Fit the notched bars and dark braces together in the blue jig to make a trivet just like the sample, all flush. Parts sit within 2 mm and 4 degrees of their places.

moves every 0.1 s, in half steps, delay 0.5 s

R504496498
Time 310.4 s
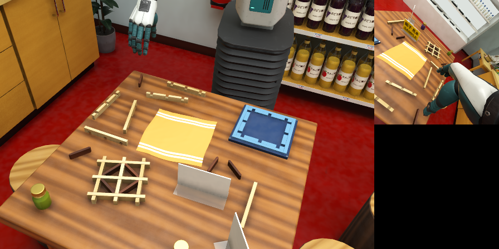C543 R475647507500600500479500402096t515488623i521606624m504606625r487607622l472604602e455632600

hold
Ri501500500r500489501l500498501
Ri502500500m501500500r500458494l502476507
Rm502500500r502437467l506446496
Rm502500500r503449447l507439468
Ri501500500r502476456l505461455
Rl501489465
Rr500500496l500501483
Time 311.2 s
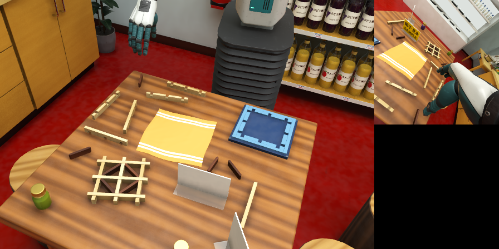C543 R475647507500600500479500402096t515488623i522605624m504606625r487590622l472598605e455633600

Rt500501500i500499500m500499500r500501495
R491492493496506502500t500512501i500485501m500488500r500501496l501500497e499490507
R470488484491516499500i500485501e499498503
R445482473487526499500t500514501i500487500m500488500e503520492
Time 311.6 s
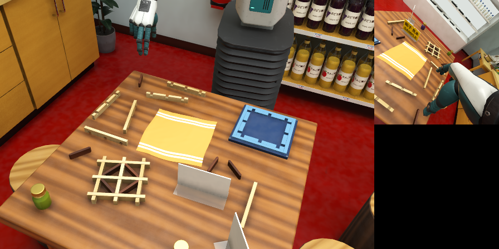C543 R475647507500600500479500402096t515488623i524605624m506606625r490539571l479538566e455633600

R427480465480536499500t500512500i500489500m500488500e510550477
R412484465478546498500t500513500i500488500m500488500
R398490468477554497500t500513500i500488500m500488500
R390500474479560496500t500512500i500488500m500488500
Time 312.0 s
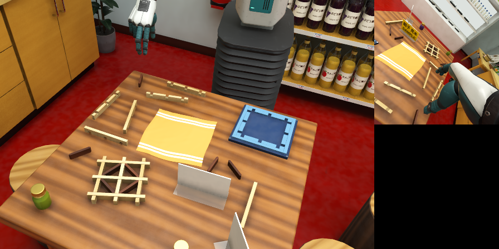C543 R472646505500600498475498403083t515497624i524593626m506597625r490540566l479539560e455633600

R388512481481564495500t500510500i500488500m500488500
R393530488485570495500t500509500i500495500m500488500
R400548498489576494500t500509500i500495500m500495500
R419566503495578493500t500503500i500497500m500495500
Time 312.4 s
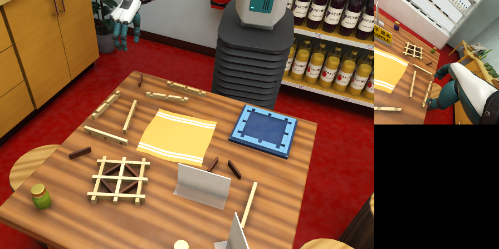C543 R454643498499599483447485416054t515512624i524579625m506583625r490540566l479539560e457643595

R438580508500580496500t500504500m500497500
R469592508507580497500t500503499i500498499m500496499l500500499
R499600507514578498500t501512497i499494498m500494498r500500497l500500498
R530596500520570502500t500501500i500499500m500499500r500500499l501500500
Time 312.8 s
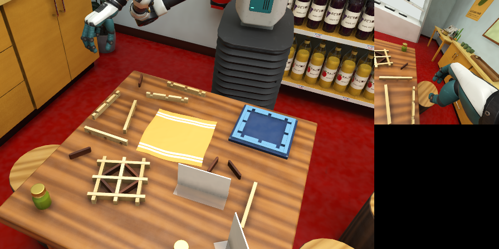C543 R432649494494596474414482452030t515524625i524569625m506569626r490540566l479539560e466659581

R553584493523560508500i500501501m500501501r500500501l500500501
R563568489522546511500l500500501
R562550487520534511500r500500501
R554536489517524510500
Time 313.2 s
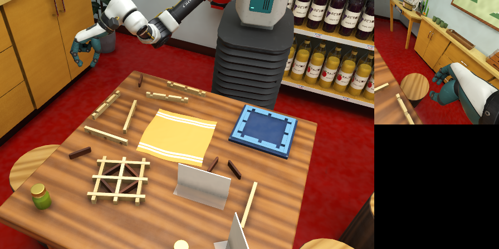C543 R423668496486598483401486503020t515530624i523564625m506565625r490540566l479539559e482672563

R546526490513516510500
R530514494507510506500
R514506498
hold
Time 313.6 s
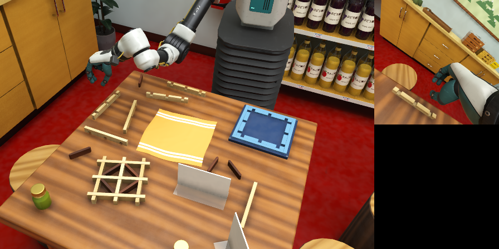C543 R433683495478597503408478534022t515528624i523565625m506565625r490540566l479539560e500677549

hold
hold
hold
hold
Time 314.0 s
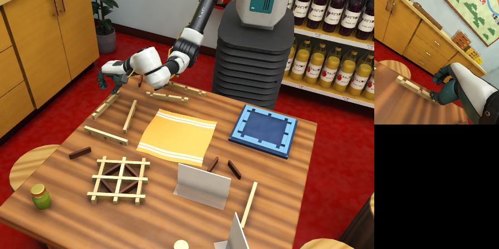C543 R439687493474596511413472540022t515528624i523565625m506565626r490540566l478539560e507677545

R503494503
R503492503
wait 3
R501516502
R501534502
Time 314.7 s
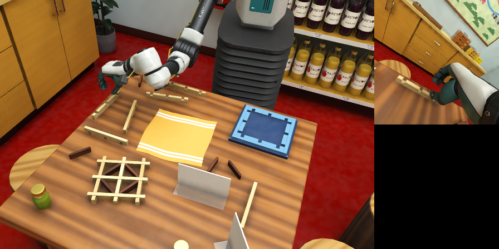C543 R439687493474596511413472540022t515528624i523565625m506565626r490540566l478539560e506677545

R503544501502500499500
R503538501
R503532501
R501524502
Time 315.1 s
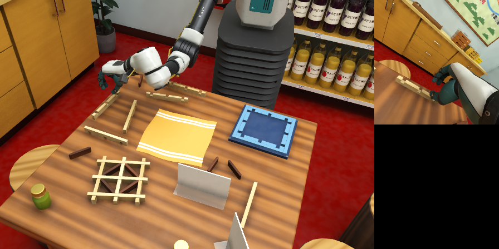C543 R439687493474596511413472540022t515528624i523565625m506565626r490540566l478539560e506678546

hold
R503502501
R503496501
hold
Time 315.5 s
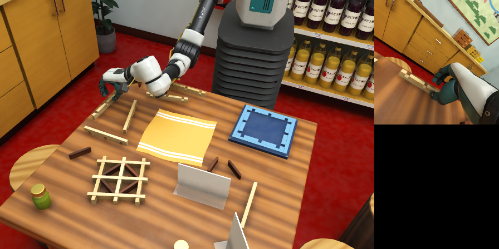C543 R439696494475596512413472539022t515528624i523565625m506565626r490540566l478539560e508680547

hold
Rt500505500i500495500m500495500
hold
Rt500505500i500494500m500494500
Rt500504500i500494500m500494500
Rt500504500i500494500m500494500
Rt500504500i500494500m500494500
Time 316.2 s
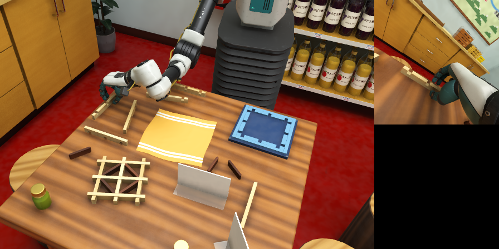C543 R439698494475596512412472539022t515528624i523565626m506565626r490540566l478539560e508680548

Rt500503499i500498499m500498499
Rt501510497i499496498m500496497r500500498l500500499
Rt502517494i498493497m500494496r500500497l501500497
Rt502518493i498492497m500493496r500500497
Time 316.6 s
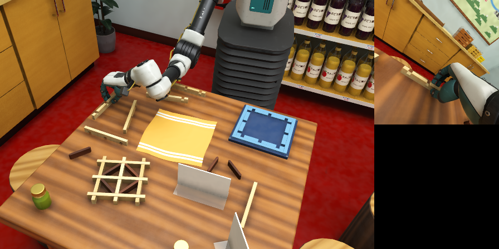C543 R439698494475596512412472539009t515534624i524558626m506558626r490540566l478539560e508680548

R503490501t502518494i498491497m499492497r500500497l501501497
R503484501m499492496r500500497l501501497
R503470501r500500497
R503454501r500500497l500500498
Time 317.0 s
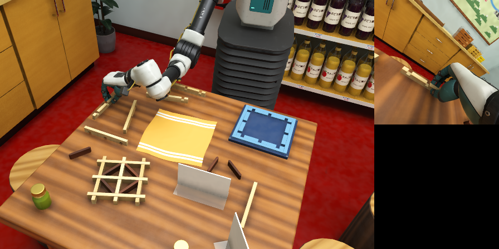C543 R439698494475596512412472539006t515535625i524556625m506556625r490540565l478539559e508680548

R508440499491494499500
R517436495480484498500r500501497l500500498
R529444490471474497500
R541462483464464497500
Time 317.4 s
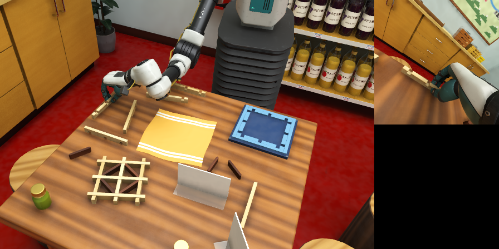C543 R439697494475596512412472539005t515536624i523556626m506556625r490540561l479540555e508680547

R555480475470454500500t501517494r500501499l500501499
R568490466482448503500
R572494460494446507500
R568496459501450508500r499501499l500501499
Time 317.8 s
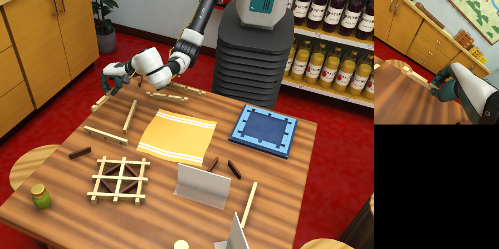C543 R442686492475597501409476535005t515536624i523556626m506556625r490540558l479540553e507681549

R556496468501456508500
R544496475498462505500
R531496485495474504500
R515496494496488502500
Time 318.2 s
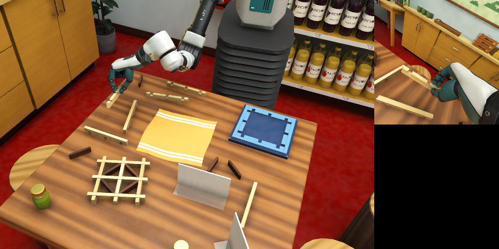C543 R451682487478595478403481513005t515536624i523556626m506556625r490541557l478541552e511687555

R506496500498496501500
hold
hold
B500502499
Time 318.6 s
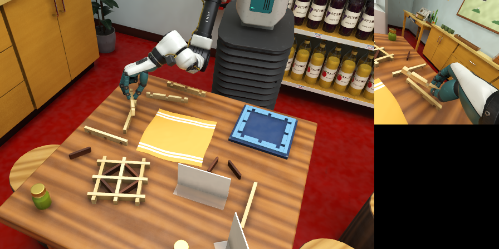C543 R464682479482594471405475479005t515536624i523556626m506556625r490542556l478542551e520691558

B499510497
B497520495
B496531492
B495540489
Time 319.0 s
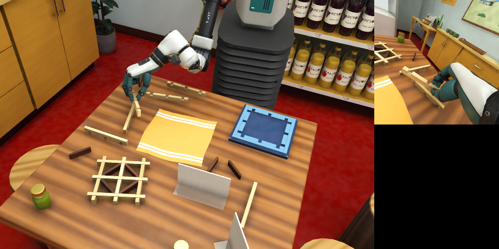C543 R465682478482594470406474476005t515536624i523556626m506556625r490542556l478542551e520691558

B495549487
B494556485
B493561484
Rm500493497r500501499 B493565483
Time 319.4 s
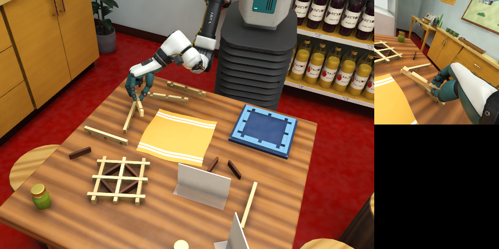C543 R469682479482594470406475477005t515536624i523556626m506556625r490542556l478542551e525691559

B493567482
B493567482
B493566482
B493564483
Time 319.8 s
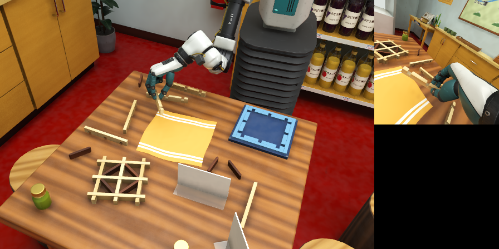C543 R489682482481594471405475482005t515536624i523556626m506556625r490542556l478542551e549691559

B493559484
B494552486
B495543488
B496535491
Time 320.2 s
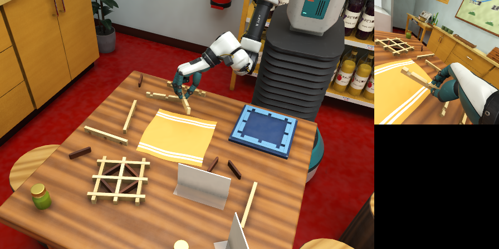C543 R511682484479594472404474487005t515536624i523556626m507556625r490543556l478542551e575691557

B497525494
B498514496
hold
hold
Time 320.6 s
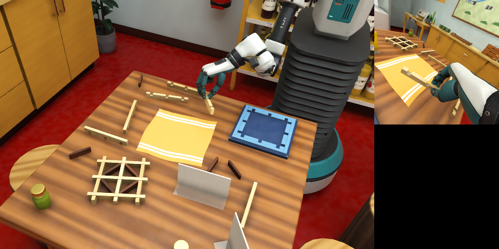C543 R528682485478594473404474491005t515536624i523556626m507556625r490543556l478542551e592691556

hold
hold
R506494500
hold
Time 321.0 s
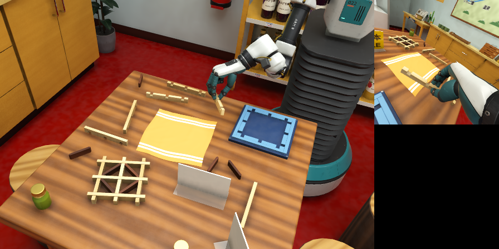C543 R535682485477594473404474492005t515536624i523556626m507556625r490543556l478542551e603691555

hold
hold
R515494489503490501500
R529492475505478502500
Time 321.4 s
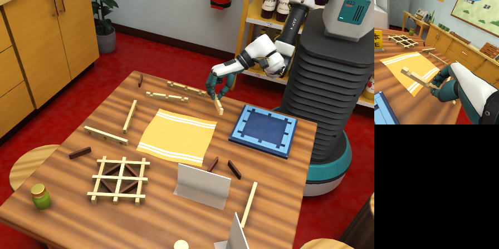C543 R534682485477594473404475492005t515536624i523556626m507556625r490543556l478542551e603691555

R545490462507466506500
R553492455504458509500
R559494448503450512500
R562496446503446514500
R563498444506444515500
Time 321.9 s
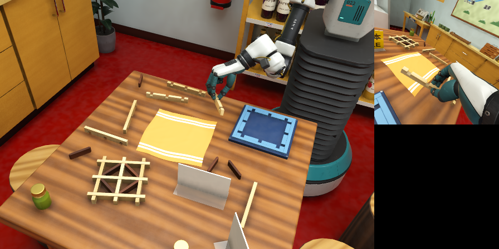C543 R536682483478594473404474488005t515536624i523556626m507556625r490543556l478542551e605691554

R563498444507444512500
R560498445514446507500t502518494i499491497
R553498450522450500500
R544502456528458495500
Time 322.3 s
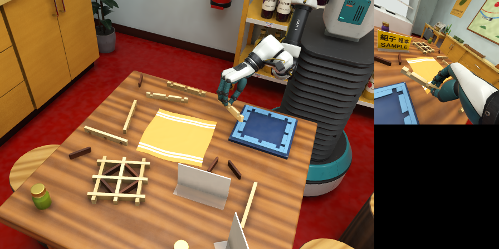C543 R546681473481594470414469458005t515536624i523556626m507556625r490543556l478542551e613692551

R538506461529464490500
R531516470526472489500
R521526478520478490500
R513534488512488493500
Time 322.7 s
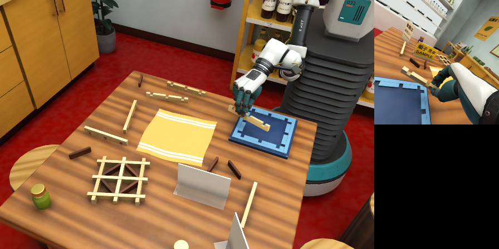C543 R559682462485595472439469427005t515536624i524556626m507556625r490543556l478542551e616689546

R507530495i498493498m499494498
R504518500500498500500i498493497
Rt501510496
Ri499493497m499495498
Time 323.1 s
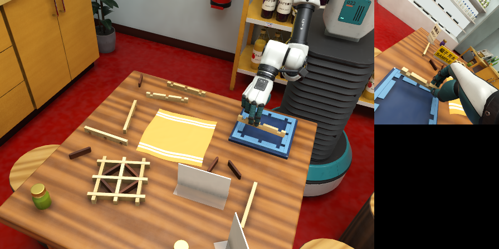C543 R566685455496599488457488410000t516543623i523552625m507553624r490543556l478542551e613683538

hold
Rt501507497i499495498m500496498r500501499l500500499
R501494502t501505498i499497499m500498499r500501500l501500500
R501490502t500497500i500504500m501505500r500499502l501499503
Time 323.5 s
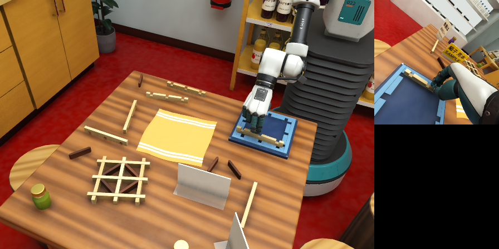C543 R567691454499600492461492408000t515544622i523551625m506551624r490543556l478542551e613684538

R500488500499502503500t500487501i502513501m500513501r500498506l501498507
R498490501497504503500t500485502i502513501m501515501r500497509
R496494502495504504500i500510501l500499503
R494496502494504507500r500499505l500500502
R496496502496504506500l500500502
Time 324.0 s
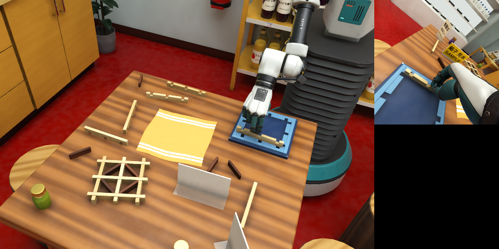C543 R567690454499600491461492408000t515543623i523551625m506550624r490543555l478542550e613684539

hold
hold
hold
R503508501498500501500l501499501
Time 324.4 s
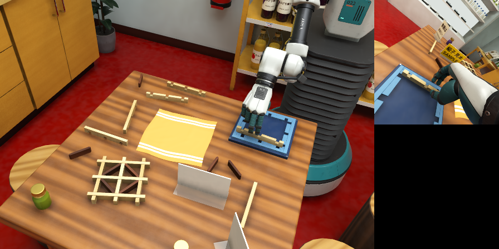C543 R566689454495599489459488410022t515529624i524565626m507566625r490540565l478540557e614684539

R503518501
R503520503
R503514501
R501508502
hold
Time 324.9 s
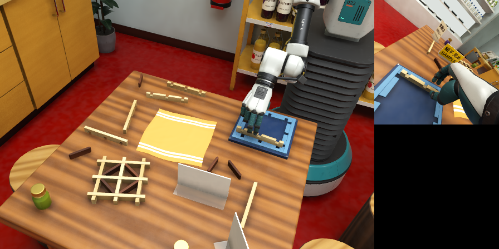C543 R565689454494599488458487410023t515528624i524565626m507566625r490540566l478540559e615685540

hold
hold
Rt500505500i500494500m500496501
hold
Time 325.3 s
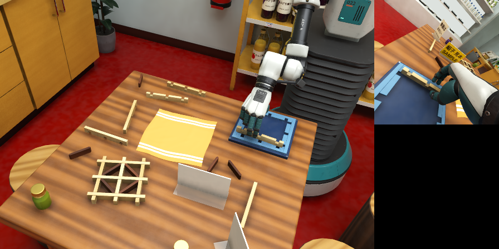C543 R566694454494599487458486410023t515528624i524565626m507566625r490540566l479539560e615686541

Rt500505500i500493500m500495500
Rt500505500i500493500m500494500
Rt500504500i500493500m500494500
Rt500505500i500493499m500494500
R503496501t499500500i499498499m500494500
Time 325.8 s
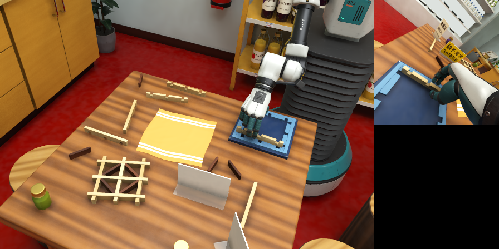C543 R565694454494599487458486410016t515531625i524561626m507563626r490540566l479539560e615686541

Rm500496499
Rt500510497i498494498m499497498r500501499l500500499
Rt502518494i498491497m499495496r500500497l500500498
Rt502522493i498489497m499493496l501500497
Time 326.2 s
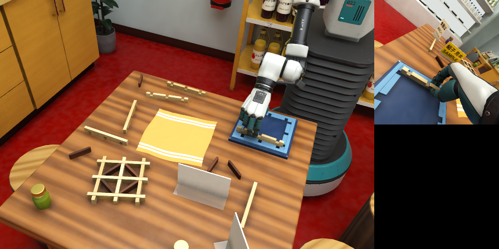C543 R565694454494599487458486410007t515534625i525555627m507557626r490540566l479539560e615686541

Ri498489496r500500497
R503492501t502519493r500500497l501501497
R503484501m499492496r500500497
R503472501r500500497l500500498
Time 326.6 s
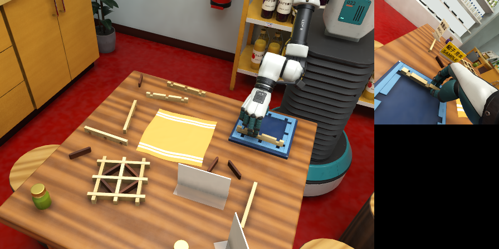C543 R565694454494599487458486410006t515534625i524554626m506555626r490540565l479539559e615686541

R503458501502500499500r500500497l500500498
R504462500505498496500
R509480496510494492500t503519493r500501497l500501498
R510506498511494491500
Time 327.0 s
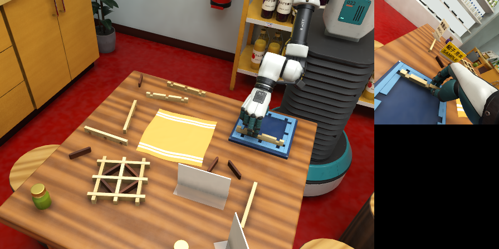C543 R565693454494599487458486410005t515535625i525554626m506556626r490540562l479540556e615686541

R506520500506496493500
R503520501r500501499l500501499
R503510501
hold
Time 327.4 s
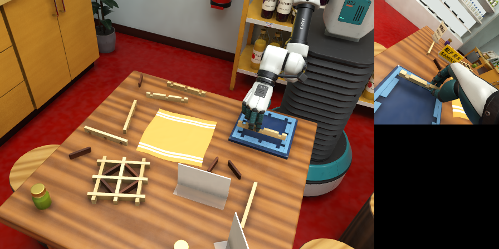C543 R566687454497600490459490409005t514535625i525553626m506556626r490540558l479540553e613683537

Rt504519493r499501499
hold
R503498501502502499500
R502502499508506499500
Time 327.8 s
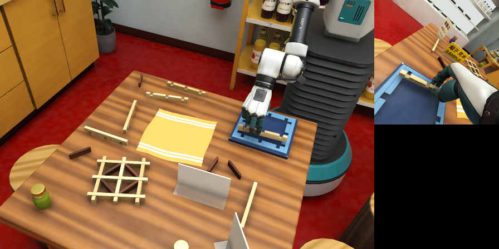C543 R567691454500600493460494408005t514535625i525553626m506556626r490541557l478541551e612683538

R501506497516510496500
R501506497514510497500
R501506497507506497500
R502504499
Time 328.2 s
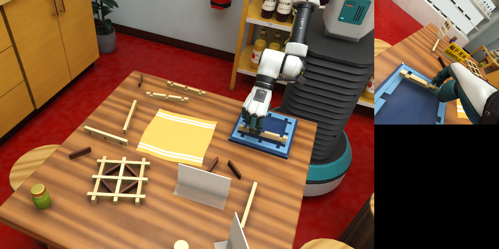C543 R567691454500600494460494409005t515535625i525553626m506555625r490542556l478541551e613683538

R503504501
R502502499
R501500497
hold
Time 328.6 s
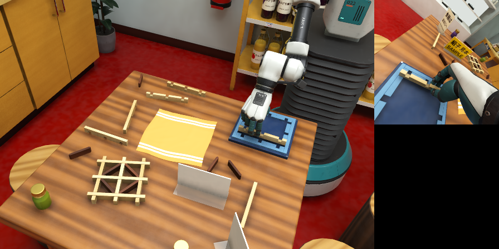C543 R567693453503600502455503411005t515535625i525554626m506555625r490542556l478541551e613680535

R500498500496500502500
R502500504489500505500
R505502507485500506500
R504502505489500505500
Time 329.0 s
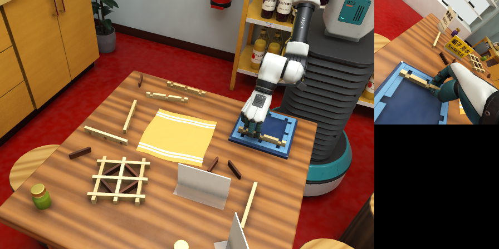C543 R567694453503600502454503411005t515535625i525554626m506555625r490542556l478541551e613680535

R503502503
hold
hold
hold
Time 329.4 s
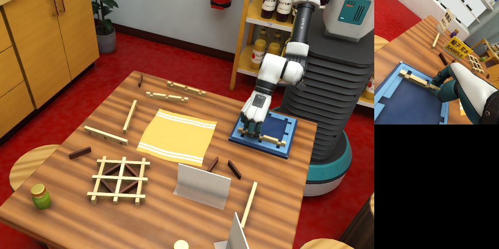C543 R567695453501600496454497411005t515535625i525553626m506555625r490542556l478541551e614683537

Rt502510497i498495498m500496498
Rt500499500i500499500m500499500
Rt500498500i500502500m500502500
Rt500496500i500504500m500504500
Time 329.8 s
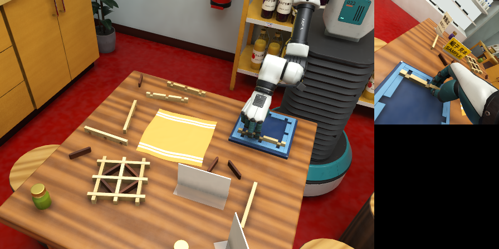C543 R567696453500600494454495411005t515534625i524554626m506556625r490542556l478541551e614684539

Rt501492499i501510499m500510499r500499502l500499502
Ri499512499r501497503l500499504
Rt500498500i499508500m500505500r500499506l500499503
Ri499503500l501499505
R503492501r500499503l501499504
R503486501r500500502l501499504
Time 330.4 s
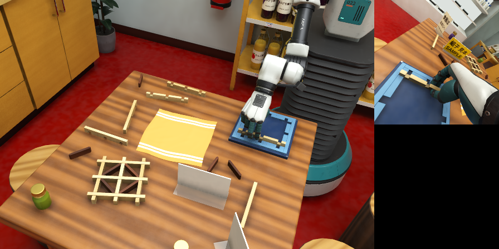C543 R567696453500600494454495411014t515530625i525558626m506560625r490542557l478541552e614684538

R499470503r500500502l500500502
R496454506496500502500r500501503
R477446518490498506500r500500502l500500501
R449450538479494513500
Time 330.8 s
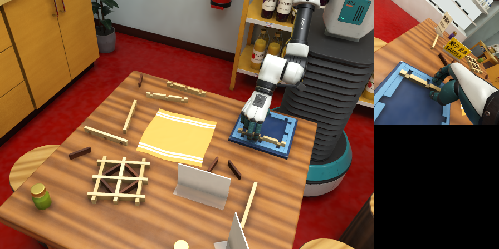C543 R567696453500600494454495411024t515527624i524566626m506565625r490540562l478540556e614684539

R422462558473492520500r500500501
R407474569471490525500
R403484568478490526500
R401488569488490522500
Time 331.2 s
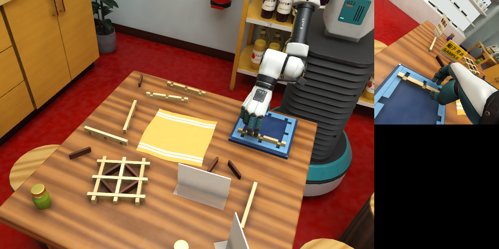C543 R565688455498600491455491411023t515528625i524566625m506565625r490540565l478539559e612683538

R398490568497490519500
R396492569502490514500
R396494569507490512500
R398496568508492510500
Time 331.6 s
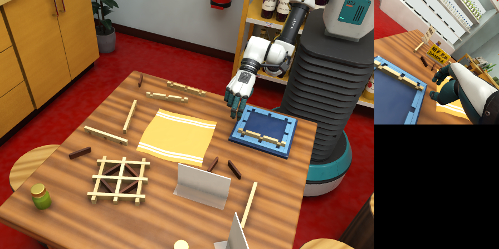C543 R546683466484595473464469412023t515528625i524566625m506565625r490540566l478539560e595689557

R397498566507492506500
R394498568508488499500
R395498565506488489500
R402500562501488482500
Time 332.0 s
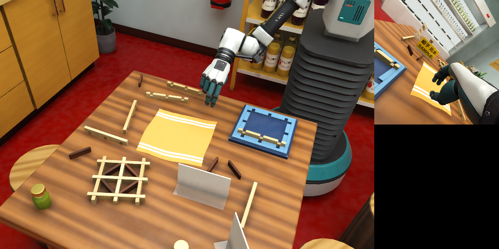C543 R525682480475593472474466410023t515528625i524566625m506565625r490540566l478539560e572682580

R413502555497488482500
R427504549494488481500
R446510537493492483500
R469518524495494489500
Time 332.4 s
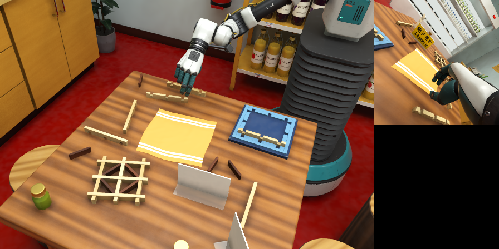C543 R503682493478595476481471406023t515528625i524566625m506565625r490540566l478539560e556665595

R487518512
R498508505499498498500
hold
hold
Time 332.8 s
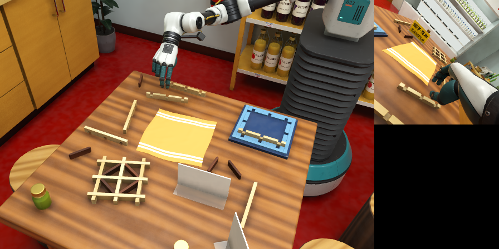C543 R488684503493596471484471406023t515528625i524566625m506565625r490540566l478539560e550654596

hold
R503514501m501501500
R503532501
R504542500
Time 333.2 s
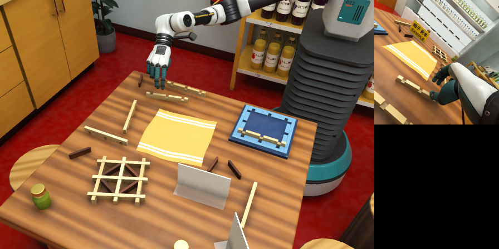C543 R485687505496595470485470406023t515528625i524566625m506565625r490540566l478539560e550654594

R504536500
R503528501
R503520501
R503510503
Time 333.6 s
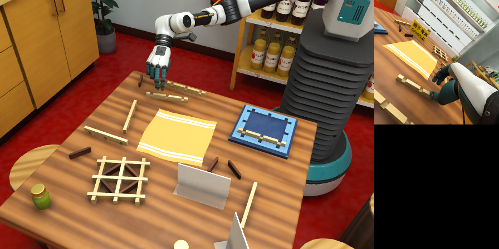C543 R485691505496595470485470406023t515528625i524566625m506566625r490540566l478539560e551656593

hold
hold
hold
hold
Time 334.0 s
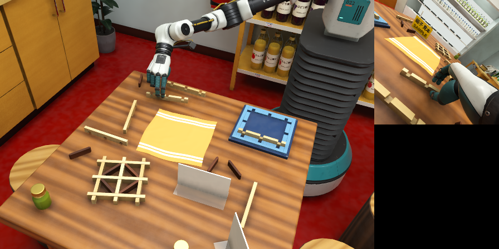C543 R485698504496595470485470406023t515528625i524566625m507566625r490540566l478539560e552659591

Rt500506500i500495500m500495500
hold
Ri500495500m500495500
Rt500505500i500495500m500495500
Rt500505500i500495500m500495500
Rt500505500i500494500m500495500
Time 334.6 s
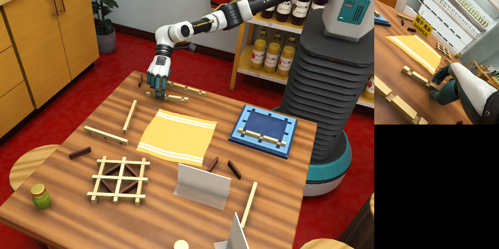C543 R486698505496595470485470406023t515528625i524566625m507566625r490540566l478539560e552659592

Rt500501500i500499500m500499500
Rt501508497i499496498m499497498r500500499l500500499
Rt502515495i498494497m499494497r500500497l501500497
Rt502519493i498491497m499492496
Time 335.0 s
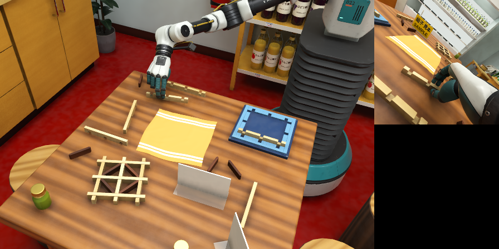C543 R486698505496595470485470406009t515535625i524559626m507559626r490540566l478539560e552659592

R503494501i498492497r500500497
R503486501i498491497r500500497l501500497
R503476501
R504458500r500500497
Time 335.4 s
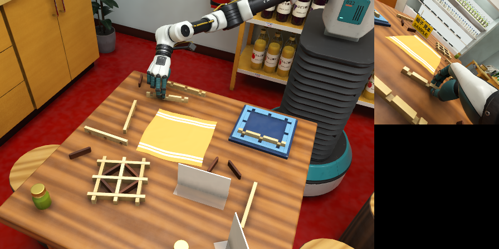C543 R486698505496595470485470406007t515536625i524557626m506557625r490540566l478539559e552659592

R510442498499502503500r500500497l500500498
R531432487
R560434473499502503500r500501498l500501498
R588450457500502504500
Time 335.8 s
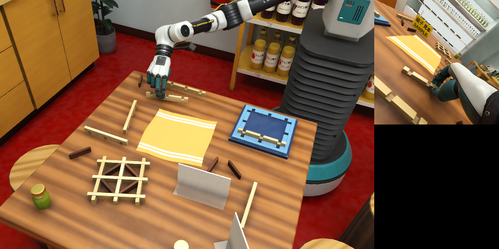C543 R485697504496595470485470406005t515537624i523557625m506557625r490540562l479539556e552658592

R606470448498504505500
R616486441498504505500r499501499l500501499
R616492441
R616494441500502504500
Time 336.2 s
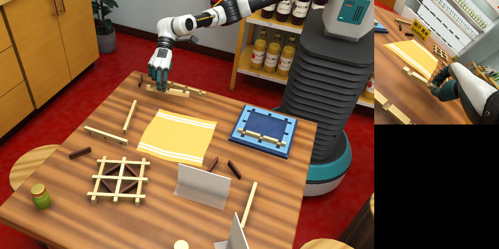C543 R488688503494595470485470406005t515537624i523557626m506557625r490540559l479539553e551655596

R615494442498504505500r500501499l500501499
R615496442498504505500
R613498443498504505500
R605498446500504506500r500502499
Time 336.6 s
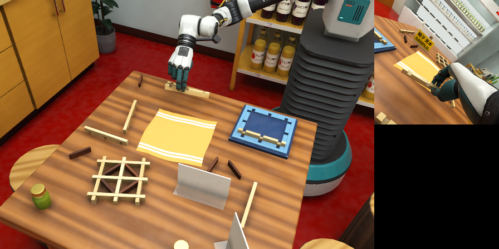C543 R510681492490595470483468407005t515537624i523557626m506557625r490541557l479541552e556664597

R597498451500502504500
R583500459500502504500
R565502469
R540500481
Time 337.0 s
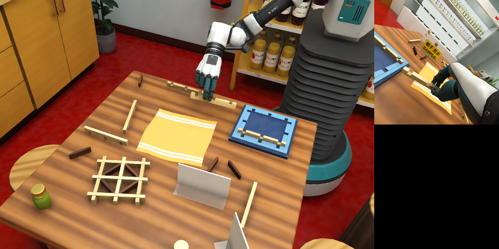C543 R533681480486594469482467407005t515537624i523557626m506557625r490542556l478542551e573683580

hold
hold
hold
hold
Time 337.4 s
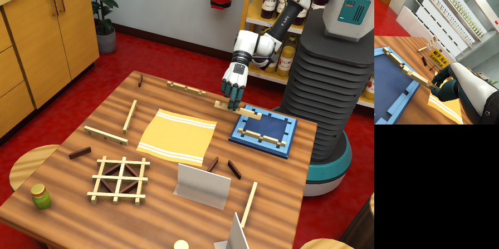C543 R551682470483593469481466408005t515537624i523557626m506557625r490543556l478542551e595692563

hold
R504498498
hold
Rt501517494
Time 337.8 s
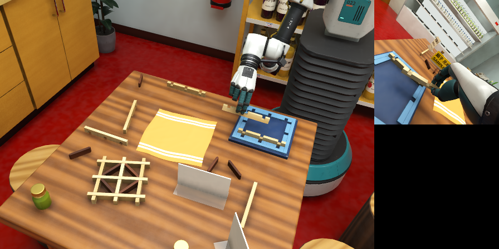C543 R554682469482593469481466408005t515537624i523557626m506557625r490543556l478542551e597692561

hold
hold
B500504496
B500517484
B501533468
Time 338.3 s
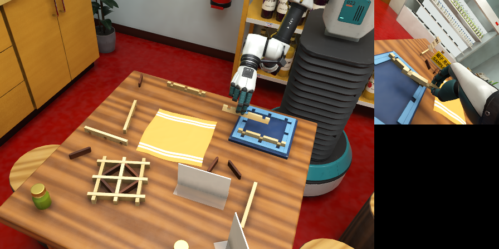C543 R554682468482593469481466408005t515537624i523557626m506557625r490543556l478542551e598692561

R513492499499500503500 B502544456
R510492498 B502548453
B502543458
B501530470
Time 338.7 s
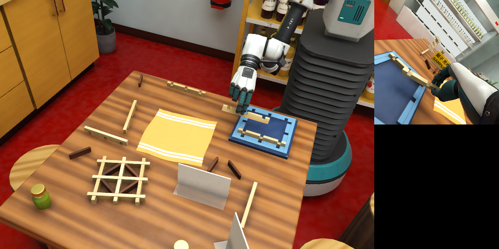C543 R554683469482593469480466408005t514537624i523557625m506557625r490543556l478542551e600692562

B501513487
hold
hold
hold
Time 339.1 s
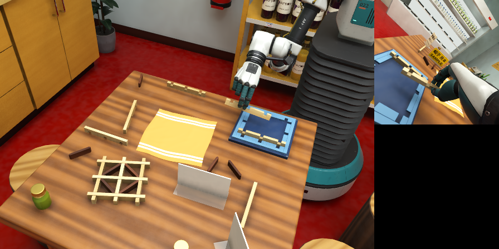C543 R558682477478593471469465411005t514537624i523557625m506557625r490543556l478542551e615692563

hold
hold
hold
hold
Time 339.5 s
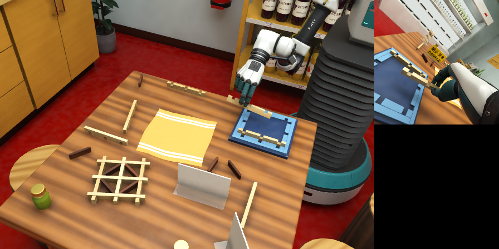C543 R557683479477593472466465413005t514537624i523557625m506557625r490543556l478542551e616692564

hold
R520496485506500493500
R538496471512500487500
R555496456518500480500
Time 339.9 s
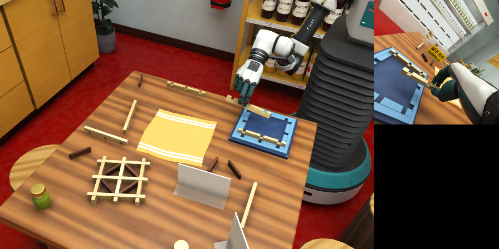C543 R558682479477593472466465413005t514537624i523557625m506557625r490543556l478542551e617692563

R560500451521500476500
R552512457521500476500
R537526470519502479500
R518534486512502487500
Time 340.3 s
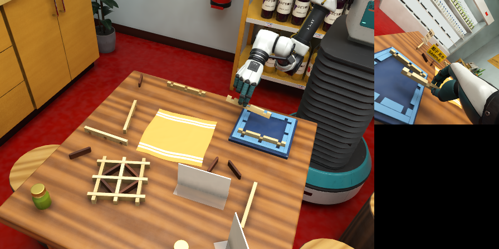C543 R560682477480595474465468412005t514537624i523557625m506557625r490543556l478542551e619691557

R508530494
R503520501
hold
hold
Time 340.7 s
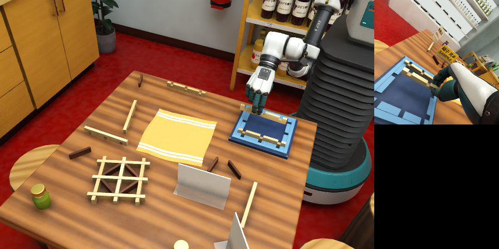C543 R571685469495599488461487409005t514537624i523557625m506557625r490543556l478542551e626686543

hold
R504506500504498500500
R504516500508498499500
R504514500508500499500
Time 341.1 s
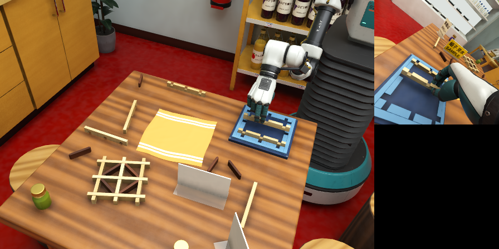C543 R573691468499600491460492409005t514537624i523557625m506557625r490543556l478542551e627687543

R502506499
R501500497
R501500497
R501500497498500501500
R501500497494500502500
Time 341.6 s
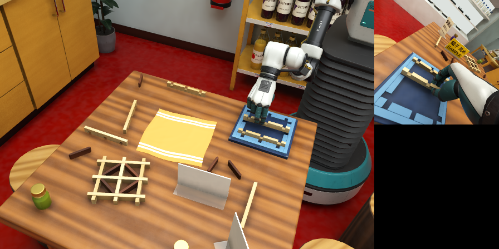C543 R573693468500600495461495408005t514537624i523557625m506557625r490543556l478542551e627687543

R503502501489500505500
R505502507485500506500
R505504507
R502502504
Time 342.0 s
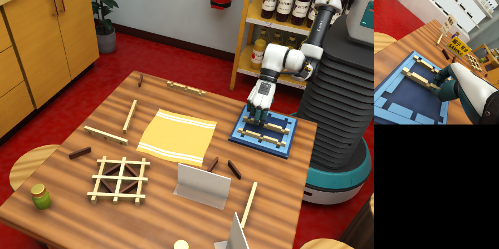C543 R573694467500600495460496408005t514537624i523557625m506557625r490543556l478542551e627686542

R500500500498500501500
R503498501
hold
hold
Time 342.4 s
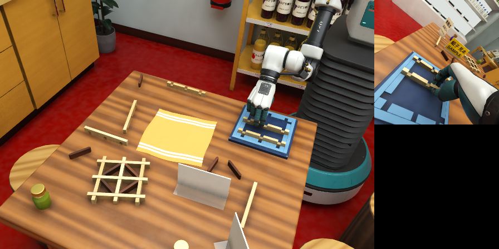C543 R573695468497599488461488409005t514537624i523556625m506557625r490543556l478542551e629689546

hold
Rt501509497i500496498m500496498
Rt500499500i500499500m500499500
Rt500498500i500502500m500502500
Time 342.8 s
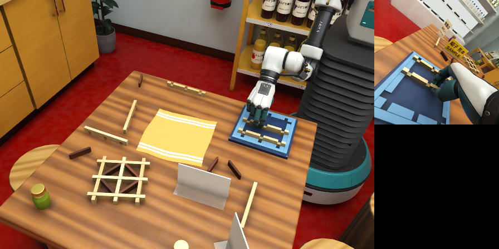C543 R573696468497599487461487409005t514537624i523556625m506557625r490543556l478542551e629690547

Rt500496500i500504500m500504500
Rt500493500i500509500m500509500r500499502l500499501
Rt501493500m500507500r500496504l501497503
Rt501496500i500505500m500504500r500499505l500499504
Ri500501500r500499503l500499503
R502492499r500501505l500501504
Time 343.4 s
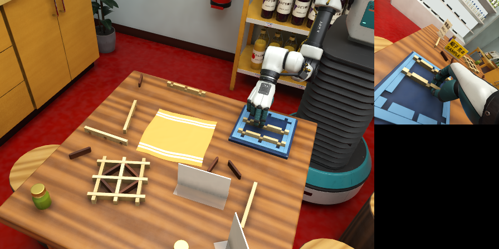C543 R573696468497599487461487409009t514534625i523558626m506559625r490543556l478542551e629690547

R502486499l501499504
R501470502l501499504
R501452502r500500502
R487438512495500504500
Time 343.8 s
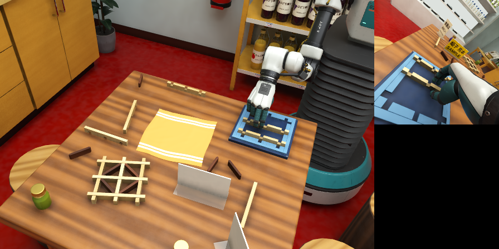C543 R573696468497599487461487409023t515528625i524566626m506566625r490541560l478540554e629690547

R468430528489500511500r500499501
R444438549486500519500r500499501
R425456564484500524500
R413474573487500525500
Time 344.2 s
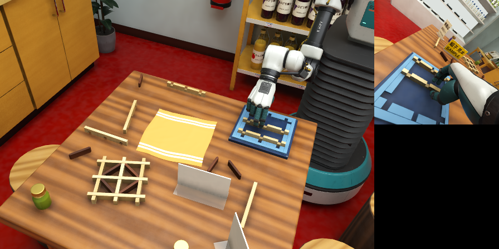C543 R573693468497599487461487409023t515528625i524566626m506566625r490541564l479539558e629689546

R408482577492500523500
R408486575497500519500
R407490573501500513500
R406494571503502507500
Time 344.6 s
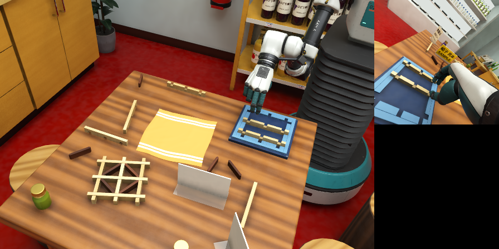C543 R564680474488597480462477410023t515528625i524566626m506566625r490540566l479539559e617689554

R404496572505502507500
R405498574505500502500
R405500574504498494500
R406504571500498485500
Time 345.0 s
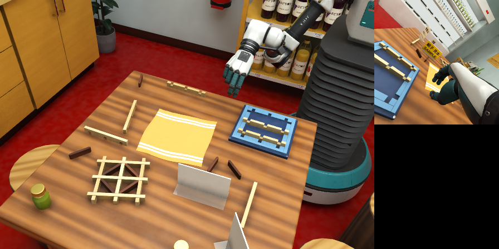C543 R547677487475594475466468412023t515528625i523566626m506566625r490540566l479539559e603687573

R411506567494496481500
R421512561492496482500
R440522549491498484500
R461532531493498488500
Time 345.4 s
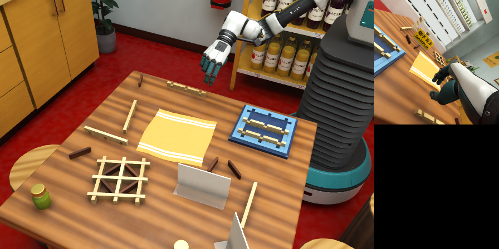C543 R524677504472594479467470411023t515528625i524566626m506566625r490540566l479539559e584669600

R481534517495498493500
R496526506
hold
R504500500
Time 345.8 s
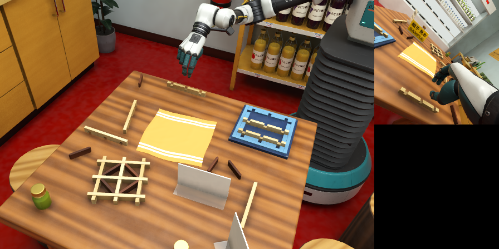C543 R509679516483596476466471410023t515528625i523566626m506566625r490540566l479539559e578658606

R504496500
hold
R503498501
R503514501
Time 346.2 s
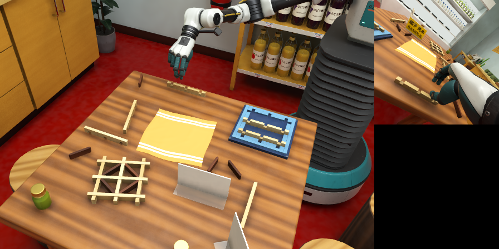C543 R503687520489595472465470411023t515528625i524566626m506566625r490540566l479539559e578658605

R504532500
R504540500
R504538500
R503530503
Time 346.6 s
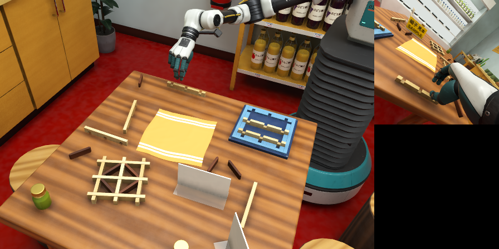C543 R503687520489595472465470411023t515528625i524566626m506566625r490540566l479539559e578658605

R505522502
R504510500
hold
hold
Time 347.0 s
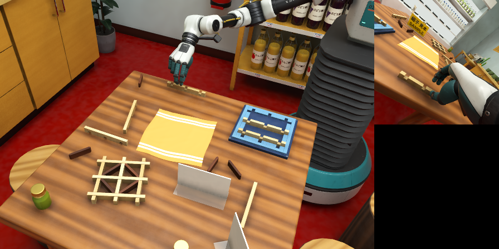C543 R503694520489595472465470411023t515528625i524566626m506566625r490540566l479539559e579660604

R503494501
hold
hold
hold
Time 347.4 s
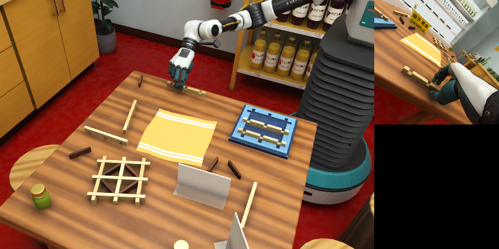C543 R504699520489595472465470411023t515528625i524566626m506566625r490540566l479539559e580663603

hold
R503494503
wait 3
Rt500506500i500494500m500495500
hold
Ri500494500m500495500
Rt500505500i500494500m500495500
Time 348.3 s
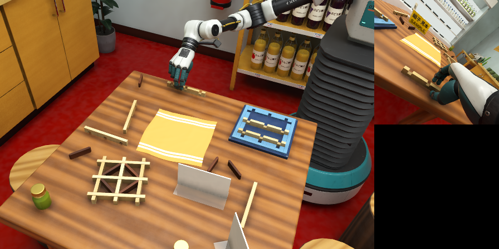C543 R504698520489595472465470411023t515528625i524566626m506566625r490540566l479539559e580663604

Rt500505500i500494500m500495500
Rt500505500i500494500m500495500
Rt500502499i500497499m500499500
Rt501508497i499495498m500497498r500500499
Rt502515495i498492497m500495497r500500497l500500498
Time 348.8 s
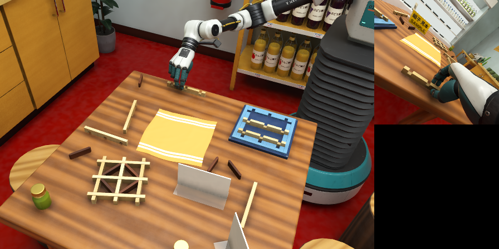C543 R504698520489595472465470411011t515534625i524559626m506561625r490540566l479539559e580663604

Rt502520493i498491496m499493496l501500497
Rr500500497
R503488501i498490496m499493497r500500497l501501497
R503478501r500500497
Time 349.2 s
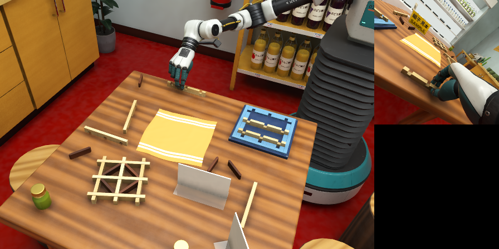C543 R504698520489595472465470411007t515534625i524556626m506557626r490540566l479539559e580663604

R504458500r500500497l500500498
R509442496m500492497r500500497l500500498
R527428487504502505500
R549422478507504512500r500501497l500501498
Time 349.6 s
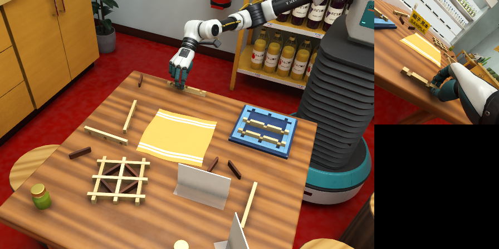C543 R504698520489595472465470411005t514536624i524556625m506557625r490540563l479539557e580662604

R580434463510504520500
R601454450509504522500
R613472443506504519500t504519493r499501499l500501499
R613482443501502513500
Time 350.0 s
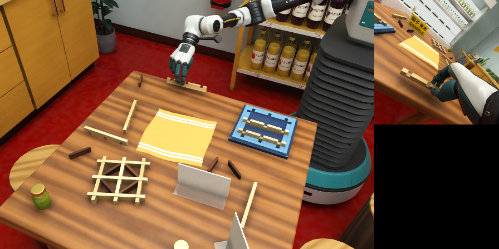C543 R504690520489596473465470411005t514536624i524555625m506557625r491540559l479540554e579659606

R613488445498502505500
R612490445495500498500r500502499
R612494445495500493500
R611496444496498491500
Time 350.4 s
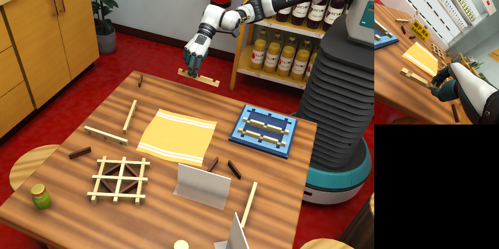C543 R520679512475595479466471410005t514536625i524555625m506557625r491541557l479540552e583665607

R609502444502498484500
R608504442507498475500
R600510444515500472500
R592518449519500473500
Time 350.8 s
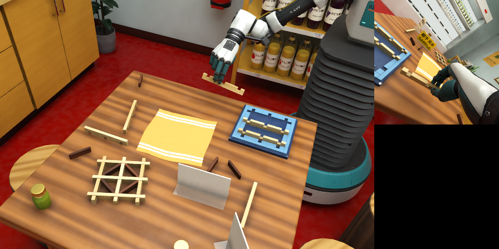C543 R543677500473594477466469411005t515536624i524555626m506557625r490543556l478541551e596683591

R573532461519500479500
R549542473515498485500
R527544487
R511538495503500497500
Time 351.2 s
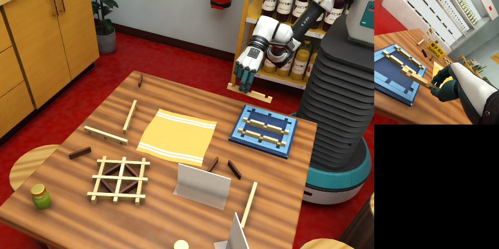C543 R562678490482596478463473411005t515536624i524555626m506557625r490543556l478541551e611691571

R503522501
hold
hold
hold
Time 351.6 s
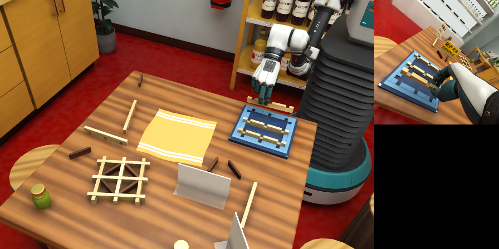C543 R578686482498600491461491408005t515536624i524555626m506557625r490543556l478541551e629692551

R504508498508502503500
R503518497516506507500
R503518497513504505500
R502508499
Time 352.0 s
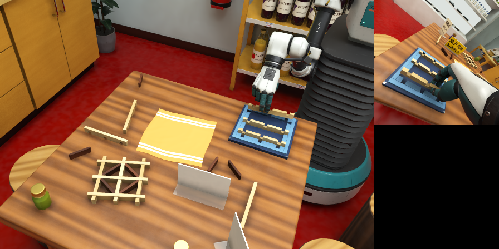C543 R578690482499600491461492408005t515536624i524555626m506557625r490543556l478541551e630693553

R500502500
R501498497
R501498497
R501500497496500502500
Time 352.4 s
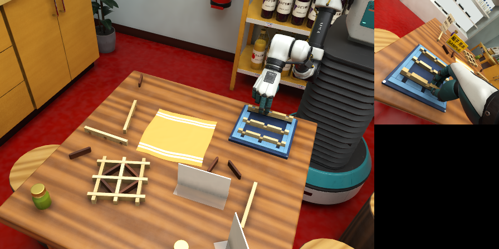C543 R578693481496600498459497409005t515536624i524555626m506557625r490543556l478541551e634692549

R503500501489500505500
R505502507485500506500
R505504507489500505500
R503504503
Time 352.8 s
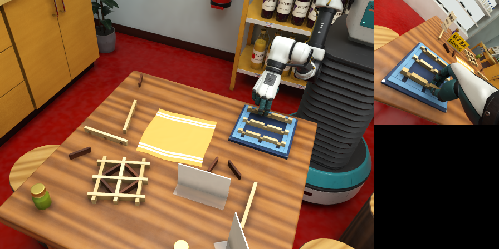C543 R578694481496600499459497409005t515536624i524555626m506557625r490543556l478541551e634692549

hold
hold
hold
hold
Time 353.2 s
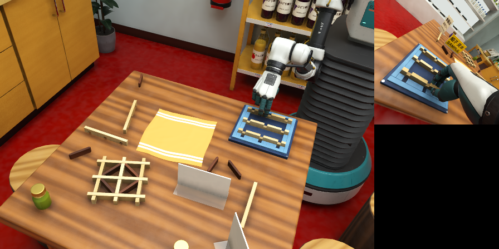C543 R578695482493599491459489409005t515536624i524555626m506557625r490543556l478541551e636694554

Rt503514496i498493498m499494497
Rt501505499i499498499m500498499
Rt500499500i500501500m500501500
Rt500497500i500503500m500503500
Rt500495500i500504500m500505500
Rt500491499i500509499m500508499r500498504l500499502
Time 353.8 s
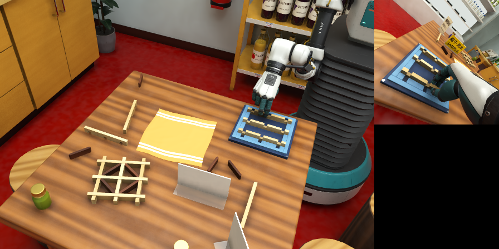C543 R578695482493599491459489409005t515536624i524556626m506557625r490543556l478541551e636695554

Rt501490500m500506500r500499503l500498505
Rt501490500i500504500m500503500r500498507l500499504
Rr500500504
R503490501r500499503l501500502
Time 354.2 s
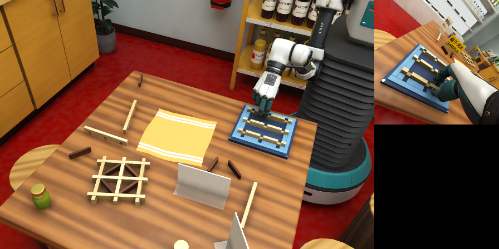C543 R578695481493599491459489409009t515535624i524558626m506560626r490543556l478541551e636695554

R503480501t500496501r500500502
R500460500499500503500t500500501r500500502l500500502
R494446502495498504500t500504500r500500502l500500502
R475444513486490514500t500505500r500500502
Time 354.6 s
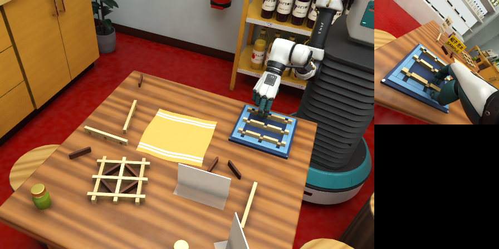C543 R578695481493599491459489409024t515527624i524566625m506566625r490541561l478540555e636695554

R453452522478480524500
R430468531481470527500r500499501l500500501
R415482535491464525500
R408492534501464519500
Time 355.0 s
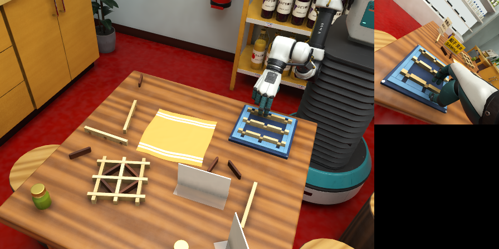C543 R578691481492599491459488409027t515524625i524565626m506566625r490541564l478540557e634693552

R409494531509464516500
R417494530510470513500l501499500
R431494526505478511500
R456496518501486508500
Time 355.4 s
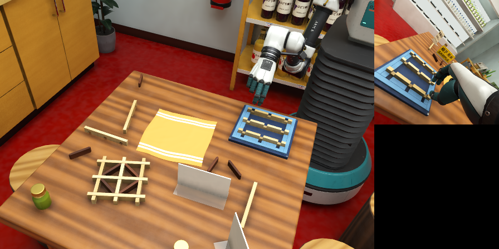C543 R567683486480595477477473407022t515528624i524565626m506566625r490540566l478540559e614693571

R482496508
hold
R502496499
hold
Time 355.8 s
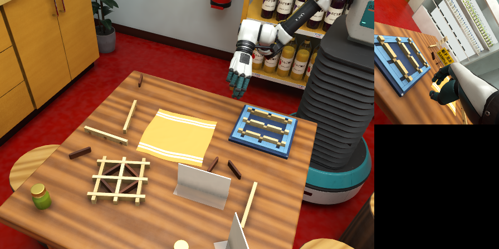C543 R548682492475594477501477403022t515528624i524565626m506566625r490540566l479539559e593681586

hold
hold
R503498501
hold
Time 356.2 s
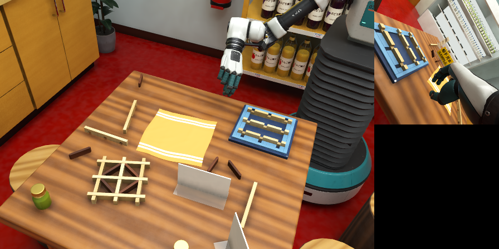C543 R544682493473593476506477403023t515528624i524565626m506566625r490540566l479539559e591679587

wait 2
B501498504
B502492512
R500498500 B504483522
B507476533
B509469543
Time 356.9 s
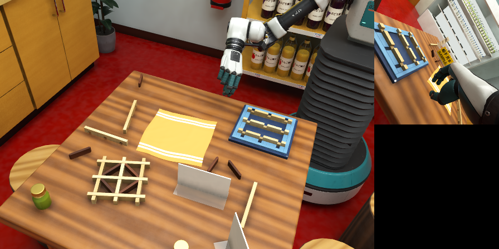C543 R544682493473593476506477403023t515528624i524565626m506566625r490540566l479539559e591679588

B512462553
B514457560
B515452568
B516449572
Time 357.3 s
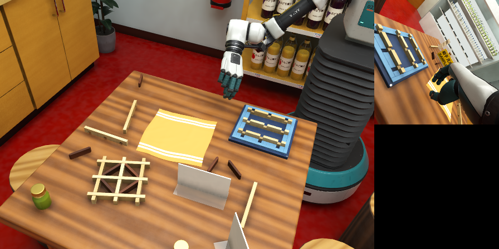C543 R543682486475593474512477403023t515528624i524565626m506566625r490540566l479539559e584679583

B518446576
B519445579
B519444580
B518445579
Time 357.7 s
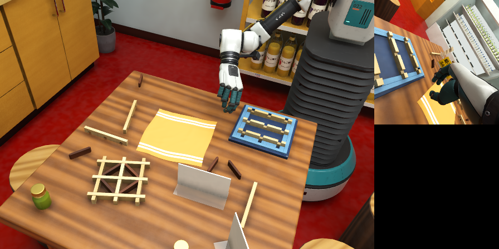C543 R543683464480593471529477407023t515528624i524565626m506566625r490540566l479539559e566679567

B518446577
B517448574
B516452568
B514456562
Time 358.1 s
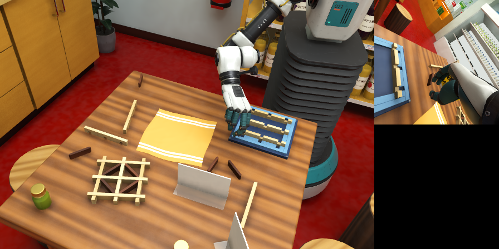C543 R548683436487593467550477416023t515528624i524565626m506566625r490540566l479539559e548679541

B512461554
B509468545
B507475535
B505483524
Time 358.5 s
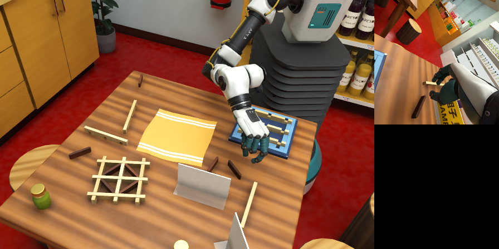C543 R560682412495593465567477429023t515528624i524565626m506566625r490540566l479539559e536679514

B503490514
hold
hold
hold
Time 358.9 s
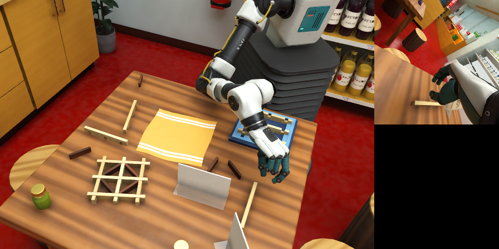C543 R569683398500593464576477440023t515528624i524565626m506566625r490540566l479539559e532679496

hold
hold
R485496489506492504500
R469496476511484506500
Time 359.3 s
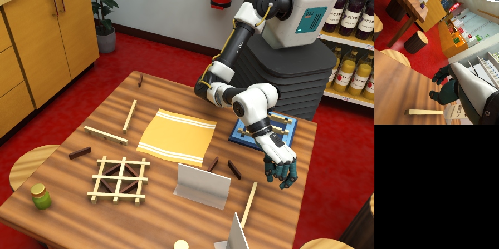C543 R572682395501593464578477442023t515528624i524565626m506566625r490540566l479539559e531679493

R446494459515476509500
R437496452517472510500
R438494454521474509500
R452498461526478506500
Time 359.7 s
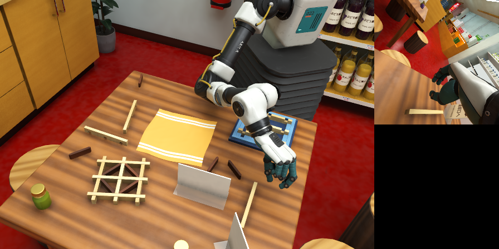C543 R571683395501594466579479443023t515528624i524565626m506566625r490540566l479539559e531678492

R464500471529484503500
R474504478530488500500
R482512488524492501500
R494520496513494501500
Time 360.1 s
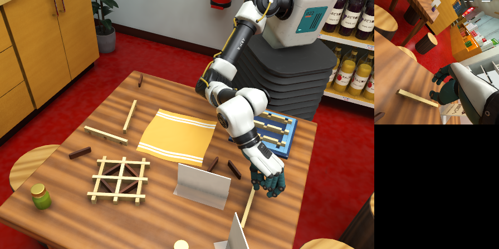C543 R560683387500597476588489454023t515528624i524565626m506566625r490540566l479539559e531670482

R498518501505498502500
R499508503
hold
R502496504500500500500
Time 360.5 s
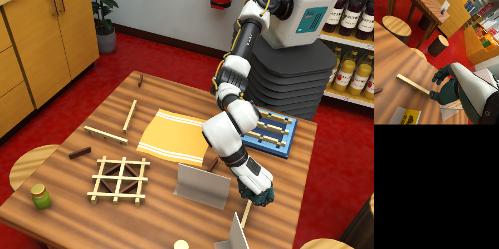C543 R553685381501600497593498463023t515528624i524565626m506566625r490540566l479539559e543654464

hold
hold
R502514504
R502532504
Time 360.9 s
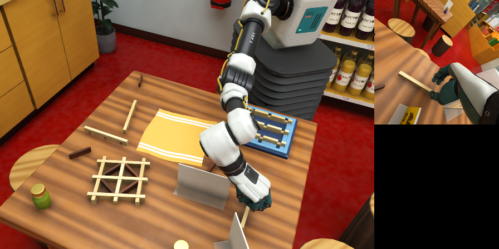C543 R552688381500600500593500464023t515528624i524565626m506566625r490540566l479539559e545653463

R502540504498500501500
R502536504
R502528504
R502520504
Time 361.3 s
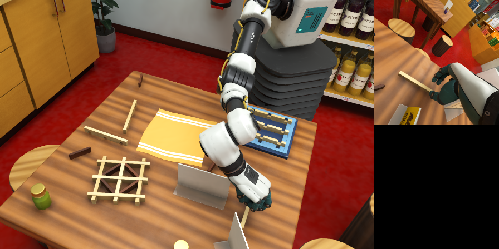C543 R552688381500600500593500465023t515528624i524565626m506566625r490540566l479539559e545652463

R503510503
hold
hold
hold
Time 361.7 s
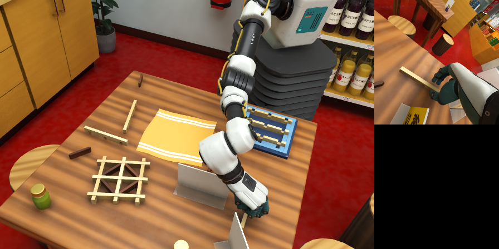C543 R552697381500600500594500465023t515528624i524565626m506566625r490540566l479539559e546655464

hold
hold
R500494506
hold
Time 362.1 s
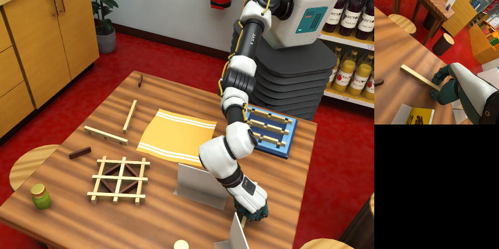C543 R552699381500600500594500465023t515528624i524565626m506566625r490540566l479539559e546655464

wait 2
Rt500505500i500494500m500495500
hold
Rt500505500i499494500m500495500
Rt500505500i499493500m500495500
Rt500504500i500494500m500495500
Rt499505500i500493500m500495500
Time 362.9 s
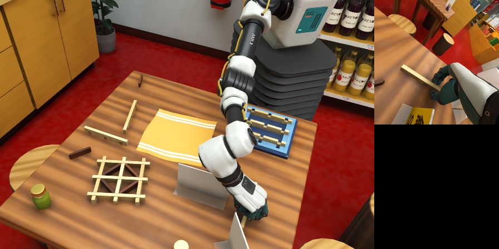C543 R552699381500600500593500465022t515528624i524565626m506566625r490540566l479539559e546655464

Rt500500499i500499499m500494500
R502496504t500507498i499495498m500497499
Rt501515495i498493497m499495497r500500497l500501498
Rt502521493i498491497m499494496l501500497
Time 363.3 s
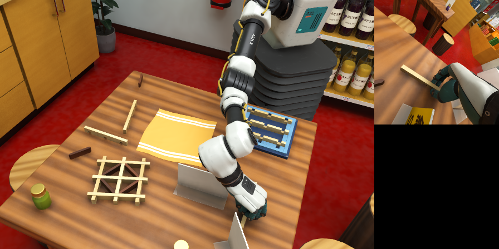C543 R552698381500600500593500465009t515534625i524557626m506559626r490540566l479539559e546655464

R502494504m499493496r500500497l501500497
R502488504i498489496m500492496r500500497l501500498
R502478504r500500497l500500498
R502462504i497489496r500500497l500500498
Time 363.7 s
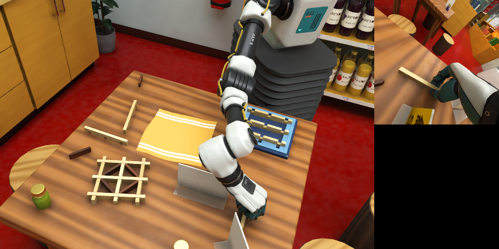C543 R552698381500600500593500465007t515534625i524555626m507556626r490540566l479539559e546655464

R504448505
R516434507497500499500r500501497l500501498
R534428510496500500500
R566442514493502499500
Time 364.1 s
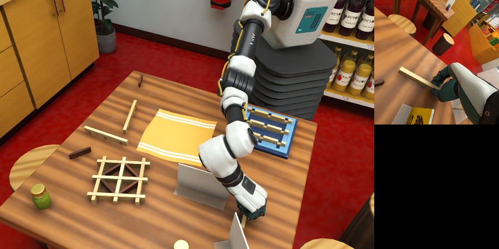C543 R552698381500600500594500465005t515536624i524555626m506556626r490540562l479539556e546655464

R595464519488502498500t503518494r499501498l500501498
R609484522486502497500
R608492520486502497500
R599498520488502496500r500502499l500501499
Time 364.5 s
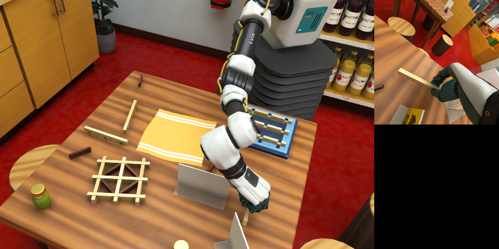C543 R554687381500600498594499465005t515536624i524555626m507556626r491540559l479540553e545655464

R589500517488500496500
R575500514490500497500
R559502512493500499500
R536500509
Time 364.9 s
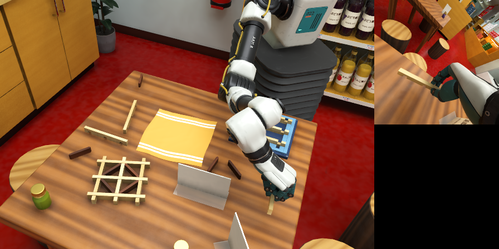C543 R573681384501599490593495463005t515536625i524555626m507556625r490541557l478541551e551666469

R513500505497500499500
hold
hold
hold
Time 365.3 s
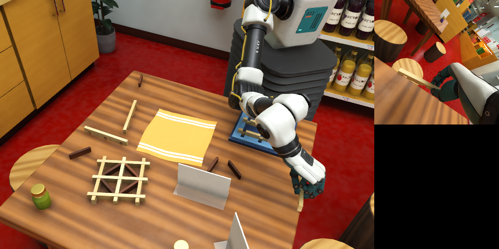C543 R590681387503598482593491464005t515536625i524555626m507556625r490543556l478542551e561672472

hold
hold
R503496501
Rt504518494
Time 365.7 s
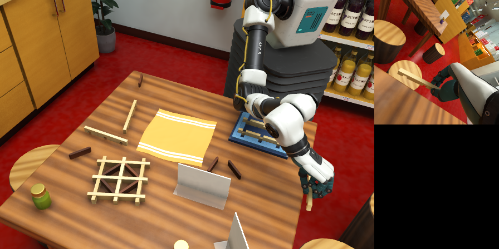C543 R593682387503598481593490464005t515536625i524555626m507556625r490543556l478542551e561673473

hold
R501496502
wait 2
B499499500
B495496500
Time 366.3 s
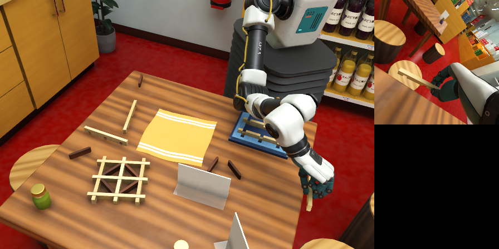C543 R593682387503598481593490464005t516536625i524555626m507556625r490543556l478542551e562673473

B489493500
B482489501
R498494505 B476484501
B471481501
B467478500
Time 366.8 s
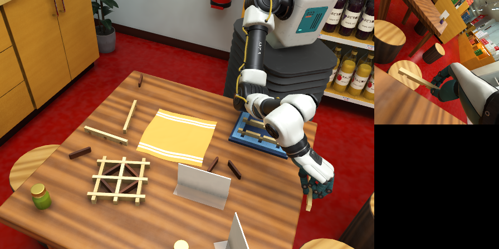C543 R593682387503598481593490464005t516536625i524555626m507556625r490543556l478542551e561673473

B462475500
B459473501
B456471501
B453469501
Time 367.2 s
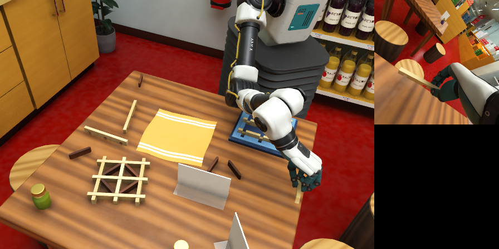C543 R583682395504598481593490464005t516536625i524555626m507556625r490543556l478542551e552673480

B451468501
B451467501
B451467501
B451468501
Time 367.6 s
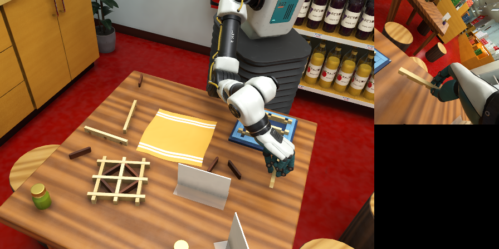C543 R568682408503598481593490464005t516536625i524555626m507556625r490543556l478542551e536673493

B452468501
B455470501
B458472500
B461474500
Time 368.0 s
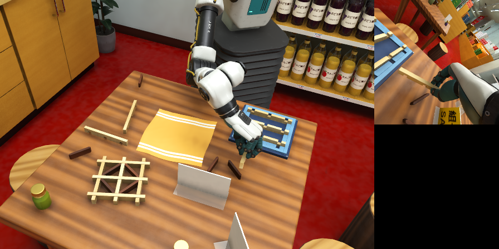C543 R548682423504598481593490464005t516536625i524555626m507556625r490543556l478542551e516673508

B465477501
B470480501
B475484501
B481487500
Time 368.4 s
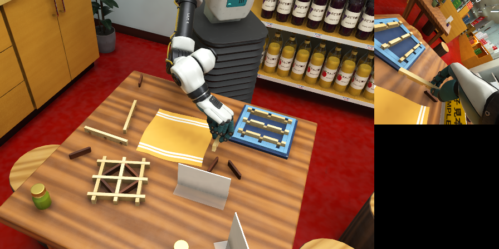C543 R532682436504598481593490465005t516536625i524555626m507556625r490543556l478542551e502673520

B486491500
B492495500
hold
hold
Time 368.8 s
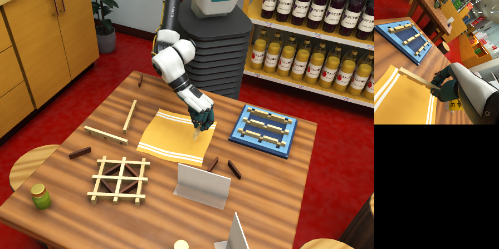C543 R519682447504598481593490465005t516536625i524555626m507556625r490543556l478542551e488673531

hold
hold
hold
R525492507502500499500
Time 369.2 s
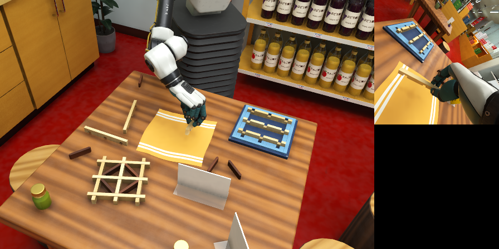C543 R514682451504598481593490465005t516536625i524555626m507556625r490543556l478542551e482673536

R551490509504500500500
R583490513506502500500
R599492515509502501500
R612492519511502500500
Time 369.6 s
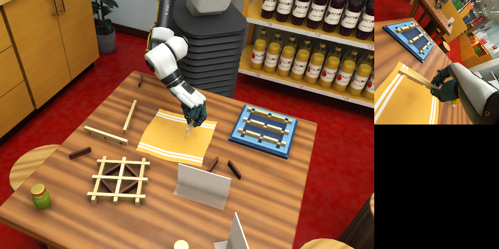C543 R514682451504598481593490465005t516536625i524555626m507556625r490543556l478542551e482673536

R618492518511502500500
R623496521510502498500
R625496520511502500500
R616498519511502500500
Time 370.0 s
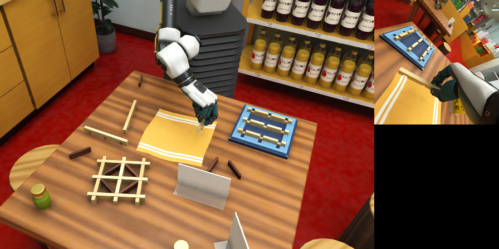C543 R529681453504599486593491464005t516536625i524555626m507556625r490543556l478542551e495672535

R609500518508500499500
R589508517508500499500
R573514513506502500500
R544524508
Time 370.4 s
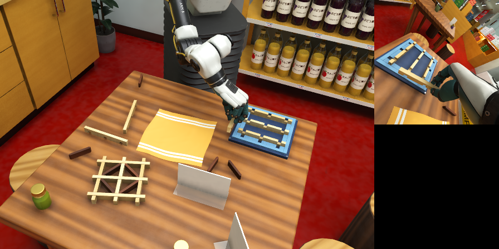C543 R553681456504600494592494462005t516536625i524555626m507556625r490543556l478542551e515668537

R522530506
R506522504
hold
hold
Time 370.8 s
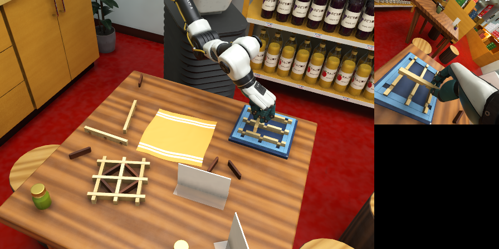C543 R572683459505600500592496461005t516536625i524555626m507556625r490543556l478542551e527662538

hold
R503504501503502501500
R504512498506504504500
R504516498507502506500
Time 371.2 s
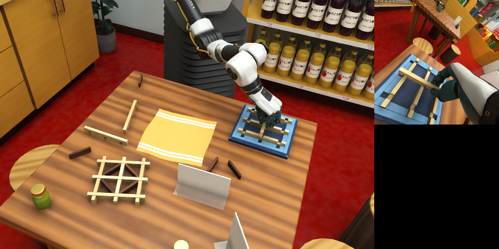C543 R575688460505600500592496460005t516536625i524555626m507556625r490543556l478542551e528663540

R503514501504502505500
R501512502
R502508504
R501504502
R503502501497500497500
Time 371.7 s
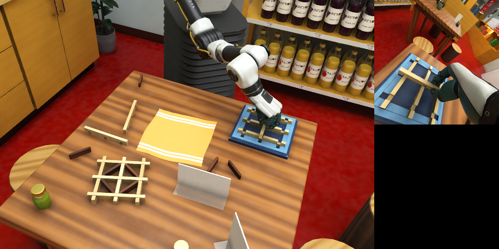C543 R575690459503600504591499459005t516536625i524555626m507556625r490543556l478542551e529661539

R501502502495500493500
R498506505497500493500
R498508505
R499508503499500498500
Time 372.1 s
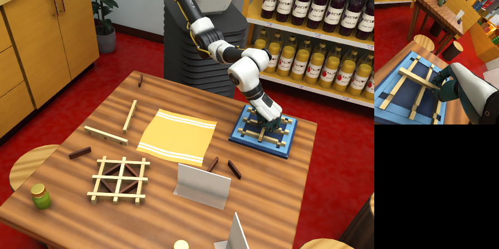C543 R575693459502600504591500458005t516536625i524555626m507556625r490543556l478542551e529661539

R501506502
hold
hold
Rt502514495i499492497m499493497
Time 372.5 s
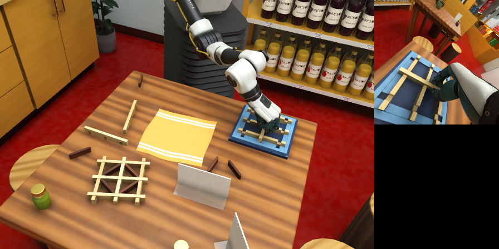C543 R575694460506600502591496458005t516536625i524555626m507556625r490543556l478542551e528664540

Rt501505499i500497499m500498499
Rt500499500i500501500m500501500
Rt500497500i499503500m500503500
Rt500495500i499505500m500505500
Rt500491500i500512499m500509500r500498504l500498504
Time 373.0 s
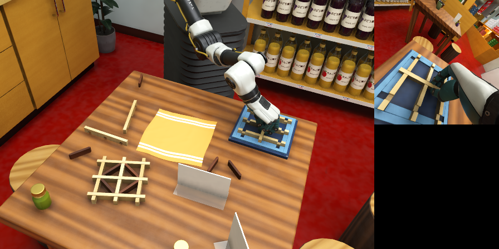C543 R575696459506600502591495458005t516535625i525555626m507556625r490543556l478542551e527665540

Rt500495500i500509499m500507500r500499504l500499503
Ri500505500m499504500r500498507l501498506
Rt500501500l501499503
Ri500499500r500500504l500500502
R501494502r500500502l500500502
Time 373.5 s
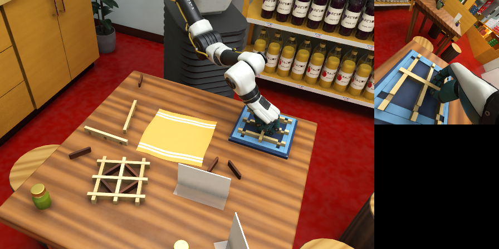C543 R575696459506600502591496458017t515530625i524561626m507562626r490542557l478541551e527665540

R501488502r500500502l501499502
R499478503r500500502l501499503
R493464505
R483452505497498499500r500500501
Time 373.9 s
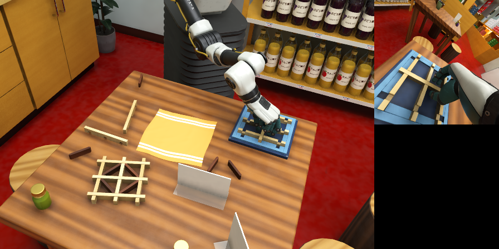C543 R575696459506600502591495458023t515528625i524566626m506566626r490540563l479540556e527665540

R453452506492496497500
R422460510487496495500
R395472513484494493500
R385478515482494494500
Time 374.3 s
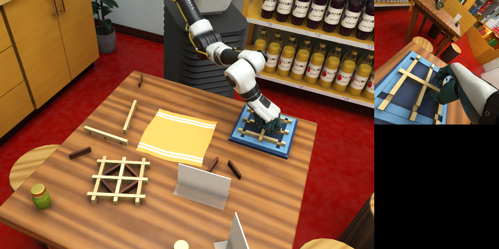C543 R575692460506600502591495458023t515528625i524565626m506566626r490541566l479539559e527664540

R379486515483492496500
R381490516482492499500
R381492515485492500500
R381492515487490501500
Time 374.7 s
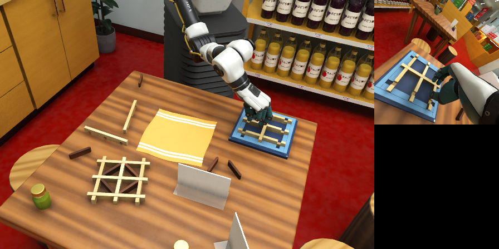C543 R561684461510599494592489462023t515528625i524565626m506566626r490540566l479539560e519671541

R380492513493490503500
R379494511495490504500
R379496511498490505500
R379496511500488504500
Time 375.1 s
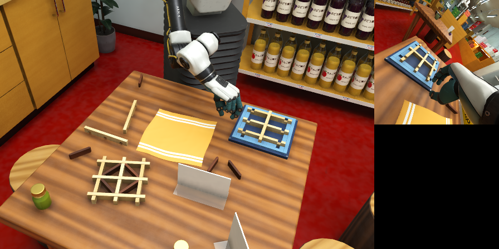C543 R537682463512598482593483468023t515528625i524565626m506566626r490540566l479539560e497680543

R382496508503488501500
R381498506506488500500
R381500506511488495500
R379502506513488490500
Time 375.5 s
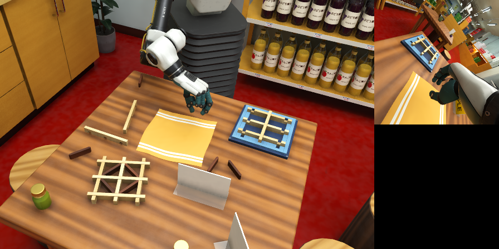C543 R515682465511597478595484475023t515528625i524565626m506566626r490540566l479539560e475680544

R386502506514488486500
R396502506514490486500
R414504505512492487500
R429508506510494487500
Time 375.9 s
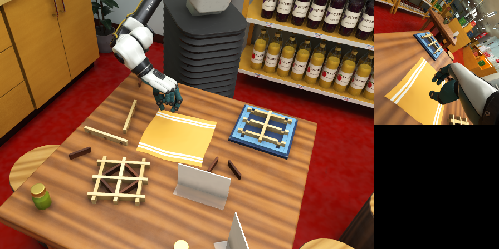C543 R487682466512598483597485484023t515528625i524565626m506566626r490540566l479539560e443666548

R450516505507496491500
R472520505504496494500
R489514505
hold
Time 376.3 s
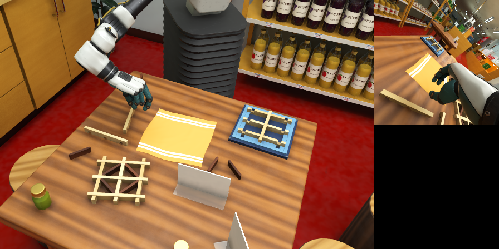C543 R466683467523597493596476489023t515528625i524565626m506566626r490540566l479539560e434656548

hold
hold
hold
R501516502
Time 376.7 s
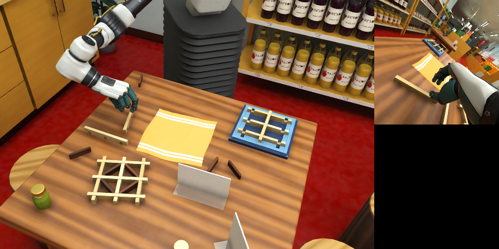C543 R459687468529596497595471490023t515528625i524565626m506566626r490540566l479539560e435655546

R503532503
R503542503
R503536503
R502530504
R502520504
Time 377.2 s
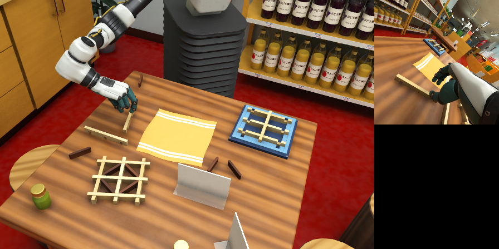C543 R458688468528596497595472490023t515528625i524565626m506566626r490540566l479539560e436655546

R502510504
hold
hold
hold
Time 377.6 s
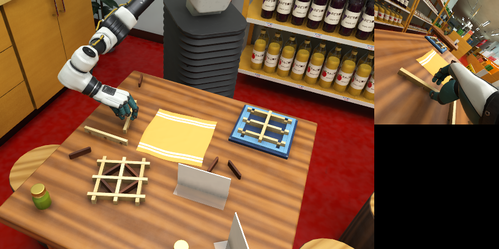C543 R459697468528596497595472490023t515528625i524565626m506566626r490540566l479539560e438658546

hold
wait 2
R500494504
hold
hold
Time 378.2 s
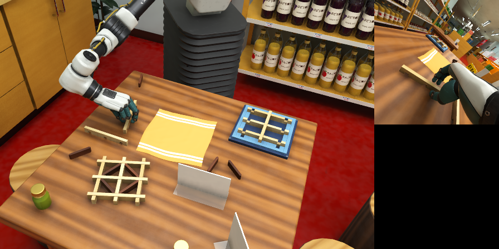C543 R459698468528596497595472490023t515528625i524565626m506566626r490540566l479539560e438659546

hold
Rt500507500i500494500m500495500
hold
Rt500507500i500494500m500494500
Rt500506500i500494500m500494500
Rt499506500i500494500m500494500
Rt499501499i500498499m500494499
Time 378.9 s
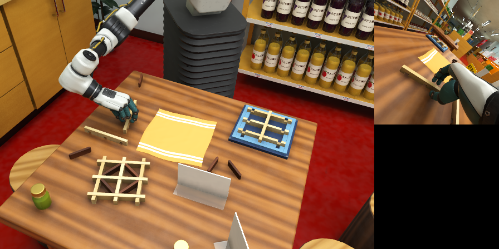C543 R459698468528596497595472490021t515529625i524564626m506565626r490540566l479539560e438658546

Rt500507497i499496498m500498498
Rt501514495i498494498m500496497r500500497l500501498
Rt502521492i498492497m500494496l501500497
Ri498491497m499492497r500500497l501500497
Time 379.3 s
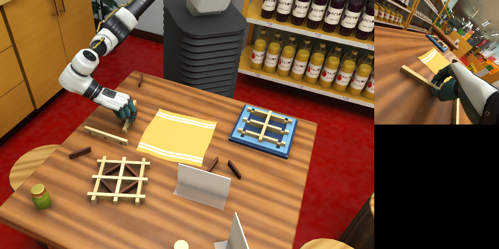C543 R459698468528596497595472490007t515535626i524558626m506558626r490540566l479539560e438658546

Rr500500497l501500497
R502488504t502518494r500500497
R502478504m500492496r500500497l500500498
R505460502r500500497l500500498
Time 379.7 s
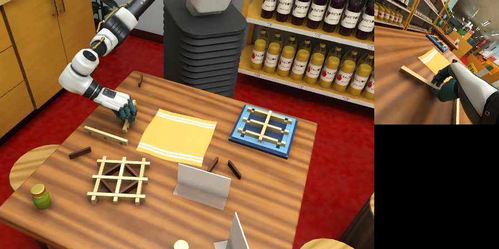C543 R459698468528596497595472490005t515537624i524557626m507557625r490540564l479539558e438658546

R512446504501502502500
R539440501502504504500r500501497l500501498
R570444502502506504500
R598458501502508504500
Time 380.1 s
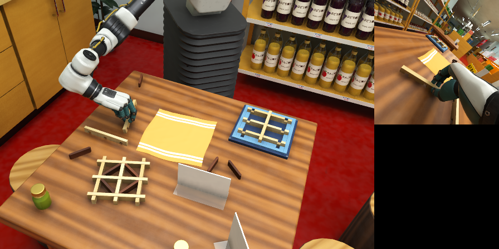C543 R459697468528596497595472490005t515537625i524557626m506557625r490540561l479539555e438658546

R613470501502510506500r499501499l500501499
R621480500502510506500
R625484498502510506500
R625488498502510506500t503518493r500501499l500501499
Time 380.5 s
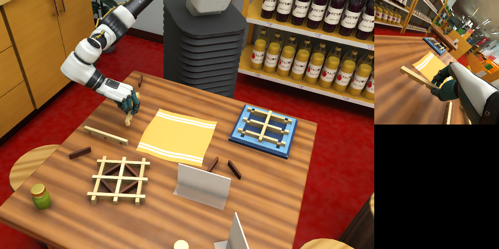C543 R464687468526596497596474488005t515537625i524557626m507557625r491541558l479540553e436657547

R623490499502510506500
R623492499502510506500
R624494501502510506500
R624496501502510506500
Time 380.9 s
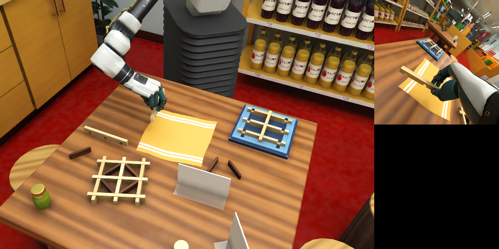C543 R486683467522597498596478482005t515537625i524557626m507557625r490542557l478541552e442663546

R624496501501510508500
R621498500501510508500
R621498500500510506500
R612502499500510506500
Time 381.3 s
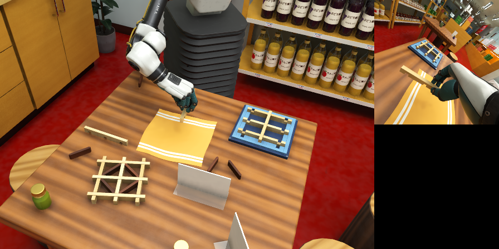C543 R514682466518598498595482473005t515537625i524557626m507557625r490542556l478542551e470675540

R606502500500508506500
R589506500500508506500
R574510500500506504500
R548518502499504503500
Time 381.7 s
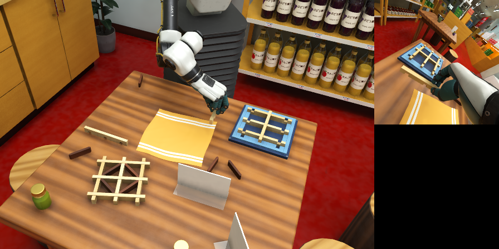C543 R539682466513599499593487467005t516537625i524557626m507557625r490542556l478542551e498677540

R527524502
R510518503498502501500
hold
hold
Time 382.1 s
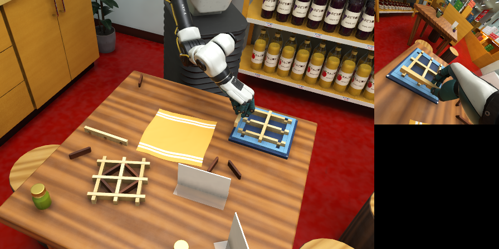C543 R557684465509600499592491461005t516537625i524557626m507557625r490542556l478542551e517673542

hold
hold
hold
hold
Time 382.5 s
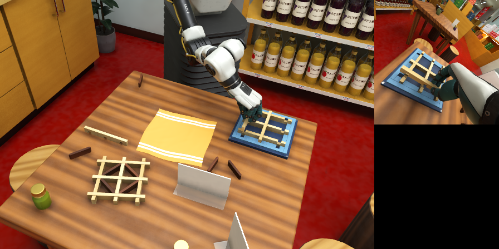C543 R561688465509600499591491460005t516537625i524557626m507557625r490542556l478542551e520674544

R501498502
hold
hold
R501496502
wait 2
R501504502500496500500
R501512502500494500500
R501518502501496502500
R503516503502498504500
R503512503
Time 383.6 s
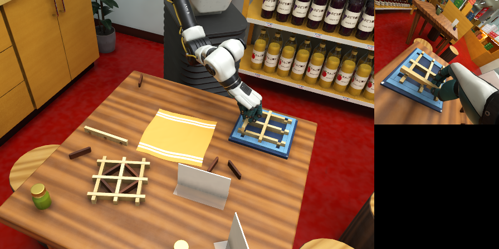C543 R561688465509600499591491460005t516537625i524557626m507557625r490542556l478542551e520674544

R503508501
R503506501
R503502501498500496500
R502502504498500494500
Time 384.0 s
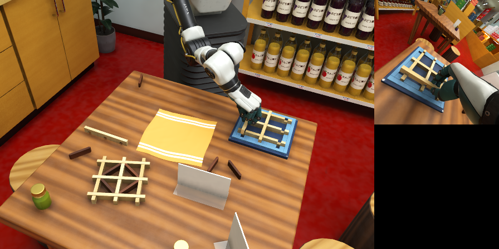C543 R561691465508600500593493463005t516537625i524557626m507557625r490542556l478542551e519674544

R497504503497500493500
R497508503
R499508503
hold
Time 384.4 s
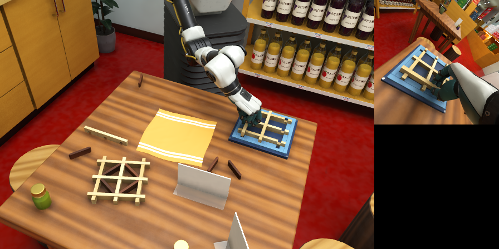C543 R561693465508600499593492463005t516537625i524557626m507557625r490542556l478542551e519674544

R501500502
hold
hold
Rt501509497i499495498m499496498
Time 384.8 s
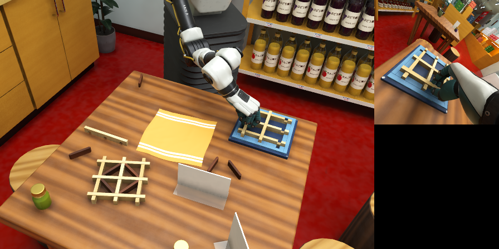C543 R561695465511599498592489463005t516537625i524557626m507557625r490542556l478542551e517676545

Rt499500500i500499500m500499500
Rt500498500i500502500m500502500
Rt500496500i500504500m500504500
Rt500491499i500508499m500508499r500499502l500499501
Rt500490500i500508499m500508500r500497503l501497503
Rt499490500i500504500m500504500r500498506l500499504
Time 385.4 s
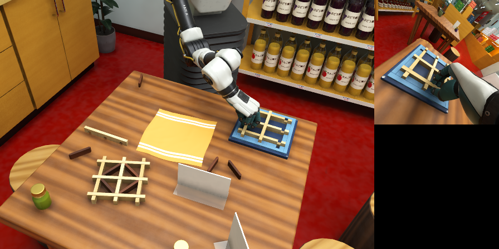C543 R561695465511599498592489463006t516537624i524557626m506558625r490542556l478542551e517676545

Rt499492500l500499503
R502494504t499493501m500499500r500500503l500501504
R502488504r500500502l501499504
R496472502497502499500r500500502l501499504
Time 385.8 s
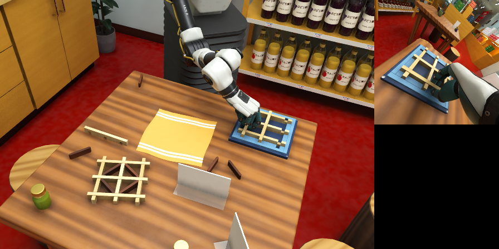C543 R561695465511599498592489463015t516533624i524563625m506564625r490542557l478541551e517676545

R487454501496504500500t500502500r500500502
R464448502493510499500t500505500r500500502
R431454500487518499500r500500502
R399468501482526499500
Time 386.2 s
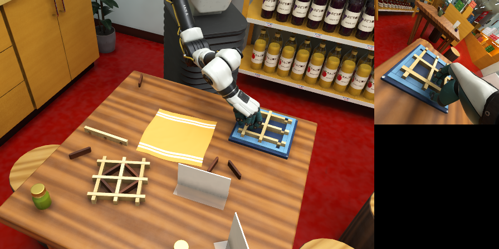C543 R561695465511599498592489463026t515525624i524566626m506566625r490540562l478540556e517676545

R382476501480532498500
R377484501479536496500
R377488501479542496500
R377490501481546495500
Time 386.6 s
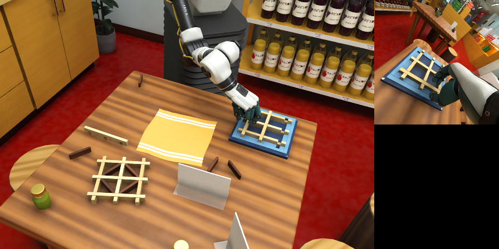C543 R558688465512599495591487460026t515525624i524566626m506566625r490540565l479539559e516676545

R376490499484550493500
R377492496490554491500
R378494494495558489500
R381496490501560487500
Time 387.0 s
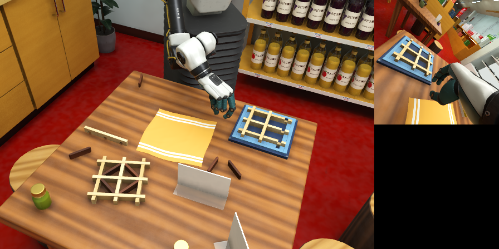C543 R532683464511597477578478442023t515528624i524566626m506566625r490540566l479539559e494688553

R382496486501562487500
R382496482502560488500
R379498479505556491500
R376500477507550495500
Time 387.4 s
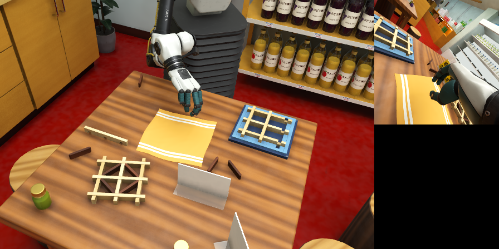C543 R506682463505594465551467420023t515528624i524566626m506566625r490540566l479539559e471691561

R376500477506544498500
R381502480504538498500
R386502480503534497500
R400504483501528497500
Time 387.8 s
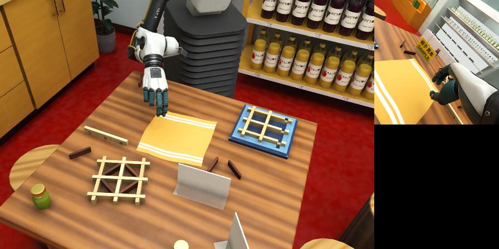C543 R481682460499594466511466407023t515528624i524566626m506566625r490540566l479539559e454685563

R414504486499524498500
R436510492500518500500
R457516496500512500500
R476516499
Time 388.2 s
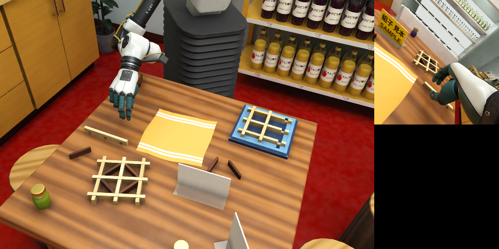C543 R456683455493595471482470406023t515528624i524566626m506566625r490540566l479539559e440675563

R492508501
R499500503
hold
hold
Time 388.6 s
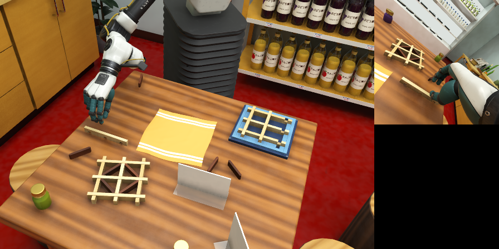C543 R440685452490596473467471410023t515528624i524566626m506566625r490540566l479539559e435671563

hold
hold
hold
R503494501
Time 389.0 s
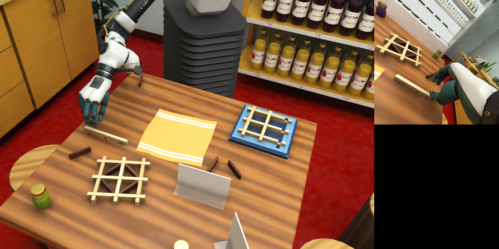C543 R437687452489596473466471411023t515528624i524566626m506566625r490540566l479539559e434671564

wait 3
R502514504
R502534504
R501542502
R501536502
R501530502
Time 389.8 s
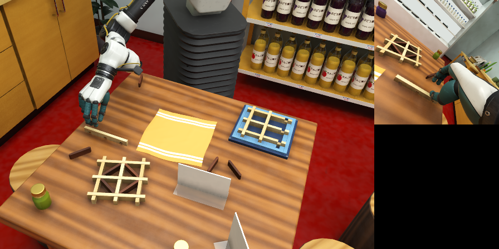C543 R438687452489596473466471411023t515528624i524566626m506566625r490540566l479539559e435671563

R502524504
hold
hold
R501496502
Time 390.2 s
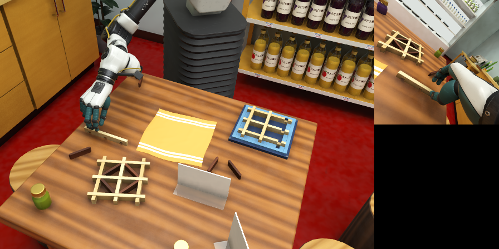C543 R438694452489596473466471411023t515528624i524566626m506566625r490540566l479539559e437674565

hold
hold
Rt500505500i500494500m500495500
hold
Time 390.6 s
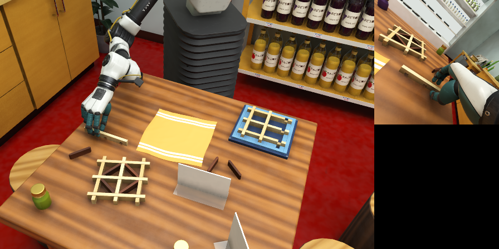C543 R438698452489596473466471411023t515528624i524566626m506566625r490540566l479539559e438676566

Ri500494500m500495500
Rt500505500i500493500m500495500
Ri500494500m500495500
Rt500504500i499493499m500495500
Rt500500499i499498499m500495500
Rt501505498i499496498m500499499
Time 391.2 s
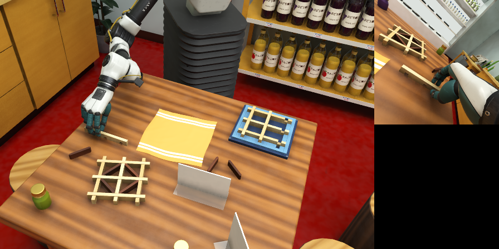C543 R438698452489596473466471411013t515532624i524560626m506561625r490540566l479539559e439676566

Rt501513496i499494498m499497498r500501498l500500498
Rt502519494i498491497m499495497r500500497
R502492504t502519494m499493497l501500497
R502484504i498490496m500492496r500500497
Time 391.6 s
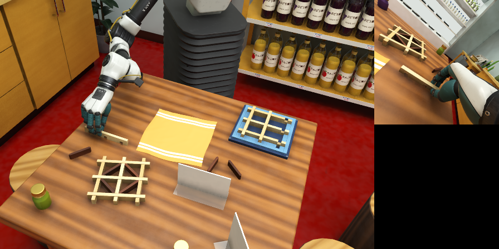C543 R438698452489596473466471411007t515533625i524555626m507556626r490540566l479539559e439676566

R501468502r500500497l501501497
R503450501r500500497
R517434504498498501500i497491497r500500497l500500498
R541426511498496501500r500501497l500500498
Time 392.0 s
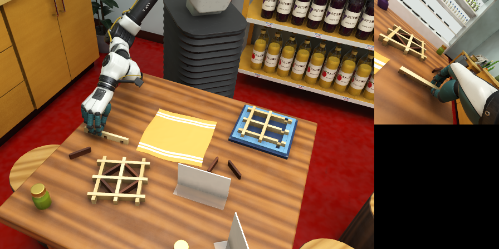C543 R438698452490596473466471411005t514536624i524555626m506556625r490540563l479539557e438676566

R572430518498490501500
R600446522500486500500
R615466526500482500500t503518494r499501498l500501498
R622476528498480501500
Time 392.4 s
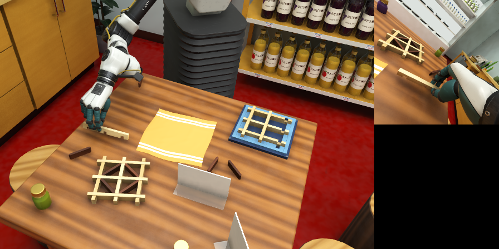C543 R439690452489595472467470411005t514535624i525554626m507556625r490540560l479540554e436673564

R621482530498476501500
R621486530498472501500r500502499l500501499
R619490531498466501500
R617490532497458503500
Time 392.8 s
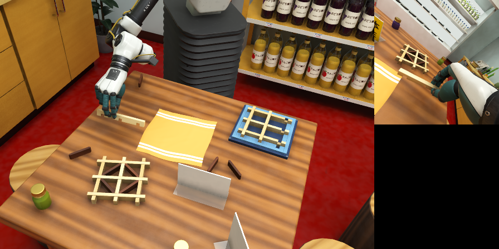C543 R457680456492595471475469408005t514535624i524555626m507556625r490541558l479540552e445678561

R604492526499450507500
R586496514497442510500
R582502499497440510500
R592504486497444508500
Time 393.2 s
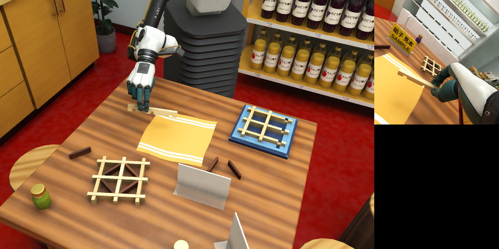C543 R481677461497595468493468406005t514536624i524555626m507556625r490543556l478541551e465689560

R608506479496452506500
R619506479494460502500
R616506482494470502500
R607506486496478502500
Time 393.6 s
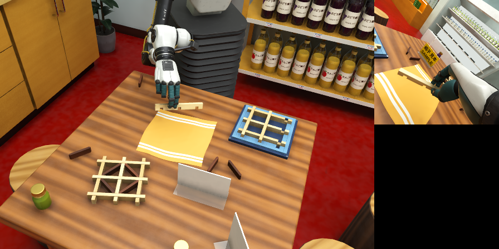C543 R499677464502594466526467409005t514536624i524555626m507556625r490543556l478542551e474691561

R595508489496482502500
R578512494496486502500
R551512498
R526504500
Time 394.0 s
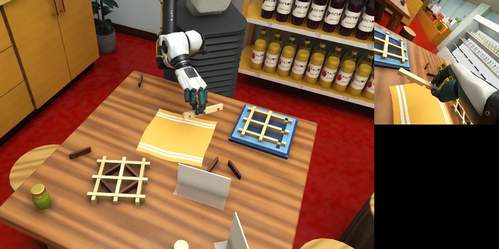C543 R523679460510593465556466424005t514536624i524555626m507556625r490543556l478542551e495690556

hold
R501496502499500498500
hold
hold
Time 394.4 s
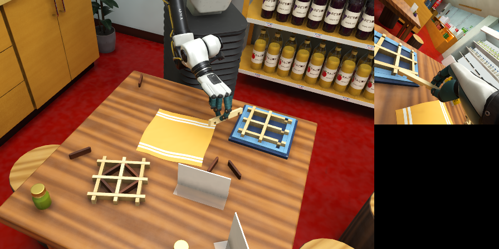C543 R540682458512593465563465431005t514536624i524555626m507556625r490543556l478542551e509687556

B501499501
B505495511
B513488528
R499500498 B520482544
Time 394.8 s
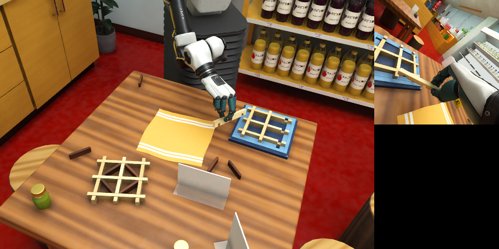C543 R541682458513593465563465431005t514536624i524555626m507556625r490543556l478542551e510687556

B524479551
B521481546
B515487532
hold
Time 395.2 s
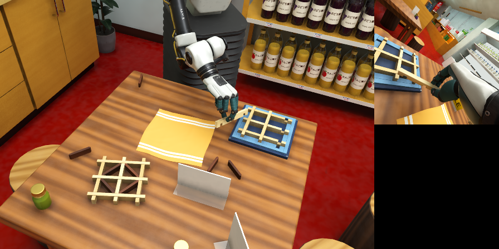C543 R546681456514592465566465433005t514536624i524555626m507556625r490543556l478542551e511687553

hold
hold
Rt504518494
hold
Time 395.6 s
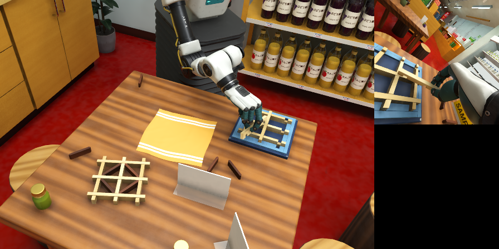C543 R563683447519593468574465442005t514536624i524555626m507556625r490543556l478542551e517687541

hold
hold
hold
R521496509503492503500
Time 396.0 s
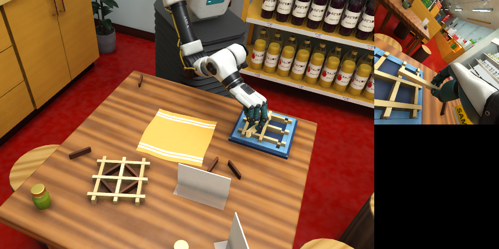C543 R564681449519593467574465443005t514536624i524555626m507556625r490543556l478542551e517688541

R544496512507484506500
R569496515508478508500
R581496518510476509500
R584498520516474513500
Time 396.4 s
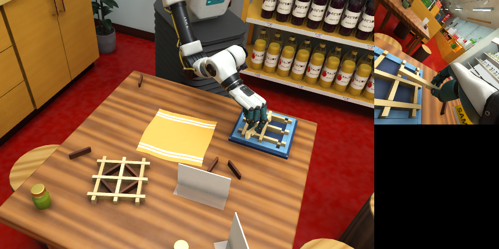C543 R564682448519593467574465443005t515536624i524555626m507556625r490543556l478542551e517687540

R574498517523476514500
R557504513528482515500
R540508507525488513500
R524516505518494508500
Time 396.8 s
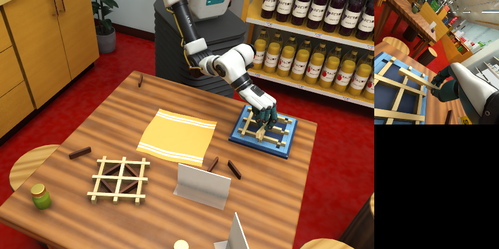C543 R576682451518595475583472451005t515536624i524555626m507556625r490543556l478542551e525682538

R510522504508496503500
R502518504503498501500
hold
hold
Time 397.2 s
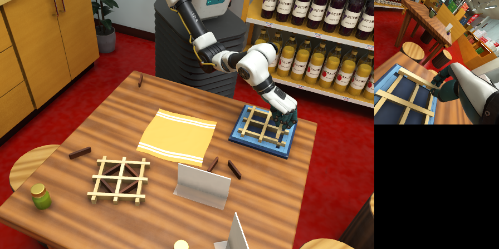C543 R588684454510599494591488460005t515536624i524555626m507556625r490543556l478542551e534671531

hold
R501504502502504499500
R503514501504506498500
R503520501504504500500
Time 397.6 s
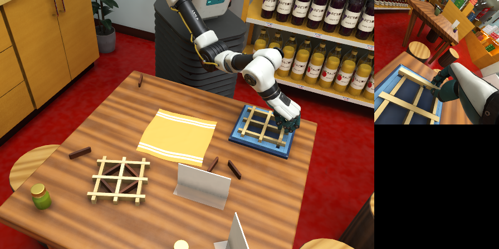C543 R589688454509600498592492461005t515536624i524555626m507556625r490543556l478542551e534670530

R501516502503502503500
R501512502502500504500
R501508502
R503504501
R503502501498500496500i498492497m499492496
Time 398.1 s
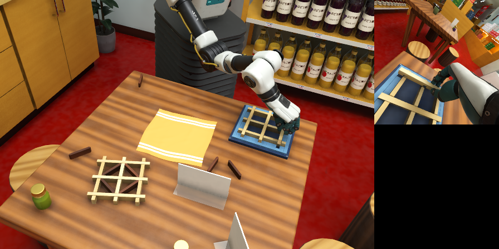C543 R589691454509600500591492458005t515536624i524555626m507556625r490543556l478542551e533671530

R501502502497500493500
R497504503497500493500
R498508505498500494500
R499510503
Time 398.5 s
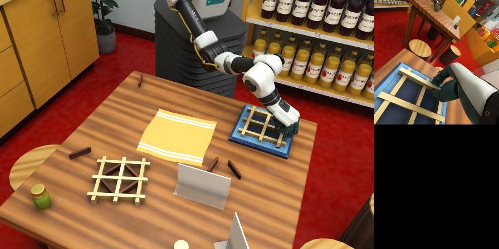C543 R589693454507600501591494458005t515536624i524555626m507556625r490543556l478542551e533671530

hold
hold
hold
Rt502513496i499494498m499494497
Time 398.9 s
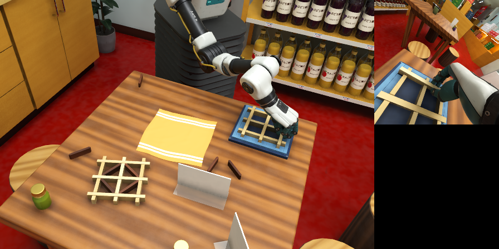C543 R589695454512599500590489458005t515536624i524555626m507556625r490543556l478542551e532673532

Rt501504499i500498499m500498499
Rt500499500i500501500m500501500
Rt500497500i500503500m500503500
Rt500495500i500505500m500505500
Rt500492499i499511499m500509500r500498504l500499503
Rt500495499i500508499m500506500r500499504
Rt500498500r500498507l501498506
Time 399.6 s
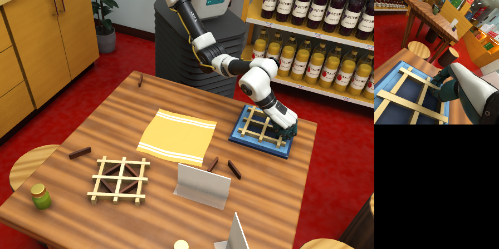C543 R589696454512599500590489458006t515535625i524556626m506557625r490543556l478542551e531673532

Rr500500504l501499503
R502488504i500499500r500500503
R501478502r500500502l500500502
R498460501r500500502l500500503
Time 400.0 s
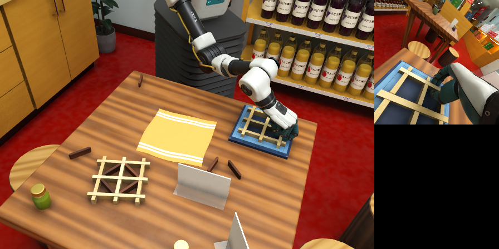C543 R589696454512599500590489458020t515529624i524563626m507564625r490542558l478541552e531673532

R490448496r500500502l500500502
R463444483497502497500r500500502l500500502
R435452468496504495500r500499501
R410466455495504493500r500499501
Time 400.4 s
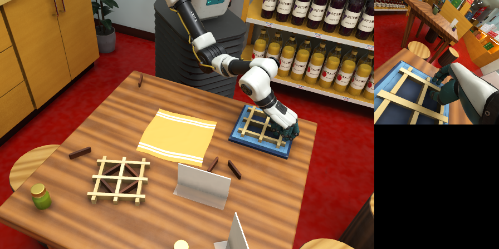C543 R589695454512599500590489458023t515528624i524566625m506565625r490541563l479540556e531673532

R396478448492504492500
R391486445492504492500
R391490445492504492500
R393494445494504492500
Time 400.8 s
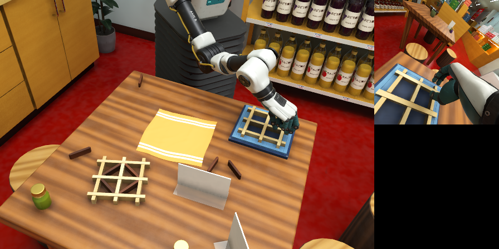C543 R582684450514599498589487457022t515528624i524565625m506565625r490541566l478539559e528672527

R394498446494504492500
R399500449494504492500
R407504454493504494500
R419508462493504494500
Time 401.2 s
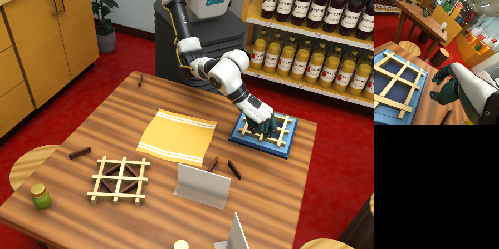C543 R561682439519598492587480456022t515528624i524565625m506565625r490540566l478539560e509674519

R436512470496504495500
R457518481
R478522489497502499500
R492516497497500499500
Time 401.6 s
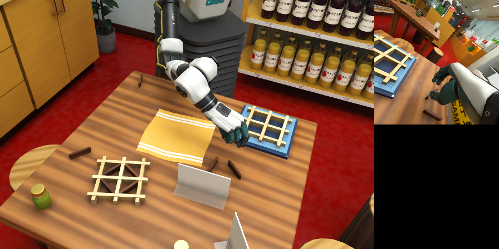C543 R540682428524596488585473454022t515528624i524565625m506565625r490540566l478539560e490672514

hold
hold
hold
R502516504t500501500
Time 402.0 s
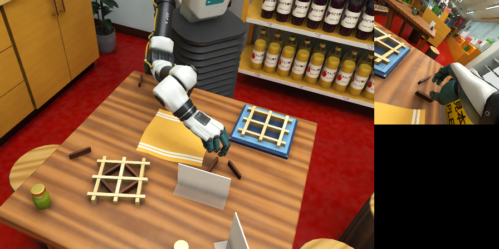C543 R531686423526595486583470454022t515528624i524565625m506565625r490540566l478539560e482670514

R502534504
R502544504
R501536502
R501528502
R501522502
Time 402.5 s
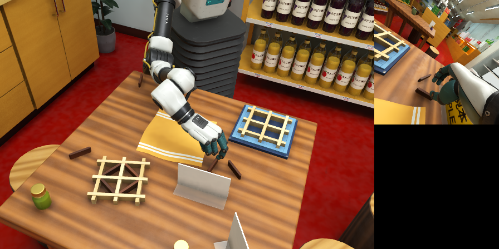C543 R530687422526595485583470454022t515528624i524565625m506565625r490540566l478539560e482671514

R502510504500500500500
hold
hold
hold
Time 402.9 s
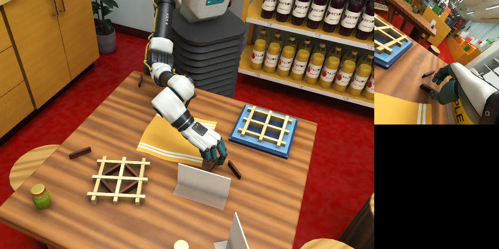C543 R531696422526595485583470454021t515529624i524565625m506565625r490540566l478539560e482673516

Rt500505500i500496500m500495500
hold
Rt500505500i500496500m500495500
Rt500505500i500496500m500495500
Rt500505500i500496500m500495500
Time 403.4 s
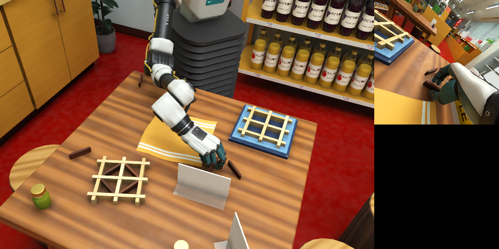C543 R531699422526595485583470454021t515529624i524565625m506565625r490540566l478539560e483673516

Rt500505500i500495500m500495500
Rt500501500i500495500m500495500
Rt500504498i499499499m500498499
Rt501511496i499497498m499496497r500500498l501500498
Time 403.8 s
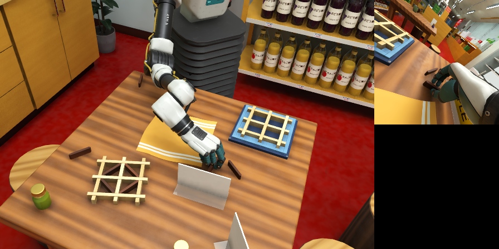C543 R531699422526595485583470454011t515534625i524561625m506560625r490540566l478539560e483673516

R499498503t502518493i498495497m499495496r500500497
R499496503t502518493i499493497m499493496l501500497
R501488502t502517494r500500497
R501478502r500500497l501500498
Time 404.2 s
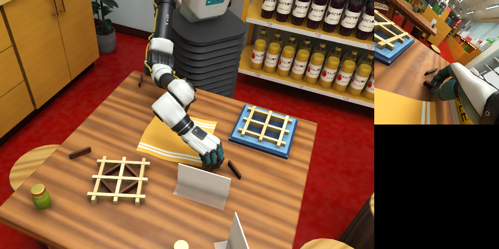C543 R531698422526595485583470454005t515535625i524556626m507555626r490540566l478539560e483673516

R502460504r500500497l501500498
R505446511499498503500r500500497l500500498
R521436530492490508500
R540440555486482514500r500501497l500500498
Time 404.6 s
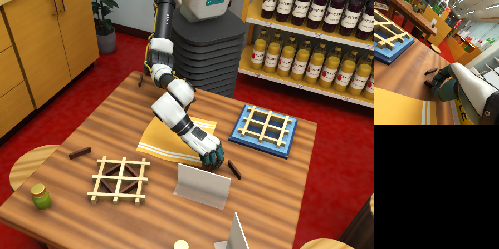C543 R531698422526595485583470454003t515538624i524557625m506556625r490540563l479539557e482673516

R558452578482472518500
R568466591481462521500
R578480595486454519500r499501498l500501498
R583488591491452515500
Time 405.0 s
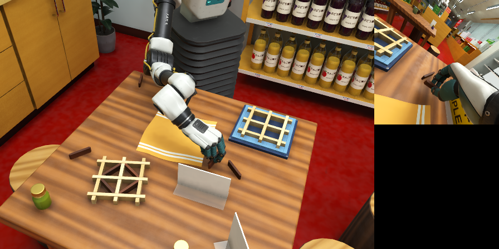C543 R532689424525596484585471457003t515538624i524557625m506556625r490540560l479539554e482673515

R591492584496450512500
R596496575502452510500t501516494r500502499l500501499
R601498567510456509500
R603500561515462511500
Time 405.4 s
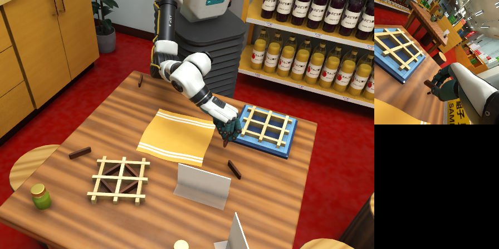C543 R545682441517596477596479482003t515538624i524557625m506556625r490541557l479540552e491678520

R599502557518468512500
R590506551520472511500
R575510545517478510500
R560514536514482507500
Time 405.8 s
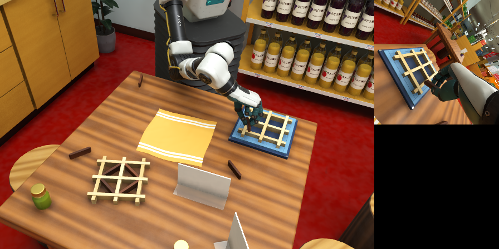C543 R564682456517597483598486514003t515538624i524557625m506556625r490543556l478541551e510677523

R539522525509490505500
R520526511503496503500
R507518506
hold
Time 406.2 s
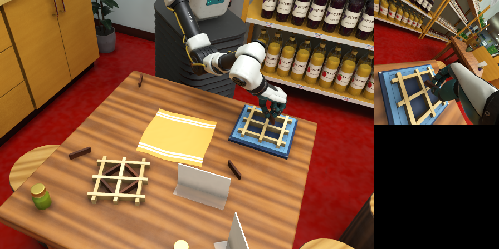C543 R582684467510599499594491532003t515538624i524557625m506556625r490543556l478541551e527669524

hold
R501498502494492496500
R501498502489484494500
R499500503490486496500
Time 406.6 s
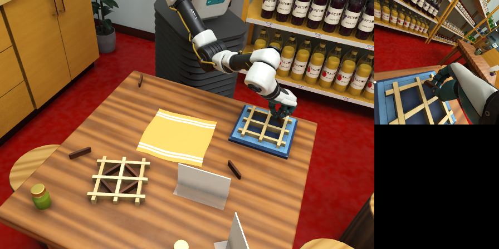C543 R587689470508600503593492536003t515538624i524557625m506556625r490543556l478541551e531667525

R499502503495492498500
R501506502
R501508502
R499506507
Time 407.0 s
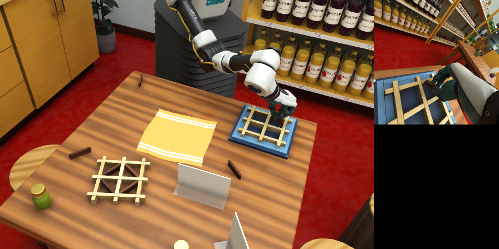C543 R587689470510599500591491542003t515538624i524557625m506556625r490543556l478541551e531667525

R497500510
R499496507503500501500
R501498502506500504500
R502500499509500505500
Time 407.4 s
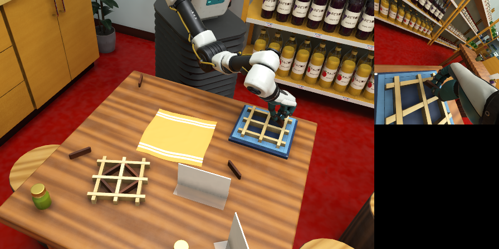C543 R587691470511599498589491545003t515538624i524557625m506556625r490543556l478541551e531668525

R502500499509500505500
R500504500505500502500
R501508502
R501510502
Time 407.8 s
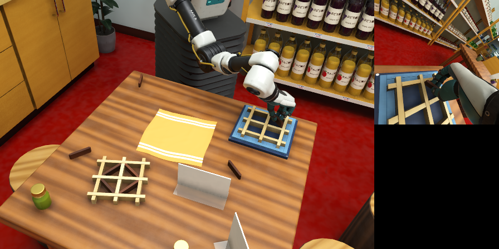C543 R587692471510599500589491545003t515538624i524557625m506556625r490543556l478541551e531668526

R501510502
R501512502
R502510504
R502506504
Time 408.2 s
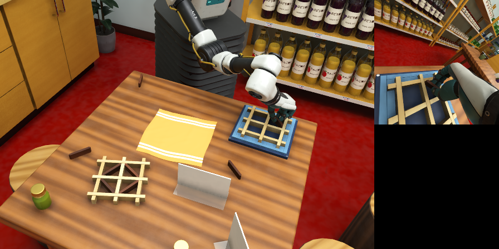C543 R587693470508600504589491544003t515538624i524557625m506556625r490543556l478541551e531666524

hold
hold
Rt501508497i499496499m500496498
Rt501500500i500500501m500499500
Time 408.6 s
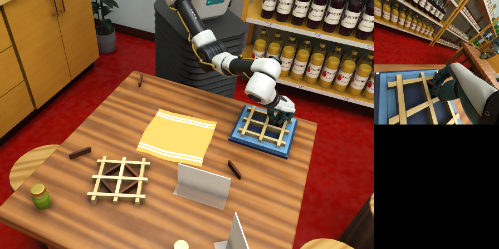C543 R587696470508600504589491544003t515538624i524557625m506556625r490543556l478541551e531667524

Rt500498500i500502500m500502500
R499498503t500496500i500504500m500505500
Ri500504499
hold
Ri501503500m500503501
Rm500503501
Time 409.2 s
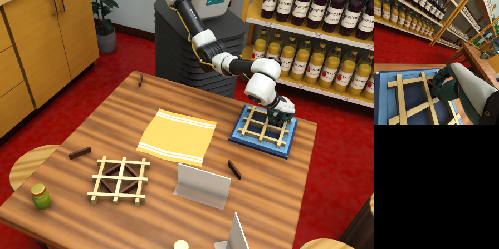C543 R587696470508600504589491544005t515537624i524558625m506556625r490543556l478541551e531667524

R502494504i501503501
R502486504i501504501m499504501
R502472504
R502454504i500503501m500501500
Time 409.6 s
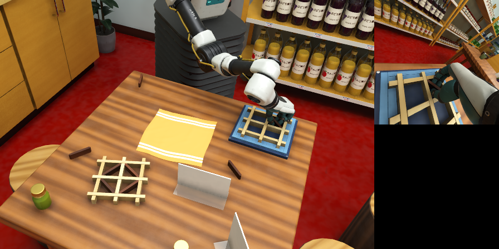C543 R587696470508600504589491544011t515534624i524560624m506559624r490543556l478541551e531667524

R495442498494504496500t500499500i500500501m501499500r500499501l500499501
R486438486484510492500t500498500i499498500m501499500r500499502l501498503
R476452478473514487500r500498506l501498505
R471472473465516484500r500499504
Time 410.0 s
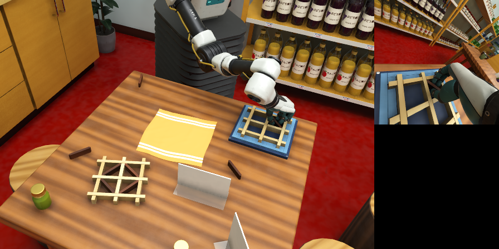C543 R587694470508600504589491544014t515534624i524563625m505563625r490543556l478541551e531666524

R471492473467518483500
R476498478472516484500r500498503l500501503
R482498483478510488500r500498504l500500504
Rl500500503
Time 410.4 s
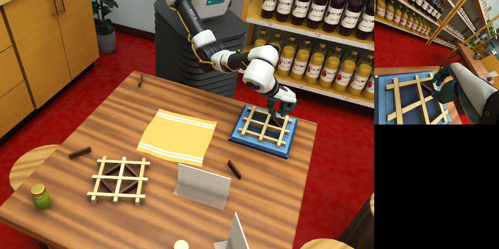C543 R585683467513599493591490540015t515532624i524562625m506562625r490542558l479539553e529668525

Rm500501500r500500502
Rr500501501
Rr500501501
Rr500501501
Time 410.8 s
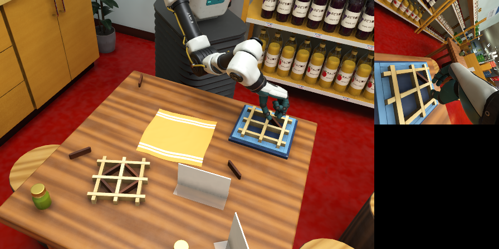C543 R580682462522594473594488533015t514532624i524562625m506562625r490540562l479539557e525675528

hold
B501500497
B502500489
B504501477
B507502464
B510502453
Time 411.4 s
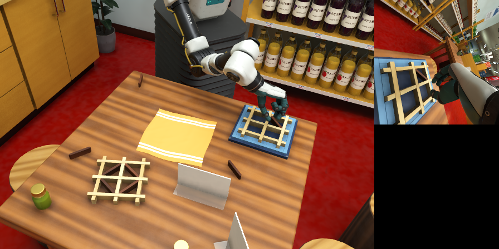C543 R580682461523593470594488533016t514532624i524562625m506563625r490540566l478539559e523677529

B512502443
B513502435
B514502429
B515501425
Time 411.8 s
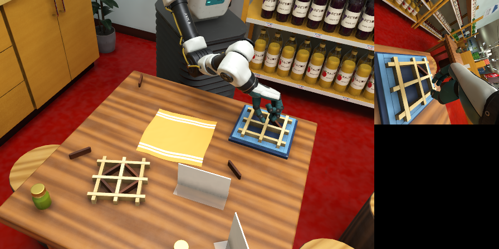C543 R571682457521593469596488527016t514532624i524562625m506563625r490540566l478539559e519677528

B516502422
B515502423
B515502425
B514502429
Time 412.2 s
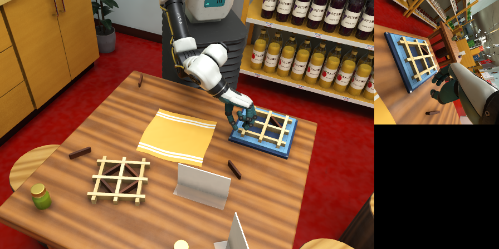C543 R544682445515593466599488508016t514532624i524562625m506563625r490540566l478539559e506677525

B513502435
B511501444
B509501453
B507501464
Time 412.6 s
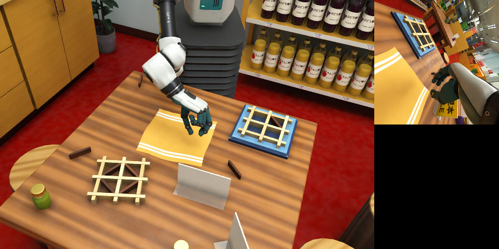C543 R508682439506593463598488485016t514532624i524562625m506563625r490540566l478539559e490677526

B505501477
B502501489
hold
hold
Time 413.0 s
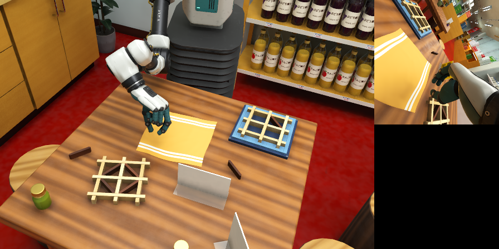C543 R480682440500593463594487469016t514532624i524562625m506563625r490540566l478539559e478677529

hold
hold
hold
hold
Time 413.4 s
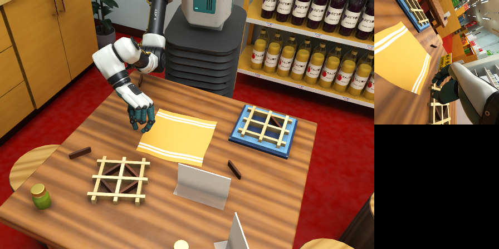C543 R474682441498593463593487464016t514532624i524562625m506563625r490540566l478539559e475677530

R481494497501506497500
R459490491502514495500
R436490485500522494500
R421494481497528497500
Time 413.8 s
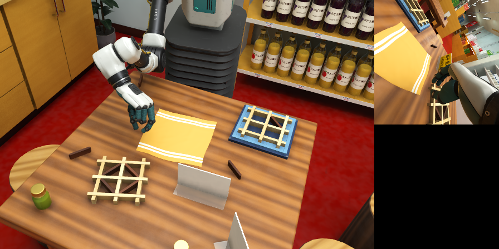C543 R474682441498593463593488465016t514532624i524562625m506563625r490540566l478539559e475677530

R408496477496534495500
R399494476495540493500
R395496476499540487500
R397498475502538480500
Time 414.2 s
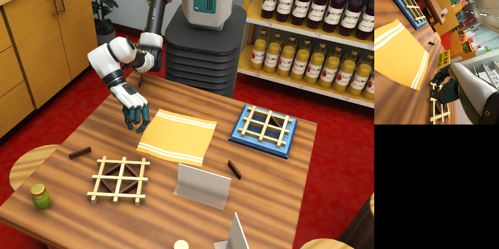C543 R466681439498593464589485457016t514532624i524562625m506563625r490540566l478539559e469676530

R411498478508530471500
R429502484512522467500
R447506487513516469500
R461512490513512473500
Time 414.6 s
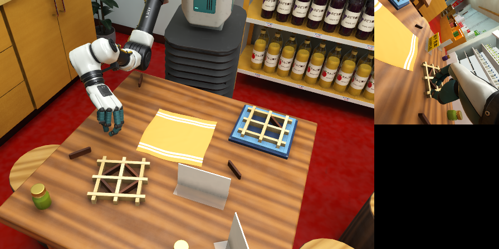C543 R446681434494593463574480436016t514532624i524562625m506563625r490540566l478539559e457674531

R478520494508506482500
R491522499503502490500
R499516503
hold
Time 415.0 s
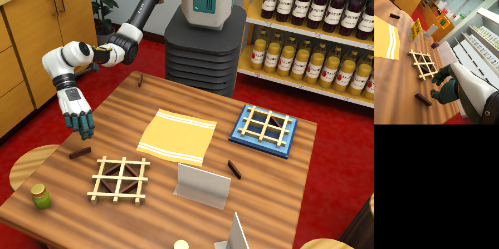C543 R432682431506595470558472423016t514532624i524562625m506563625r490540566l478539559e448668530

hold
R503496501
hold
hold
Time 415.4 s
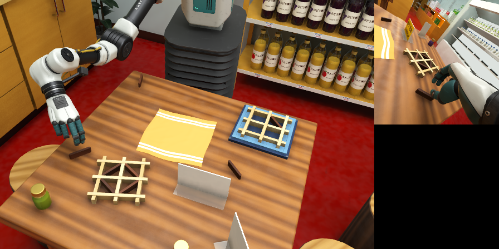C543 R427687430517595474551469420016t514532624i524562625m506563625r490540566l478539559e443662528

R503514501t501497500i500503500m500502500
R503532501
R503542501503500501500
R503536501
R503528501
R501522502
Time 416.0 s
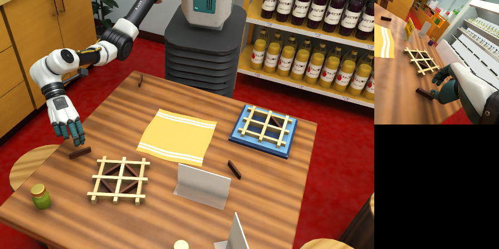C543 R427688429516595474551469420017t515531624i524562625m506563625r490540566l478539559e443662529

R501510502
hold
hold
R503496503t500504500i500496500m500495500
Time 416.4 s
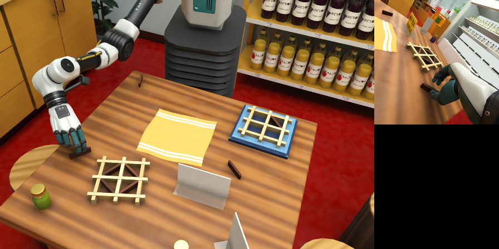C543 R427697429516596475551471419021t515529624i524565625m506565625r490540566l478539559e444663529

hold
Rt500504500m500495500
Rt500503500i500496500m500495500
Rt500503500m500495500
Rt499503500i500496500m500495500
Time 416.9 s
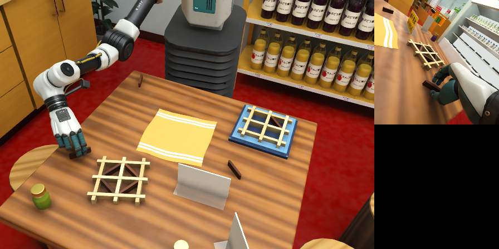C543 R427699429516596475551470419020t515529624i524564625m506564625r490540566l478539559e444663529

Rt499503500i500496500m500495500
Rt500499500i500496500m500500499
Rm500501500
Rt501507498i499499499m500497498r500500499
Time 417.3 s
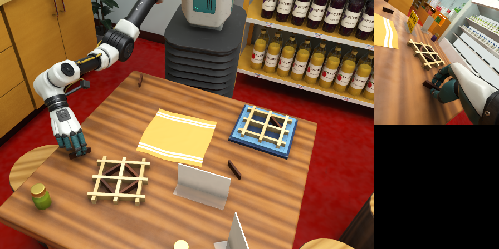C543 R427699429516596475551470419009t516534624i524559625m506557625r490540566l478539559e444663529

Rt501515495i499497498m500493497r500500497l501500498
Rt502519493i498495497m499491496
R503494503t501516494i499493497r500500497l501501497
R503488503t501515495r500500497
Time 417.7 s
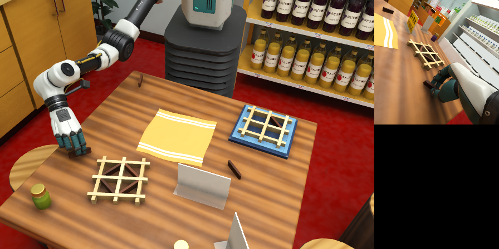C543 R427699429516596475551470419007t515533624i524555625m506555625r490540566l478539559e444663529

R503478501r500500497l500500498
R503464501r500500497l500500498
R503450503
R506434508496500506500t500515495r500501497l500501498
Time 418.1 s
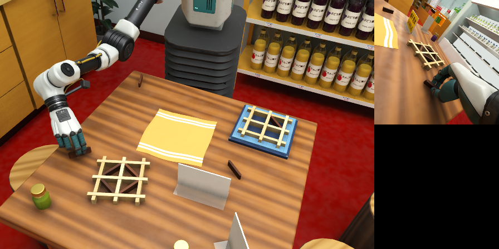C543 R427699429516596475551470419003t516537623i523556625m506554625r490540563l479539557e444663529

R511426515495502513500
R520446527490504523500
R529472534486506529500r499501498l500501498
R530492535485506532500
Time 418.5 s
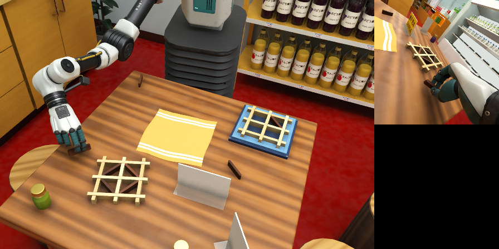C543 R427693429516596475551470419003t516537624i524556625m506554625r490540560l479540554e444662528

R523496529487504527500
R514498518493502516500m500491496r500502499
hold
R503496501
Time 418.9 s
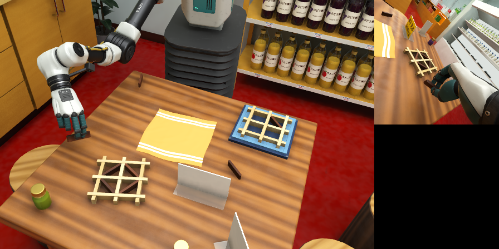C543 R430683433501595468553473420003t515537624i524556625m506554625r490541557l479541552e447671534

hold
hold
B500502500
B499506499
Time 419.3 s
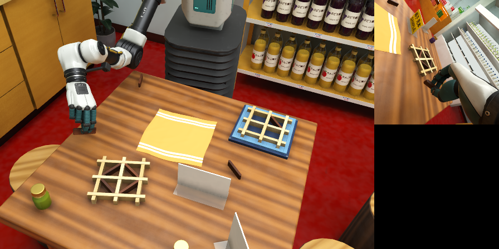C543 R432682437489592463555475420003t515537624i524556625m506554625r490543556l478542551e451678538

B498513497
B498521496
B497529495
B496536495
B495542494
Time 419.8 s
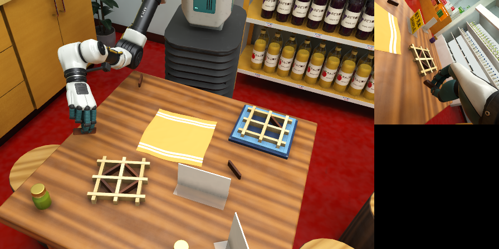C543 R433682437489592463555475420003t515537624i524556625m507554625r490543556l478542551e452677538

B494548492
B494553491
B494557490
B493562490
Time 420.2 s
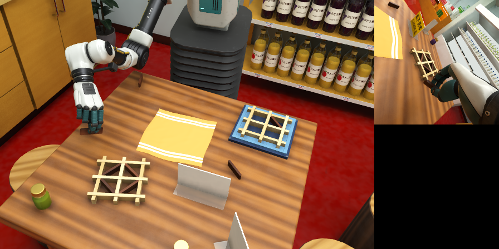C543 R441682437489592463554475420003t515537624i524556625m507554625r490543556l478542551e463677538

B493566489
B493568489
B492571488
B492573488
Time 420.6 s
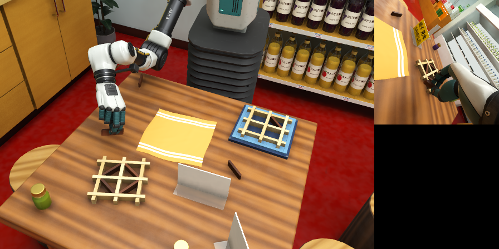C543 R456682437488592464552475419003t515537624i524556625m507554625r490543556l478542551e478677538

B492572488
B492572488
B492571488
B492569489
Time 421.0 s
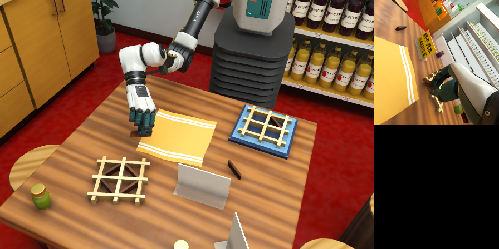C543 R482682437487592464549475417003t515537624i524556625m507554625r490543556l478542551e511677536

B493567489
Ri498494498m499490495 B493563490
B493559490
B494555491
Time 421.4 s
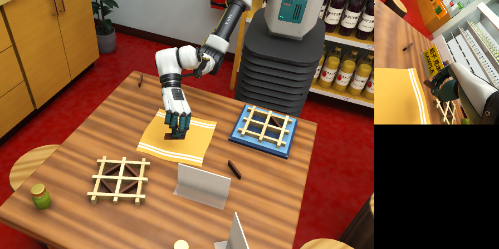C543 R508682435485592465546475415003t515537624i524556625m507554625r490543556l478542551e540677533

B495550492
B495545493
B495537493
B496531494
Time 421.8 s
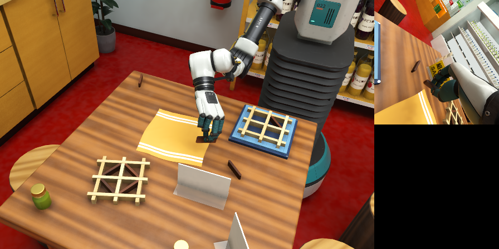C543 R531682433484592465543475414003t515537624i523556625m507554625r490543556l478542551e566677530

B497524496
B498517498
B499510499
hold
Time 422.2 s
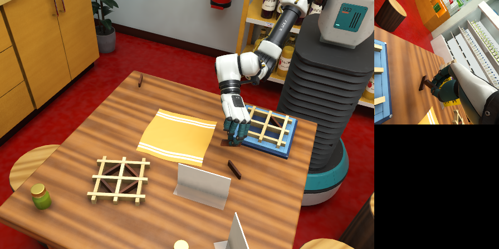C543 R546682431483592466542475413003t515537624i523556625m507554625r490543556l478542551e580677528

hold
hold
hold
hold
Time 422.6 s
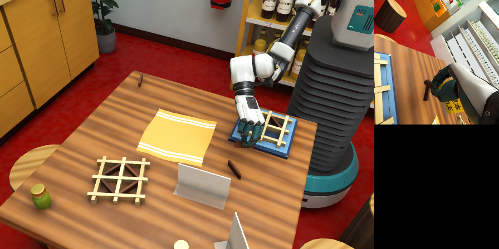C543 R556682430483592466540475412003t515537624i523556625m507554625r490543556l478542551e591677526

hold
hold
hold
R518496517502498499500
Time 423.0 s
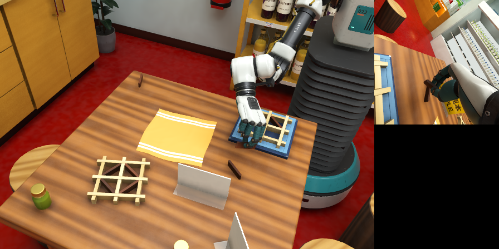C543 R555682430483592466540475412003t515537624i523556625m507554625r490543556l478542551e591677526

R533496534506496498500
R551496550
R562496561
R573498572503502497500
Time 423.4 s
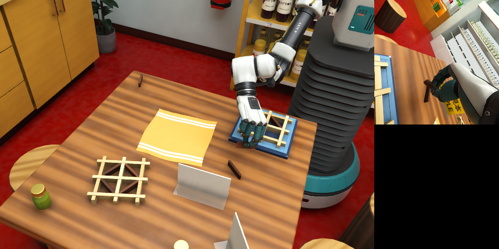C543 R556682430483592466540475412003t515537624i523556625m507554625r490543556l478542551e591677526

R575498577507502491500
R566500566519502483500t499514495i500495498m499490494
R551502550529502477500
R538508534533502476500
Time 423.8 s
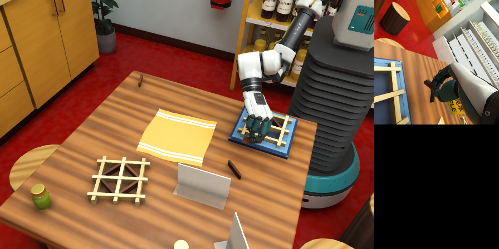C543 R564682439484593467542476412003t515537624i523556625m507554625r490543556l478542551e595684532

R527516523528500480500
R517524515519498488500
R509526507508498494500
R503518503503500497500
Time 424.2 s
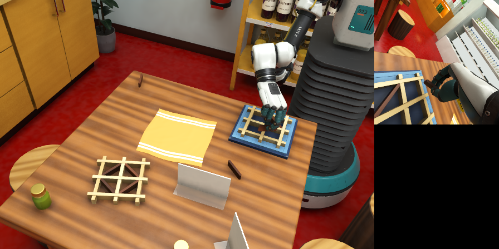C543 R578683452493597478538482409003t515537624i524556625m507554625r490543556l478542551e599689538

hold
hold
hold
R504496500499490509500
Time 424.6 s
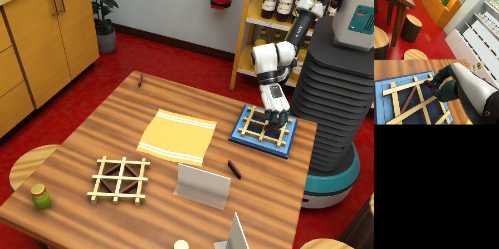C543 R582688456503600492537492407003t515537624i524556625m507554625r490543556l478542551e600689537

R506496500499480518500
R506498498498482516500
R504502498499490509500
R503506501
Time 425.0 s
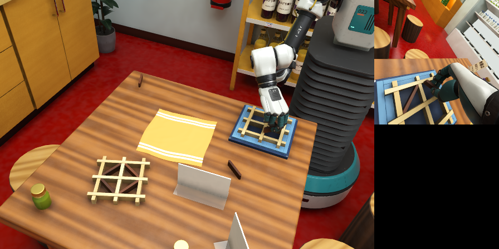C543 R582689456504600493537492407003t515537624i524556625m507554625r490543556l478542551e600689538

R503506501
R505504502
R508500503
R506500504501500497500
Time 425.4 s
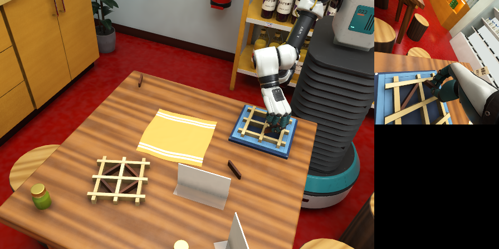C543 R582690456495600492547495412003t515537624i524556625m507554625r490543556l478542551e602689535

R503500501502500495500
R498500501503500492500
R497500499504500490500
R500502500t500515494i499496499m498489494
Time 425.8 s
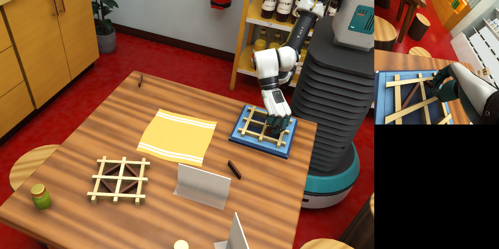C543 R582691456495600492547495412003t515537624i524556625m507554625r490543556l478542551e603689536

R502506499
R503510501
R503512501
R501512502
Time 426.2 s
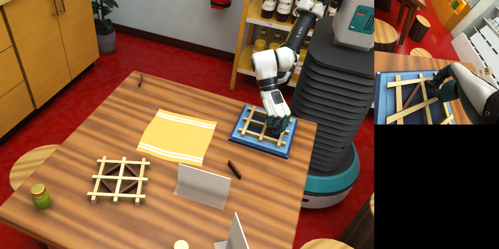C543 R582692456500600494547495412003t515537624i524556625m507554625r490543556l478542551e600689536

R501510502
R503506501
hold
hold
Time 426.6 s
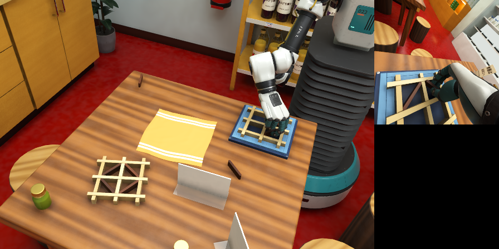C543 R582694456502600494547494412003t515537624i524556625m507554625r490543556l478542551e601689537

hold
Rt500508498i500498500m499495498
Rt500499500i500499500m500499500
Rt500498500i500502500m500502500
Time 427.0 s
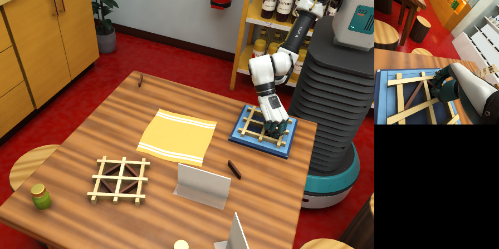C543 R582696456502600494547494412004t515536624i524556625m507554625r490543556l478542551e601690538

Rt500496500i500504500m500504500
Ri500505500
Rm500503500
R502496499t500501500
Rt500501500i501504501m501502500
R502492499i501504500m501502500
R502486499i501505501
R501470502m500501500
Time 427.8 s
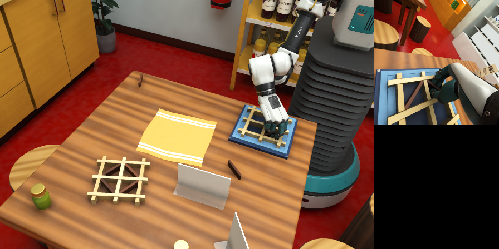C543 R582696456502600494547494412011t515532624i524558625m507557625r490543556l478542551e601690538

R499454503
R481442512501506502500m499499500
R454440525501516502500t500499500i499499500m499503501r500498504l501498502
R427446539501528502500l501497503
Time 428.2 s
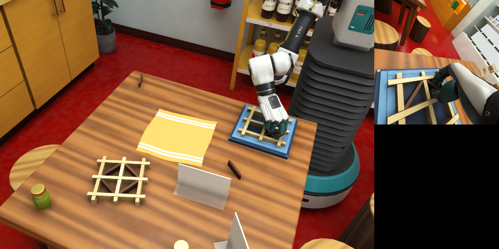C543 R582696456502600494547494412011t515533624i524560624m508559624r490543556l478542551e601689538

R409458546500538504500r500498507l500498505
R403470549500546506500r500500504
R410478544500554506500r500500502l500500502
R423480534499560507500t500499500r500500502l501500502
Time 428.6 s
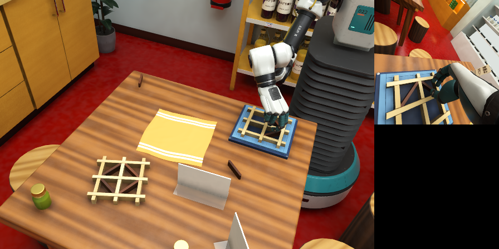C543 R578685458500600495543495410013t515533624i524563626m507559625r490543556l478541552e594686537

R443486524499560507500
R462488513497560508500r500500502
R477492507497560508500r500500502l500500502
R484494509495562509500
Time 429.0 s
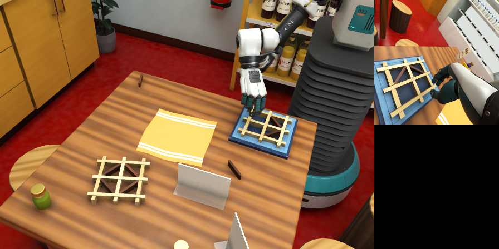C543 R558679467496600495513496401015t515532624i524562625m506562625r490541562l478539556e578681551

R487496510495562509500
R479496517495560509500r500499501
R464498528495560509500
R444498543493558509500
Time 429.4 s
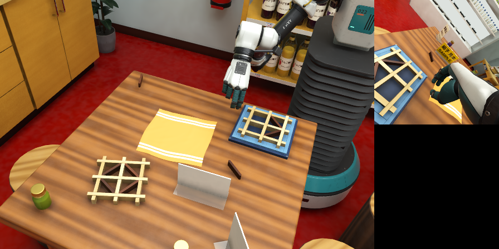C543 R548677471490599496471493405016t515531624i524562625m506562625r490541565l479539558e582684550

R425502555493556509500
R410500565493550509500
R405500569492544508500
R405500569492536508500
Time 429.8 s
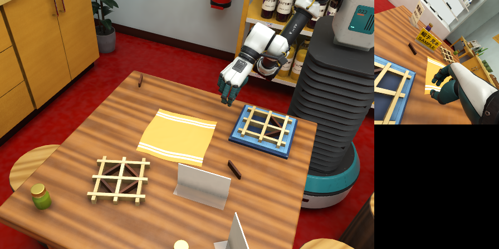C543 R543677474483599497434487426016t515531624i524562625m506562625r490540566l479539559e591688544

R403500570493532505500
R403500568495528504500
R401500569495526504500
R403502568493524505500
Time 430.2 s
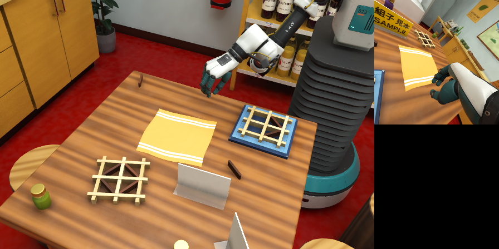C543 R525677487477597499413479454016t515531624i524562625m506562625r490540566l479539559e582685556

R403500568493524505500
R403502568495522504500
R403504568495520504500
R406506567495518504500
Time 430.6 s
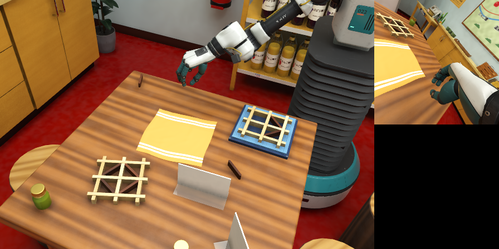C543 R504678501475597500407476474016t515531624i524562625m506562625r490540566l479539559e567674574

R413506562495518504500
R423510555495514504500
R437514546497512503500
R455520534499508503500
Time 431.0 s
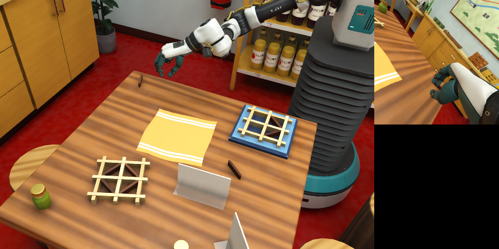C543 R484680514472596501404473490016t515531624i524562625m506562625r490540566l479539559e559660586

R475526519499504503500
R491522510
R500512504501502502500
hold
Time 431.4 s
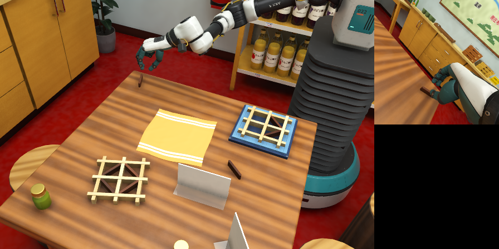C543 R468682524471596500404471500016t515531624i524562625m506562625r490540566l479539559e557655588

hold
hold
R504514500t500498500i500503500m500503500
R504532500
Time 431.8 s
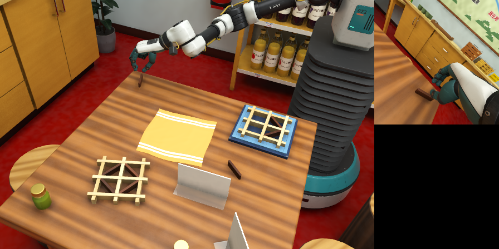C543 R463687528470595501405470503016t515531624i524562625m506562625r490540566l479539559e558658586

R504540500i500502500
R503536503
R503530501
R503522503
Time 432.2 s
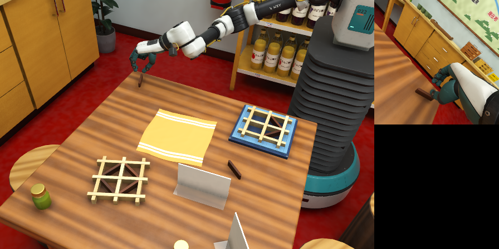C543 R463688528470595501405470503017t515531624i524563625m506563625r490540566l479539559e558659585

R504508500
hold
hold
Rt500504500i500495500m500495500
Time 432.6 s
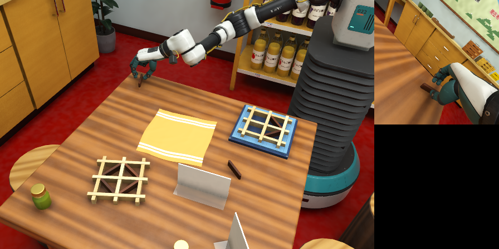C543 R463697528470595501405470504021t515529624i524565625m507565625r490540566l479539559e561664583

hold
Ri500495500m500495500
Rt500503501i500494500m500495500
Rt500503501i500495500m500495500
Rt500504500i500494500m500494500
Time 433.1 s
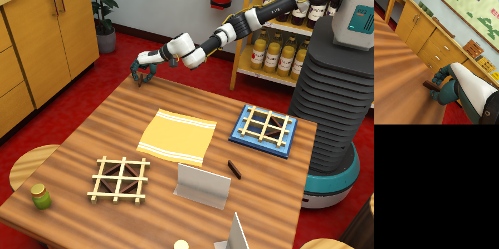C543 R463699528470595501405470503019t515530624i524564626m507564625r490540566l479539559e561665583

Rt500506500i500494500m500494500
Rt500503499i500498499m500499499
Rt501510497i499496498m499497498r500500499l500500499
Rt501517494i498494497m499495496r500500497l501500497
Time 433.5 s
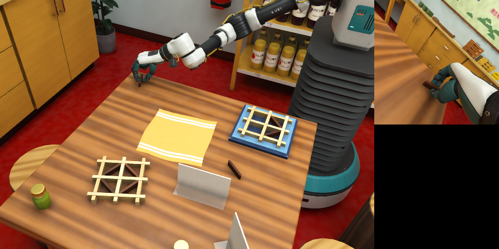C543 R463699528470595501405470503008t515534625i524557626m507557626r490540566l479539559e561665583

Rt502519493i498492497m499492496
R503488501i498492496r500500497l501501497
R503478501t502518493i498491496m499491496r500500497l501500497
R503464501r500500497l500500498
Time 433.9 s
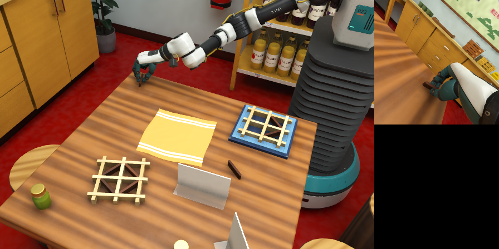C543 R463698528470595501405470503005t515535625i524554626m507555626r490540566l479539559e561665583

R506452500498500501500m500491496r500500497l500500498
R521442489496500502500
R540440477494498502500r500501497l500501498
R563450463492498501500
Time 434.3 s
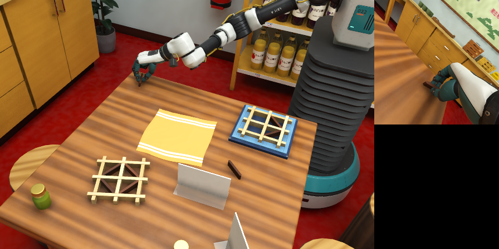C543 R463697528470595501405470504003t515537624i524555625m506555625r490540562l479539555e561664583

R580466452490498502500
R587482445488500503500r499501498l500501499
R587488445487500501500
R580492448489500500500
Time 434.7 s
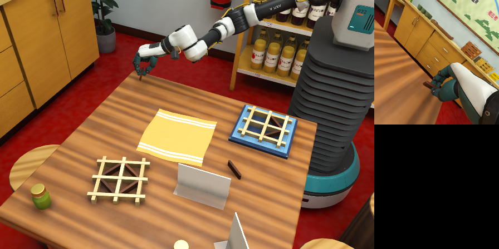C543 R467687525469595499405469504003t515537624i524554625m507555625r491540559l479540553e558659587

R567492457491498499500r500502499l500501499
R535494481490498502500
R502494504490498502500
hold
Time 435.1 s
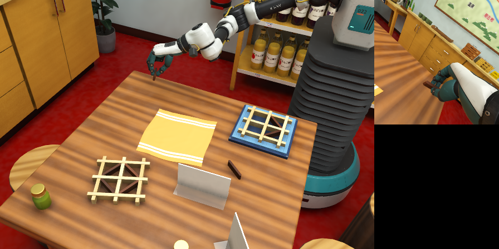C543 R483683515467594492406467506003t515537624i524554625m507555625r490541557l478541552e561662588

R496496506498498501500
hold
hold
hold
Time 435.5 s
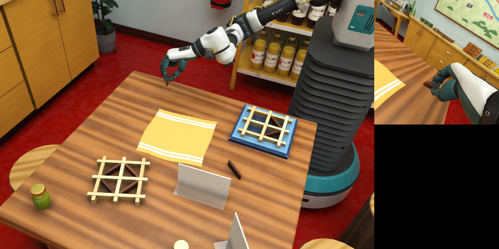C543 R491682509466593485406467507003t515537624i524554625m507555625r490543556l478542551e563666588

R503496501 B500504500
B501516501
B501529503
B501534503
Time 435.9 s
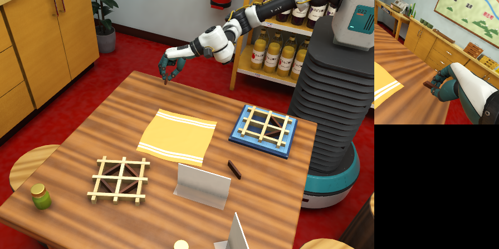C543 R490682510466593484406467506003t515537624i524554625m507555625r490543556l478542551e562664589

B501527503
B501513501
hold
hold
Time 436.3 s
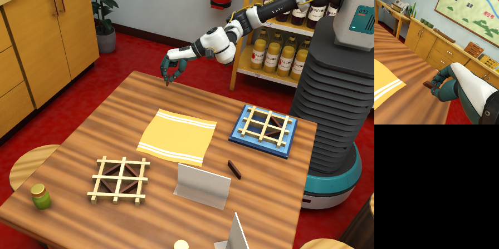C543 R495683507467593484406467506003t515537624i524554625m507555625r490543556l478542551e568664586

Rt503518494
hold
hold
hold
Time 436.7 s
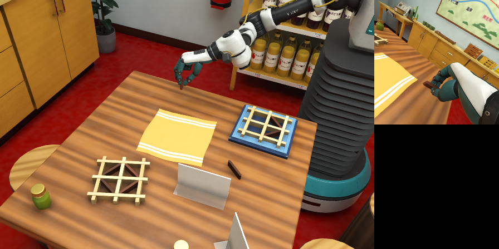C543 R503682503466593484406467506003t515537624i524554625m507555625r490543556l478542551e574664583

hold
hold
hold
hold
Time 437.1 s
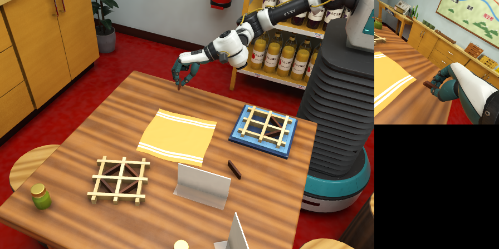C543 R503682503466593484406467506003t515537625i524554625m507555625r490543556l478542551e574664583

R518484491502498499500
R537474478501496497500
R561472464501492497500
R578480453501488497500
R594484444499486498500
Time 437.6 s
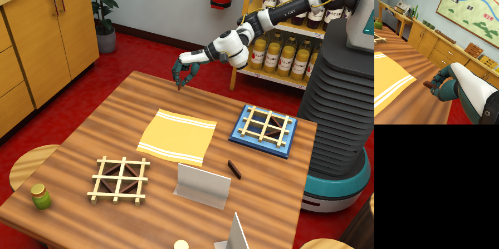C543 R503682503466593484406467506003t515537625i524554625m507555625r490543556l478542551e574664583

R600486439497484497500
R604490438498482496500
R601492437499480498500
R603494436501480497500
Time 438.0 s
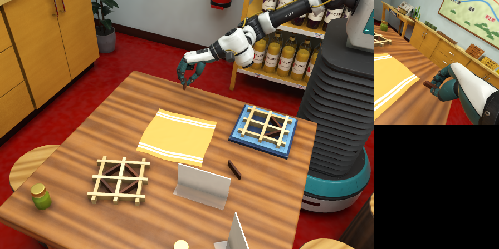C543 R511679498468593483405468502003t515537625i524554625m507555625r490543556l478542551e578671576

R603496436501480497500
R601498437508480494500
R601502435517480489500
R591506439525482483500
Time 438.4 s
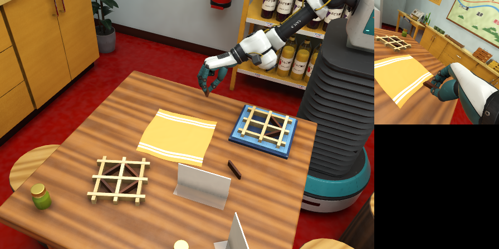C543 R531677485472594479405470491003t515537625i524554625m507555625r490543556l478542551e593686558

R583516444529484482500
R561530460524488486500
R539544475516494491500
R519546488508498494500
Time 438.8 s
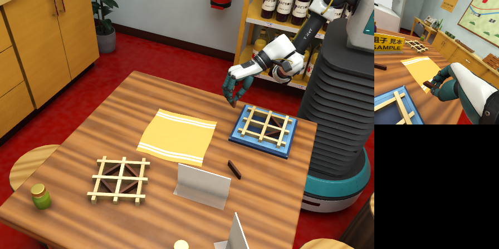C543 R552677472478595479407473476003t515537625i524554625m507555625r490543556l478542551e616692536

R509538496
R503520501
R503506501
hold
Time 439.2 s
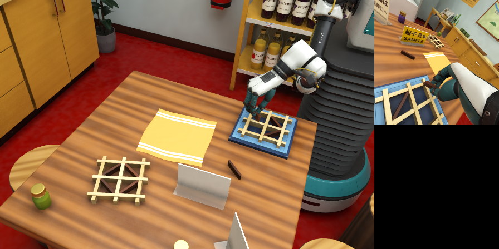C543 R567682462490599495407489464003t516537625i524554625m507555625r490543556l478542551e628689523

hold
R500496500510498503500
R497496499517498504500
R497498499516498502500
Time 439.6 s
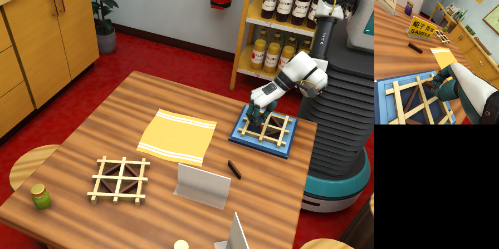C543 R568689461492600497407491463003t516537625i524554625m507555625r490543556l478542551e630691525

R500502500509500501500
R501506502
R503508501
R504506498
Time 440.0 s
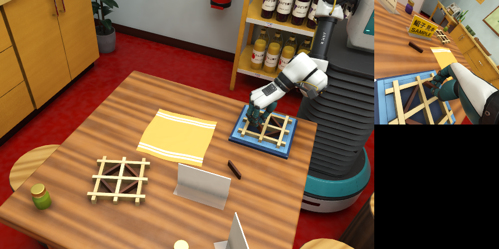C543 R568689461491600503408492462003t516537625i524554625m507555625r490543556l478542551e630690523

R504500494
R505498496496498500500
R503498501493498499500
R500498506492500497500
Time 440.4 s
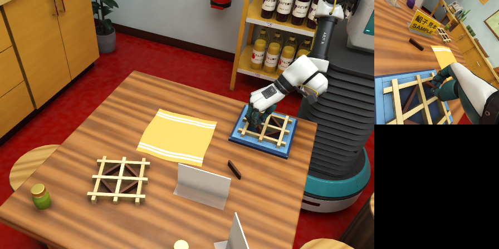C543 R568691461491599507408494462003t516537625i524554625m507555625r490543556l478542551e630689523

R500498504491500495500
R502504504
R501508502497500499500
R503510501
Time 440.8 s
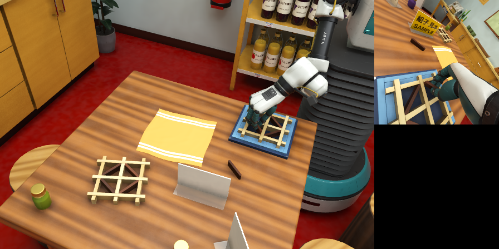C543 R568691461491599504408493461003t516537625i524554625m507555625r490543556l478542551e630690523

R503510501
R503512501
R503510501
Ri498491497m499490495
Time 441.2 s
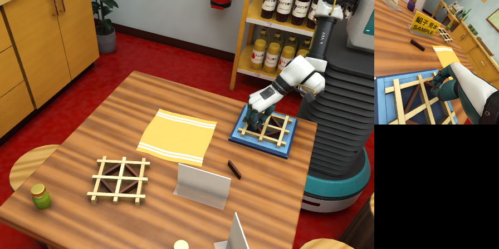C543 R568693461493600501408494461003t516537625i524554625m507555625r490543556l478542551e629691526

R503500501
hold
hold
Rt501509497i499495498m499495498
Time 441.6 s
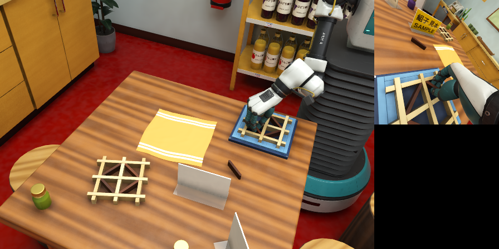C543 R568696461493600500408494462003t516537625i524554625m507555625r490543556l478542551e630692527

Rt499500500i499500500m499500500
Rt500498500i500502500m500502500
Rt500496500i500504500m500504500
Rt500494500i500508500m501508500r500499502l500499501
Ri500507500m500509500r500497503l501497503
Rt500499500m499508500r500498506l500499504
Rm499507501r500499504l500499503
R498494501i500505500m499506501l501499506
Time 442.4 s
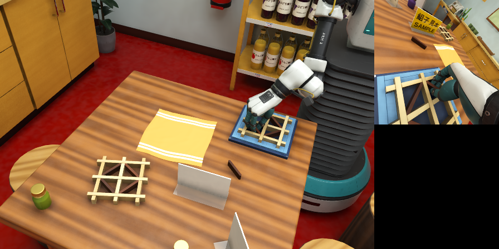C543 R568696461493600500408494462006t515534625i524556626m507556625r490543556l478542551e630692527

R498486501i500505501m499505502r500500502
R497472499r500500502
R499454498498500501500r500500502
R495444487488500507500m500500501r500500502
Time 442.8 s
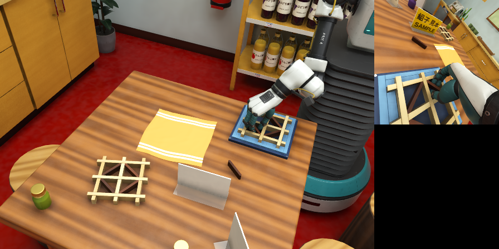C543 R568696461493600500408494461016t515530625i524560625m507562624r490540560l478540554e630692527

R489442472474498515500i500498500m500497500r500500502
R479456450463494520500m501496500r500500502
R468470429458492519500m501497499
R460482413465492514500
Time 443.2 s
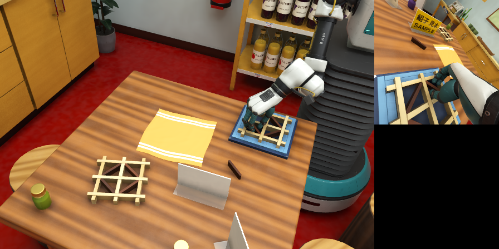C543 R568693461493600500408494461019t515531625i524564626m506566626r490540563l479539559e629691525

R454490400478492509500
R454494398494494507500
R458498403511496506500
R465500415520498507500
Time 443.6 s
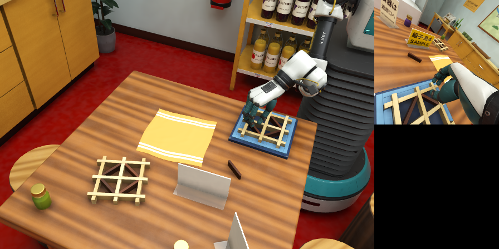C543 R564683453484597481410477462017t515531625i524563626m506563626r490540565l479539559e628690525

R472506427523498510500
R481516447521498509500
R490524470514500507500
R497520488
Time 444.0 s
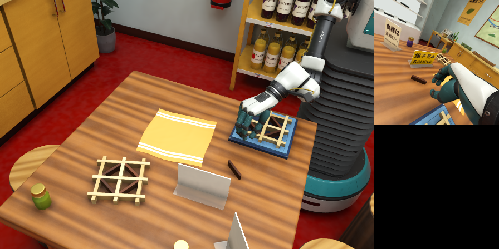C543 R554682432479593470414468461017t515531625i524563626m507563625r490540566l479539559e622682515

R501510497
hold
hold
hold
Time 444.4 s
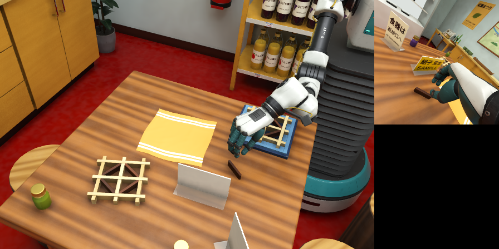C543 R548685419475596485416470455017t515531625i524563626m507563625r490540566l479539559e619671504

R502514504t500498500i500502500m500502500
R502532504
R502542504
R501538502
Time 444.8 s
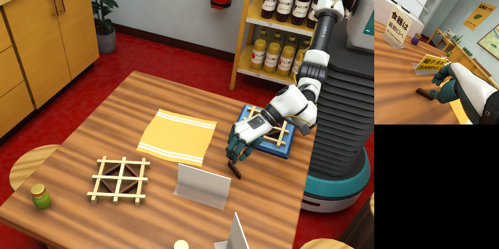C543 R548687419473595486416470455017t515531625i524563626m507563625r490540566l479539559e619671504

R501530502
R501522502
R503510501
hold
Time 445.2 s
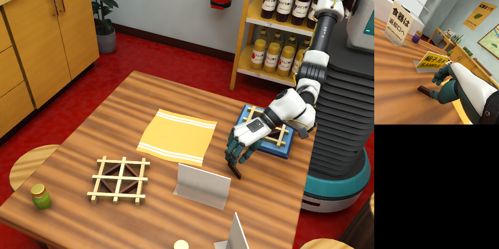C543 R548693419473595486416470455020t515529625i524565626m507564625r490540566l479539559e620672506

R503496501
hold
hold
Rt500507500i500494500m500495500
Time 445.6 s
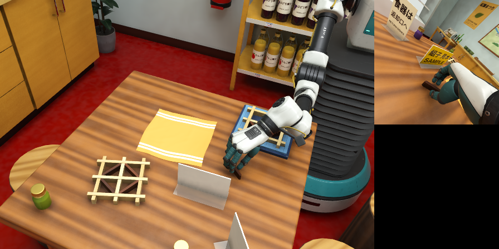C543 R548699419473595486416470455020t515529625i524565626m507565625r490540566l479539559e620674507

hold
Rt500507500i500493500m500495500
Rt500506499i500493499m500495500
Rt500506499i500493499m500495500
Rt500501500i500498500m500495500
Rt500507498i499497499m499498499
Rt501514495i498494498m499496497r500500497l500500498
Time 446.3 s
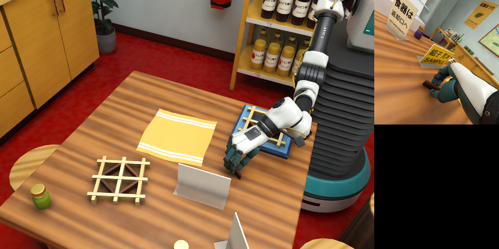C543 R548699419473595486416470455010t515535625i524560626m507560625r490540566l479539559e620674507

Rt502520492i498492496m499494495
Rt502518493r500500497l501500497
R503492501i498490496m499492496r500500497l501501497
R503484501r500500497
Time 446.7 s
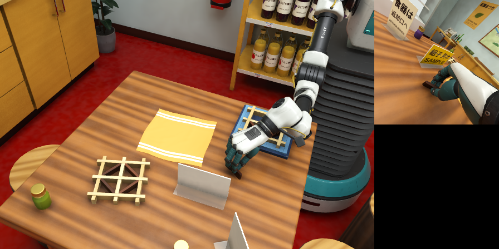C543 R548699419473595486416470455005t515536625i524556626m507557626r490540566l479539559e620674507

R503468503r500500497l500500498
R504452505500498500500m500492497r500500497l500500498
R507442517497490499500
R514440535495476498500r500501497l500501498
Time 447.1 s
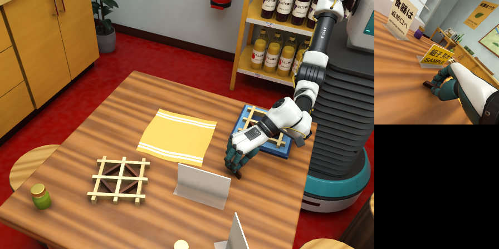C543 R548699419473595486416470455003t515539624i524556625m506557624r490540563l479539557e620674507

R523448555494462500500
R530462568493452503500
R534476577494446507500r499501499l500501499
R536484582498444512500
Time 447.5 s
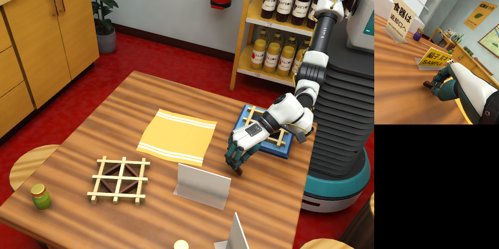C543 R548694419473595486416470454003t515538624i523556625m506557625r490540559l479539554e620673506

R539488584504442516500
R539492584511442517500r500502499l500501499
R538494582515444515500
R538496582517444515500
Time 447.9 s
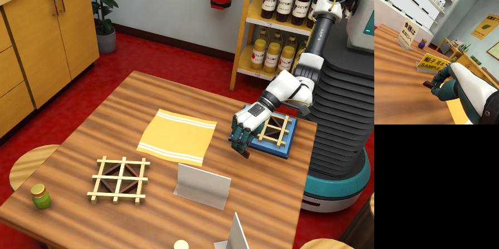C543 R552684428478594476429467438003t515538624i523556625m506557625r490541557l479540552e618682516

R539498579520442511500
R535500574525444503500
R531502570528448495500
R528504562527452487500
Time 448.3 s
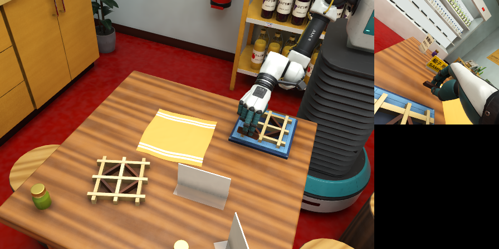C543 R560682447479593470467464413003t515538624i523556625m506557625r490543556l478542551e607691543

R525506555524458484500
R519510546520464481500
R513516536515472483500
R507524523508484488500
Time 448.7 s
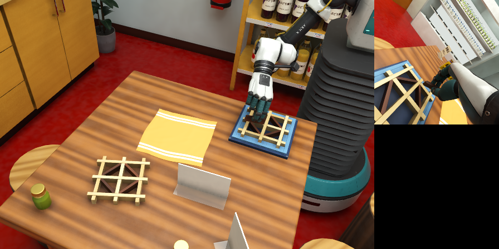C543 R568682463484596476506477403003t515538624i523556625m506557625r490543556l478542551e588682564

R505526511504492494500
R502516504
R501504502501500497500
hold
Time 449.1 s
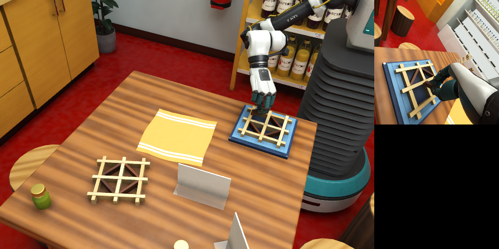C543 R573685474498599489532490406003t515538624i523556625m506557625r490543556l478542551e575668575

hold
R501498502494504507500
R501500502489508511500
R503504503491506510500
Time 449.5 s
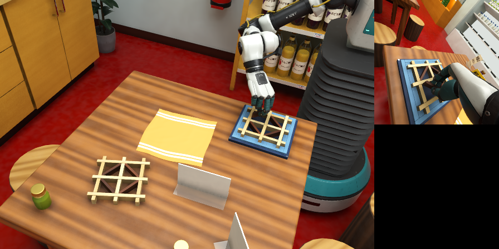C543 R574689476503600491537491408003t515538624i523556625m506557625r490543556l478542551e575668576

R503508501
R505506502
R508502503
R507498501501500497500
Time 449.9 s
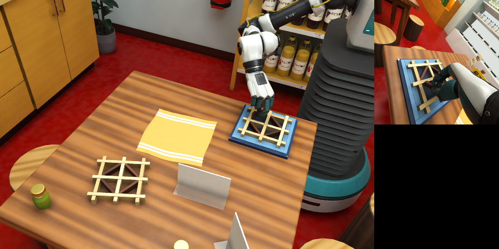C543 R573690476501599489535490407003t515538624i523556625m506557625r490543556l478542551e575667579

R503498501501500493500
R499498498503500492500
R497500499503500492500
R500504500
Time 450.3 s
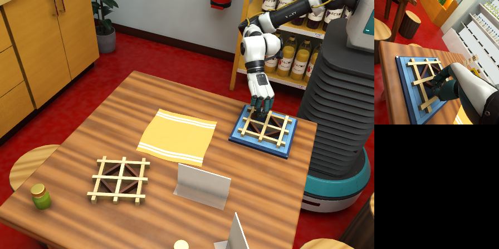C543 R574691476498599487534488407003t515538624i523556625m506557625r490543556l478542551e576667581

R500506500501500497500
R503510501
R503512501
R503512501
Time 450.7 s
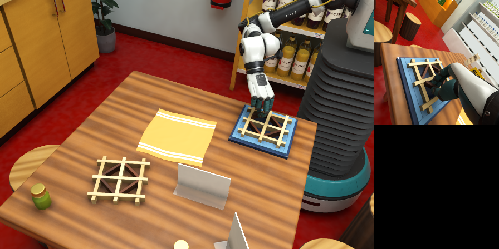C543 R574692476502599488533488406003t515538624i523556625m506557625r490543556l478542551e576667579

R502510499
hold
hold
hold
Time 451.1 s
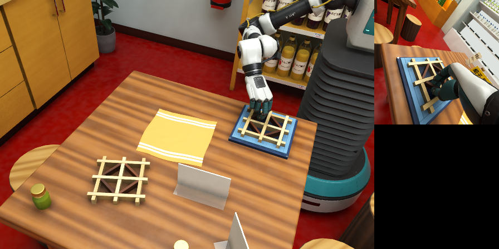C543 R574694476504599489533488406003t515538624i523556625m506557625r490543556l478542551e577669579

Rt502513496i499492498m500494498
Rt501504499i500497499m500498499
Rt500499500i500501500m500501500
Rt500497500i500503500m500503500
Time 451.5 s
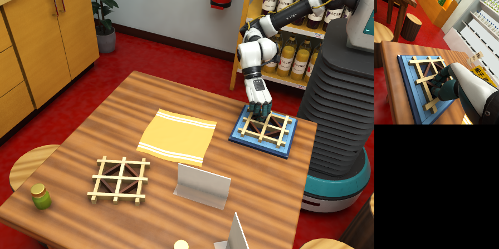C543 R574696476504599489533488406003t515538624i523556625m506557625r490543556l478542551e578670579

Rt500495500i500505500m500505500
Rt500494500i500506500m500506500r500498504l500498504
Rt500496500i500504500m500507501r500499503l500499503
Rm500506501r500498507l501498506
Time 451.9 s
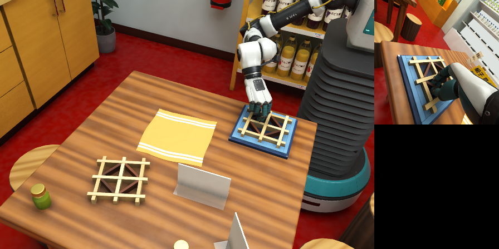C543 R574696476504599489533488406004t515538625i524556626m506557625r490543556l478542551e578670579

R503496501m500506501r500499504l501500503
R503490501r500500504l500500503
R502482499r500500502l500500502
R502466499m500503501r500500502
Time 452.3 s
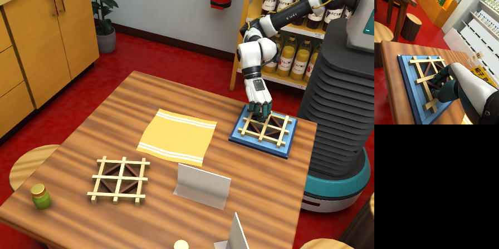C543 R574696476504599489533488406014t515532625i524561626m506561624r490542558l478541553e578670579

R503454501m500498501r500500502
R503450501m500496500r500500502l500500501
R503456501m500495500r500499501
R502470499r500499501
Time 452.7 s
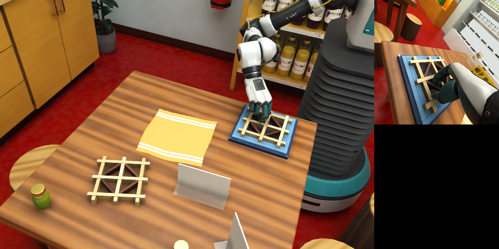C543 R574695476504599489533488406018t515531625i524562626m506566625r490541563l478540557e577669579

Rl501499501
hold
hold
hold
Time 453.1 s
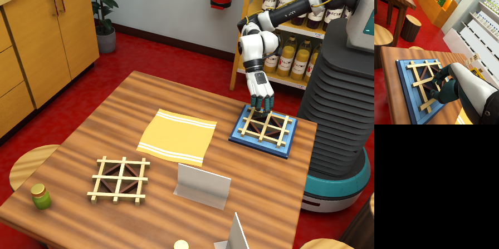C543 R574687476504599489533488406018t515531625i524562626m506564626r490541565l478540559e573663579

R503470501t500495500i500505500m500505500
R503440497t500483500i500517500m500517500
R506416478497500503500t500473500i500526500m500527500
R508416458493500505500i500523500
R502434436487500510500m500513499
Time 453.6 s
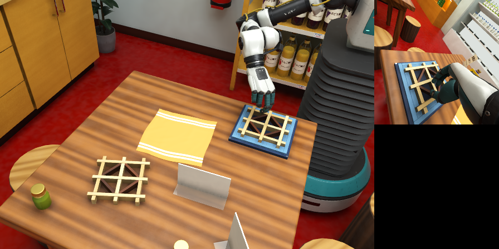C543 R574685476504599489533488406017t515531625i524562626m506562626r490540566l479539560e572662579

R503460429480502515500
R544482443480502515500
R588492468483500511500
R607496482489500509500
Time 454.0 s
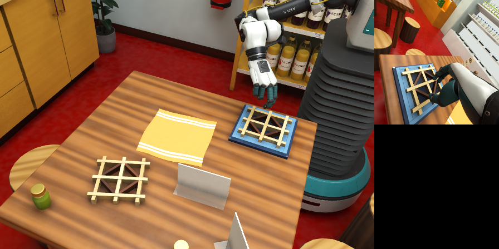C543 R574673473503599488533487407057t515511625i524583626m506583626r490540566l479539560e572663570

R603496483492500506500
R594496481495500504500
R583498481497500503500
R571498484
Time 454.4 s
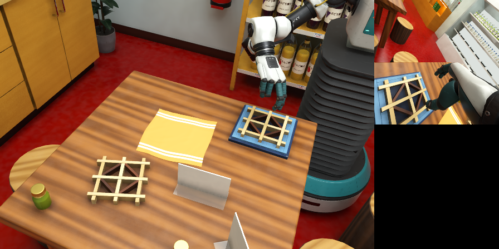C543 R576666461496597477534480408073t515503625i524591626m506591625r490540566l479539560e580674554

R557496487499500503500
R536496494
hold
hold
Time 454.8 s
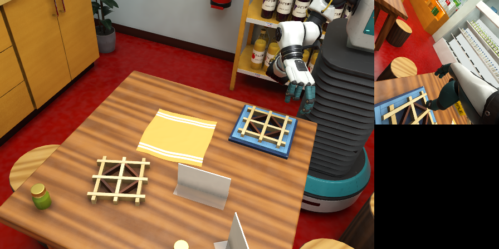C543 R598666456491595470535475410073t515503625i524591626m506591625r490540566l479539560e615690532

hold
hold
hold
hold
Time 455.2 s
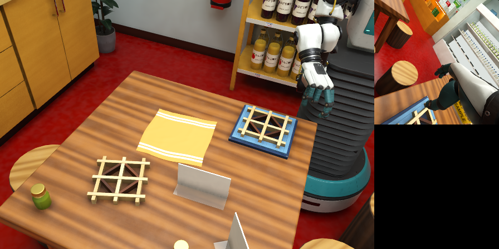C543 R608666454490595469535474410073t515503625i524591626m506591625r490540566l479539560e631690523

R504498500
hold
hold
hold
hold
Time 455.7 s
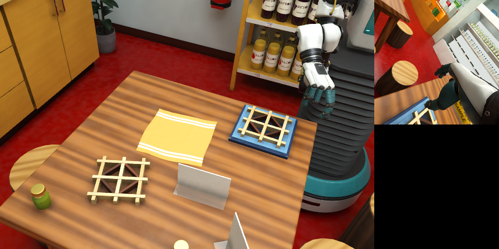C543 R608666454490595470535475410073t515503625i524591626m506591625r490540566l479539560e631690523

hold
hold
hold
hold
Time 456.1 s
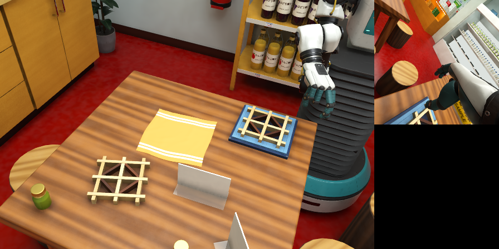C543 R608666454490595470535475410073t515503625i524591626m506591625r490540566l479539560e632690523

hold
hold
hold
hold
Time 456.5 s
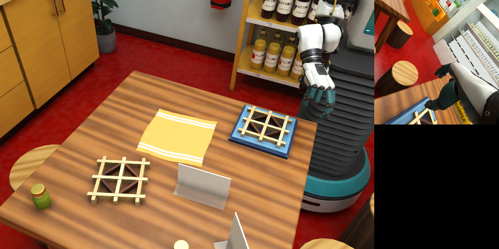C543 R608666454490595470535475410073t515503625i524591626m506591625r490540566l479539560e632690523

hold
hold
hold
hold
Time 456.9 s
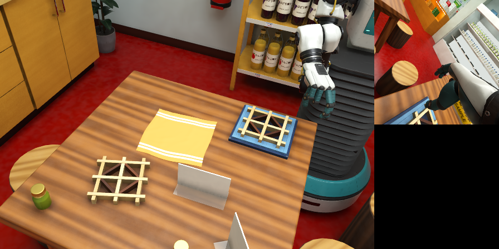C543 R608666454490595470535475410073t515503625i524591626m506591625r490540566l479539560e632690523

done
